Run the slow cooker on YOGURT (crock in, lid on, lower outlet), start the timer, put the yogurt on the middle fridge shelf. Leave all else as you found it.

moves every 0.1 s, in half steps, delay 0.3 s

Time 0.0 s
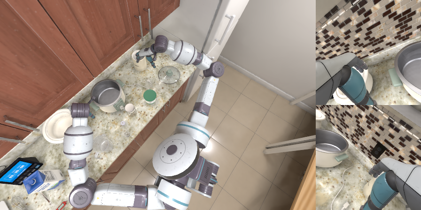C567 R477737438501600500409501542119t521486652i530630654m506630655e603730414 L372740336500600500591500459119t522514652i530370654m506370654e399730218

hold
R505490487502498508500t500503501i500497501m500496500 L502498483500500502500t500497501i500503501m500504500
R515476464506494519500t500507501i500493501m500493500 L505496458501498506500t500493501i500507501m500507500
R523470446510492528500t500510501i500490501m500490500 L508492435504496509500t500490501i500510501m500510500
R528472439511492532500t500511500i500490500m500489500e478662521 L512490426505496511500t500489500i500510500m500511500e496506454
R526480441511492532500t500510500i500490500m500489500e470656515 L512490422505496511500t500490500i500510500m500511500e499502420
R525486447509492531500t500501500i500500499m500499500e474632504 L510494414503496512500t500499500i500501500m500501500e504500405
R524486452508494527500t500514501i500491501m500495500e475604497 L510488395505496513500t500486501i500509501m500505500e511500391
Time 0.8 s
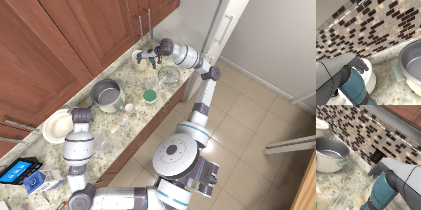C567 R480732429483598506409482537102t522497653i530619655m506620654e602753418 L373738325494600502592506461102t522503653i530381655m506380654e398732207

R519492463506496517500t500504500i500499500m500498500 L516492384503496516500t499496500i500501500m500502500e514514386
Ri500495500m500495500 L515488382505494515500i500502500m500505500e520512387
Rt500505500i500496500m500497500 L514490386503494516500i500497499m500501500e525512390
Rt500498500i500501500m500499500 L513490393503494514500t501486500i500508500m500505500e530510393
Rt500498500i500501500m500499500 L513492409503496512500t501500500i500500499m500502500
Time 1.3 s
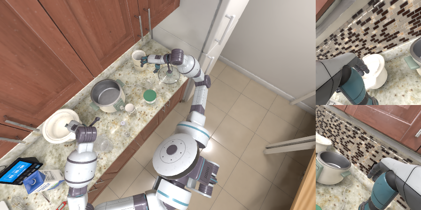C567 R484729420464593511413462531085t522507654i530611655m506613655e597777418 L376737300481598506592520465085t521493654i530388655m506387654e401733181

Rt500497500i500501500m500499500 L510494426502496510500t500502500i500501500m500501500
L505496456501498506500
L502498483
hold
hold
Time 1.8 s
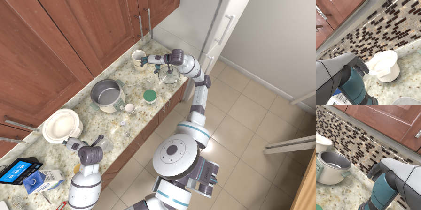C567 R484729420464593510413463531085t521506654i530611655m506611655e597777418 L378734279470595508590531469083t521493654i530389655m506390654e408736160

hold
R500498498 L500498498
R502492498e500494500 L500490498e495506507
R502480498e500484500 L500480498e491512514
R502468500e502470500 L500470500e490508521
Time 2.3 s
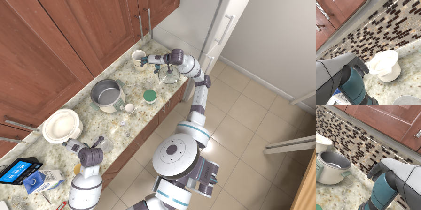C567 R483729420465593510412463531084t521506654i530610655m506610655e597776418 L378734279471595508590530469084t521494654i530389655m506390654e408736160

R500458500500498500500e506458499 L502460500e491500523
R500450500e510448498 L502448500500500502500e493490524
R502440500500500502500e510436498 L502440500e493482526
R502444500e510440498 L500444500e495478522
R500454500e506452499 L500454502e498476517
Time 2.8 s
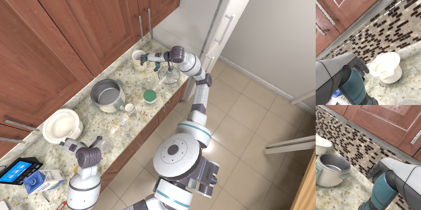C567 R484720420464593510412463531084t521506654i530610655m506610655e598767418 L379725279470595508590531469084t521494653i530390655m506390654e406737165

R498462500e504460499 L498460500e499476513
R500462500e504460499 L498462500e500478510
R500460500e506458499 L500462500e501476512
R502460500e506458499 L502460500e503476512
R500460500e503458497 L502460500e502472510
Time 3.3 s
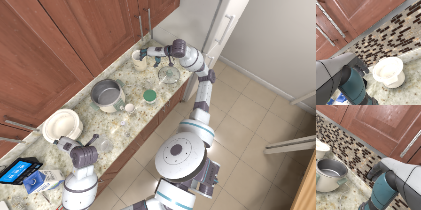C567 R484708420464593510413463531084t521506654i530610655m506610655e600754417 L378713278470595508590531469084t521494653i530390655m506390654e405731169

R500452500e504450499 L500452500e503468512
R500454500e504452499 L500452500e502466510
R502456498e506454499 L500456500e502472510
R500458498e505456497 L500458500e502472510
R500450500e507448496 L500452500e505468511
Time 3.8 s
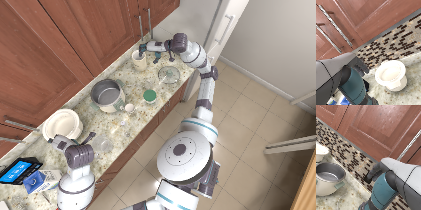C567 R484697420464593510413462531084t521506654i530610655m506610655e601742417 L379702278470595508590531469084t521494654i530390655m506390654e406724172

R500450500e507448496 L500450500e506464509
R502452500e507450496 L502452500e506464507
R500454500e507450496 L502454500e506468509
R500456500e509450496 L500458500e506472511
R498458502e509450496 L498458500e509474512
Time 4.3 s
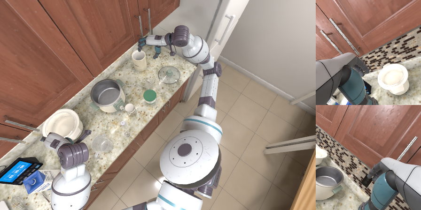C567 R484685419464593510413462531084t521506654i530610655m506610655e603729416 L379690278470595509590531469084t521494653i530390655m506390654e407715174

R498466502e507460494 L498468500e512478508
R496480501e503472495 L497482503e512488508
R496494501500500498500e502486498 L497498503e508506508
R494504501 L497508503500500498500e501516512
Le498510511
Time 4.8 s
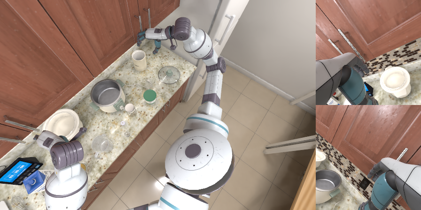C567 R484676420464593510413462531084t521506654i530610655m506610655e605718415 L379681278470595509590531469084t521494653i530390655m506390654e409709176

R500498500
hold
hold
hold
B500502499
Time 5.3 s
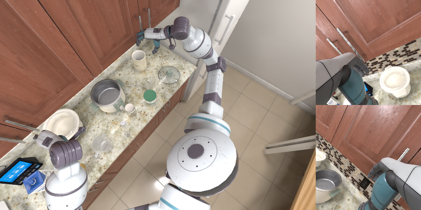C567 R483677420465593510412463531084t521506654i530610655m506610655e604718415 L378682279471595508590530469084t521494653i530390655m506390654e409712178

B499506497
B498511495
B497515493
B497519491
B496523489
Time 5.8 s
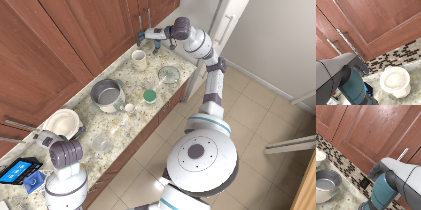C567 R484677419465593510413463532084t521506654i530610655m506610655e605718413 L378682279471595508590530469084t521494653i530390655m506390654e408712177

B495527487
L498500498 B495531485
B495534484
B494536482
B494538482
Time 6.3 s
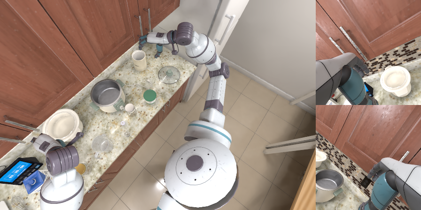C567 R488677409465593512414463536084t521506654i530610655m506610655e608718399 L376682273471595510588530464084t521494653i530390655m506390654e402712171

B494539481
B493541480
B493541480
B493542480
B494541480
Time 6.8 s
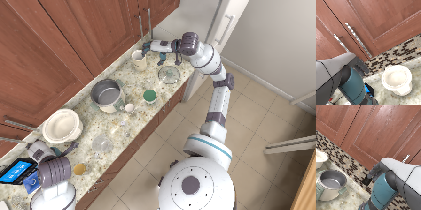C567 R494677394466593514417463541084t521506654i530610655m506610655e613718377 L372682266472595512586530459084t521494653i530390655m506390654e392712163

B494541480
B494539481
B494537482
B494535483
B494532485
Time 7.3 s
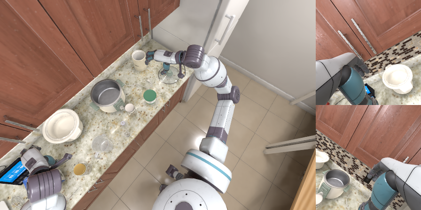C567 R497676380467593516419463546084t521506654i530610655m506610655e616718353 L369682259473595513583530454084t521494653i530390655m506390654e381712155

B495529486
B496525488
B497522489
B497517492
B497513494
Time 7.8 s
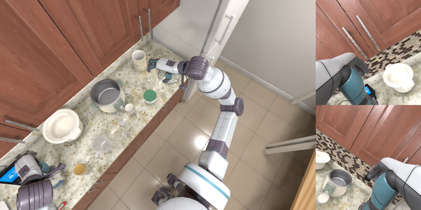C567 R500676367468593518422463551084t521506654i530610655m506610655e617718334 L365682254473595515581530449084t521494653i530390655m506390654e372712149

B498508496
B499504498
hold
hold
hold
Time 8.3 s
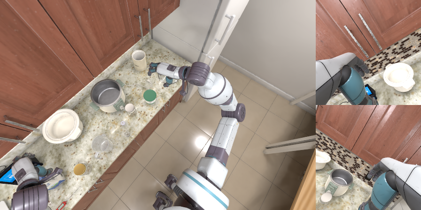C567 R501676362468593519423463552084t521506654i530610655m506610655e617718327 L364682252474595516580531448084t521494653i530390655m506390654e369712147

hold
hold
hold
Re493508504
Re485514507
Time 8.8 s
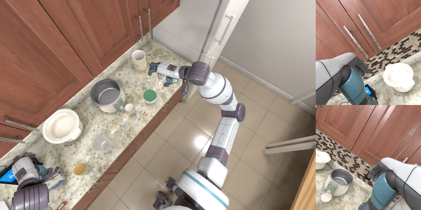C567 R501676363468593519423463552084t521506654i530610655m506610655e617718328 L364682252474595515580530448084t521494653i530390655m506390654e369712147

Re481516508
Re479518509
R498500498e477522509 L500500500
R481510488504502501500e477524509 L493510508499508513500
R456518475511504506500 L483520518496518528500
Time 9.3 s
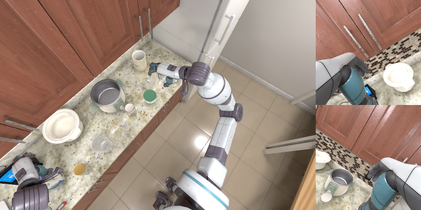C567 R501676363468593519423463552084t521506654i530610655m506610655e614721329 L364682252474595515580531448084t521494653i530390655m506390654e369711147

R430530460518506508500 L473534526491528545500
R411536450523508511500 L466542530490534556500
R402540444525508513500 L462546533489540562500
R401540442525508513500e469506515 L462548533491542563500
R402542444525508513500e438526524 L461550535492542565500e513542419
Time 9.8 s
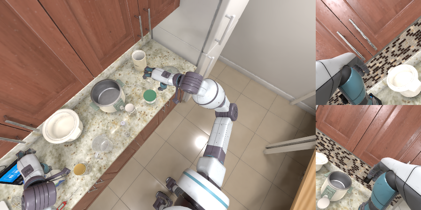C567 R489682357465589530427454551084t521506654i530610655m506610655e610725330 L359687257452586516559546434084t521494653i530390655m506390654e369716140

R400542444525508513500e406554529 L459554536490542566500e517538418
R398542445525508513500 L455554537490542566500e518532424
R398544445525508513500 L454556535489542564500e520530430
R398546447525508513500 L452562535489538552500e514518450
R400540446527508512500 L447558538486534538500
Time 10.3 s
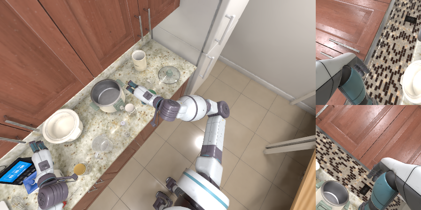C567 R464691343459575551437436544084t521506654i530610655m506610655e592733336 L347697267421552532503556417084t521494653i530390655m506390654e373725122

R399542449525508511500 L439564548479526517500
R397542451522508507500 L432568556475520499500
R396538453514508499500e363550481 L429572561473514490500
R396538455508508490500e356528480 L429574561470512486500
R394534454503508485500e356514478 L430570556470512486500
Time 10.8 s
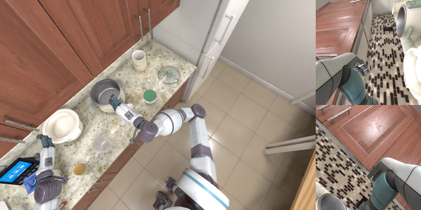C567 R439701330456559568446422533084t521506654i530610655m506610655e559753335 L333712278420537546468539414084t521494653i530390655m506390654e373723119

R394536454500508484500e361508471 L434568553472512486500
R394532454499508484500e368500466 L444556545477510489500
R394534456498508482500e375496462 L457544536481506490500
R392534456498506482500e380494459 L474524522489504494500
R392534456499506484500e387490453 L490508508495502497500
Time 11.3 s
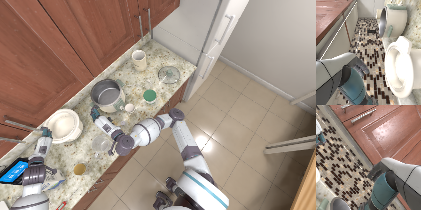C567 R410711318470562573439429535084t521506654i530610655m506610655e523757328 L316732292429556542462521410084t521494653i530390655m506390654e369706135

R394534456499506484500e393488450
R394530454500508484500e396484445 L502496498
R394534456500506484500e399484442
R392534456499506484500e404470445
R393536460499506484500e410462446
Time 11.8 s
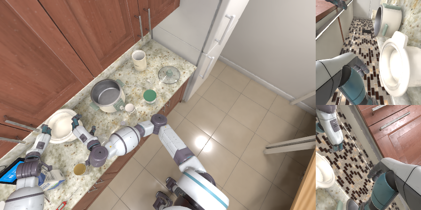C567 R386719308484565574432438540084t521506654i530610655m506610655e495754316 L314734294431559541462518409084t521494653i530390655m506390654e369703140

R395532460499506484500e415462441
R410530464499506486500
R428524471498504490500
R458514485
R483506496
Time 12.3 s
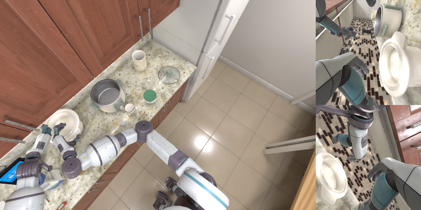C567 R359728297500567574427449545084t521506654i530610655m506610655e472746301 L314734294431559541462518409084t521494653i530390655m506390654e369703140

R501502504500498500500
R503500503
hold
Re502488508
Re503464524
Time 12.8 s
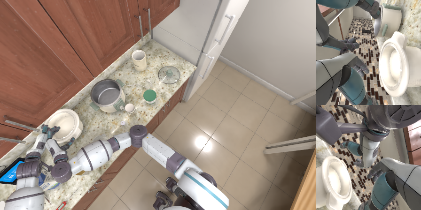C567 R356730296501567574426450545084t521506654i530610655m506610655e468745297 L314734294431559541462518410084t521494653i530390655m506390654e369703140

Re504440536
Re504430538
Re503428532
Re502426528
R500500498e501426524
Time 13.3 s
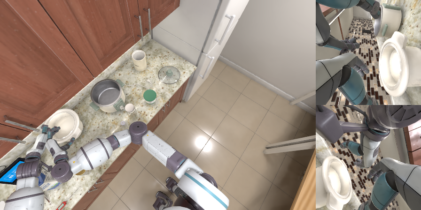C567 R356730296500567575426450545084t521506654i530610655m506610655e468736302 L314734294431559541462518409084t521494653i530390655m506390654e369703140

Re503424522
R500500500e502424518
Re501422514
Re500424508
Re501438504
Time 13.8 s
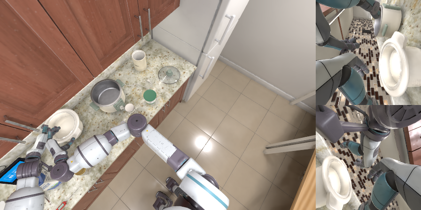C567 R356730296500566575426450545084t521506654i530610655m506610655e469717309 L314734294431559541462518410084t521494653i530390655m506390654e369703140

hold
hold
hold
hold
hold
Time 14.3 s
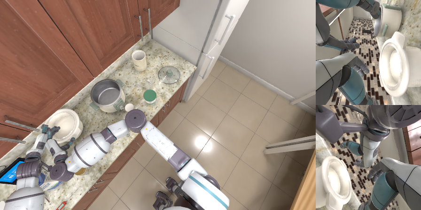C567 R356730295500567574426450545084t521506654i530610655m506610655e469705310 L314734294431559541462518409084t521494653i530390655m506390654e369703140

R501522506498502502500
R501544512497504503500e503524503
R502562518495506505500e505534505
R500560520495506505500e505534503
R500562520495506505500e507538503
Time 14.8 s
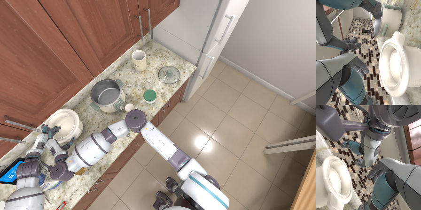C567 R356734296500568573427450547084t521506654i530610655m506610655e470708310 L314734294431559541462518409084t521494653i530390655m506390654e369703140

R502562518497506505500e506538501
R502562518497506505500e506538501
R500558518497504505500e506534501
R496552521497502503500e507528503
R495544522e507522503
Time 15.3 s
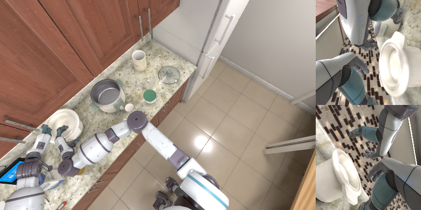C567 R356751302501571571433448553084t521506654i530610655m506610655e471717310 L314734294431559541462518409084t521494653i530390655m506390654e369703140

R493536524e506518501
R493534524500500502500e506516501
R493534524
R492532520
R495520513
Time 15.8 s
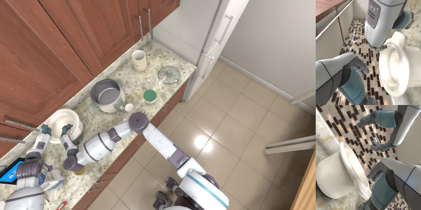C567 R355761308501571570434448554084t521506654i530610655m506610655e472722311 L314734294431559541462518410084t521494653i530390655m506390654e369702140

hold
hold
hold
hold
R500502500i500501500m500498500
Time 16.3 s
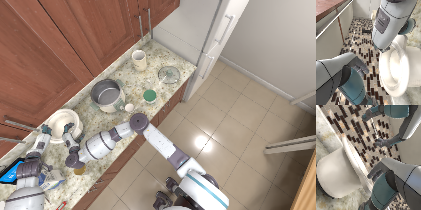C567 R354765310501571570434448554084t521506654i530610655m506610655e473725311 L314734294431559541462518409084t521494653i530390655m506390654e369703140

Rt500503500i500497500m500495500
Rm500495500
Rm500495500
Rt500503500i500497500m500495500
Ri500497500m500495500
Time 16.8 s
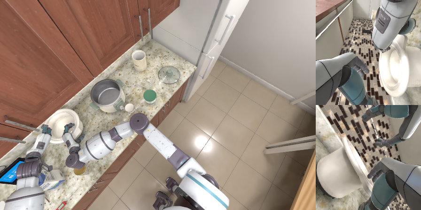C567 R354765310501571570434448554079t521508654i530608655m506606655e473725311 L314734294431559541462518409084t521494653i530390655m506390654e369703140

Rt500503500m500495500
Rt500503500i500497500m500495500
Rt500503500i500497500m500495500
Rt500503500i500497500m500495500
Rt500503500i500496500m500495500
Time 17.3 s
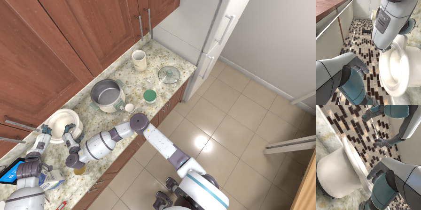C567 R354765310501571570434448554070t522511654i530605655m506599655e473725311 L314734294431559541462518409084t521494653i530390655m506390654e369703140

Rt500504500i500496500m500495500
Rt500504500i500496500m500500499
Rt500504500i500495500
Rt500504500i500495500m500501500
Rt500504499i500500499
Rt500505499
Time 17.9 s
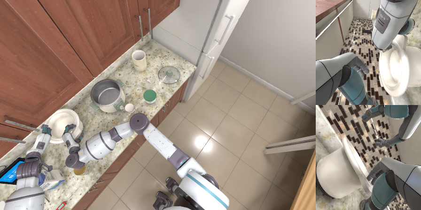C567 R354765310501571570434448554059t522518654i530598655m506595654e473725311 L314734294431559541462518409084t521494653i530390655m506390654e369703140

Rt500504500
Rt500504500
Rt500503500
Rt500503500
Rt500503500
hold
Rt499503500
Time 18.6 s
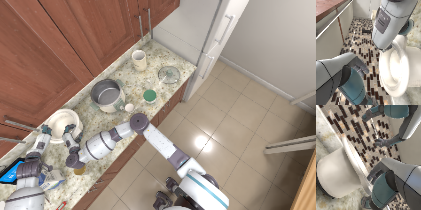C567 R354765310501571570434448554051t522527653i530599654m506596655e473725311 L314734294431559541462518409084t521494653i530390655m506390654e369703140

hold
Rt500503500
hold
Rt500502500
Rt500502500
Rt500498500
Rt501513497i500490499m500494498
Rt503528491i500480497m500488497
Rt502526492m500489497
Rt502524493i500483497m500488497
Ri500482497m500487497
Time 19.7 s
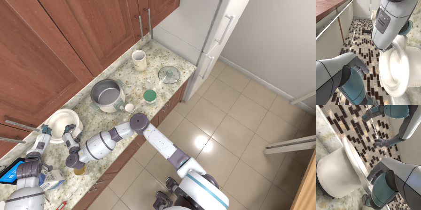C567 R354765310500571570434447553040t522535651i529595654m506595654e473725311 L314734294431559541462518409084t521494653i530390655m506390654e369703140

Rt501523493i500481497
Rt501524493
Rt501525492i500481496
R499500513495500497500t502526492m501488497
R504500520495494495500
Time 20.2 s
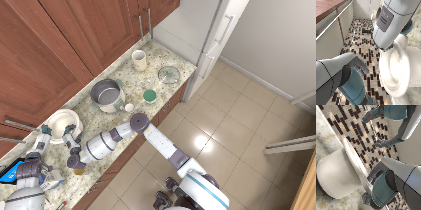C567 R354765309499570572434446552038t522536651i529594654m505593654e473725311 L314734294431559541462518410084t521494653i530390655m506390654e369703140

R510500528495486495500t501527492i500479496m501487497
R516500535493478495500
R518500543493474497500t500528491i500477495e563486556
R516500546493472497500t499528490m501486496e567482555
R512500546495472495500t498528490i501476494
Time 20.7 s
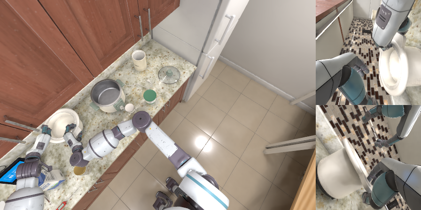C567 R355765313490569571427446542036t525538651i529594655m506593654e480724317 L314734294431559541462518410084t521494653i530390655m506390654e369703139

R510498545495470495500
R508498547495470495500t497528490i501474494m501485496
R506498546492470493500
R504498544492468493500e561476536
R501498543494468493500t496529489e556474531
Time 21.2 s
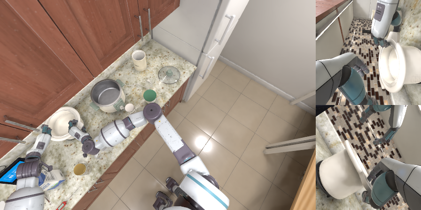C567 R358765324472569567419445522034t525539651i529594654m506592654e497722329 L314734294431559541462518410084t521494653i530390655m506390654e369703140

R499498543494468493500e551474528
R495498542494468493500e546476523
R493498542496468493500e539474518
R490498539496468493500e530470514
R488498539496468493500
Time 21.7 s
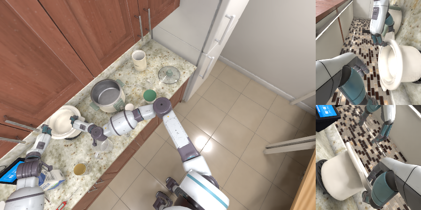C567 R357765332457569558416445503033t525539651i529593654m506591654e511720336 L314734294431559541462518409084t521494653i530390655m506390654e369703140

R487498536496468491500t495528490
R483500536496468491500
R479500533498466492500
R476502532498466492500
R473502528498466492500t494527490i502476493m501490496
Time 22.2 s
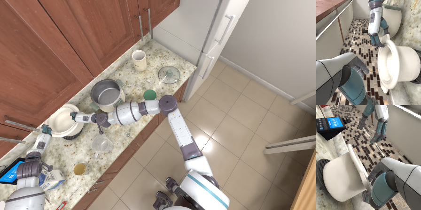C567 R354764342444569545418445482030t525540650i528592654m506589654e517718339 L314734294431559541462518410084t521494653i530390655m506390654e369703140

R471502525498466492500
R468502521500466492500
R465502518502466491500
R464502514502466491500t494527490m500493498
R462500512502470491500t501531488i501480495
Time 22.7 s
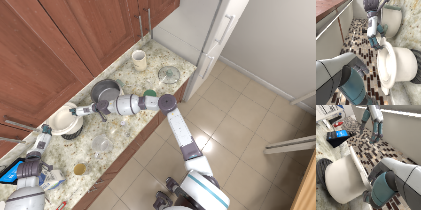C567 R350765350433569529426445462028t524540650i528591654m507587653e514715338 L314734295431559541462518409084t521494653i530390655m506390654e369703140

R463498508502474489500
R466498503502482489500
R471498500
hold
hold
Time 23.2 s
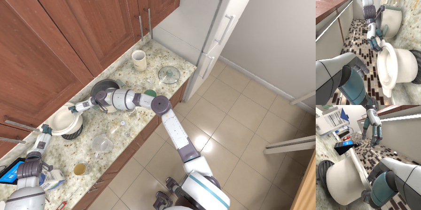C567 R346765354429569514436445447028t529539650i529589654m507585652e504711334 L315733295431559541462518409084t521494653i530390655m506390654e369703140

hold
R484500491503508493500
R486500491503518493500
R490500490502528491500
R492500492502536491500
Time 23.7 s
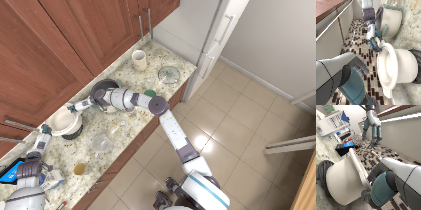C567 R345765354429569514436445447028t528539650i529590654m507586652e503711334 L314734294431559541462518409084t521494653i530390655m506390654e369703140

R494500493502540491500
R495504497502540489500
R496502499502534489500t503530489i499478495m499489497
R496500499502530489500
R496500501502522489500
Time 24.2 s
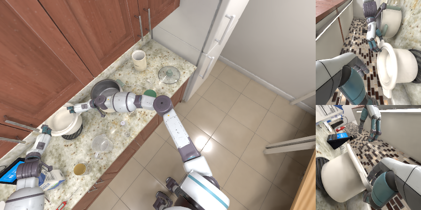C567 R346765353434569530426444464032t524539650i531592654m507590654e510715336 L314734294431559541462518409084t521494653i530390655m506390654e369703139

hold
hold
Rt503530489i498475494
hold
R494502501
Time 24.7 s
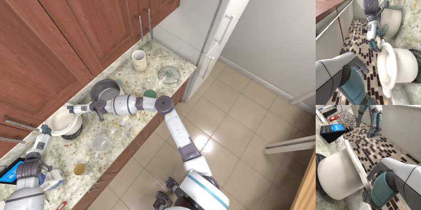C567 R346765353437569536422444471032t525540650i531594654m505589653e511717337 L314734294431559541462518409084t521494653i530390655m506390654e369703139

R496502499 L500500498 B501499500
R497502497 L501500494 B503498500
R498502492 L502502491 B505497500
R500502490 L504502491 B506497500
R501502487 L505502487 B507497500
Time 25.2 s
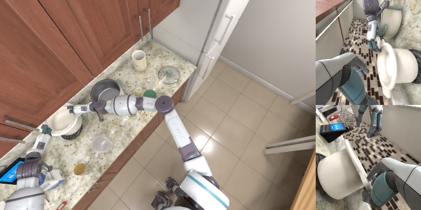C567 R346764353437569537422444471031t526540650i531594655m505589653e511718337 L314734294431559541462518409084t521494653i530390655m506390654e369703139

R503502485 L506500482 B509496500
R504502481 L507502478 B510495500
R504502479 L508502480 B511494500
R505502478 L509502477 B512493500
R507502476t502529489i498474493m502490497 L511500475 B513493500
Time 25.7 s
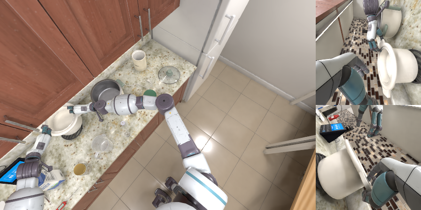C567 R347764353437569537422444471031t526540650i531594655m505589653e512718342 L314734294431559541462518409084t521494653i530390655m506390654e367703139

R507502474 L510502471 B514493500
R509502474 L512502471 B515493500
R508504472 L512502469 B515492500
R510504469e493456504 L512502471 B516492500
R510504469 L512502469e505494466 B516492500
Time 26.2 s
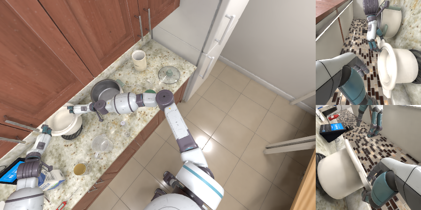C567 R347764353437569537422444471031t527540650i531594655m506589653e512719350 L314734294431559541462518410084t521494653i530390655m506390654e365704138

R510504469 L514502468 B516492500
R508504470 L511500467 B516492500
R510504469 L514500468 B516492500
R508504472 L512500469 B515492500
R508504472 L512502473 B515492500
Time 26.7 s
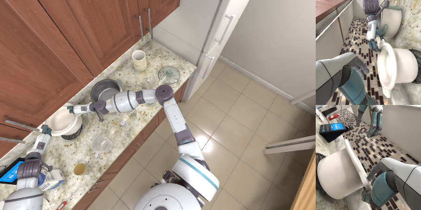C567 R346764353437569537422444471031t527540650i531594655m506589653e511719359 L314734294431559541462518410084t521494653i530390655m506390654e363704138

R509504474 L510502471 B514492500
R507504476 L510502473 B514493500
R505504478 L509502476 B512494500
R506504480 L509500477 B512494499
R504504483 L508502480 B510494499
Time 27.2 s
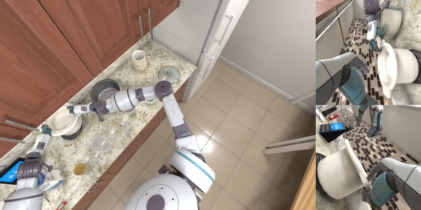C567 R346764353437569537422444471031t527540650i531594655m506589653e510720367 L314734294431559541462518409084t521494653i530390655m506390654e361704138

R503504487 L504502483 B509495500
R504504491 L505502487 B508496500
R503504493 L505500487 B507497500
R499504496e484460500 L502502489 B505498500
R498504500 L501502494 B503498500
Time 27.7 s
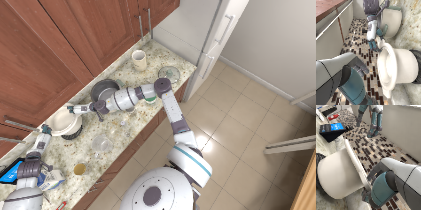C567 R347764353437569537422444471031t527541650i531594655m506589653e509721373 L314734294431559541462518410084t521494653i530390655m506390654e361705138

R496504501
hold
hold
hold
R498502500500500500500t500528490i498473493
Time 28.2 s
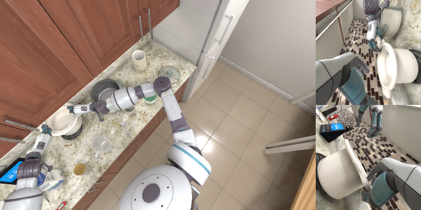C567 R346764353437569537422444471031t528540650i531594655m506589653e509720374 L314734294431559541462518410084t521494653i530390655m506390654e361705138

Le500484500
Le500468500
Le500456502
Le501456504
Le501460504
Le502458502
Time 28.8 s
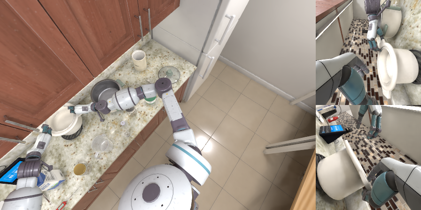C567 R347764353435567536424442470028t528542650i530593654m506588653e510724374 L314734295431559541461518410084t521494653i530390655m506390654e361700138

L500504500e503456503
Le503456505
Le503460505
Rt499525490m502490497 Le504458507
Le504460507
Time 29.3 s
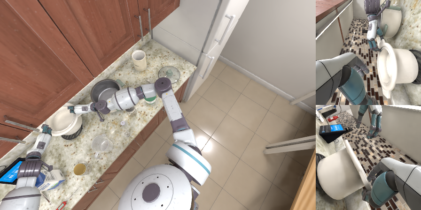C567 R347764353435567536424442470028t528542650i530592654m506588653e510723374 L314734295431559542461519410084t521494653i530390655m506390654e361689139

Le504464507
hold
hold
hold
hold
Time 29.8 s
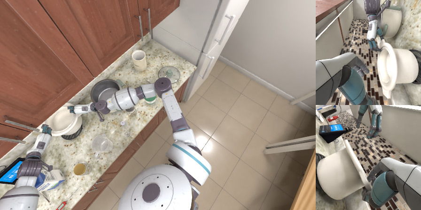C567 R347764353435566537424442470028t528542650i530592654m506588652e510724374 L314734294431559541462518410084t521494653i530390655m506390654e362681140

L487514515500508500500
L471532529500518500500
L456544540500524500500
R498500500 L448546544500524500500e503402616
L446544545498526502500e499436619
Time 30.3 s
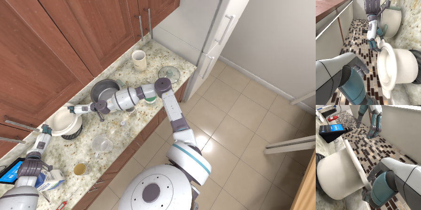C567 R347764353435566537424442470028t528542650i530592654m506588652e510724374 L313736296432559544458519411084t521494653i530390655m506390654e361677145

L448548542498526500500e491488606
L448550542498526500500e485524591
L450552542498526500500e479552580
Rt498525491m501491498e492472502 L456538540500524502500e482558567
L466536530500518500500e486556550
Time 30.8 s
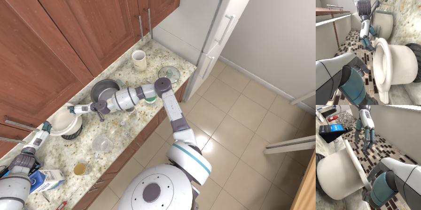C567 R346764353435566537424442470028t528542650i530592654m506588652e510724374 L301747308444559558439518423084t521494653i530390655m506390654e360666172

L480518519500510500500e494534528
Le496516511
hold
hold
hold
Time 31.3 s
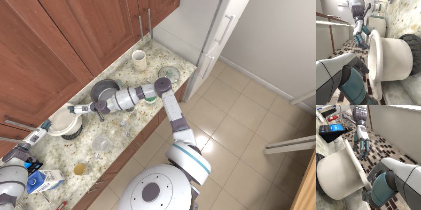C567 R346764353435566537424442470028t527542650i530592654m506588652e510724374 L293755315454559566428517433084t521494653i530390655m506390654e357676183

L492512512
L483526524e493542522
L478534531502502500500e490560529
L476534530e492560528
L478530529e495554532
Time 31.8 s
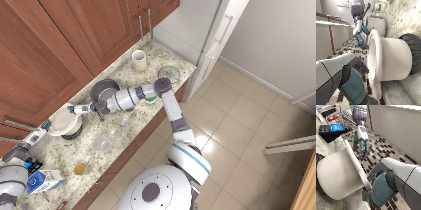C567 R346764353435566537424442470028t527542650i530592654m506588652e510724374 L292757318454559566428517433084t521494653i530390655m506390654e356679186

L479528527e496552529
L487518517500500502500e498534517
hold
hold
L500502500500500500500i500499500m500502500
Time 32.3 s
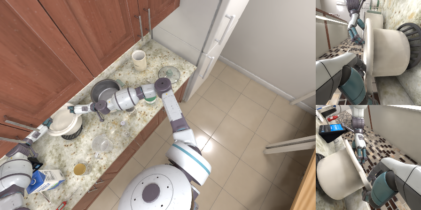C567 R346764353435566537424442470028t527541650i530592654m506588652e510724374 L286764324454559567427518434084t521494653i530390655m506390654e355692193

Lt500496500m500505500
hold
Lt500501500m501505500
Li500499500m501505500
Lm501505500
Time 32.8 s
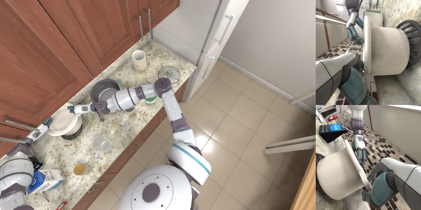C567 R346764353435566537424442470028t527542650i530592654m506588652e510724374 L286764324454558567427518434081t521492653i530389655m505392654e355692193

Lm501505500
Li500499500m501505500
Lm501505500
Lm501505500
Li500499500m501505500
Lm501501500
Lt501490500i500506500m501504499
Rt497526491m501491499 Lt501492500i500505500m501503499
Lm501504499
Lt500495500i500505500m501508499
Lt500494500i500506500m501509499
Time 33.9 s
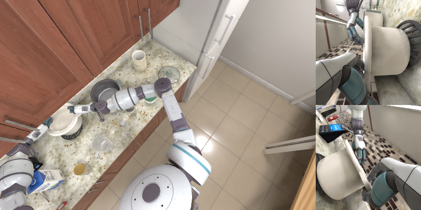C567 R346764353435566537424442470028t527541650i530592654m506588652e510724374 L286764324454558567427518435076t522489653i530391655m505395654e355692192

Lt500493500i500507500m501509499
Lt500491500i500507500m501510499
Lt500490500i499507500m501511499
Lt500490500i499508500
Lt500490500i499508500m501512499
L496502501498498498500
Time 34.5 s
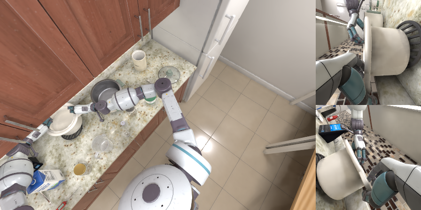C567 R346764353435566537424442470029t527541650i530592654m506588652e510724374 L287764324455558568426519436069t521485653i530394655m505398654e355693193

L496502499496500493500t500489499i500509499
L495500497495504487500e500510518
L495498497494508481500t501486498i500512499m500514497e502522526
L493498495495510479500t501485498i499512499m500515497e503532532
L492496493495510479500t501484498i499512499m500514497
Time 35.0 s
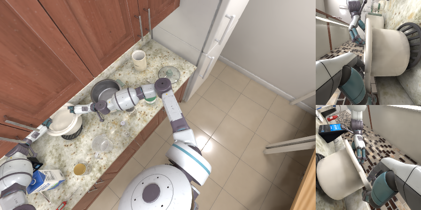C567 R346764353435566537424442470029t527541650i530592654m506588652e510724374 L287763324463561570424524439060t521480653i530399654m506401655e355694195

L494498493496510480500t501484498i499512499
L494496493496508482500i499513499m501512498
L495498495497504488500t502485498i499513498
Lt502485498i499514498
hold
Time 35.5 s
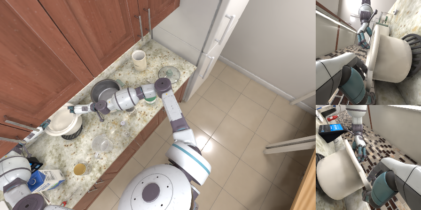C567 R346764353435566537424442470029t526541650i530592654m506588652e510724374 L287763323480567572423535446051t521476652i530401655m505407654e357703205

Lt502484498i499515498m500510498
Lt502483497i499516498
hold
Lt502481496i499517497m500512497
hold
Lt502480496i499518497
hold
Lt503479496i499520497m501513497
R500496498 L497496497t503478495
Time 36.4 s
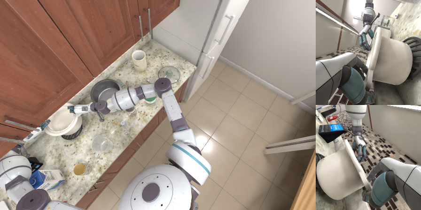C567 R346764353435566537424442470029t526541650i530592654m506588652e510724374 L287763323483567572423537448049t521474652i530402655m505408654e357704207

R503482495 L501482494e493486477
R507466492 L504464491t503476495i499521496m501514496e492476463
R510450490 L508448488e491464457
R517438486t500530488i500478495m500492498 L511432485t501471493m500511497
R526432480 L520422481
R531438475 L527426476498494502500t499469492i498521496m500510497
R540442469499500494500 L537430461t499468491i498522495
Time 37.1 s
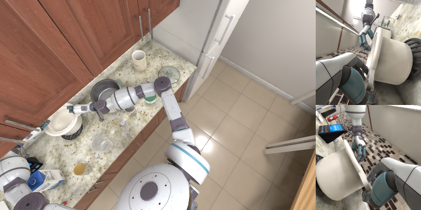C567 R346761353435567536424443470029t526540651i530591654m507586653e511719375 L287761322483568572423537448048t526475652i532403655m507411654e356701200

R543450462499496494500e518444508 L543440452496492501500
R550452456498496492500e526448509 L553442441498490500500t500467491i497523495m500511497
R559456450498496490500e528448508 L563446433498488500500
R563448451500492492500e537442508 L572436429498484500500t500466491i497525495m500512497
R565440459501488494500e541430507 L578426428496482501500
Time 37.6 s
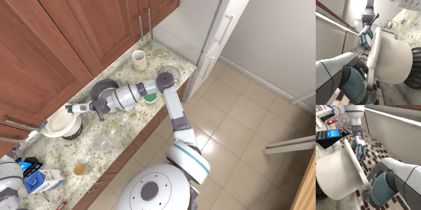C567 R353749348434567535425442468027t527541650i531592655m506586652e516711377 L294748315482567572424537446047t526474652i532402655m507410654e355689182

R561432472501484494500e542420505 L583420431496478501500e529450371
R555430482498480492500e544410503 L584420435496474501500e534456376
R549428489498478492500e543398499 L583416439498470500500e540448385
R547426490499478494500e540390495 L581414441498470500500e541444399
R545430490501480494500e535388490 L578420446498474500500e542452413
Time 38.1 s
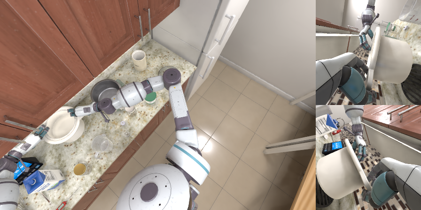C567 R365738339431567527428443460027t528541650i531592655m506585652e528701379 L311737299473568569431537437047t526474652i532402655m506411654e360679150

R541438489500484492500e526388486 L571428452498476500500e542452429
R533446491500488492500e517396484 L557436461498478500500e538450449
R525458494500490492500e511408483 L545448470498482500500
R516474497e501428485 L527464482
R510482498e497444488
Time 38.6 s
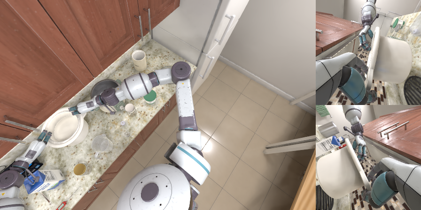C567 R374722336427568512438443446027t528541650i531592655m506585652e537684378 L329722286460567562445537425047t526473652i532402655m506410654e369671128

Re494458491
R506492499e494462491
Re492460492
Re492460492
hold
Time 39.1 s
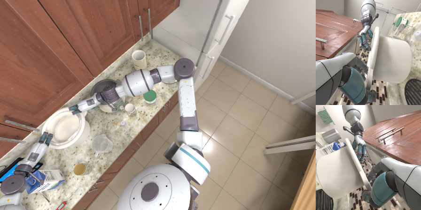C567 R376720336427568510439443445027t528541650i531592655m506585652e539680377 L332720285458567561448537423046t526473652i532402655m506411654e371669126

hold
R521492514 L519482512
R536494533503502495500 L534482534e497464533
R551492556 L553482554498494500500
R562494566503502495500 L563482564498494502500
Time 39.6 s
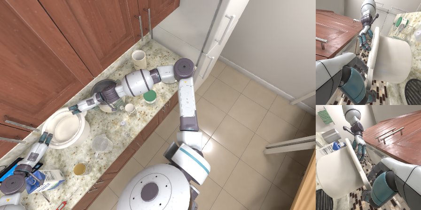C567 R376720336427568510439443445027t528541650i531592655m506585652e539679377 L332719285458567561448537423046t526473652i532402655m506411654e371669126

R567492571503502495500 L570482569
R566494569 L570484569498494502500
R562494568505502493500e547458481 L570486567500494502500
R560494567505502493500e548476485 L568486567500494502500
R562498568505502495500e545490488 L568488569500494502500
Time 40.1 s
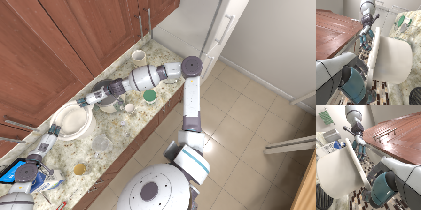C567 R388721351426566509441442444027t528541650i531592655m506585652e553670374 L344719300457567561448536423046t526473652i532402655m506411654e368660141

R564496570505502495500 L571486570
R564494568e545496488 L572484568500494502500
R562492566505502493500 L572486566
R558494567505502493500e538524496 L566488567
R550490571505502495500 L559486573500494502500e516464603
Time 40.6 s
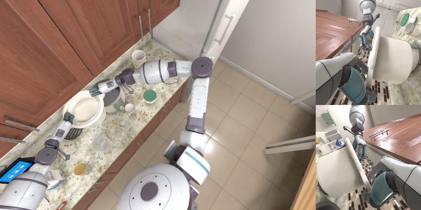C567 R402722370424565509443442442027t528541650i531592655m506585652e568674373 L359720319454565561448537423046t525473652i532402655m506412654e368650162

R541494575e518526500 L550488577e517474605
R532498579505502493500 L542496579e522476608
R520496582 L527490584e528472611
R512488583 L519486586e532472608
R505490577 L511488579e530480600
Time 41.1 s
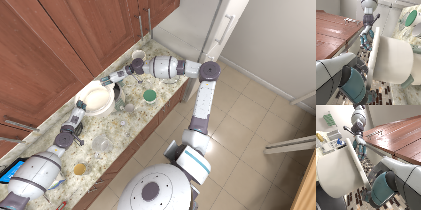C567 R414723390424564509444442441027t528541650i531592655m506584652e576685373 L373721338453563561449537423046t526473652i532402655m506413654e369646185

R500490567 L509490570e532480589
R499488551 L508488554e530480573
R501486534 L508486537e529478559
R501484514 L508482517e527474539
Le526470525
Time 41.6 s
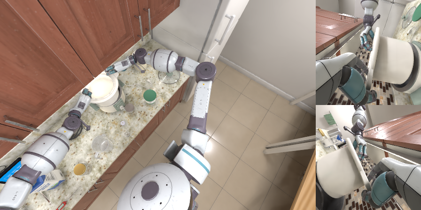C567 R416725412424564509445442441027t528541650i531592655m506584652e569685375 L375722360453563562449538423045t526474652i532402655m506413654e371648205

Le524468517
Le524464517
Lt496467490e527462521
Le527462521
R499484488 Le529460522
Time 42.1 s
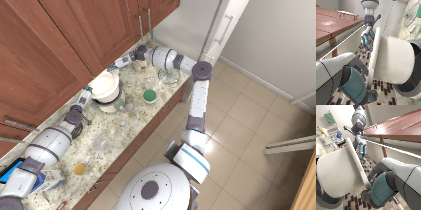C567 R417725417424564509444442441027t528540651i531591655m506582652e567685375 L374722365453562562449539423038t530472652i529407654m507421651e371649207

R495486489 L505492495e527462521
R488490490 L497496497e524470525
R481496490 L491502498e520478526
R481506490 L493510497e518482527
R487516488 L499520496e517486529
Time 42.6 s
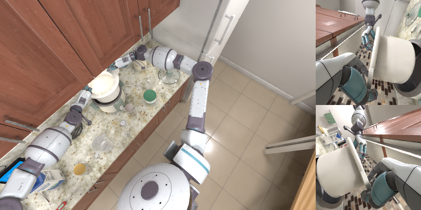C567 R416726418424564509444442441027t528540651i531591654m506582651e566685376 L374722365453562563450539423037t530472652i529407654m507422651e370651207

R495522487 L507528492e514488528
R500530484 L512534491e512492528
R500534484 L514540489e511498532
R500538484 L512544489e511498532
R499540484 L510544490e510496528
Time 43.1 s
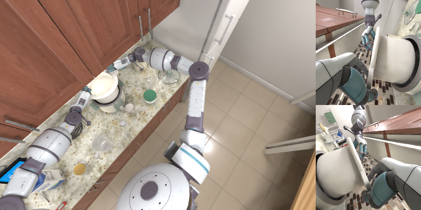C567 R414734418424564509444442441027t528540651i531591654m506582651e563688377 L371731366453562563450540423037t530472652i529407654m507422651e367659208

R499538484 L510542490e511496530
R499536484 L512540489e512488528
R500534484 L512538489e513488530
R500526484e498500500 L512530491e513492530
R501514485e496508501 L513520493e510486528
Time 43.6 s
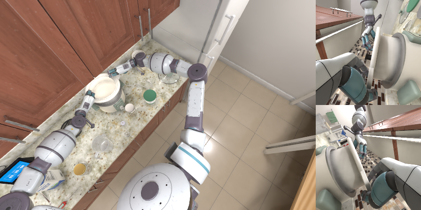C567 R414748417424564509444442441027t528540651i531591654m506582651e562694377 L371745365453562563450540423037t530471652i529407654m507422651e363669210

R499506486e496504501 L512510491e514480528
R499504484e494502501 L512508491e514474528
R500510484e492498502 L512514491e513476530
R499502486e494494501 L511508494e515470530
R499492486e496488501 Le518462527
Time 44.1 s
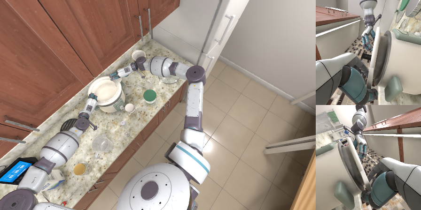C567 R414756417424564509444442440027t528540651i531591654m506582651e561699378 L372753364453562563450539423036t530471652i529407654m507422651e362676210

Re496488501 Le518458527
Re496486501 Le521456528
Re496486501 Le521452528
Re496486501 Le521452530
Re496486501 Le521452530
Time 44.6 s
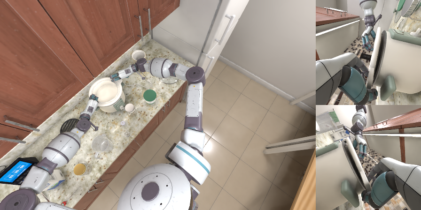C567 R415758417423564509445442440027t528540651i531591654m506582651e561700378 L372755364453562563449540424037t530471652i529406654m506422651e361678210

Re496486501 Le521452530
R495492487e494486501 L509496494e519456531
R495496487e494488501 L509500494e519458533
R495500487e492490502 L507504494e517462531
R494502489e492490502 L507506496e520458535
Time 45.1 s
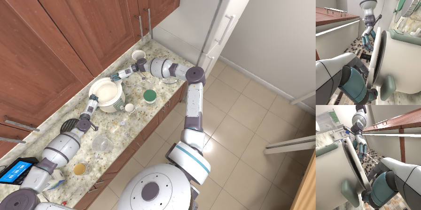C567 R415758417423564509445442440027t528540651i531591654m506582651e561700378 L372755364453561563449540424037t530471652i529406654m506422651e361679210

Re492490502 L506506499e519458533
R492502492e492488502 Le522456534
Re492488502 Le521456532
Re492488502 Le522454534
Re492486502 Le522454534
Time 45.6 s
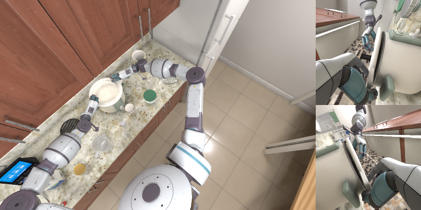C567 R415758416423563509445442440027t527540651i531591654m506583651e561701378 L373755363453561564449540424036t530471652i529406654m506422650e361680210

Le522454534
Le522454534
Re490488502 L502506502e522454534
R490506494e490490502 L502508502e520454535
Re490490502 L502510502e520458535
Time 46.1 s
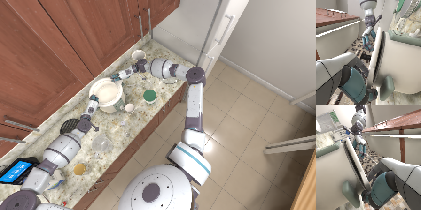C567 R415759416423563509445442440027t527540651i531591654m506583651e561701378 L373755363453561564449540424036t530471652i529406654m506422650e361680210

Re490488502 Le520458535
Re490488502 Le522456534
R489506494e490488502 Le522454534
Re490488502 Le522454534
Re490486502 Le522454534
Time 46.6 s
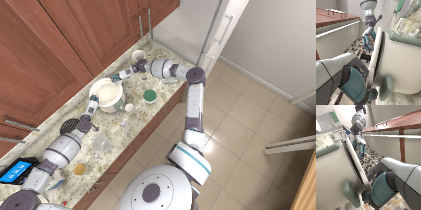C567 R415759416423563509445441440027t527540651i531591654m506583651e561701378 L373755363453561564449541424036t530471652i529406654m506422650e361680210

Re492486502 Le522454534
R488514492503504493500t499523492i499483496m500498500e492488502 L499518504t496476494i500516497e522454534
Rt500508498i500494499m500499500 Lt499492498i500505499
Rt500499500i500501500m500501500 Lt500501500i500499500m500499500
hold
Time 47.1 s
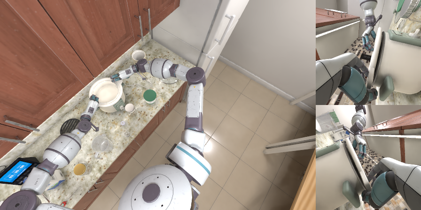C567 R415759416423563509445441440027t527540651i531591654m506583651e561701378 L373755363453561564449541424036t530471652i529406654m506422650e361680210

Rt501500500i500501500 Lt499499500m500498501
Rt500501500i500501500m500501500 L500516502t499498500i500498501m500498501
R491512498501500496500t500499500i500503500m500503501 Lt499500500i500495501m500496501
Rt498491501i500507500m500509502 Lt496505500i501491500m500487502
Rt496482501i499511500m501516503 Lt492509500i502486500m500478503
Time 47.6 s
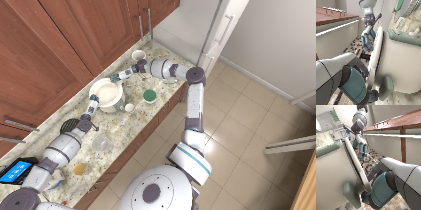C567 R415759416424564511444443440033t527536651i531593655m506584650e560700378 L373756364452562562450539423042t531475652i529406654m506421650e362676213

Rt494481501i499511500m501517503 Lt490510500i502487499m500481503
Rt496486501m501511502 Lt494506501i502492500m500490503
Rt498487502i500499500m500501501 Lt497502500i500501500m500498501
R502506502t499489501i500495500m500496500 L501500496t500499500i500506500
R510496506t500489501i500494500m499495500 L504486491502500500500t500499500i499507500m500501500
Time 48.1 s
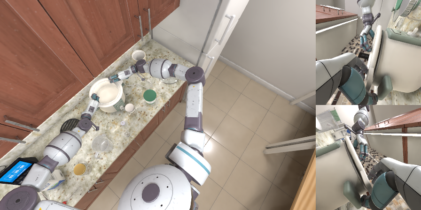C567 R413760415424564511443443440059t522524652i530605655m506602654e560699378 L372758364452563560450537421069t523485653i530391654m506399654e363675214

R520482508498500500500t501490501i500496500 L507472486i500505500
R526470509t502494501i500497500 L510460479504502499500i500504500
R528462506498498502500t501503500 L509456477504502501500
R528462506498498502500t501506500 L509460476504502499500i500502500e497478468
R524462507 L508460480504502499500e501476475
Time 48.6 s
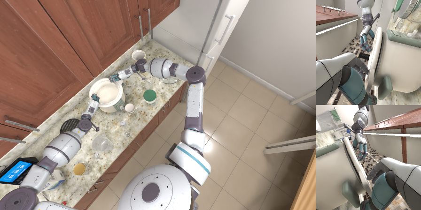C567 R416757416424564510443443440068t520511654i530600655m506599654e563698378 L373754362452563561450538422067t522485653i530397654m506399654e363672211

R520456508498500502500 L507452484e502470473
R518446508 L507442486502500500500e507458478
R520428506 L507426486
R519414504 L509414484e521430473
R517422502 L507424484e522436477
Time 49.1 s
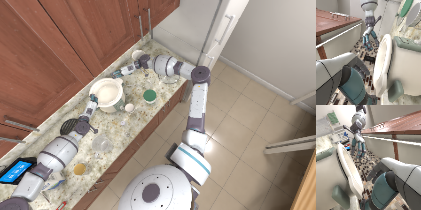C567 R422746418423563509445441440063t521516654i530599655m505599654e569695376 L376743357453561564449540424065t522485653i530399654m506399654e363666204

R513440501 L506442489e519450484
R505470503 L501470496e512470491
R499488504 Le506488499
hold
hold
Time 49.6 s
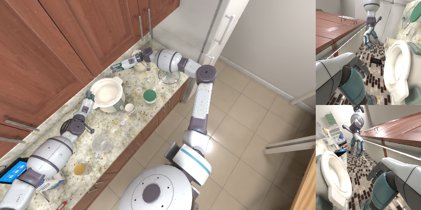C567 R426729419423563509445441441062t521516654i530599655m505599654e573690374 L378726353453561564449541424065t522485653i530399654m506399654e367652199

hold
Ri500501501m500499500 L502498498
Rt500494501i498509502m500488496
Rt500483501i496519501m501468477
R500502500t500474499i493522499m502460454
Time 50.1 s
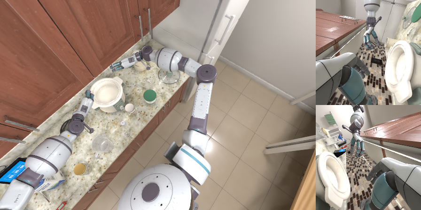C567 R426729419423563509445441441062t521516654i530599655m505599654e573690374 L377725354453561564449541424065t522485653i530399654m506399654e367652199

Rt500477497i494521496m503470448
Rt500486497m502487463
Rm501497486
Rm500500494
hold
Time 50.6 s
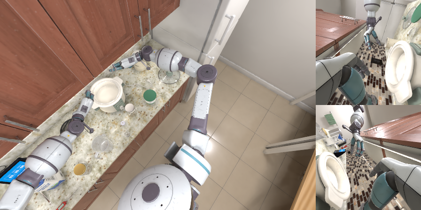C567 R426729419423563509445441441080t521490653i523626654m508555603e573690374 L377725354453561564449541424065t522485653i530399654m506399654e367652199

hold
hold
R524510507503500497500t500508502i499497501 L491498477501496496500
R552520513507502494500t500511502i499493501 L481496453502490491500
R582532521510502492500t500514501i499490500 L471492424503484487500e496490433
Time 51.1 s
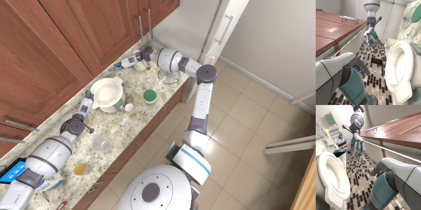C567 R426729419423563509445441441084t521487652i522626654m508555593e573690374 L377725354453561564449541424065t522485653i530399654m506399654e367652199

R596536520514502491500t500512500i500490500 L468490409503480485500e497490419
R606540526514504491500t500509499 L464488399502478483500e488512396
R606542528514504491500t500509500i500495499 L461494398502476481500e481536387
R603544529514504489500t500509500i500493500 L457494399504476483500e485544383
R600544527514504489500t500510500i500491499 L458494401504476483500e492544387
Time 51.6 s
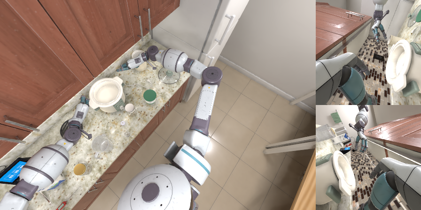C567 R443735424426566516441450437061t521503654i521613655m508555593e587694370 L371724338451564560462547420065t522485653i530399654m506399654e365652181

R603544529514504489500t500503500i500490500 L457494399502478483500e497550384
R604538528516504488500t500503500i500497500 L460490400502478483500e502556387
R606544528515504486500t500503500i500497500 L461494398502476481500e508556388
R604542528514504489500t500507500i501492500m500500499 L461494398504476481500e517550390
R604544528514504489500t500499500i500499500m500499500 L457494399504476483500e524548392
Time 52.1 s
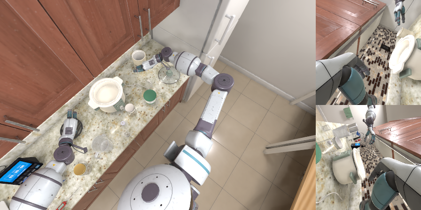C567 R469746431433569527435463434044t521514653i521601655m508555593e603701362 L361722312451570552487553416065t522485653i530399654m506399654e363665151

R604544528513504487500t500501500i500498500 L458494401502478483500e529548397
R603542529513504487500t500499500i500503500m500500501 L461492404502478483500e532550401
R603542529514504489500 L463492408502478483500e534550411
R604546526513504487500 L469500423501482485500e531536428
R604544528513504487500 L475496442502486489500
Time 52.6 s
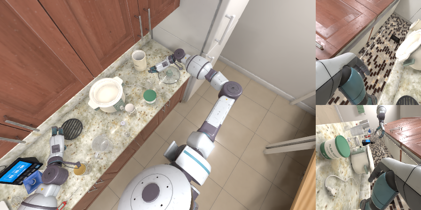C567 R496757439441571538430478432039t521516653i522598655m508554593e615709353 L351721286453576545512556418065t522485653i530399654m506399654e369678124

R601542529514504489500 L487496470
R596544528514504489500
R579534524512504489500
R561526517508504492500
R533512509
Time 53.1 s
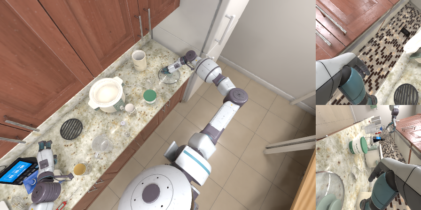C567 R525769446449571550426495432040t521517653i522599655m508554593e624715345 L346720271455579541527556422065t522485653i530399654m506399654e375684112

R513504503
hold
hold
hold
R493520506t500504500i500497500 L500500500
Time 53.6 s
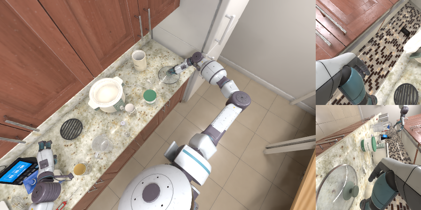C567 R533772449452570553425500433040t521517653i522599655m508554593e626716343 L346720271455579541527556422065t522485653i530399654m506399654e375684113

R488540511t500503500m500500499
R483554514500500498500t501512499i501488499m500500497
R483554516t500502500i500498500m500500499
R483550514t500505499i500494499
R486544511t499497500i499503500m500500502
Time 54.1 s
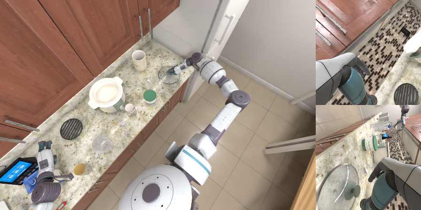C567 R532777450453570553425500433036t521520653i522596655m508554593e623714346 L346720271455579541527556422065t522485653i530399654m506399654e375684113

R493526508
R498510502e495492505
R500500500e500492500
hold
hold
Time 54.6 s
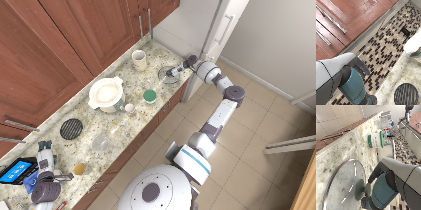C567 R529787453453571553425500433031t521523653i522593654m508554593e619711350 L346720271455579541527556421065t522485653i530399654m506399654e375684113

hold
Rt500504500i500497500
Rt500505500i500496500
Rt500505500i500496500
Rt500504500i500496500
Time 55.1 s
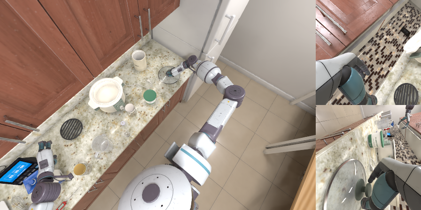C567 R529787453453571553425500434032t521522653i522594654m508554593e618711350 L346721271455579541527556421065t522485653i530399654m506399654e375684113

Rt500503500i500496500
Rt500503500i500496500
Rt500503500i500496500
Rt500499500i500496500
Rt501504499i501496499m500500499
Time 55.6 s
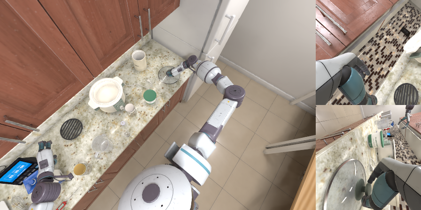C567 R529787453453571553425500434023t521528653i522588654m508554593e618711350 L346720271455579541527556421065t522485653i530399654m506399654e375684113

Rt501515497i502485497m500500496
Rt503527493i504476493
Rt502528492i504474492m500500496
R500488500t502529492i504473492m500500496
R500464500m500500496
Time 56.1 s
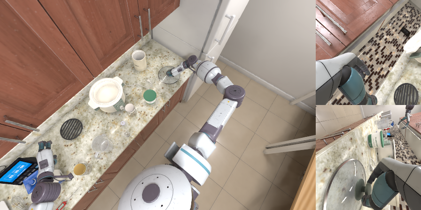C567 R529787453453571553425500434020t522530653i523585654m508554591e618711350 L346720271455579541527556421065t522485653i530399654m506399654e375684113

R495440497m500500496
R488430490500500502500m500500496
R471432480
R453442471500498502500m500500496
R435450463500496500500
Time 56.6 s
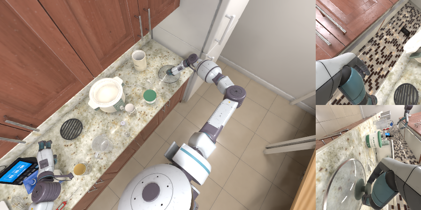C567 R528780453453571553425500434018t522531653i523585655m508554585e621711349 L346720271455579541527556421065t522485653i530399654m506399654e375684113

R421456458500494500500
R414454455500492500500m500501498e491498506
R414454453
R416452451500496502500
R416454451
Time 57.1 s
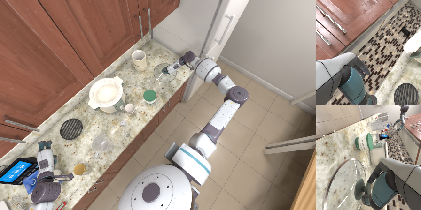C567 R514767445452571552427500432018t522531653i523585655m509555580e620710349 L346720271455579541527556421065t522485653i530399654m506399654e375684113

R416452451
R416452453500498500500
R416454453
R414452453
R414452453
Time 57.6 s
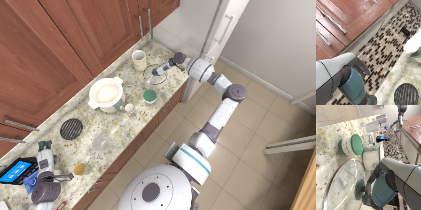C567 R492756433450570551429500430019t522531653i523585655m509556579e617707352 L346720271455579541527556421065t522485653i530399654m506399654e375684113

R416452453
R416454453
R416454453
R416452453
R416452453e453474531
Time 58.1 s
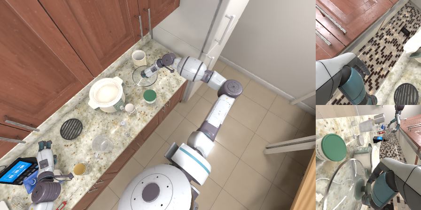C567 R470745422450571550429500430019t522531653i523585655m509556579e608703359 L346720271455579541527556421065t522485653i530399654m506399654e375684113

R414454451e450468532
R412458452e443464529
R412468452e439466530
R409476450500498502500e435466529
R409488448500496500500
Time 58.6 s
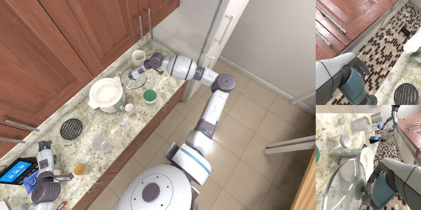C567 R449734411450571550429500430019t522531653i523585655m509556579e595696366 L346720271455579541527556421065t522485653i530399654m506399654e375684113

R407494451
R406500453500496502500
R405506451500496502500
R407506451500496502500e420470520
R410506452500496500500e415466515
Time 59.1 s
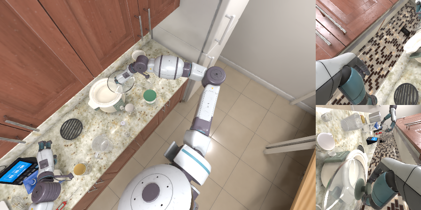C567 R425731399450571549430500428019t522531653i523585655m509556579e577689373 L346720271455579541527556421065t522485653i530399654m506399654e375684113

R419506456500496500500
R433502464
R456502475
R481500488
hold
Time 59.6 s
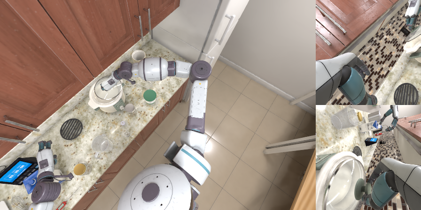C567 R401733386448571548433500426019t522531653i523585655m509556579e557682377 L345721271455579541527556421065t522485653i530399654m506399654e375684113

hold
hold
hold
hold
R502506502497500497500
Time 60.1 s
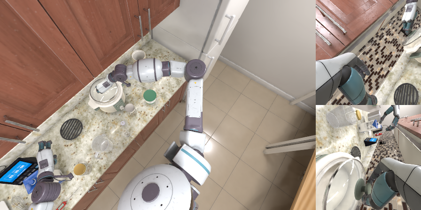C567 R398733385448571548433500426019t522531653i523585655m509556579e554681377 L346720271455579541527556421065t522485653i530399654m506399654e375684113

R505514503494500493500
R505520503492500493500
R502518502492500493500
R502516502
R500516500
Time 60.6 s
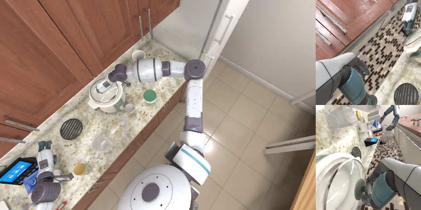C567 R399736385450573546433500426019t522531653i523585655m509556579e553682377 L346721271455579541527556421065t522485653i530399654m506399654e375684113

R500514500
R498506500502500502500
R498502500503500503500
R502506498506500507500
R505510497508500508500
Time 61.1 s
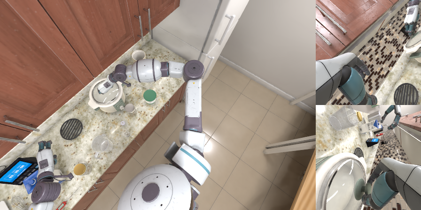C567 R399741386451576544433500426019t522531653i523585655m509556579e552684378 L346721271455579541527556421065t522485653i530399654m506399654e375684113

R507510494508500508500
hold
R502500498
hold
hold
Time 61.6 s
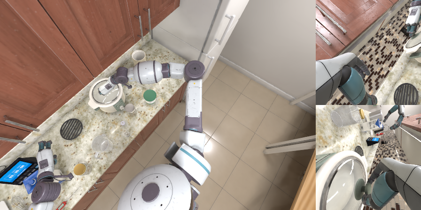C567 R399743386447570548433500426019t522531653i523585655m509556579e555685377 L346721271455579541527556421065t522485653i530399654m506399654e375684113

hold
R502500500t501514497i502485497
Rt501500500i500499500
Rt500499500i500501500
hold
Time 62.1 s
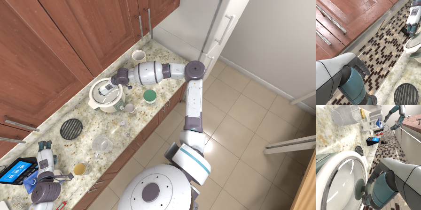C567 R399743386447570548433500426019t522531653i522585655m509556579e555685377 L346721271455579541527556421065t522485653i530399654m506399654e375684113

Rt500500499
Rt500499500i500501500
Rt500495500i499504500m500500501
Rt500491500i499509499m500499506
Rt500490500i499510499m500500507
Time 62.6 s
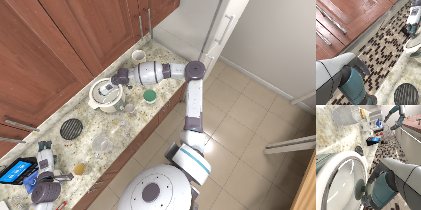C567 R399743386447570548433500426022t522529653i522587655m509556579e555685377 L346721271455579541527556421065t522485653i530399654m506399654e375684113

Rt500493500i500506500m500500507
Rt500497500m500500507
Rm500499506
Rm500499505
Rm500500503
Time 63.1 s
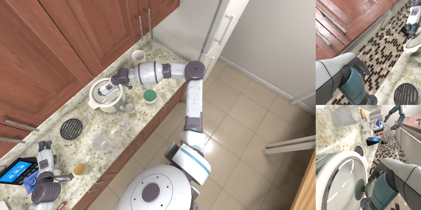C567 R399743386447570548433500426038t521519653i522598655m509555588e555685377 L346721271455579541527556421065t522485653i530399654m506399654e375684113

R507498492
R522494479e521488495
R531482473
R529468475
R522452481
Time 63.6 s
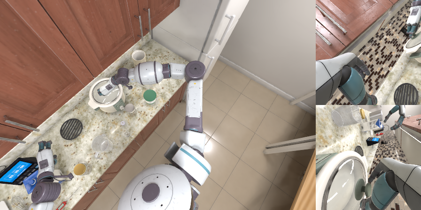C567 R400743385447570548433500426037t521518653i522597655m508554593e556685377 L346721271455579541527556421065t522485653i530399654m506399654e375684113

R517434484
R512426489
R510434492500500500500
R507456494
R503478497
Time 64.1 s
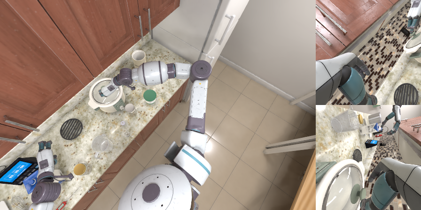C567 R406731379447570548433500426037t521518653i522597655m508554593e563681375 L346720271455579541527556422065t522485653i530399654m506399654e375684113

hold
hold
hold
hold
R523514511507490494500t500503500i500497500e514502497
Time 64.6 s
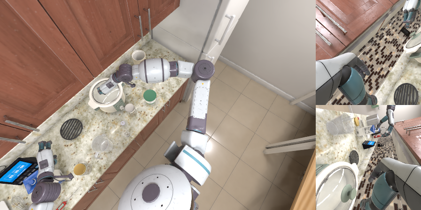C567 R407724378447570548433499426037t521518653i522597655m508554593e564680375 L346720271455579541527556421065t522485653i530399654m506399654e375684113

R546530525516478488500t500505500i500495500
R572546539523468483500i500495500
R584554547526462480500t500504500i500495500
R591558552530460477500t500503500
R591558552529458475500t500505499i500493499m500500499
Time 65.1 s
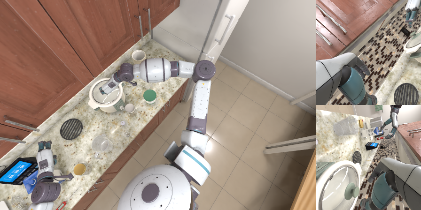C567 R415729382445569548443511419032t522522653i522593655m509554593e569683374 L346721271455579541527556422065t522485653i530399654m506399654e375684113

R591560550529458473500t500499500i500499500m500500501e537514492
R591560552531458475500t500500501i500499500m500500501
R590560554531460475500t500500501i500502501m500500501
R588562554531460475500i500501500
R577558553531460473500
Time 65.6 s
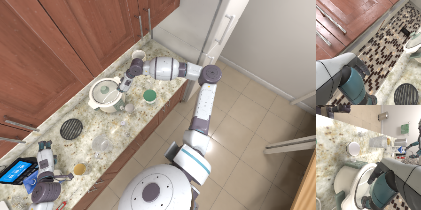C567 R438743395441568544480541411027t521524653i522589655m509554593e580690372 L346720271455579541527556422065t522485653i530399654m506399654e375684113

R566554547531458473500
R549544538530458471500
R539536530530458471500e487490505
R531530528530460471500
R529528529530458471500
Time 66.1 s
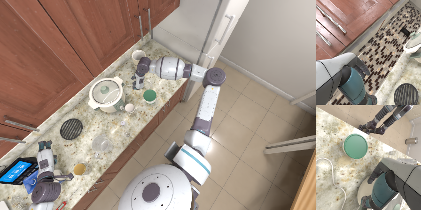C567 R455756406440569541518561423026t522526654i522590655m509554593e584693371 L346720271455579541527556421065t522485653i530399654m506399654e375684113

R529528529532458470500
R531530528532458470500
R528530527531458473500
R528530527531458473500
R527530529531458473500e498498500
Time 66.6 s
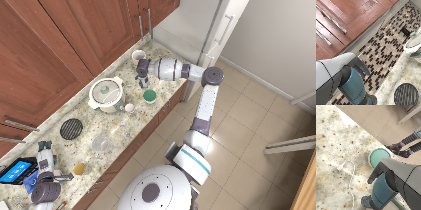C567 R463764412442573537557568455026t522526654i522590655m509554593e582692372 L346720271455579541527556421065t522485653i530399654m506399654e375684113

R527532529533458472500e498498500
R524530527533458472500
R526534527531458473500
R527530529531458473500e512522497
R527532529531458473500e518526496
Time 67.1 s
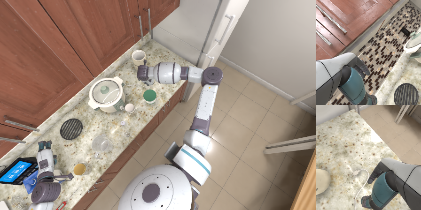C567 R470772419446577535581558498026t522526654i522590655m509554593e582693372 L346720271455579541527556422065t522485653i530399654m506399654e375684113

R528534527533458472500e519524494 Le500500500
R524528527531456475500
R524528527531458475500e525520491
R526536525529460475500e528528490
R521528522526464480500
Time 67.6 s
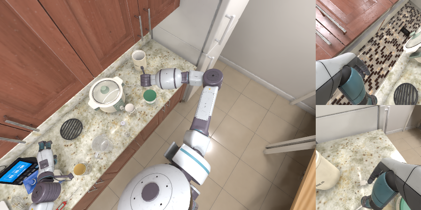C567 R478780427452580535584530546026t522526654i522590655m509554593e586697371 L346719271455579541526556422065t522485653i530399654m506399654e375684113

R516518519521470483500
R508510508514482491500
R502504502
R500500500
hold
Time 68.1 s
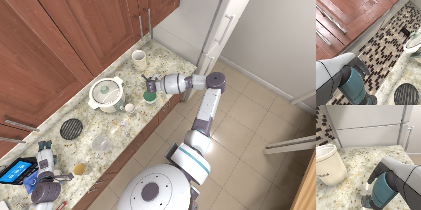C567 R483787431456582537571506571026t522526654i522590655m509554593e591702368 L346720271455579541527556422065t522485653i530399654m506399654e375685113

hold
R493514508t500504500i500497500
R487528515t500504499m500500499
R483538518500498498500t500512498i501489498m500500497
R485536518t500501500i500498500m500500499
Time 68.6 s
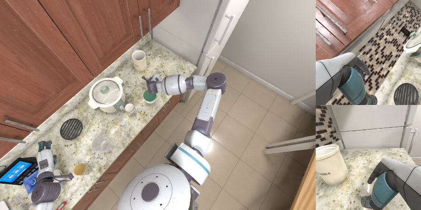C567 R483787432455581538570505571026t522526654i522590655m509554593e591702369 L346720271455579541527556421065t522485653i530399654m506399654e375685113

R492534512t500505499i500495499
R497528505t500496501i500504501m500500502
R498516500i500502501
R500506500
hold
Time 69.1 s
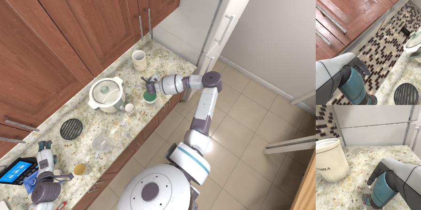C567 R480796435455581537569505572015t522533653i523583654m509554592e585703371 L346721271455579541527556421065t522485653i530399654m506399654e375685113

hold
hold
R500504500502500500500
R500508498
R500510498e502508500
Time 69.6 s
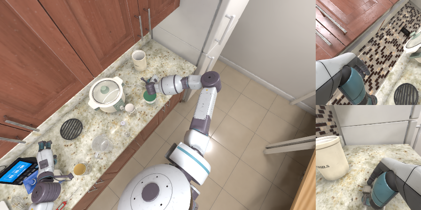C567 R480797435455581537569505572020t522530653i523586655m509554593e584703371 L346720271455579541527556421065t522485653i530399654m506399654e375685113

R500500500e502500500
hold
Ri499500499
hold
hold
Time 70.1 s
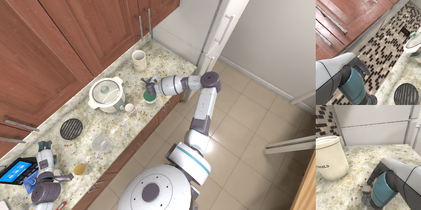C567 R480797435456581538569504572020t522530653i523586655m509554593e584703372 L346721271455579541527556421065t522485653i530399654m506399654e374685113

hold
R500500500500498500500t500503500i500500501
R500502500t500506500i500497501
Re507514496
R500504500t500505500i501494500
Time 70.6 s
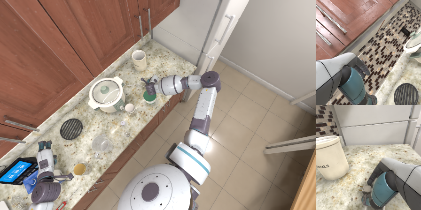C567 R480797435455581538569504572020t522530653i522586654m509554593e584703372 L346720271455579541527556421065t522485653i530399654m506399654e375685113

R500506500t500504500i501493500
Rt500504500i501494500
R498506498t499504500i500494500
Rt499500500i500497500
Rt500509498i501489497m500500498
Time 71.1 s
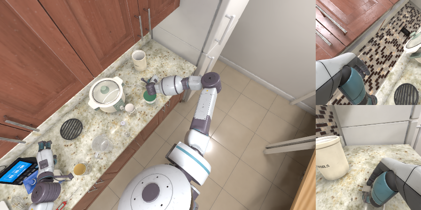C567 R480797435455581538569504573009t522538653i524580655m509554593e585705371 L346720271455579541527556422065t522485653i530399654m506399654e375685113

R500508500t502518494i503480493m500499496
Rt503526491i504474490
R500506500498500500500m500500496
Rt503526491i505474491m500500496
Rm500500496
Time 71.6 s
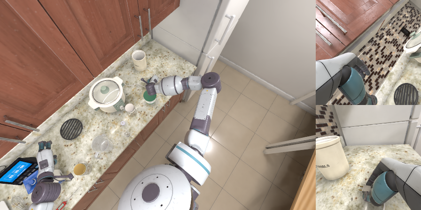C567 R480798435455581538569504573005t522540653i524576655m509554590e585705371 L346720271455579541527556422065t522485653i530399654m506399654e375685113

Rm500500496
hold
Ri501474489m500500496
hold
R500494500m500500496
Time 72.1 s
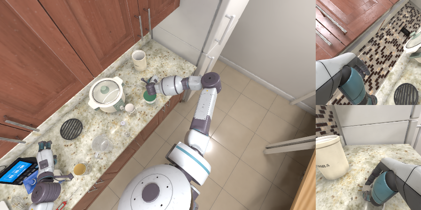C567 R480798435455581538569504573004t522541653i527576656m509554584e585705371 L346720271455579541527556422065t522485653i530399654m506399654e375685113

R500472500
R492452502t504523492i504476491m500501498
R479444507t503516495i503483494m500502498
R462452514498498498500t503511497i502488496
R442456525499498496500
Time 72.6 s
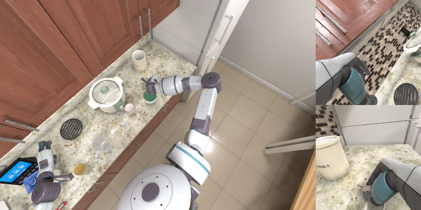C567 R480794435455581538569504573005t521540653i524576655m509554580e587705370 L346721271455579541527556421065t522485653i530399654m506399654e375685113

R427460532499498496500e434480525
R419460534499498496500e426474525
R420456536502498498500e427476520
R421450534t503513497i502486496e428478518
R425460533502498502500t503515496i502483495m500500501e430480515
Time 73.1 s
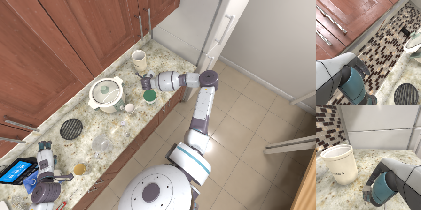C567 R467783440456582536568504574006t521540653i524577655m509556578e575701375 L346721271455579541527556421065t522485653i530399654m506399654e374685113

R426462535505498503500t503512497i502487497
R420448538506500507500t503513496i502486496
R424456535505502505500t504515496i503484495
R426458535505502505500m500500499
R426456535506500507500t503512497i502487496
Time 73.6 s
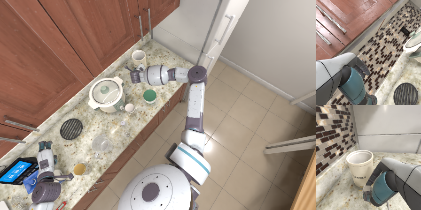C567 R446770450454581537566503575006t521540653i524577655m509556579e557696378 L346720271455579541527556422065t522485653i530399654m506399654e375685113

R423458533506498507500t503511497e431486503
R423458533507498505500t504514496i502485495e426482500
R421456532507498503500t504517495i502482494m500500501
R421458532507498503500t504520494i503480493
R426466528507498503500t505522493i504478492
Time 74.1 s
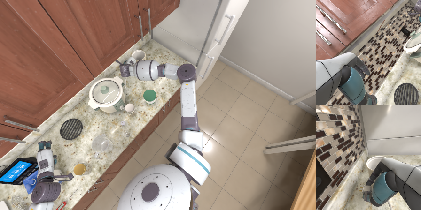C567 R428761458451577540566503575006t521540653i524577655m509556578e540693379 L346720271455579541527556421065t522485653i530399654m506399654e375685113

R440470525505498503500t505524492i504476491
R459476517505498503500t505525491i504474490
R481488508
R496498501t505523492i504477491
Rt505517495i503482494m500500499
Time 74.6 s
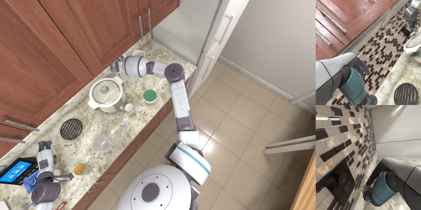C567 R410752466449575542564501577006t521540653i524576655m509556579e524691378 L346721271455579541527556421065t522485653i530399654m506399654e375684113

Rt505512497i502487496
Rt504515496i502484495
Rt504518495i503481494
Rt504521493i503479493
Rt505523492i504477492m500500501
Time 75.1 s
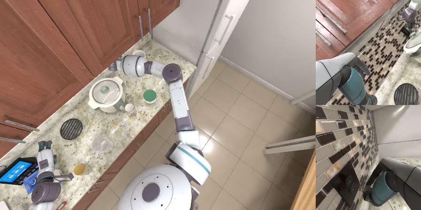C567 R409751466448574543564500577006t522540653i524577655m509556578e523691378 L346720271455579541527556421065t522485653i530399654m506399654e375684113

Rt505525491i504474490
hold
hold
hold
Rt505520494i504479493m500500499
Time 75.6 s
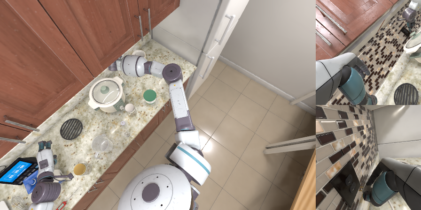C567 R409751466448574543564500577005t521541653i523576655m509556579e523691378 L346720271455579541527556421065t522485653i530399654m506399654e375684113

Rt505517495i503482494
Rt504511497i502488496
hold
hold
Rm500500501
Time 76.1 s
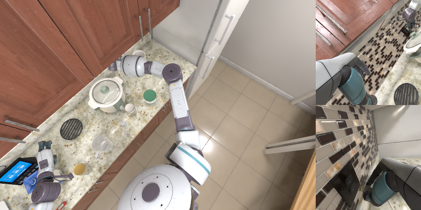C567 R409751466448574543564500577006t522540653i524577655m509556578e523691378 L346720271455579541527556421065t522485653i530399654m506399654e375684113

hold
hold
hold
R494496501503502503500
R490494502506504507500
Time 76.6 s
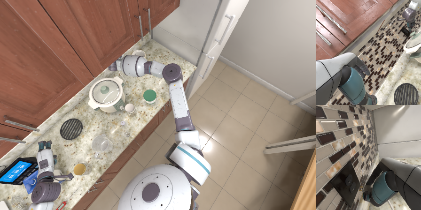C567 R409751466448574543564500577006t522540653i524577655m509556579e523691378 L346720271455579541527556421065t522485653i530399654m506399654e375684113

R488496503508506508500
R489498505508506508500
R489498506
R488498509503502503500
R486498511
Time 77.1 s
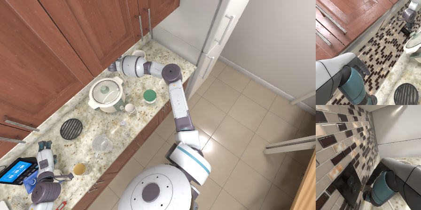C567 R407750467446570547566500575006t522540653i524577655m509556579e521692378 L346720271455579541527556421065t522485653i530399654m506399654e375684113

R486500509
R491498506
hold
hold
hold
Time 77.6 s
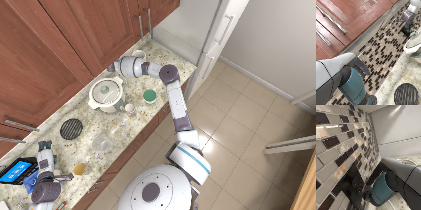C567 R404749469446568549567500574006t522540653i524577655m509556579e518693377 L346720271455579541527556421065t522485653i530399654m506399654e375684113

hold
hold
R498502502
hold
R495502505
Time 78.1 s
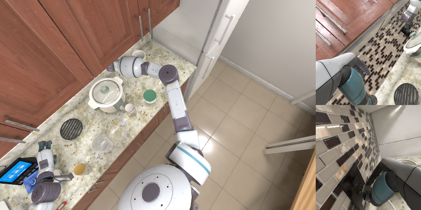C567 R404749469446568549567500574006t522540653i524577655m509556579e518693377 L346720271455579541527556421065t522485653i530399654m506399654e375684113

R493500506
R491500506
R491500506
R491500506
R492500508
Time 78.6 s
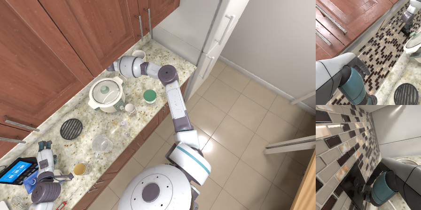C567 R403750471446568549567500574006t522540653i524577655m509556579e516694377 L346720271455579541527556421065t522485653i530399654m506399654e375684113

R492500508
R502500500t504515496i502484496
hold
Rt505515496i503484495
hold
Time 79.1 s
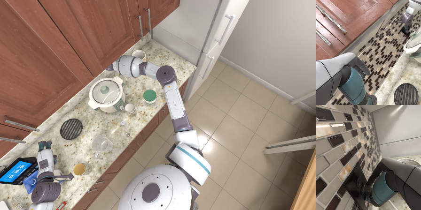C567 R402750472446568549567500574006t521540653i523577655m509556579e514694376 L346720271455579541527556422065t522485653i530399654m506399654e375684113

hold
hold
R498500500t505521493i503480493
R496500501t506531488i505470487
Rt507537484i506464483
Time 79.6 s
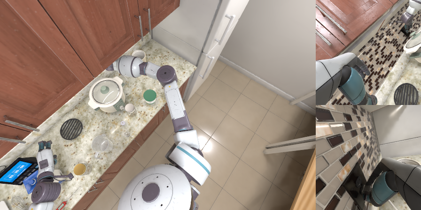C567 R402750471446568549567500574006t522540653i524576655m509556579e515694377 L346720271455579541527556422065t522485653i530399654m506399654e375684113

Rt508541481i508460480
hold
hold
hold
R498500502t509540482
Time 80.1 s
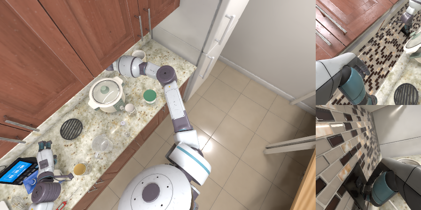C567 R402750471446568549567500574005t521541653i524576655m509556579e514694377 L346720271455579541527556421065t522485653i530399654m506399654e375684113

hold
hold
Rt510540482
hold
hold
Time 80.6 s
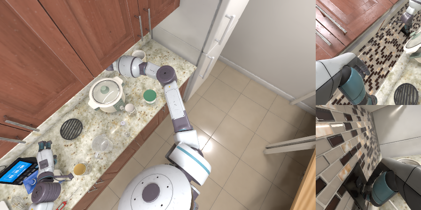C567 R402750471446568549567500574005t522541653i524576655m509556579e514694377 L346720271455579541527556422065t522485653i530399654m506399654e375684113

hold
hold
hold
R495500503
R493502506
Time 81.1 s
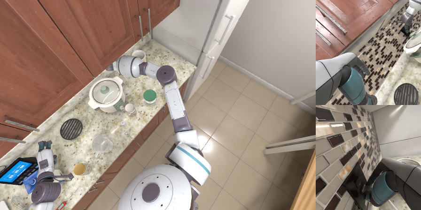C567 R402750471446568549567500574005t522541653i524576655m509556579e514694377 L346720271455579541527556422065t522485653i530399654m506399654e375684113

R489504506
R488504509
R486506511
R482506512
R480508513
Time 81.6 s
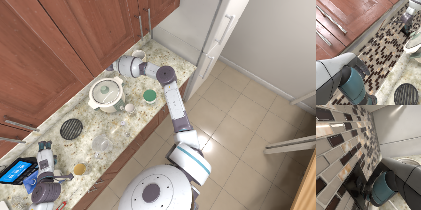C567 R402750472446568549567500574005t521541653i524576655m509556579e513694376 L346720271455579541527556422065t522485653i530399654m506399654e375684113

R479510515
hold
hold
hold
R484510510
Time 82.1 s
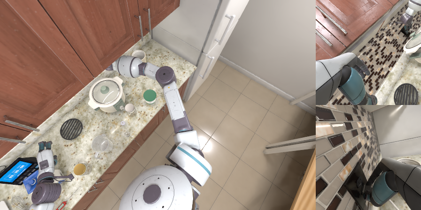C567 R401750472446568549568500574005t521541653i524576655m509556579e512695376 L347720270455579541526556422065t522485653i530399654m506399654e375684113

R487510507
R491508504
R493508504
R492508502
hold
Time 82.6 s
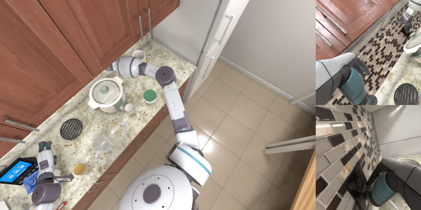C567 R401750472446568550568500574005t521541653i524576655m509556579e513695376 L346720271455579541527556422065t522485653i530399654m506399654e375684113

hold
R492508502
R496508499
R498508498
R499508496
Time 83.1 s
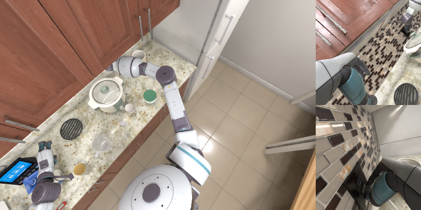C567 R402750472446568550567500574005t522541653i524576655m509556579e514695376 L346720271455579541527556422065t522485653i530399654m506399654e375684113

hold
hold
hold
hold
R499506496
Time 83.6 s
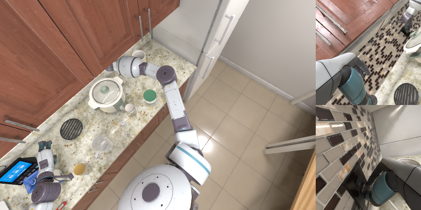C567 R402750471446568550567500574005t523541653i524576655m509556579e514694377 L346720271455579541527556422065t522485653i530399654m506399654e375684113

hold
hold
R501506496
hold
hold
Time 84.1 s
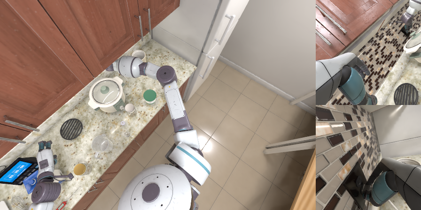C567 R402750471446568550567500574005t523541653i524576655m509556579e514694377 L346720271455579541527556421065t522485653i530399654m506399654e375684113

Rt504521493i503478492
Rt499500500i500499500
Rt500499500i500501500
hold
Rt500499500i500500499
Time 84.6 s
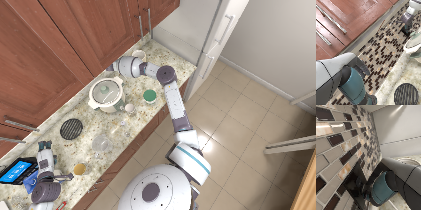C567 R402750471446568550567500574006t523540653i524577655m509556579e515694377 L346720271455579541527556421065t522485653i530399654m506399654e375684113

hold
Rt500495500i500503500m500500501
Rt499491500i498507500m500499506
Rt499489500i498511499m500498509
Ri498507499m500498509
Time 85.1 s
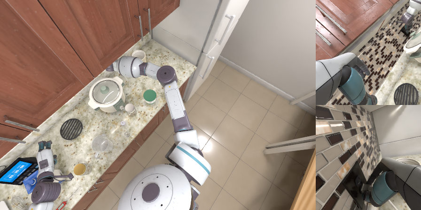C567 R402751471446568549567500574009t523539653i524580655m509556579e515695377 L346720271455579541527556421065t522485653i530399654m506399654e375684113

Rt499496500i499503500m500500507
Ri500499500m500501505
R505498495m500500503
R517490486i500499500m500500502
R528482478
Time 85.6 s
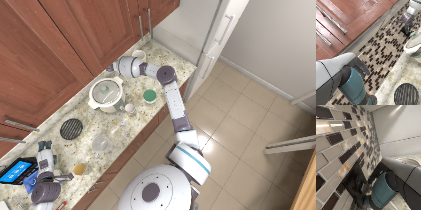C567 R402751471446568549567500574024t522528653i522590655m509554590e515695377 L346720271455579541527556422065t522485653i530399654m506399654e375684113

R535480472500498500500
R538482469
R543484464
R543488464
R538490469
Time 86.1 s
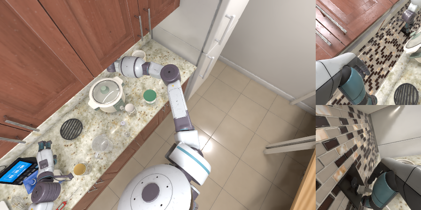C567 R407747466445568549567500574024t522527653i522589655m509554592e525692378 L346720271455579541527556422065t522485653i530399654m506399654e375684113

R524492480e527486500
R510496490e512490499
hold
hold
hold
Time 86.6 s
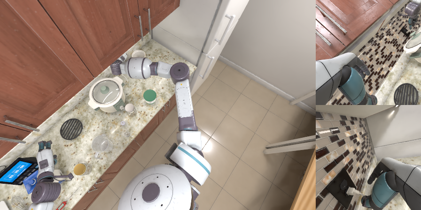C567 R416744459445568549567500575024t521527653i522589655m509554592e535689379 L346720271455579541527556422065t522485653i530399654m506399654e375684113

hold
hold
Lt505497501i500495500m500499500
Lt537478499i501480499m500485502
Lt562450484i504454489m500454499
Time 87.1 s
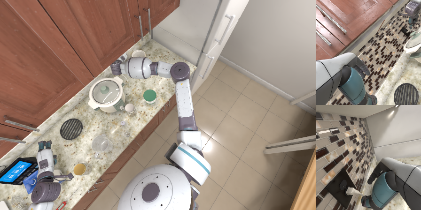C567 R416744459445568549567500575024t521527653i522589655m509554592e535690379 L346720271455579541527556421065t522485653i530399654m506399654e375684113

Lt562425461i506441477m500429484
Lt526415445i506447470m500436476
Lt490431451i504471478
Lt481461472i502488488
Lt491487490i499501500m501499498
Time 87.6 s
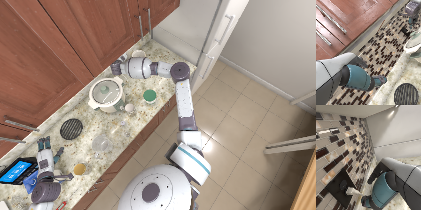C567 R416745459445568549567500575024t521527653i522589655m509554592e535690379 L346720271455579541527556422064t592427630i535345640m506341649e375684113

Lt497507506i492527522m500525515
Lt493525516i487568535m499582518
Lt479542516i491599527m501617480
Lt464552504i497586509m503596446
Lt463547495i501550497m503546444
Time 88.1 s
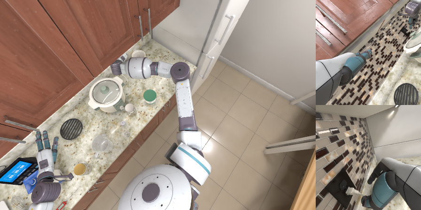C567 R416745459445568549567500575024t521527653i522589655m509554592e535690379 L346720271455579541527556422022t577379597i532340637m506333643e375684113

hold
Lt487511493i500506498m501502491
Lt490505495i500501499
R506498490503494497500 L509504512501506504500t497501496
R516492472508486490500 L524508536500518510500t499501498i500502499
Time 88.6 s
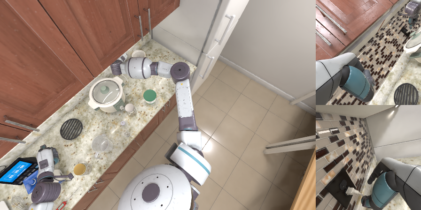C567 R416744459445568549567500575024t521527653i522589655m509554592e535690379 L346720271455579541527556422000t539444606i525437655m508445595e375684113

R531484452513474483500 L542514560500532518500t499499498i500499500
R541476436516464478500 L554516580499540523500t499498498
R549476424519458475500 L563520591500546527500t499497497i500498501e464492571
R550476419521454473500 L564520597500548529500e462494578
R548476418521454473500 L562524595500550529500t499497497i500499500e463496582
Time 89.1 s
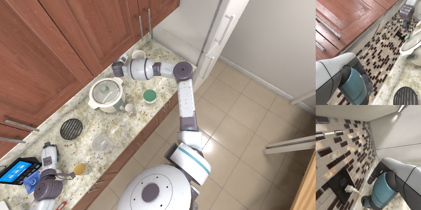C567 R420742452445569546557490582024t521527653i522589655m509554592e546688379 L351722279455575548510557419000t532448603i526441653m509446593e370684120

R548478418521454473500 L562524595500550527500t499498498
R547476416521452473500e611508474 L562522595502550526500
R549476417521452473500e606512469 L561524593502550526500
R548476418519454473500e601518468 L562530589500552529500i499498501
R546478420519456473500e597526464 L564536584500552529500i499498501
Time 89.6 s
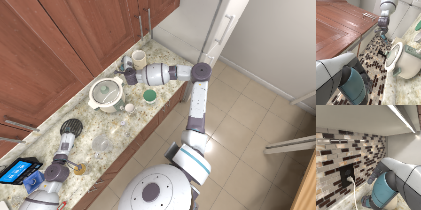C567 R432736431446575539517465592024t521527653i522589655m509554592e573689374 L367727304461565565463553424000t530447601i526441653m509446593e361683141

R542482429518460478500e583528467 L563544574501550531500i500499500
R533486444515466482500 L558548561503548532500
R520490463508478488500 L551546548507548533500i500501500
R508496482503488493500 L543546538508546535500
R501498496500496498500 L539546530510544537500
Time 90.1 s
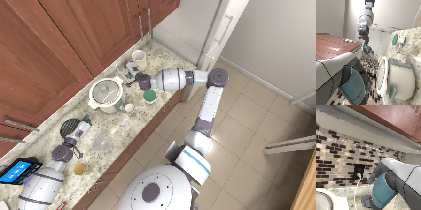C567 R443731412450580533475450583024t521527653i522589655m509554592e594694367 L384736326477557579422538449000t530445600i526440654m509446593e355688165

L539546528510544537500i500502499
L542554526510544537500i500501500
L542552524510542537500i500501500
L543556519510542537500i500499500
L542558515510544537500
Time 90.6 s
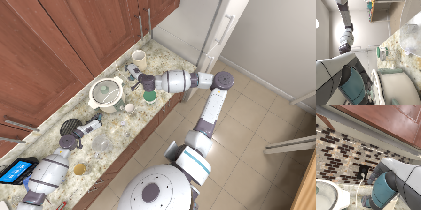C567 R445730408451581531467450580024t521527653i522589655m509554592e596695365 L395747335494546589402511487000t530445600i526441653m509446593e354698179

L540560516511544539500
L540560516511542539500i500499500
L542558515509542539500
L542558515509542539500
L543556517509542539500
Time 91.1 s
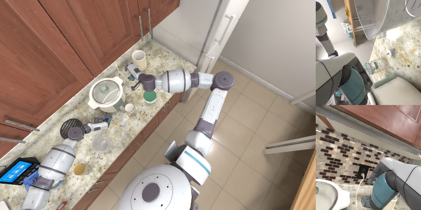C567 R445730408451581531467450580024t521527653i522589655m509554592e596695365 L407761340514538591405478524000t530446600i526441653m509446593e355703194

L543558517508542537500e518488572
L538550516507538533500e519486568
L530542514506532527500e516486556
L522530507504520520500
L509514502502510510500
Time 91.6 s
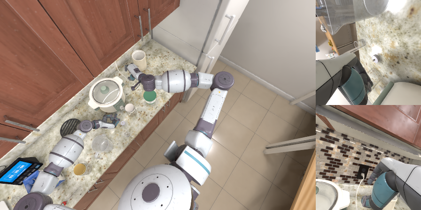C567 R445730408451581531467450580024t521527653i522589655m509554592e596695365 L418775344535538585432447551000t530446600i526441653m509446593e358702211

L502500500501502504500
R500500498
hold
L498502502
L498514517501502506500
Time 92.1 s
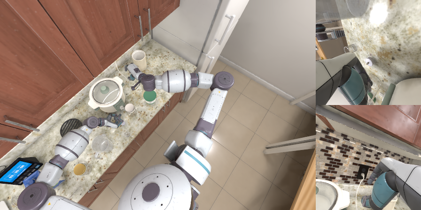C567 R445730408451581531467450580024t521527653i522589655m509554592e596696365 L422781345541540582446439558000t530446600i526441653m509446593e360700216

L497524533505506511500
L497530542505508515500
L499530541503506516500
L504522536503504512500
L508514529
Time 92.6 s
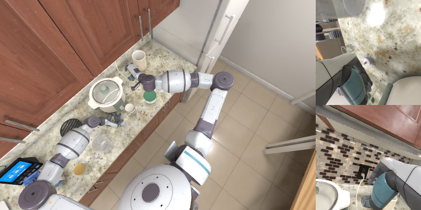C567 R445730408451581531467450580024t521527653i522589655m509554592e596696365 L422784349541541581451435558000t530446600i526441653m509446593e362702221

L509504521
L507498515
L504492507
L501488506
L501486504
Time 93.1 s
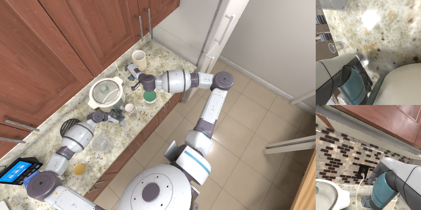C567 R445730408451581531467450580024t521527653i522589655m509554592e596696365 L423788357541543581456431558000t530446600i526441653m509446593e365702228

L501486504t499499500
L501486506
L503484505
L503484505i500502499
Li500503499
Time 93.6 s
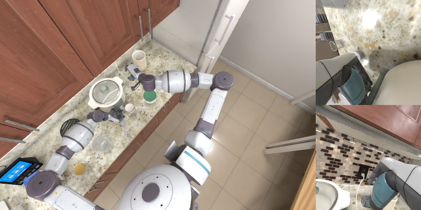C567 R445730408451581531467450580024t521527653i522589655m509554592e596696365 L423786357540542581456431558000t530445600i526439654m509446593e365701228

Li500504499
Lt501500500i500505499
hold
Li500505498
Lt500501501i500503499
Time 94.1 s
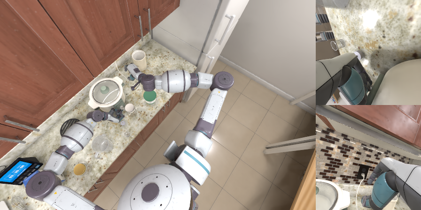C567 R445730408451581531467450580024t521527653i522589655m509554592e597696365 L423784357540542581456431558000t529444599i526438654m509446593e365700228

L503496503500498500500i500502499
L503496503500494500500
L503494503500488500500t500502501i500503499
L505494503500486500500i500504499
L505494503500488500500t500501500i500501500
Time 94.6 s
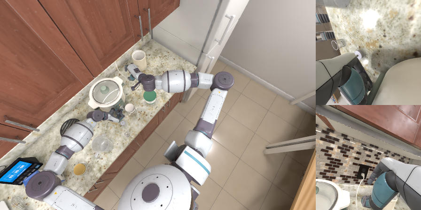C567 R445730408451581531467450580024t521527653i522589655m509554592e596696365 L423784357539542582455431557000t530445599i526440654m509446593e365699228

L505496505500490500500i501506498
Lt500499500
hold
hold
L496496491
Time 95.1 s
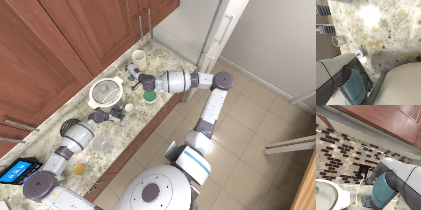C567 R445730408451581531467450580024t521527653i522589655m509554592e596696365 L423784357531543585450431553000t530446600i526439654m509446593e365695228

L491496475i501506498
L493490460
L499482449i499500500e485472458
L506462441i500499500e485454450
L511446438
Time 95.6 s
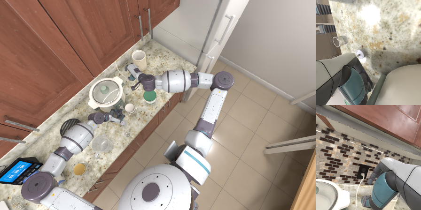C567 R445730408451581531467450580024t521527653i522589655m509554592e597696365 L422783355531543585450431552000t530446600i526442653m509446593e363694224

L516428443500500500500
L516418453i500499500
L513424466
L511440475
L505468487
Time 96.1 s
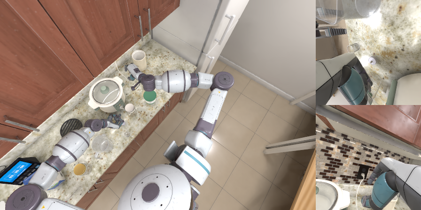C567 R445730408451581531467450580024t521527653i522589655m509554592e597696365 L425771340530542586450431552000t530446600i526441653m509446593e361681211

hold
hold
hold
hold
Rt505503501i500505501m499500502
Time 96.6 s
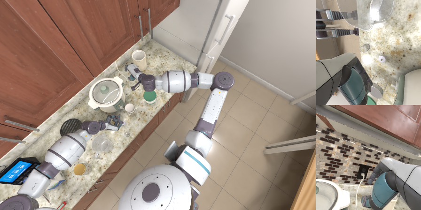C567 R445730408451581531467450580024t521527653i522589655m509554592e596696365 L426761336530542585450431552000t530446600i526441653m509446593e361676208

Rt535519497i499525500m499501517
Rt560544482i504558488m496537555
Rt559566462i510574471m496600553
Rt527575447i511560467m499625518
Rt494561454i511532477m501595483
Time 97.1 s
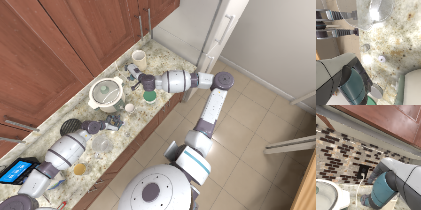C567 R445730408451581531467450580022t556544651i522615654m508557616e596696365 L426761336530542585450431552000t530446600i526441653m509446593e361676208

Rt482537472i508512488
Rt491513489i503500501m501508493
Rt496493506i494473523m500474516
Rt493474516i488433537m499416519
Rt480457516i490400528m501381479
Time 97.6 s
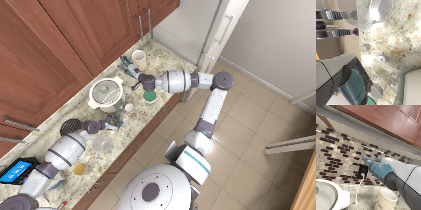C567 R445730408451581531467450580034t578625593i537675622m506682633e596696365 L426761336530542585450431552000t530446600i526441653m509446593e361676208

Rt465447503i497413510m503405446
Rt465454493i501448497m503455444
Rt475472493i501480496
Rt488487496m500499491
Rt491497495m500500497
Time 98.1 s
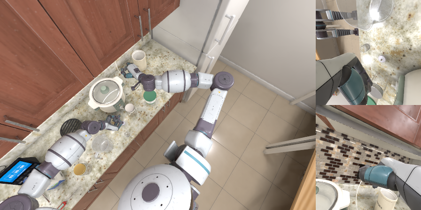C567 R445730408451581531467450580000t545570606i526567656m508556602e596696365 L426761336530542585450431552000t530446600i526441653m509446593e361676208

R489502488500496498500t496498497 L495490489499506506500
R472506465502488498500t497500496i501496499 L485474470497514515500
R454508438503478495500t499500498 L474454448495524526500e509438465
R441510419505470493500t499501498 L466442430493534534500e513424458
R431510411507466492500 L462432418492538539500e517418447
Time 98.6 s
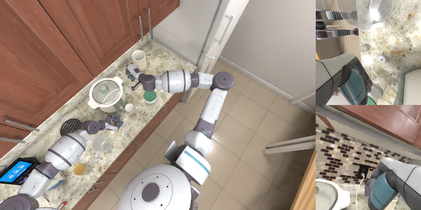C567 R444730407451582530465450579000t531554602i525563655m508554593e595695366 L426760335531543585453430553000t530446600i526441653m509446593e361674206

R428516407506466490500 L461432414491540541500e521420448
R429518409504466491500t500500499e444490523 L459436415491542541500e523426446
R427508410505466493500e441484521 L458434419491542543500
R429514409503466493500e437480522 L453442418491542543500
R429512409505464493500e431472519 L447446417491540543500
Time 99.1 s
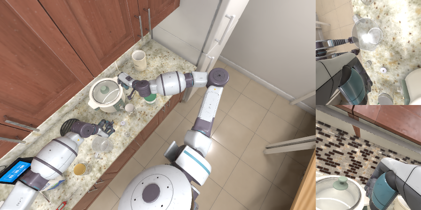C567 R428734386450584521443450565000t529555600i526561654m508554593e584690371 L418746315539559571493425566000t530446600i526441653m509446593e365655193

R429512409504464491500e424472519 L440452415491542541500
R427512408504466491500e419466514 L436456416491542541500e503494432
R427512408505466493500e412464511 L431464417491542543500e493514424
R425514410505466493500e410468510 L425470418491540543500e487532423
R425514410505464493500e408484508 L423472419491540543500e494524417
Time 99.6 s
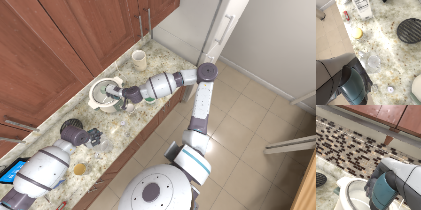C567 R410737362451587509423452543000t529554600i526561654m508554593e565683375 L405732294537577552542436564000t530446600i526441653m509446593e370644176

R423518412504464491500e401486505 L423476419491540543500e493536413
R422518415505466493500e396480500 L425476418491540543500e496542407
R420520417505468495500e390474493 L424478416493540541500e504542399
R418522416508472498500e390486491 L422478417493540541500e505554392
R418526418511474504500e392506491 L422478417493540542500e508566388
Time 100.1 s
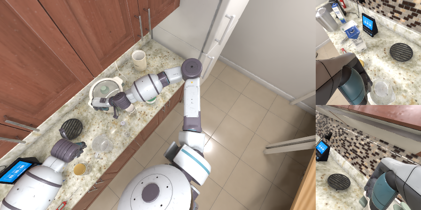C567 R392741339456590499411457516000t529554600i526561654m508554593e541677377 L386725273522591535581462545000t530446600i526441653m509446593e368652154

R417530420512476508500 L422480417493540542500
R416532424512478508500e398548492 L424480416493540542500e526584374
R414532427514478507500e399558487 L427480418493540541500e534600374
R414536427514478507500e402568485 L426482416493538541500e546606373
R413534429512478510500e405572480 L432484423494536536500e554596384
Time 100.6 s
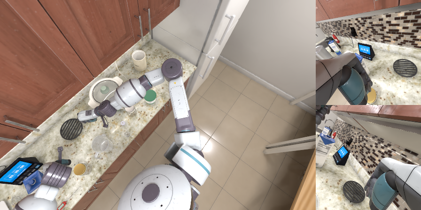C567 R371747319456590497411456491000t529554600i526561654m508554593e513679374 L366720251500597525599497514000t530446600i526441653m509446593e371668126

R413536429512480510500e409576475 L443486437495530532500e554582402
R413534431512480510500e409564467 L464490457497520523500e541558434
R413538431512478510500e409562460 L484496481
R412536433514478509500e410546454 L495500497
R412538433514478507500e406536447
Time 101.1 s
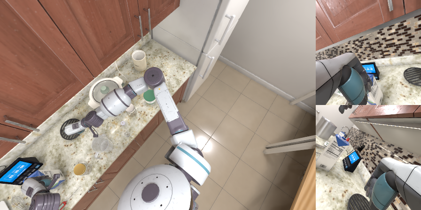C567 R349756300452587499417454469000t529554600i526561654m508554593e489694368 L349716233477595522595527484000t530446600i526441653m509446593e383690101

R411536431514480507500e409532442
R413534429512480510500
R413534429512478510500
R416534433514478507500
R421532439512482508500
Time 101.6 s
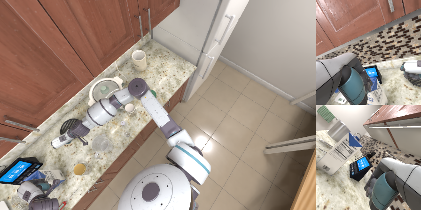C567 R327765283447585499427454449000t529554600i526561654m508554593e465702354 L348716232475594522594529482000t530446600i526441653m509446593e383691100

R436528449510486506500
R456520467507490505500
hold
hold
R503500503
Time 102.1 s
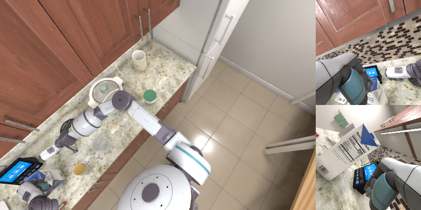C567 R306773266442581498440456433000t529554600i526561654m508554593e447700335 L348716231475594523594529482000t530446600i526441653m509446593e383691100

hold
hold
hold
R498500498
L500500500
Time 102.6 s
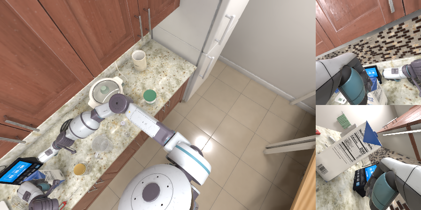C567 R306773266441581498441456433000t529554600i526561654m508554593e447700335 L348716231475594523594529482000t530446600i526441653m509446593e383691100

L498500500500502500500
hold
hold
hold
R483514489
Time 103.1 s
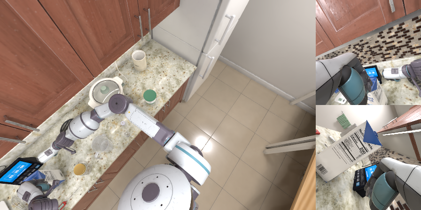C567 R306773266441581498441456433000t529554600i526561654m508554593e446700335 L348716231475594523594529481000t530446600i526441653m509446593e384691099

R468528476 L502500500
R456540467
R452540466
R452540466
R454538467
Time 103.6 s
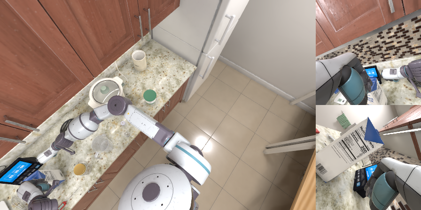C567 R302777263441581498441456433000t529554600i526561654m508554593e442703328 L348716231475594523594529481000t530446600i526441653m509446593e384691099

R456536469
R458534468
R461526474
R467520479
R471516482
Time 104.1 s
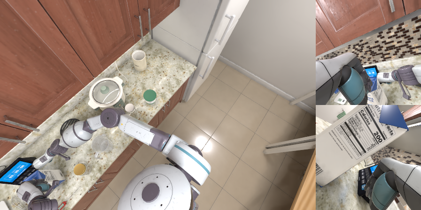C567 R289787254442581498441456433000t529554600i526561654m508554593e432710312 L348716231475594523594529481000t530446600i526441653m509446593e384691099

R476514483
R483508489
hold
hold
hold
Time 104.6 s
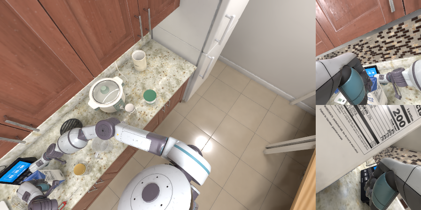C567 R283791250442581498441456433000t529554600i526561654m508554593e427713299 L348716231475594523594529481000t530446600i526441653m509446593e384691099

hold
hold
hold
R502500500
hold
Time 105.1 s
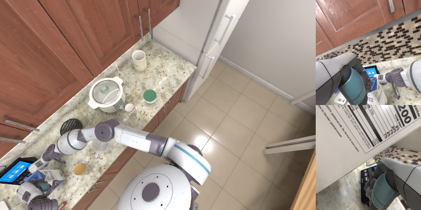C567 R282791250441581498441456433000t529554600i526561654m508554593e427713299 L348716231475594523594529481000t530446600i526441653m509446593e384691099

hold
hold
hold
hold
R497500503
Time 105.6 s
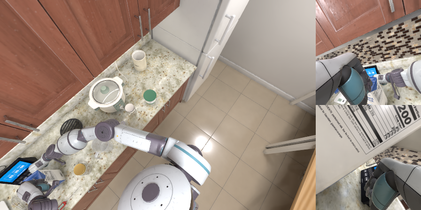C567 R282791250441581498441456433000t529554600i526561654m508554593e427713300 L348716231475594523594529481000t530446600i526441653m509446593e384691099

R495500503
R495502503
hold
R498502502
R498500502
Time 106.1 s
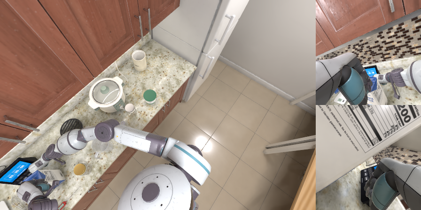C567 R282791250441581498441456433000t529554600i526561654m508554593e427713299 L348716231475594523594529481000t530446600i526441653m509446593e384691099

R498500502
R498500502
R497500503i500499500
R497502503
R497502503i500499499
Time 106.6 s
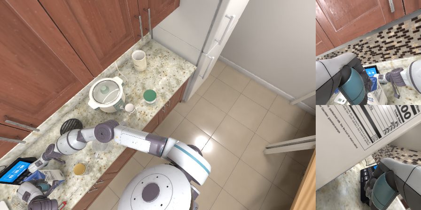C567 R281791250441581498441456433000t529554600i526561654m508554593e427713298 L348716231475594523594529481000t530446600i526441653m509446593e384691099

R497502505i500499500
R500500500i500497499
R500500502i499499500
Ri500498499
Ri499500500
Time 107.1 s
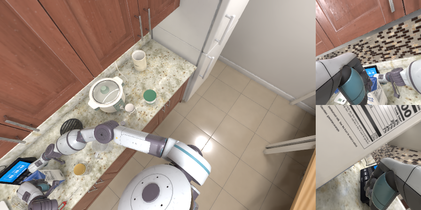C567 R281792250441581498441456433000t529554600i526559653m508554593e427713297 L348716231475594523594529481000t530446600i526441653m509446593e384691099

hold
hold
R509498494i499501500
R518494490
R531486499
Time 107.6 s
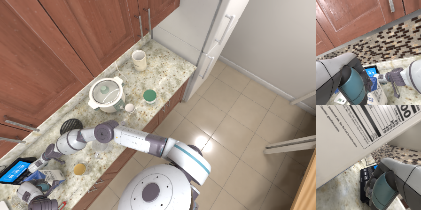C567 R281792251441581498441456433000t529554600i526558653m508554593e427713298 L348716231475594523594529481000t530446600i526441653m509446593e384691099

R541478518500498500500i500501500
R551462544
R557454555
R540464542
R518486517
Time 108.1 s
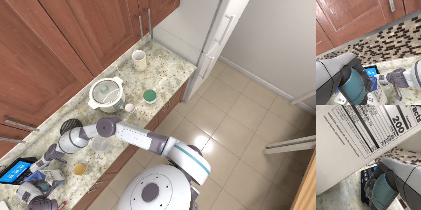C567 R289787253441581499441456432000t529554600i526559653m508554593e432710312 L348716231475594523594529481000t530446600i526441653m509446593e384691099

hold
hold
hold
hold
hold
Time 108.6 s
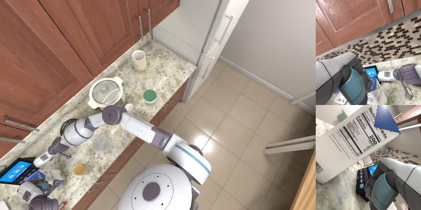C567 R294783259441581498441456432000t529554600i526559653m508554593e436707320 L348716231475594523594529481000t530446600i526441653m509446593e384691099

R503500503
hold
hold
R500500500
hold
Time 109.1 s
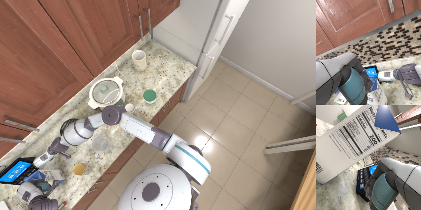C567 R294783259441581498441456432000t529554600i526559653m508554593e437706320 L348716231475594523594529481000t530446600i526441653m509446593e384691099

hold
R514488519 L509500502500490492500
R529476539 L515500505498478482500
R546462560 L524496509496468472500
R555460564 L531498512495462466500
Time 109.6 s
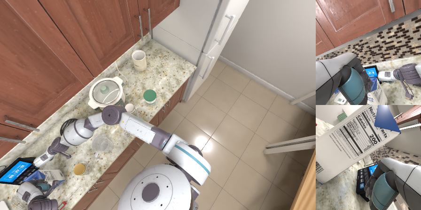C567 R294783259441581498441456432000t529554600i526559653m508554593e437706321 L348716231476594523594529482000t530446600i526441653m509446593e383691100

R566456565498506500500 L533498511496458464500
R572454560494514499500 L532500507496458462500
R583452553491520498500 L532500505496458462500e478446558
R589448552492524500500 L532500507496456462500
R593450551492526500500 L531500510494456462500
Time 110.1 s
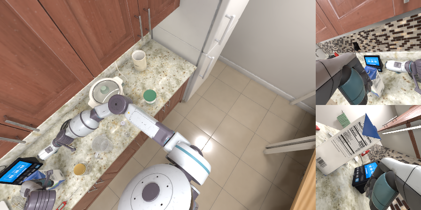C567 R309772275441581500438455436000t529554600i526559653m508554593e452702341 L356716233497599517599500514000t530446600i526441653m509446593e376678113

R594452553490526500500 L529504512493458460500
R591452552490526500500 L525504513496458462500
R591456552491526498500 L523506511496456462500
R592458554491526498500e588506548 L521508512496456462500e489486533
R590458556492524500500e589498544 L521508512495458460500e490488529
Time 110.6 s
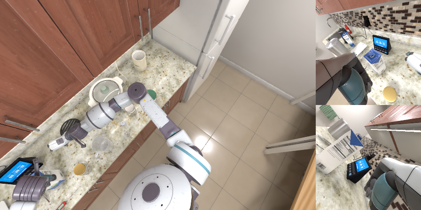C567 R330760287442581505427451452000t529554600i526559653m508554593e477712361 L364716235521596518585473545000t530446600i526441653m509446593e371670125

R593464559492522500500 L519508512496458462500
R591466562492522500500 L518510515496458462500
R592470564493522497500 L516512515496458462500
R590470564493522497500 L516512515498458462500
R590470564494520499500 L516512515498458462500e495510505
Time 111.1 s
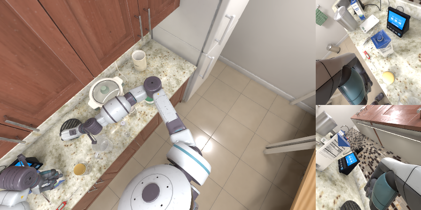C567 R353750302443582512419448472000t529554600i526559653m508554593e500713372 L370717238542586527550453572000t530446600i526441653m509446593e368669132

R590472564492520500500 L518512517498458462500
R592472566492520500500e600480517 L518512517496458462500
R592470566493522497500 L518514517496458464500
R590472566493522497500 L518514517498458464500
R588470565493520497500 L518510517498458464500e502522481
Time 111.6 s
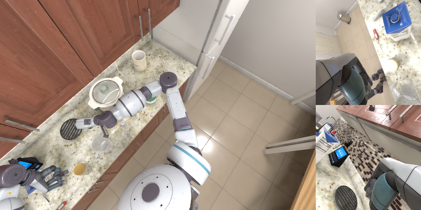C567 R379741320446583517416447492000t529554600i526559653m508554593e525711379 L376720244556569546498446584000t530446600i526441653m509446593e367672133

R590472564491520498500 L519514514498458462500e504524479
R592470566492520500500 L520512516498458462500e506526472
R592474566493522497500 L522516516498458462500e507534468
R590470566494522499500 L522512516500458463500e511534465
R590470564494520499500 L521512514500458463500
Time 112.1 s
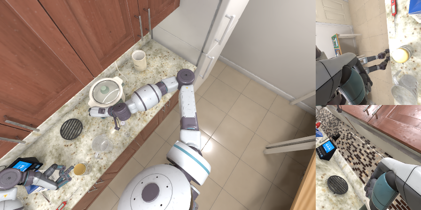C567 R402734336450584520416447511000t529554600i526559653m508554593e552707379 L380723249555553565452456576000t530446600i526441653m509446593e367679128

R590472566493520497500 L519514514499460466500
R590468566493520497500 L519508512499466469500
R586472563494520499500 L517508511499474476500
R576476555494518499500 L510506506501484485500
R559482544496514499500
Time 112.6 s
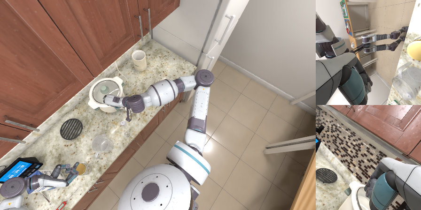C567 R423727351454586524418449527000t529554600i526559653m508554593e579703373 L384725253544540580421475556000t530446600i526441653m509446593e370687119

R532488526498508498500
hold
hold
hold
R500500500
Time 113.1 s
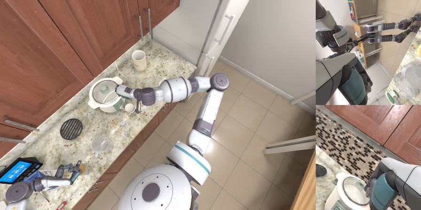C567 R438722362457587526422450538000t529554600i526559653m508554593e593702368 L386725255539536585414482548000t530446600i526441653m509446593e371689117

hold
hold
R500502498 L504498501
hold
hold
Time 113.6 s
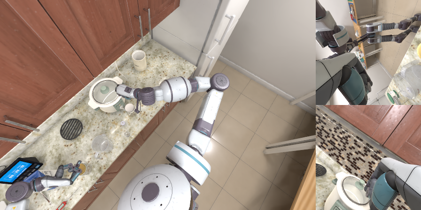C567 R438722362457587526422450538000t529554600i526559653m508554593e592702368 L386725255539536585414482548000t530446600i526441653m509446593e371689117

hold
hold
B499499499
B498496498
B497492497
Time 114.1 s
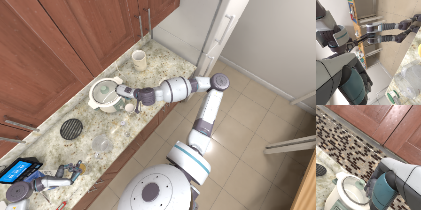C567 R437722362457587526422450538000t529554600i526559653m508554593e592703368 L386725255539536585414482548000t530446600i526441653m509446593e371689117

B496488496
B494485494
B493481492
B492478491
B490475490
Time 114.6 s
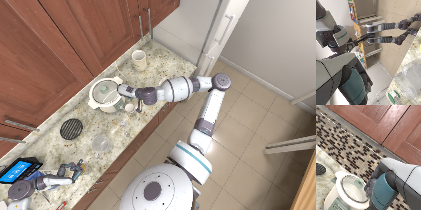C567 R442722364458587526422450539000t529554600i526559653m508554593e598703369 L389725258540536584414482548000t530446600i526441653m509446593e374689121

B489473489
B488470488
B487468487
B486465486
B485463485
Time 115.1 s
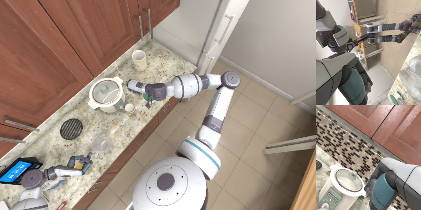C567 R458722373459587528424450542000t529554600i526559653m508554593e616703373 L402725268543536583416482551000t530446600i526441653m509446593e383689133

B485461484
B484460484
B484459483
B483459483
B483458482
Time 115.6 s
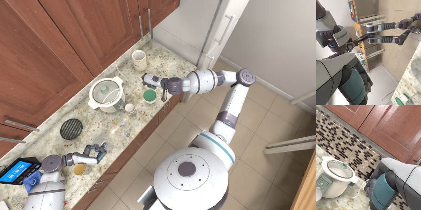C567 R484722385460587530426450545000t529554600i526559653m508554593e642703377 L423725284547536580419482556000t530446600i526441653m509446593e397689150

B483458483
B483458483
B483458483
B484458483
B484460483
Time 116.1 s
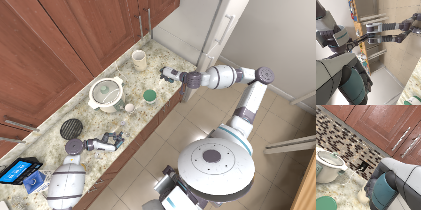C567 R515722398462587532429450550000t529554600i526559653m508554593e671703380 L447725300552536577422482560000t530446600i526441653m509446593e413689168

B484461484
B485463485
B486464486
B487467486
B488469487
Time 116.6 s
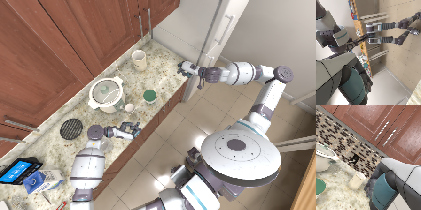C567 R545722408464587534432450554000t529554600i526559653m508554593e700703381 L472725314556536574426482565000t530446600i526441653m509446593e430689184

B489472488
B490474490
B491477491
B492480492
B493484493
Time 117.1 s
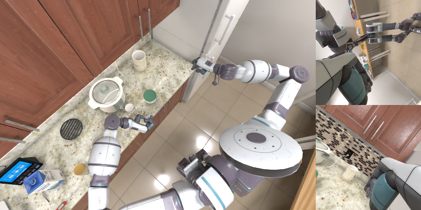C567 R571722415465587536435450557000t529554600i526559653m508554593e722703381 L493725325560536571429482568000t530446600i526441653m509446593e443689196

B495487495
B497491496
B498494498
hold
hold
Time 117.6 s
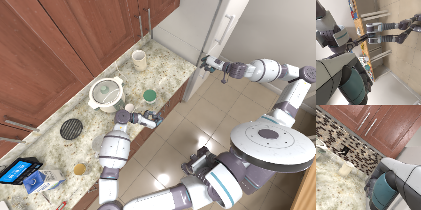C567 R582722418466587537436450558000t529554600i526559653m508554593e733703381 L503725329561536570431482570000t530446600i526441653m509446593e450689201

hold
hold
hold
hold
Li499498501
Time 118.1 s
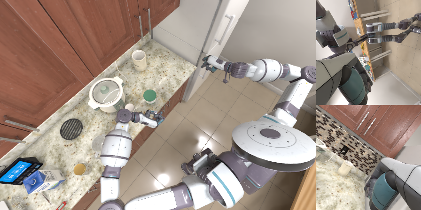C567 R583722418466587537436450559000t529554600i526559653m508554593e733703381 L504725330562536570431482570000t530446600i526441653m509446593e451689202

Lt500498508i498486504m499500506
Lt497511537i498467506m498495527
Lt494541552i499446502m497467551
Lt493564541i504450498m498438553
Lt495554518i503466496m499431533
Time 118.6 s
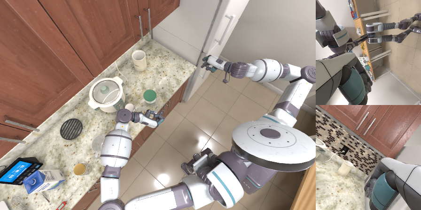C567 R583722418466587537436450559000t529554600i526559653m508554593e733703381 L504725330561536570431482570000t530445605i525433656m508446597e451689202

Lt497533500i505480495m499460511
Lm500479500
Lm500492499
hold
L499506504500496500500t500501500
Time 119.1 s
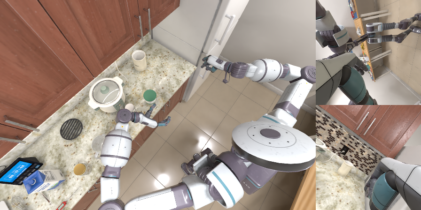C567 R583722418466587537436450559000t529554600i526559653m508554593e733703381 L504725330562536570431482570114t522510653i528374655m506377656e451689202

L499528515502486500500
L498552529503474497500
L497576542505462495500
L495590550507454494500
L493600553507450496500e501526487
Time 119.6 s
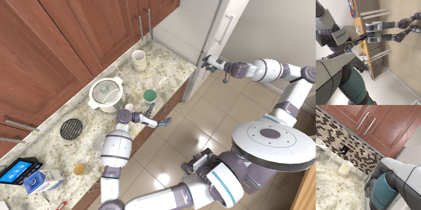C567 R583722418466587537436450559000t529554600i526559653m508554593e733703381 L503730333555535576425482563119t521514652i529375655m506370655e451691201

L490600556505448495500e500526492
L486598558504448491500e497532503
L484594559502446489500e495538513
L478600558499446486500e491542526
L475588555499448486500e492544530
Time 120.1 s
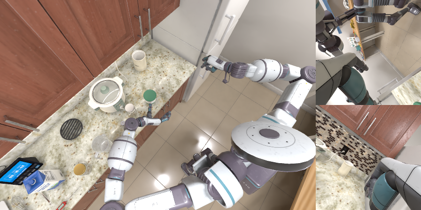C567 R583722418466587537436450559000t529554600i526559653m508554593e733702380 L500751346526530592406484531119t521514652i529375655m506370655e451699199

L479570544497458488500e495546524
L485554532498468492500
L488544527498474492500
L487544525498476492500
L487540525501478494500
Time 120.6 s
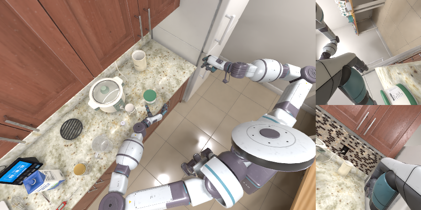C567 R583722419466587537436450559000t529554600i526559653m508554593e733703381 L494772360490530595401494492119t521514652i529375655m506370655e449710206

L489538525501478494500
L491526516499484496500
L495512507500492498500
hold
hold
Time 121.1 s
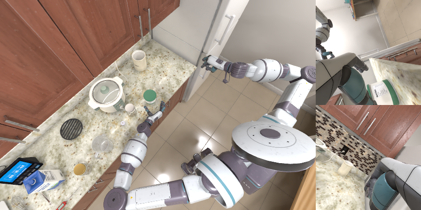C567 R583722418466587537436450559000t529554600i526559653m508554593e733703381 L490782366474532591404500473119t521514652i529375655m506370655e450725208

hold
hold
hold
L498500500
hold
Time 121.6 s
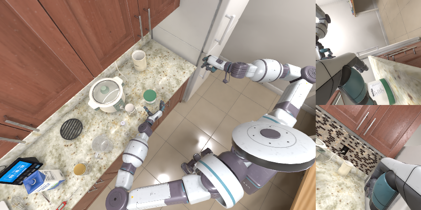C567 R583722418466587537436450559000t529554600i526559653m508554593e733703381 L490783366473532591404500471119t521514652i529375655m506370655e450726207

L498500500
hold
hold
L495506522
L489514541
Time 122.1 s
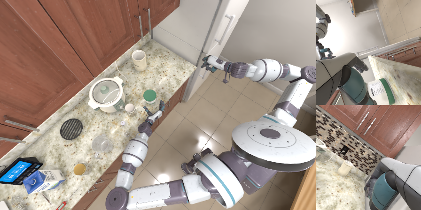C567 R583722418466587537436450559000t529554600i526559653m508554593e733703381 L489783366473532591404500471119t521514652i529375655m506370655e450726207

L486520556
L484522557500498500500
L485518552
L488514546
L488512539
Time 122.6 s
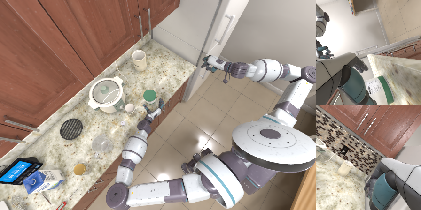C567 R583722418466587537436450559000t529554600i526559653m508554593e733703381 L487785374473532591404500471119t521514652i529375655m506370655e449729217

L490514539
L488514537
L489512535e498498537
L495508522e499496525
L498502509e500498510
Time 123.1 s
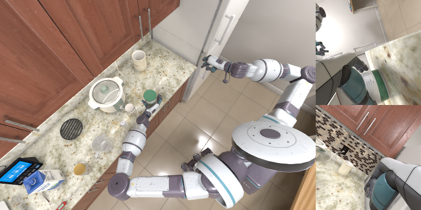C567 R583722418466587537436450559000t529554600i526559653m508554593e733703381 L484789386472532591404500471119t521514652i529375655m506370655e449732227

hold
hold
hold
Lt500497501i500500499m500503500
Lt500494502i500503500m500507500
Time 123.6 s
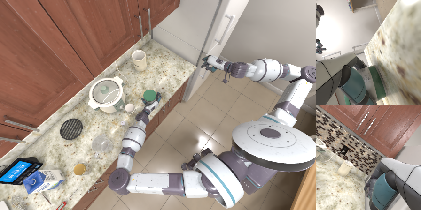C567 R583722418466587537436450559000t529554600i526559653m508554593e733702381 L482790389472532591404500470119t521514652i529375655m506370655e449731230

Lt500490501i500506499m500510500
Lt500501500i500499499m500511500
Li501492498m500511500
Lm500511500
Lm500511500
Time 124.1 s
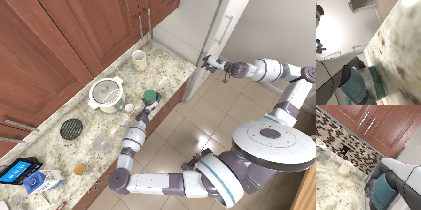C567 R583722418466587537436450559000t529554600i526559653m508554593e733702381 L482790389472532591404500470106t522507653i529382656m506378655e449731230

Li500499500m500511500
Lt500494502i500501500m500500499
Lt500487503i500505501m500500499
Lt500480504i499509502m500501499
Li499509503m500506500
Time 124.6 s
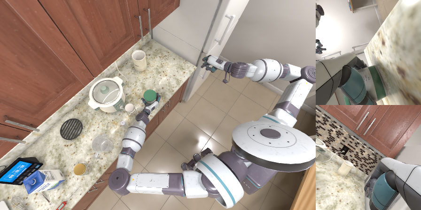C567 R583722418466587537436450559000t529554600i526559653m508554593e733702381 L482790389472532591404500470110t521513652i530373654m506393655e449731230

L502490500t502488502m500509500
L502468498t501491501i500505501m500512499
L503446495t499492501
L504434489500502500500
L507438474498504500500t497491501m500511499
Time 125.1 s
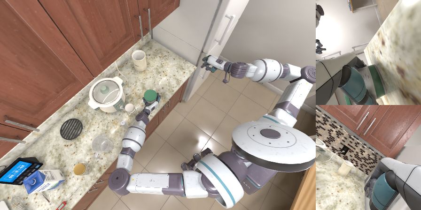C567 R583722418466587537436450559000t529554600i526559653m508554593e733703381 L482788389472532591404500470094t523500655i529382657m506389655e449729230

L509444459500510500500
L513456440500516500500
L516462423500520500500
L517462408498524500500
L519462402498524498500
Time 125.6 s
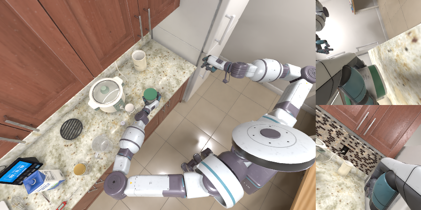C567 R583722418466587537436450559000t529554600i526559653m508554593e733702381 L484775383476531592403500474093t522500655i529384657m505390655e447715223

L519462400500526498500t497491501m501511499
L521464399500526498500
L519464402498526500500
L519464408498524500500e524500413
L517470418498520500500e524512423
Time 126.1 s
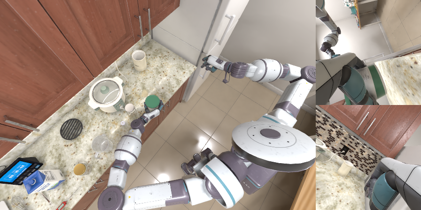C567 R583722418466587537436450559000t529554600i526559653m508554593e733702380 L490766360494531595400500494093t522500655i530384657m506390655e449701204

L514476433498516500500e522514440
L509482457500512500500
L504492481
Lt497492500
hold
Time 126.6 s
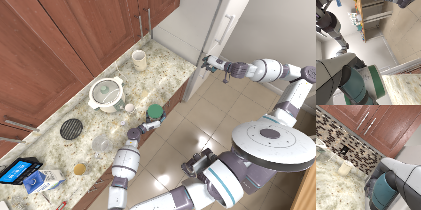C567 R583722418466587537436450559000t529554600i526559653m508554593e733703381 L495758339511532594401500512093t521500655i530384657m506390655e455702187

hold
L500498498t498491501i500504500m500511499
B501498497
B502494492
Lt498489501i500501500m500511499 B504489486
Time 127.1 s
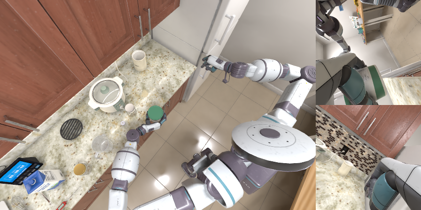C567 R583722418466587537436450559000t529554600i526559653m508554593e733703381 L495758339512532594401500513091t521500654i530385657m506391655e455702186

B506484480
B508479474
B509474468
B510471463
B511468459
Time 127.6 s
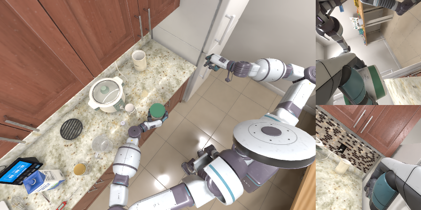C567 R595722425469587539439450562000t529554600i526559653m508554593e744703379 L503758350517532593402500518090t521500654i530387657m506391655e455702200

B512465456
B513462453
B514460450
B514459449
B514458448
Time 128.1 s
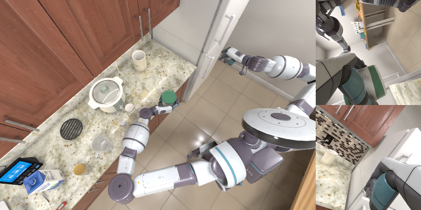C567 R627722438474587542447450569000t529554600i526559653m508554593e772703374 L526758376529532590405500530090t521499654i530387657m506391655e461702238

B514458448
B513459448
B513461450
B513462453
B512464456
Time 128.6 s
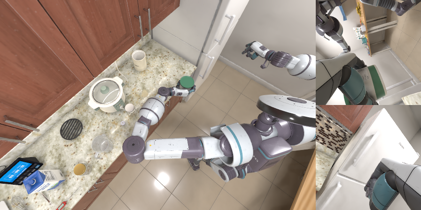C567 R675722451481587546461450577000t529554600i526559653m508554593e805703361 L564758407544532584412500547090t521499654i530387657m506391655e475702283

B511467459
B510471463
Lt499491501m500512499 B509475468
B508479474
B506484479
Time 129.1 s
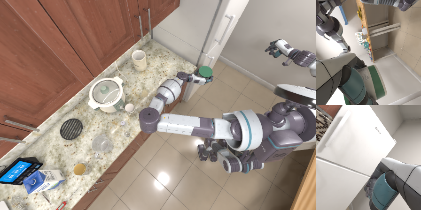C567 R721723454489587549474450583000t529554600i526559653m508554593e831703345 L605758430558532575421500561090t521499654i530387657m506391655e493702319

B504488485
B502493491
hold
hold
hold
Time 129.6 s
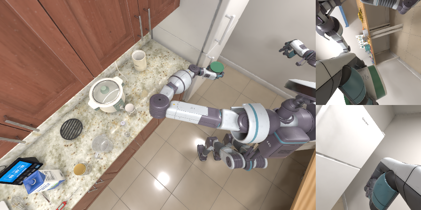C567 R739723453492587549480450585000t529554600i526559653m508554593e842703337 L622758437563532571425500566090t521500654i530387657m506392655e503702333

hold
hold
hold
hold
hold
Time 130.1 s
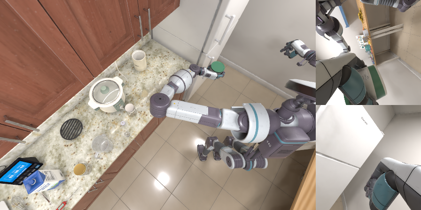C567 R739722453493587549480450585000t529554600i526559653m508554593e842703337 L621758436563532571425500566090t521500654i530387657m506392655e503702333

hold
R500504500 L500502500
R500516502e501522504 L500514500e499526496
R500532502498500500500e500548508 L502530500498500500500e497554495
R500550502e501568512 L500548498e496576493
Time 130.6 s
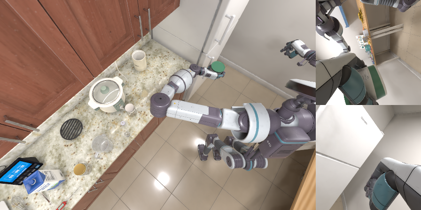C567 R739722453493587549480450585000t529554600i526559653m508554593e842703337 L622758436563532571425500566090t521500654i530387657m506392655e503702333

R500552500e502572508 L498550500e496576493
R500560498500500500500e501576506 L498558498e497578495
R500556498e501572506 L500554498e497572497
R502552500e501566506 L502550498e497566497
R502546500e501562506 L500544500e497560497
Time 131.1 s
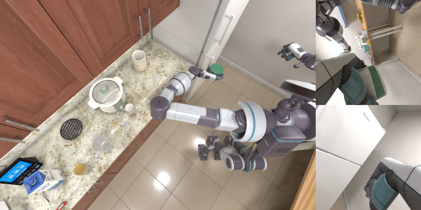C567 R739733453493587548480452585000t529554600i526559653m508554593e843718339 L622769436563533570425501566090t522500654i530387657m506392655e502719333

R500546500e501560504 L500544500e499558496
R500540498e501552504 L500538500e500550498
R500540498e501552504 L500540500e500548498
R500540500e501554504 L500540500e500550498
R500542500e499554504 L500540500e500548498
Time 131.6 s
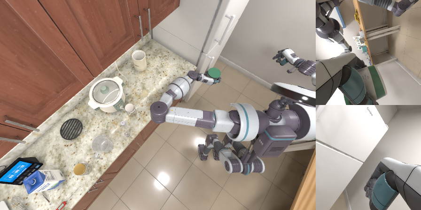C567 R739746453493587548480451585000t529554600i526559653m508554593e843733340 L622781436563533571425500566090t522500654i530387657m506392655e501734332

R500534500e500544502 L500532500e498538498
R500534500502500500500e500546502 L500532500e500540498
R500530500e499548504 L500532498502500500500e499542496
R500526498e499550506 L500524498e499540496
Re499536506 L500510500e499526496
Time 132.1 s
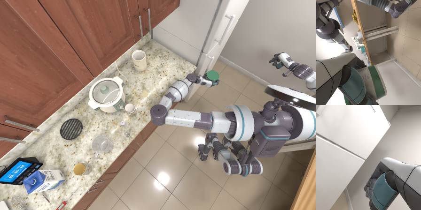C567 R739756453493587549480451585000t529554600i526559653m508554593e843746341 L622791437563532571425500566090t522500654i530387657m506392655e501745332

hold
hold
L500500500
hold
hold
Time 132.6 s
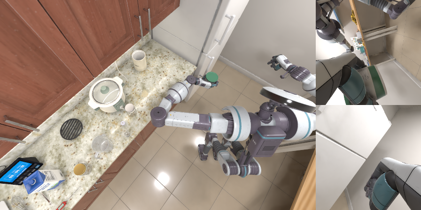C567 R739759453493587549480450585000t529554600i526559653m508554593e843753342 L622794436563532571425500566090t522500654i530387657m506392655e501751331

Rt500501501i499504501
Rt499500517i498520505m499501510
Rt496482544i498543506m498515539
Rt493448552i499555502m498541556
Rt494435533i504547497m498565547
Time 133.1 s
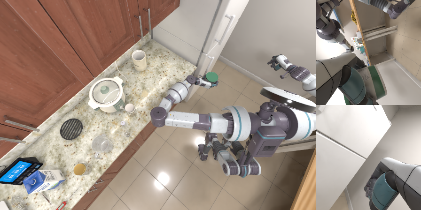C567 R739759453493587549480451585000t529554601i526560654m508554593e843753342 L622794437563532571425500566090t522500654i530387657m506392655e501751331

Rt497454511i506532495m499557523
Rt499477498m500536505
Rt499491498m500517500
hold
hold
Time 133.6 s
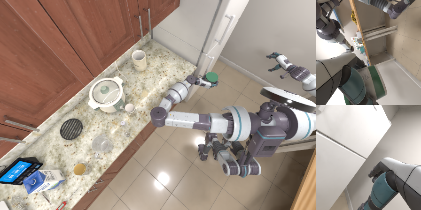C567 R739759453493587549480451585110t522492654i528625655m506619655e843753342 L622794437563532571425500566090t522500654i530387657m506392655e501751331

R478508513499500513500t500504501i500494501m500495500 L499518488500494500500
R455520526495498526500t500508501i500491501m500491500 L499538478500486500500
R429532542492498539500t500511501i500489501m500489500 L499560466500480500500
R419536551492498547500t500511500i500490500m500489500 L500568461500476500500
R410540555491496551500t500511500i500489500m500489500 L501574457500474500500
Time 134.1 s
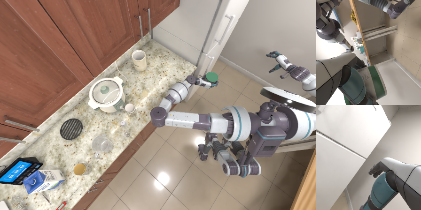C567 R737760454488587548483450585117t521489653i530625654m506627655e841757346 L622797435561532572424500565090t522500654i530387657m506392655e501750329

R407542553491496551500t500511500i500489500m500489500 L499568459500476500500
R407542551491498551500t500511500i500490500m500489500 L499556466500480500500
R404544548491498553500t500511500i500490500m500489500 L499542476500486500500
R403546542491498553500t500511500i500489500m500489500 L499524486498492500500
R401548534491498553500t500510500i500490500m500489500
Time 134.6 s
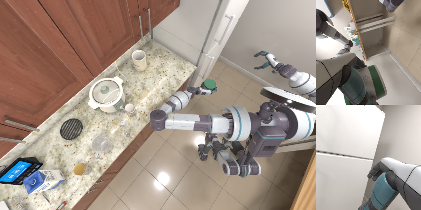C567 R714769466453579540500454589082t522506653i530608655m506609655e829781363 L621813427545531584412500547090t522500654i530387657m506392655e500747323

R399548526490498556500t500508500i500496500m500495500
R395550517490496556500t500502500i500497500m500496500
R393550509490496556500t500502500
R394552501490498556500i500497500
R394552494489498554500t500509499i500492499m500496499
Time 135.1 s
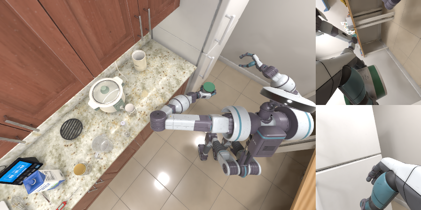C567 R687780475421552532517467593054t522521653i530595655m506595655e807812370 L621818424541532586410500543090t522500654i530387657m506392655e500747323

R391552489489498554500t500501500i500499500m500499500
R393550487489498552500i500502500m500501500
R397550486488498550500
R415540488491498543500m500501500e352578434
R435532492493500532500e370560438
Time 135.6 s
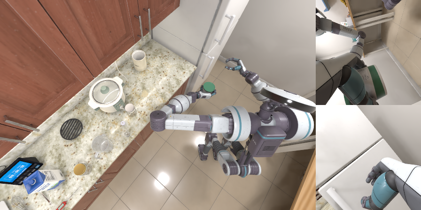C567 R660791474404514526525487596046t522525653i529590655m506592654e772843361 L621818424541532586410500543090t522500654i530387657m506392655e500747323

R464518496496500517500e417534459
Re466512483
hold
L502500500t497490501i501501500m500511499
hold
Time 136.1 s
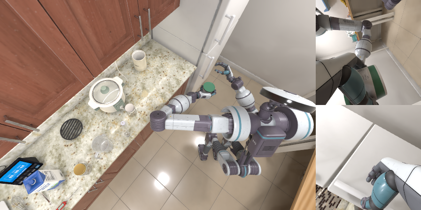C567 R643798472404489525525500597051t521523653i530593655m506593654e747855349 L620818424541532586410500543090t522500654i530387657m506392655e500747323

hold
hold
R498500500
hold
hold
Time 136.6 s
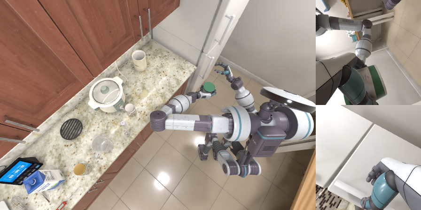C567 R643798472404489525525500597051t521523653i530593655m506593654e747855349 L621818424541532586410500543090t521500654i530387657m506392655e500747323

hold
R481496506t500502500i500498500m500498500
R460494513500502502500t500501500i500499500m500499500
R442492517t500510499i500494499m500497499
R438492518t500501500i500498500m500499500
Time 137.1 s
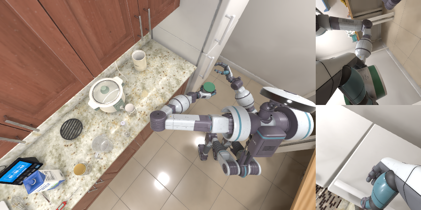C567 R643798472404489525525500597051t521523653i530593655m506593654e746855350 L621818424541532585410500543090t521500654i531387657m506392655e500747323

R446492516t500504500i500497500m500499500
R456494514t501513497i500491498m500495499
R461496511t500499500i501500500m500498500e452500506 Lt499490501
R461494509e447500503
R463496508i500505501e447500501
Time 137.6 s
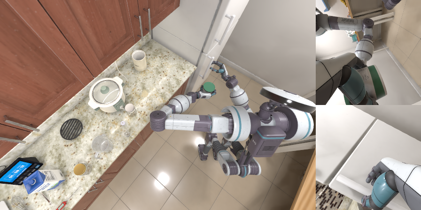C567 R628796476404488526526500597038t522530653i529587654m506590654e731856353 L621818424541532586410500543090t521500654i531387657m506391655e500747323

R467496509e453498502
R479496507e469498501
Re485498499
Rm500502501
hold
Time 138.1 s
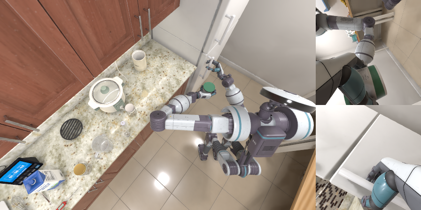C567 R620795478404488526526500597042t521527653i530589654m506589654e719856354 L621818424541532586410500543090t521499654i531387657m506392655e500747323

hold
Rt500504500i500498500m500498501
Rt500505500i500496500m500497501
Rm500496500
Rt500504500i500496500m500495500
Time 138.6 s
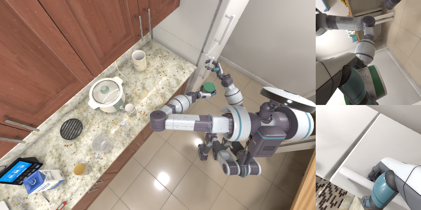C567 R620795478404488526526500596042t521527653i530589654m506588654e719856354 L621818424541532586410500543090t521499654i531387657m506392655e500747323

Rt500503500i500496500m500495500
Rt500503500i500496500
Rt500503500i500496500m500495500
Rt500504500i500496500m500495500
Ri500496500
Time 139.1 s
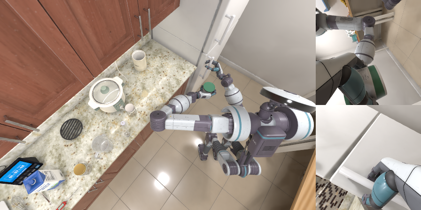C567 R620795479404488526526500597029t522533653i530583654m506581654e719856354 L621818424541532586410500543090t521499654i531387657m506392655e500747323

Rt500504500i500496500m500495500
Rt500504500i500496500m500495500
Rt500504500i500496500m500495500
Rt500504500i500496500m500495500
Rt499504500i500496500m500495500
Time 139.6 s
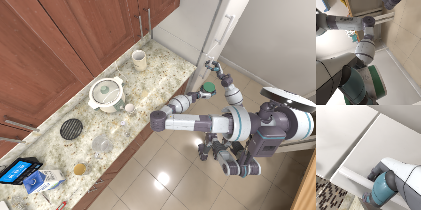C567 R620795479404488526526500597016t522539653i530576654m506573654e719856354 L621818424541532585410500543090t521499654i531387657m506392655e500747323

Rt499504500i500495500m500495500
Rt500504500i500495500m500496500
Rt500504500i500495500
Rt500504500i500495500
Rt500504500
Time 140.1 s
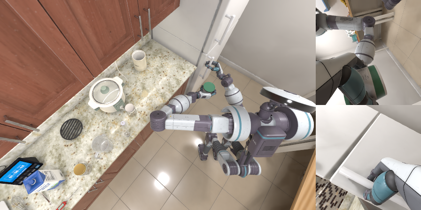C567 R620795479404488526526500597003t521544653i530569655m506566655e719856354 L621818424541532585410500543090t521499654i531387657m506392655e500747323

Rt500503499i500498499m500499499
Rt502518493i500488495m500494497
Rt504533485i499479489m501489494
Rt505538480i499475487m501488493 Lt500490501i499501500
Rt505535482m501491495
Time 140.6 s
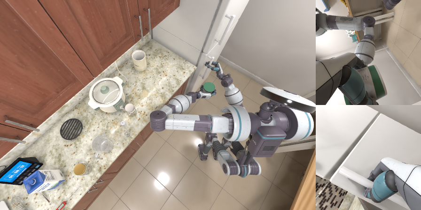C567 R620795478404488526526500597000t521547653i530566654m506564654e719856354 L621818424541532586410500543090t521499654i531387657m506392655e500747323

R505500497
R511502494500498498500
R516504490
R522502487
R531502481502498500500
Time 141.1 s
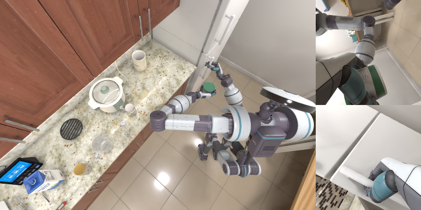C567 R619795478404488526526500597000t521552651i530564653m507558651e719856354 L620818424541532586410500543089t523499654i530387657m506392655e500747323

R542502476t505534482 Lt497490501m501511499
R557502469502498502500
R575502461500498502500t505532483
R596502452500496502500
R604504453500494502500
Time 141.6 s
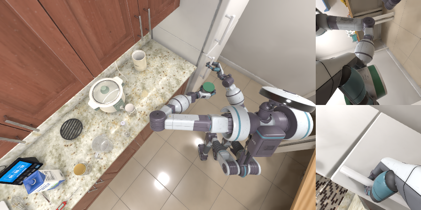C567 R622795476403490523523500597000t522554650i530567654m507559651e727856354 L620818425541532585410501543089t523499654i530387657m506391655e500747323

R606504458500494502500e619492462
R606504462500494500500e621484463
R607504466500492500500e639470470
R612504469502492502500
R613504475502492502500
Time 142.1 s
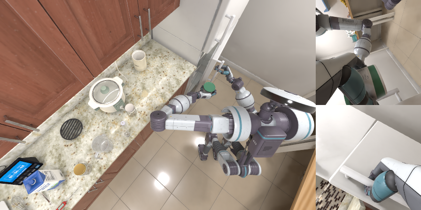C567 R645795464403489519519501598000t522554651i530566654m507559651e754855345 L621818424541532585410500543089t522499654i530387657m507391655e500747323

R612504479500492502500
R603504486500492500500e674394499
R594504490500492500500e663380505
R587504493500492500500t505533482e650368510
R583504496e636356515
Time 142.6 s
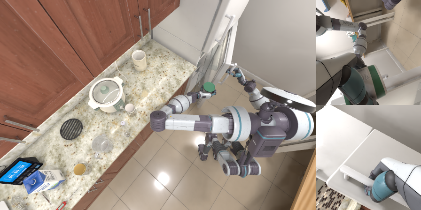C567 R674795457401489513513500599000t522554651i530565654m507559651e793839341 L621818424541532585410500543089t522499654i530387657m507391655e500747323

R582504499500494500500e628338523
R584504500500492500500i499475488e619320531
R591504505498494500500e603316529
R598504507500494500500e578336518
R605504512500494500500e557358506
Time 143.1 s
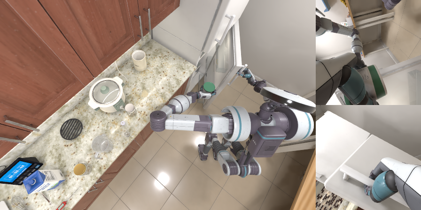C567 R694795455401489507507500600000t522554651i530565654m507559651e825804345 L621818424541532586410500543089t522499654i530387657m507391655e500747323

R612504516500492500500e542384495
R615504520498492500500
R614504524500490500500t505534482
R611502529500492500500
R610502533500492500500m500492496
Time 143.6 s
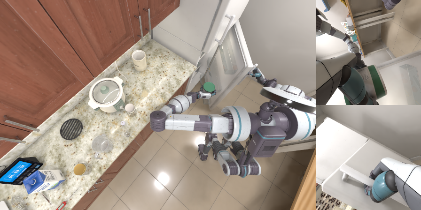C567 R716795457401489503503500600000t522554651i530565654m507559651e838772345 L621818424541532586410500543089t522499654i530387657m507391655e500747323

R609502538500492500500
R607502540500492500500
R604502545498492500500
R603502549498492500500
R600502554500492502500
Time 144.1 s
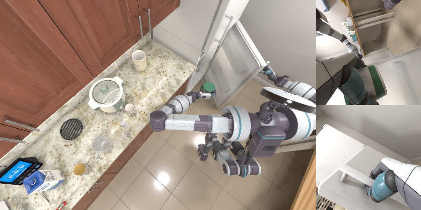C567 R743795464401489496496500600000t522554651i530565654m508559652e840764345 L621818424541532586410500543089t522499654i530387657m507391655e500747323

R594502553500494500500e487508542
R573500545500494500500m499491495e488500537
R550498530e491494535
R521498514t505533483i498474487
hold
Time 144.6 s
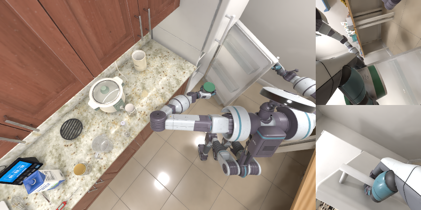C567 R768795476401489489489500599000t522554651i530565654m508559652e838765353 L621818424541532586410500543089t522499654i530387657m507391655e500747323

hold
hold
Ri497473486 L500500502502498500500
L503504516502490500500
L507508531500482500500
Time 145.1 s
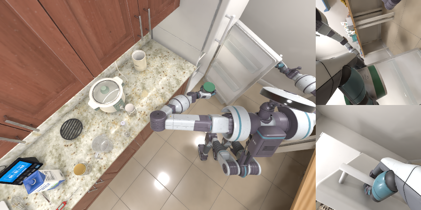C567 R772795479401489488488500599000t522555651i531565654m508559652e837764355 L621818424541532585410500543089t522499654i530387657m507391655e500747323

Rt505533482 L509510533500482500500
L505506523500488500500
L503504514500492500500
L502502510500492500500
L504504509500492500500
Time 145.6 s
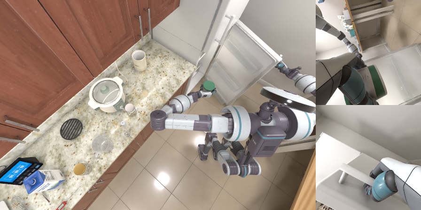C567 R772795479401489488488500599000t522555651i531565654m508559652e837764355 L622820430532531589406500534090t522499654i530387657m507391655e501753326

L505502513500492502500t497490501i501501501m500511499
L505502515500494502500
L503502512500494500500
L500502510500494500500
L508502507
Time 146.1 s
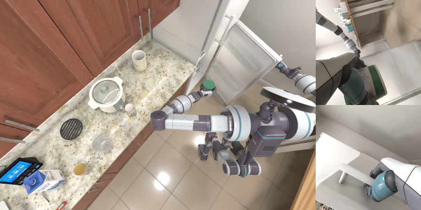C567 R772795479401489488488500599000t522555651i531565654m508559652e837764355 L622821433526532591404500528090t522499654i530386657m507391655e502760326

L510500510502496500500e518582469
R502500500 L505500513502494500500e524594460
L494506511500490498500e530598448
L494506520500486500500e544616449
L500510529500482500500e563644451
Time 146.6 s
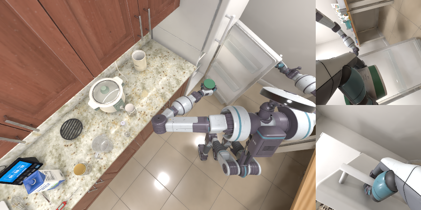C567 R772795479401489488488500599000t522555651i531565654m508559652e837764355 L624822436523532592403500524090t521500654i531386657m507392656e505776319

L506512536500478500500e578652462
L506510538500478500500e581636476
L509512543500476500500e592632490
L514516552500470500500e609638501
L518518562500466500500e622636516
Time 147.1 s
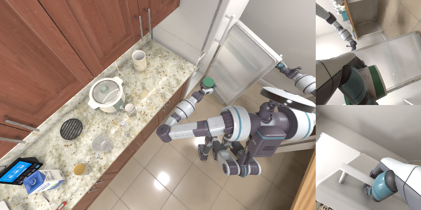C567 R772795479401489488488500599000t522555651i530565654m508559652e837764355 L623824443510532594401500511090t521500654i531386657m507392656e520807310

L519520569500462500500e634628530
L521522575500458500500t499490501i499502500e638614541
L521522579500456500500e638598552
L522522581500458502500e634580561
L522524583500458502500e627564566
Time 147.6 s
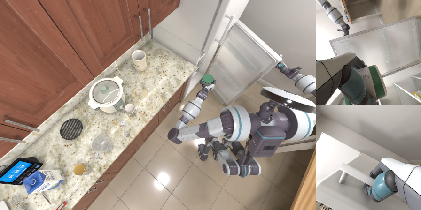C567 R772795479401489488488500599000t522555651i531565654m508559652e837764355 L625829458484532593401500483090t521500654i531386657m507392656e549839315

L520522584502458500500e641558565
L522522583502458500500e662554559
L522522583502458500500e671544559
L524522583500458502500e643522573
L522522583500458502500e603502588
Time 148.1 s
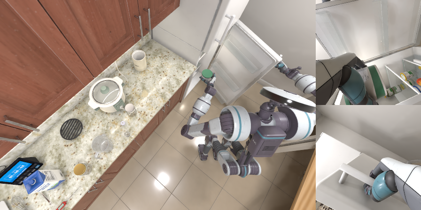C567 R772795479401489488488500599000t522555651i531565654m508559652e837764355 L627836478451532581414500449090t521500654i530387657m506392656e584855330

Rt506533482 L522520583500458500500e573486601
L520520582502460500500e552476605
L520516571502468500500e534472597
L514510554500476502500e520474580
L509502531500488500500e506482548
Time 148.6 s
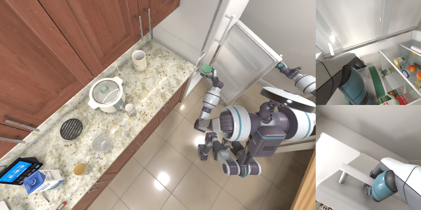C567 R772795479401489488488500599000t522555651i531565654m508559652e837764355 L631843500423532555442500419090t521500654i530387657m506392656e610856351

L505498511500496500500
hold
hold
Lt500490501m499511499
hold
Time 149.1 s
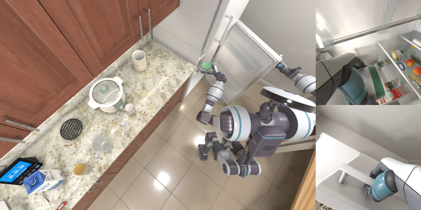C567 R772795479401489488488500599000t522555651i531565654m508559652e837764355 L632845506417531546452500412090t521500654i530387657m506392656e613852362

hold
L502496500
hold
hold
hold
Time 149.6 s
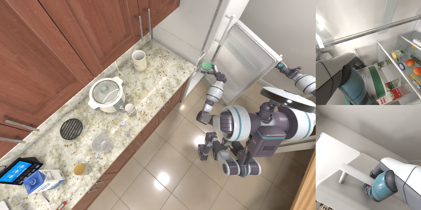C567 R772795479401489488488500599000t522555651i531565654m508559652e837764355 L632845506417531546451500413090t523499654i530387657m505392656e613852362

L490518512500496500500t498490501e476490520
L478542529500490500500e452476543
L461566547500484500500e436462565
L455578555500482498500e441452576
L449582558500480498500e465454573
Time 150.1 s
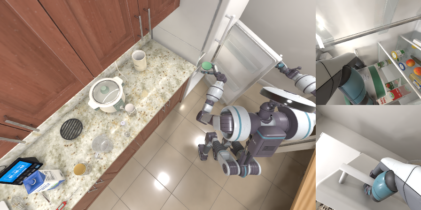C567 R772795479401489488488500599000t522555651i531565654m508559652e837764355 L631847508416531545453500412090t523499654i530387657m505392656e608850366

L446580561500480498500e502462563
L445574567500484498500t497490501m501510499
L440562572500488498500
L434546580
L430534583
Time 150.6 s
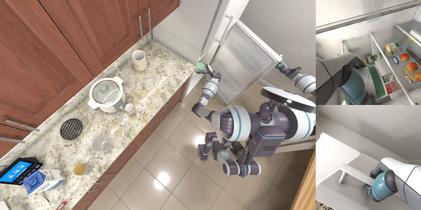C567 R772795479401489488488500599000t522555651i531565654m508559652e837764355 L618867522410531530469500405090t523499654i530387657m505392656e604840383

L432522581
L436518573
L450518560
L463522545
L476526532
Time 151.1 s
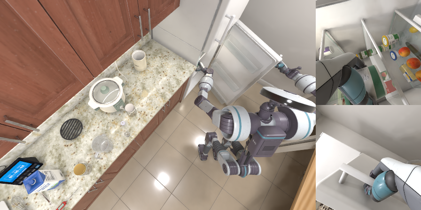C567 R772795479401489488488500599000t522555651i531565654m508559652e837764355 L601877541408531526473500404090t522499654i530387657m506392656e608828399

L483526524
L493516514
L499506504
Ri498473487
hold
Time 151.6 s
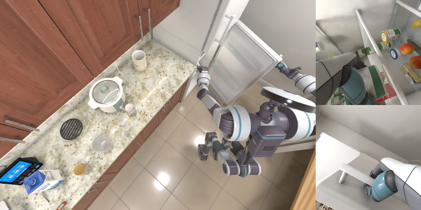C567 R772795479401489488488500599000t522555651i531565654m508559652e837764355 L592883551409531526473500404090t522499654i530387657m506392656e614818408

hold
Ri498473486 L502502500
Rt506534482 L502506500498500498500
L502508500
L500508500
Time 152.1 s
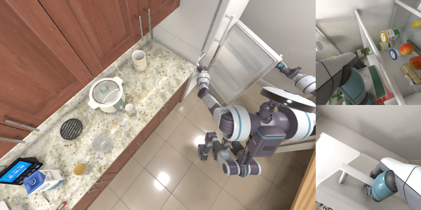C567 R772795479401489488488500599000t522555651i530565655m508559652e837764355 L592883551409532526472501404090t522499654i530387657m506392656e614818408

L500508500
R500500500m499491495 L500498500
hold
Ri498473486
Rt507534482i498472486m502492496
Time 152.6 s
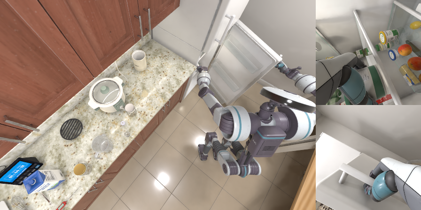C567 R772795479401489488488500599000t522555651i531565654m508559652e837764355 L593885551409532526472500404090t521500654i530387657m505392656e615817409

hold
hold
Lt499491501
Lt499496500i500501500m500504499
Lt500501500i500499500m500499500
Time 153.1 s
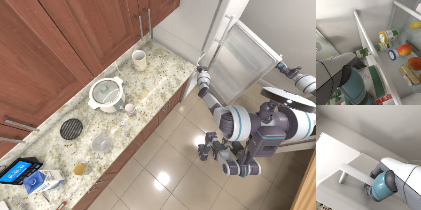C567 R772795479401489488488500599000t523555651i530566655m509557652e837764355 L593885551409532526472500404090t521499654i530387657m506392656e615818409

hold
Li500499500m500499500
Lt499500500i500499500
Lt499501500i500498500m500498500
Lt499506500i500494499m500494500
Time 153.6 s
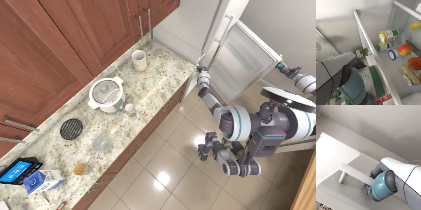C567 R772795479401489488488500599000t523555651i530566655m509557652e837764355 L593884551409532526472500404094t522502654i530385657m506390656e615818409

Ri499471485 Lt500509499i500490498m500488499
Lt500509498i500489497m500488499
Lt500507498m500490499
Lt500502500
Rt505534481 Lt500498501
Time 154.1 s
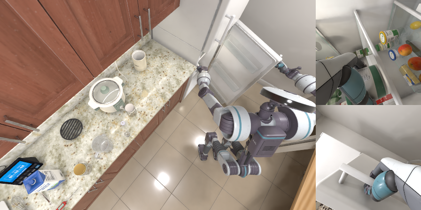C567 R772795479401489488488500599000t523555651i530566655m509557652e837764355 L593884551409532526472500404114t521511653i530374655m506379655e615818409

L515498495
L536496488i500501501
L556494484500500502500i500502501
L561492480t500499500
L563490478i500502501
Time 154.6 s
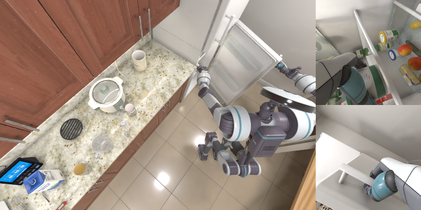C567 R772795479401489488488500599000t523555651i530566655m509557652e837764355 L594884550409533526472500404119t521511653i530371654m506374655e615819408

L560488473
L557486459
Rt504534482 L554478445
L550474428
L547468416
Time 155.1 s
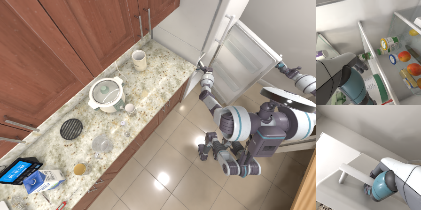C567 R772795479401489488488500599000t523555651i530566655m509557652e837764355 L609882545409532526472500404115t521510653i530375655m506374655e617826401

L545468408i500498499
L547466406
L545466408e487540439
L544468412e490534445
L535474427e494526456
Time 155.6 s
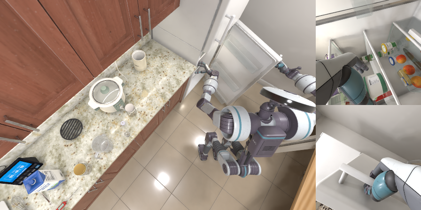C567 R772795479401489488488500599000t523555651i530566655m509557652e837764355 L622875526409532527471500404114t521510653i530377656m506374655e612841384

L530480442
L517486466
L509494486
L501500496
hold
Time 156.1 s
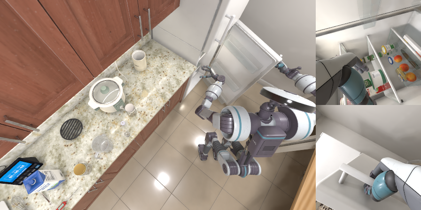C567 R772795479401489488488500599000t523555651i530566655m509557652e837764355 L632868507409532527471500404113t521510653i530379656m506374655e610847373

hold
hold
hold
L500500500502500500500
Rt503534482
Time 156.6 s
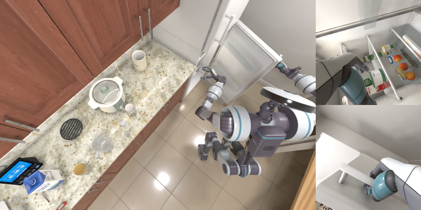C567 R772795479401489488488500599000t523555651i530566655m509557652e837764355 L632868506409532526472500404113t521510653i530379656m506374655e610847373

L498502500
hold
hold
hold
R482498485 L496490472500508500500
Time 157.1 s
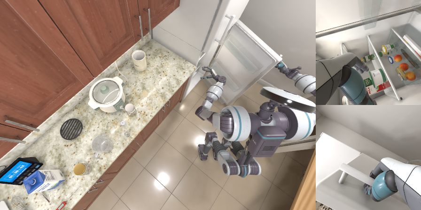C567 R772795479401489488488500599000t523555651i530566655m509557651e837764355 L632868506409532526472500404113t521510653i530379656m506374655e610847372

R461498470500502500500 L490480443500516500500
R430496452500504500500 L481472412500522500500
R410496444500506500500 L478464400500526500500e396516410
R402498444500508500500 L478464390500530502500e383508407
R399498449500508500500 L476464389500530502500e379496406
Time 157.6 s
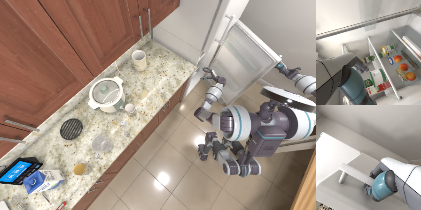C567 R768795476401489489489500599000t523555651i530566655m509557652e839763351 L631866500411532533465500406113t521510653i530379656m506374655e601851363

R397500451500508500500 L476466389500530500500e381486407
R394500456500506500500 L476462391500530500500
R391500460500506500500 L476464389500530502500
R390500465500506500500 L474464389500530502500
R389500469500506502500 L474464391500530502500e378436420
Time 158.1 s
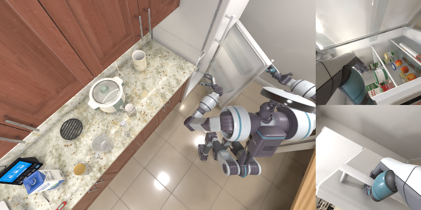C567 R741795463401489497497500600000t523555651i530566655m509557651e840762345 L626856471424532557440501420113t521510653i530379656m506374655e571849340

R390500473500506502500 L474464391500530500500e377422427
R389500477500506500500 L474464393500528500500e380412430
R390500483500506500500e472578521 L478466398500528500500
R399500487500506500500 L480472420500522502500
R408500493500506502500e457602511 L485482442500516502500
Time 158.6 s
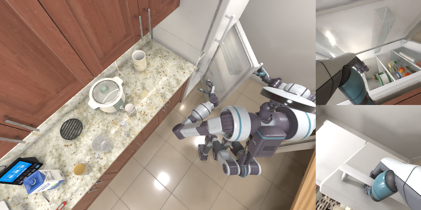C567 R717795457401489502502500600000t523555651i530566655m509557651e837773347 L621848447440532573423500437113t521510653i530379656m506374655e541833319

R421500497e454604504 L489488461498510500500
R436500498500504500500e453594500
R449500499e462566504 L499498494500502500500
R455498500500502500500e479520527 L500502500
R455498502500502500500
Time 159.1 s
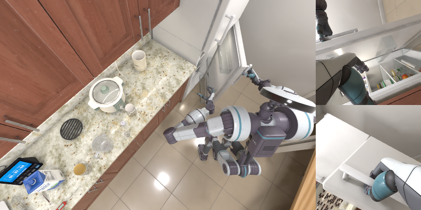C567 R694795455401489507507500600000t523555651i530566655m509556651e827797349 L618842431452532582414500450113t521510653i530379656m506374655e526817311

R446498504500504500500
R424498507500506500500i498472486
R402500511500506500500t502535481
R391500516500506498500
R388498521500506498500e433488617
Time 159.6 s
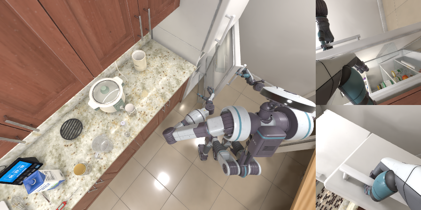C567 R682795456401488511511500599000t523555651i530566655m509556651e822798361 L618842431452532582413500450113t521510653i530379656m506374655e527817311

R389498526502506498500e430466628
R392500530502506498500e422460628
R393500536500508498500e414460621
R398500537500508498500e409466608
R408500537500506498500e412462595
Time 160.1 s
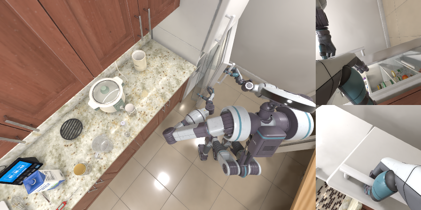C567 R655795461402488516516500599000t523555651i531565655m509556651e805795389 L618842431452532582414500450113t521510653i530379656m506374655e527817311

R422500536500506498500e422474574
R435498533500506498500e432482556
R447500528e441480548
R458498524500504500500e452472541
R467500519e462478531
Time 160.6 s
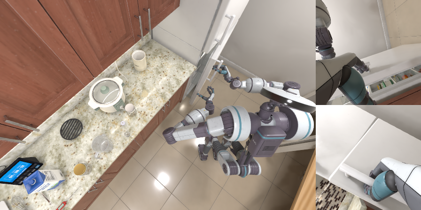C567 R633795470403488522522500598000t523555651i531565655m509556651e785789410 L618843431452532582414500450113t521510653i530379656m506374655e527817311

R475498516
R478500513500502498500
R484500512
R486500511500502500500
R491498506
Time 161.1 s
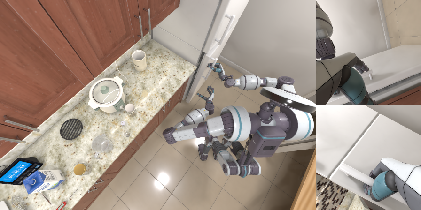C567 R623795475404488524524500597000t523555651i531565655m509556651e776785417 L618842431452532582414500450113t521510653i530379656m506374655e527817311

R502498502t504534482
R507498496
R504498501502504500500
hold
hold
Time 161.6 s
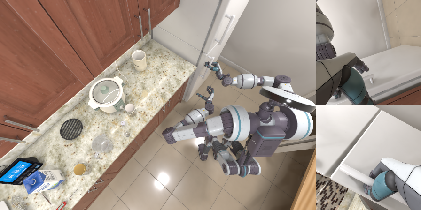C567 R619795478404489524524501597000t523555651i531566655m509557651e771785419 L618843431452532582413500450113t521510653i530379656m506374655e526817311

R500498500500500500500t503531484i497473487
R494498501t501514494i498488495m499496498
R494498501t500499500i500501500m500501500
hold
hold
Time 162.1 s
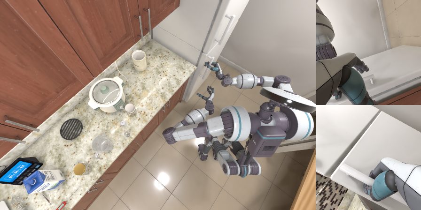C567 R618795478404489525525500597000t523555651i531566655m509557651e770785419 L618842431452532582413500450113t521510653i530379656m506374655e527817311

Rt499496501i500502500m501507501
Rt498491501i499505499m500512502
Rt498486502i500509500m498513502
Rt497484502i500512500m498516503
Rt498485501i499516500m498516501
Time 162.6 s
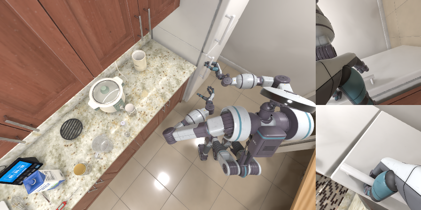C567 R618795478404489525525500597000t525553651i531569655m509559651e770785419 L618842431452532582413500450113t521510653i530379656m506374655e527817311

Rt499487500i499520500m499514501
Rt500487500i498523500m498518501
R501502506t500488500i499525500m498523502
R505504505t500490500i499526500m498527501
R513504505t500494500i500524500m498526501
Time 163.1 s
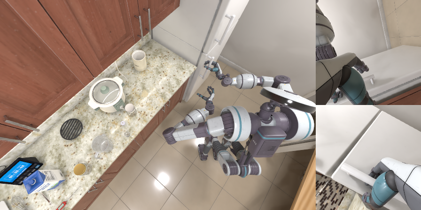C567 R618795478404489525525500597029t521531653i530582653m507578652e770785419 L618842431452532582413500450113t521510653i530379656m506374655e527817311

R519504504i500520500m499521501
R533506499i500513501m499514501
R549508491i501505501m500507502
R568508483i501491502m501495502
R580508480i501485502m501487501
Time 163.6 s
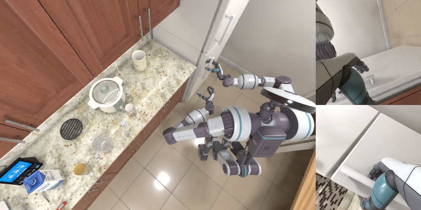C567 R623796477404489526526500597071t521519653i529612653m504609653e775785417 L618842431452532582413500450113t521510653i530379656m506374655e526817311

R583510478i500486501m501487500e575490457
R583510478i500492500
R576508481
R562508484m500498500
R535504490m500499500
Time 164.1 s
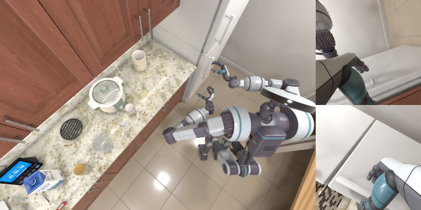C567 R639798473404489525525500597059t521519653i530598655m505599655e792784408 L618842431453532582413500450113t521510653i530379656m506374655e526817311

hold
R500500500
hold
hold
hold
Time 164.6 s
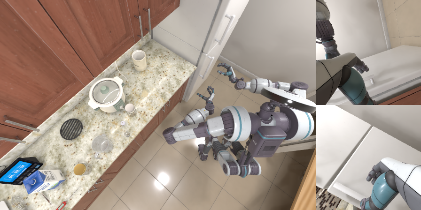C567 R650799470404489525525500597057t522519653i530597654m506596655e799783402 L618842431452532582413500450113t521510653i530379656m506374655e527817311

hold
hold
hold
hold
hold
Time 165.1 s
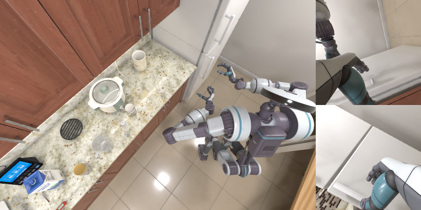C567 R650799470404489525525500597057t522519653i530597654m506596655e799783402 L618842431452532582413500450113t521510653i530379656m506374655e527817311

hold
hold
hold
hold
hold
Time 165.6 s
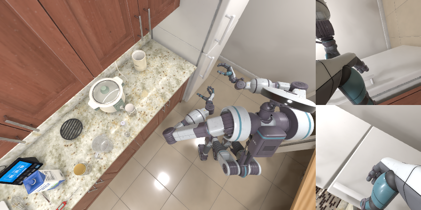C567 R650799470404489525525500597057t522519653i530597654m506596655e799783402 L618842431452532582413500450113t521510653i530379656m506374655e527817311

hold
hold
hold
hold
hold
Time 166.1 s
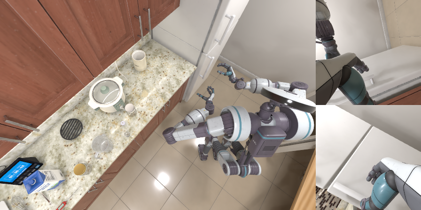C567 R650799470404489525525500597057t522519653i530597654m506596655e799783402 L618842431452532582413500450113t521510653i530379656m506374655e527817311

done
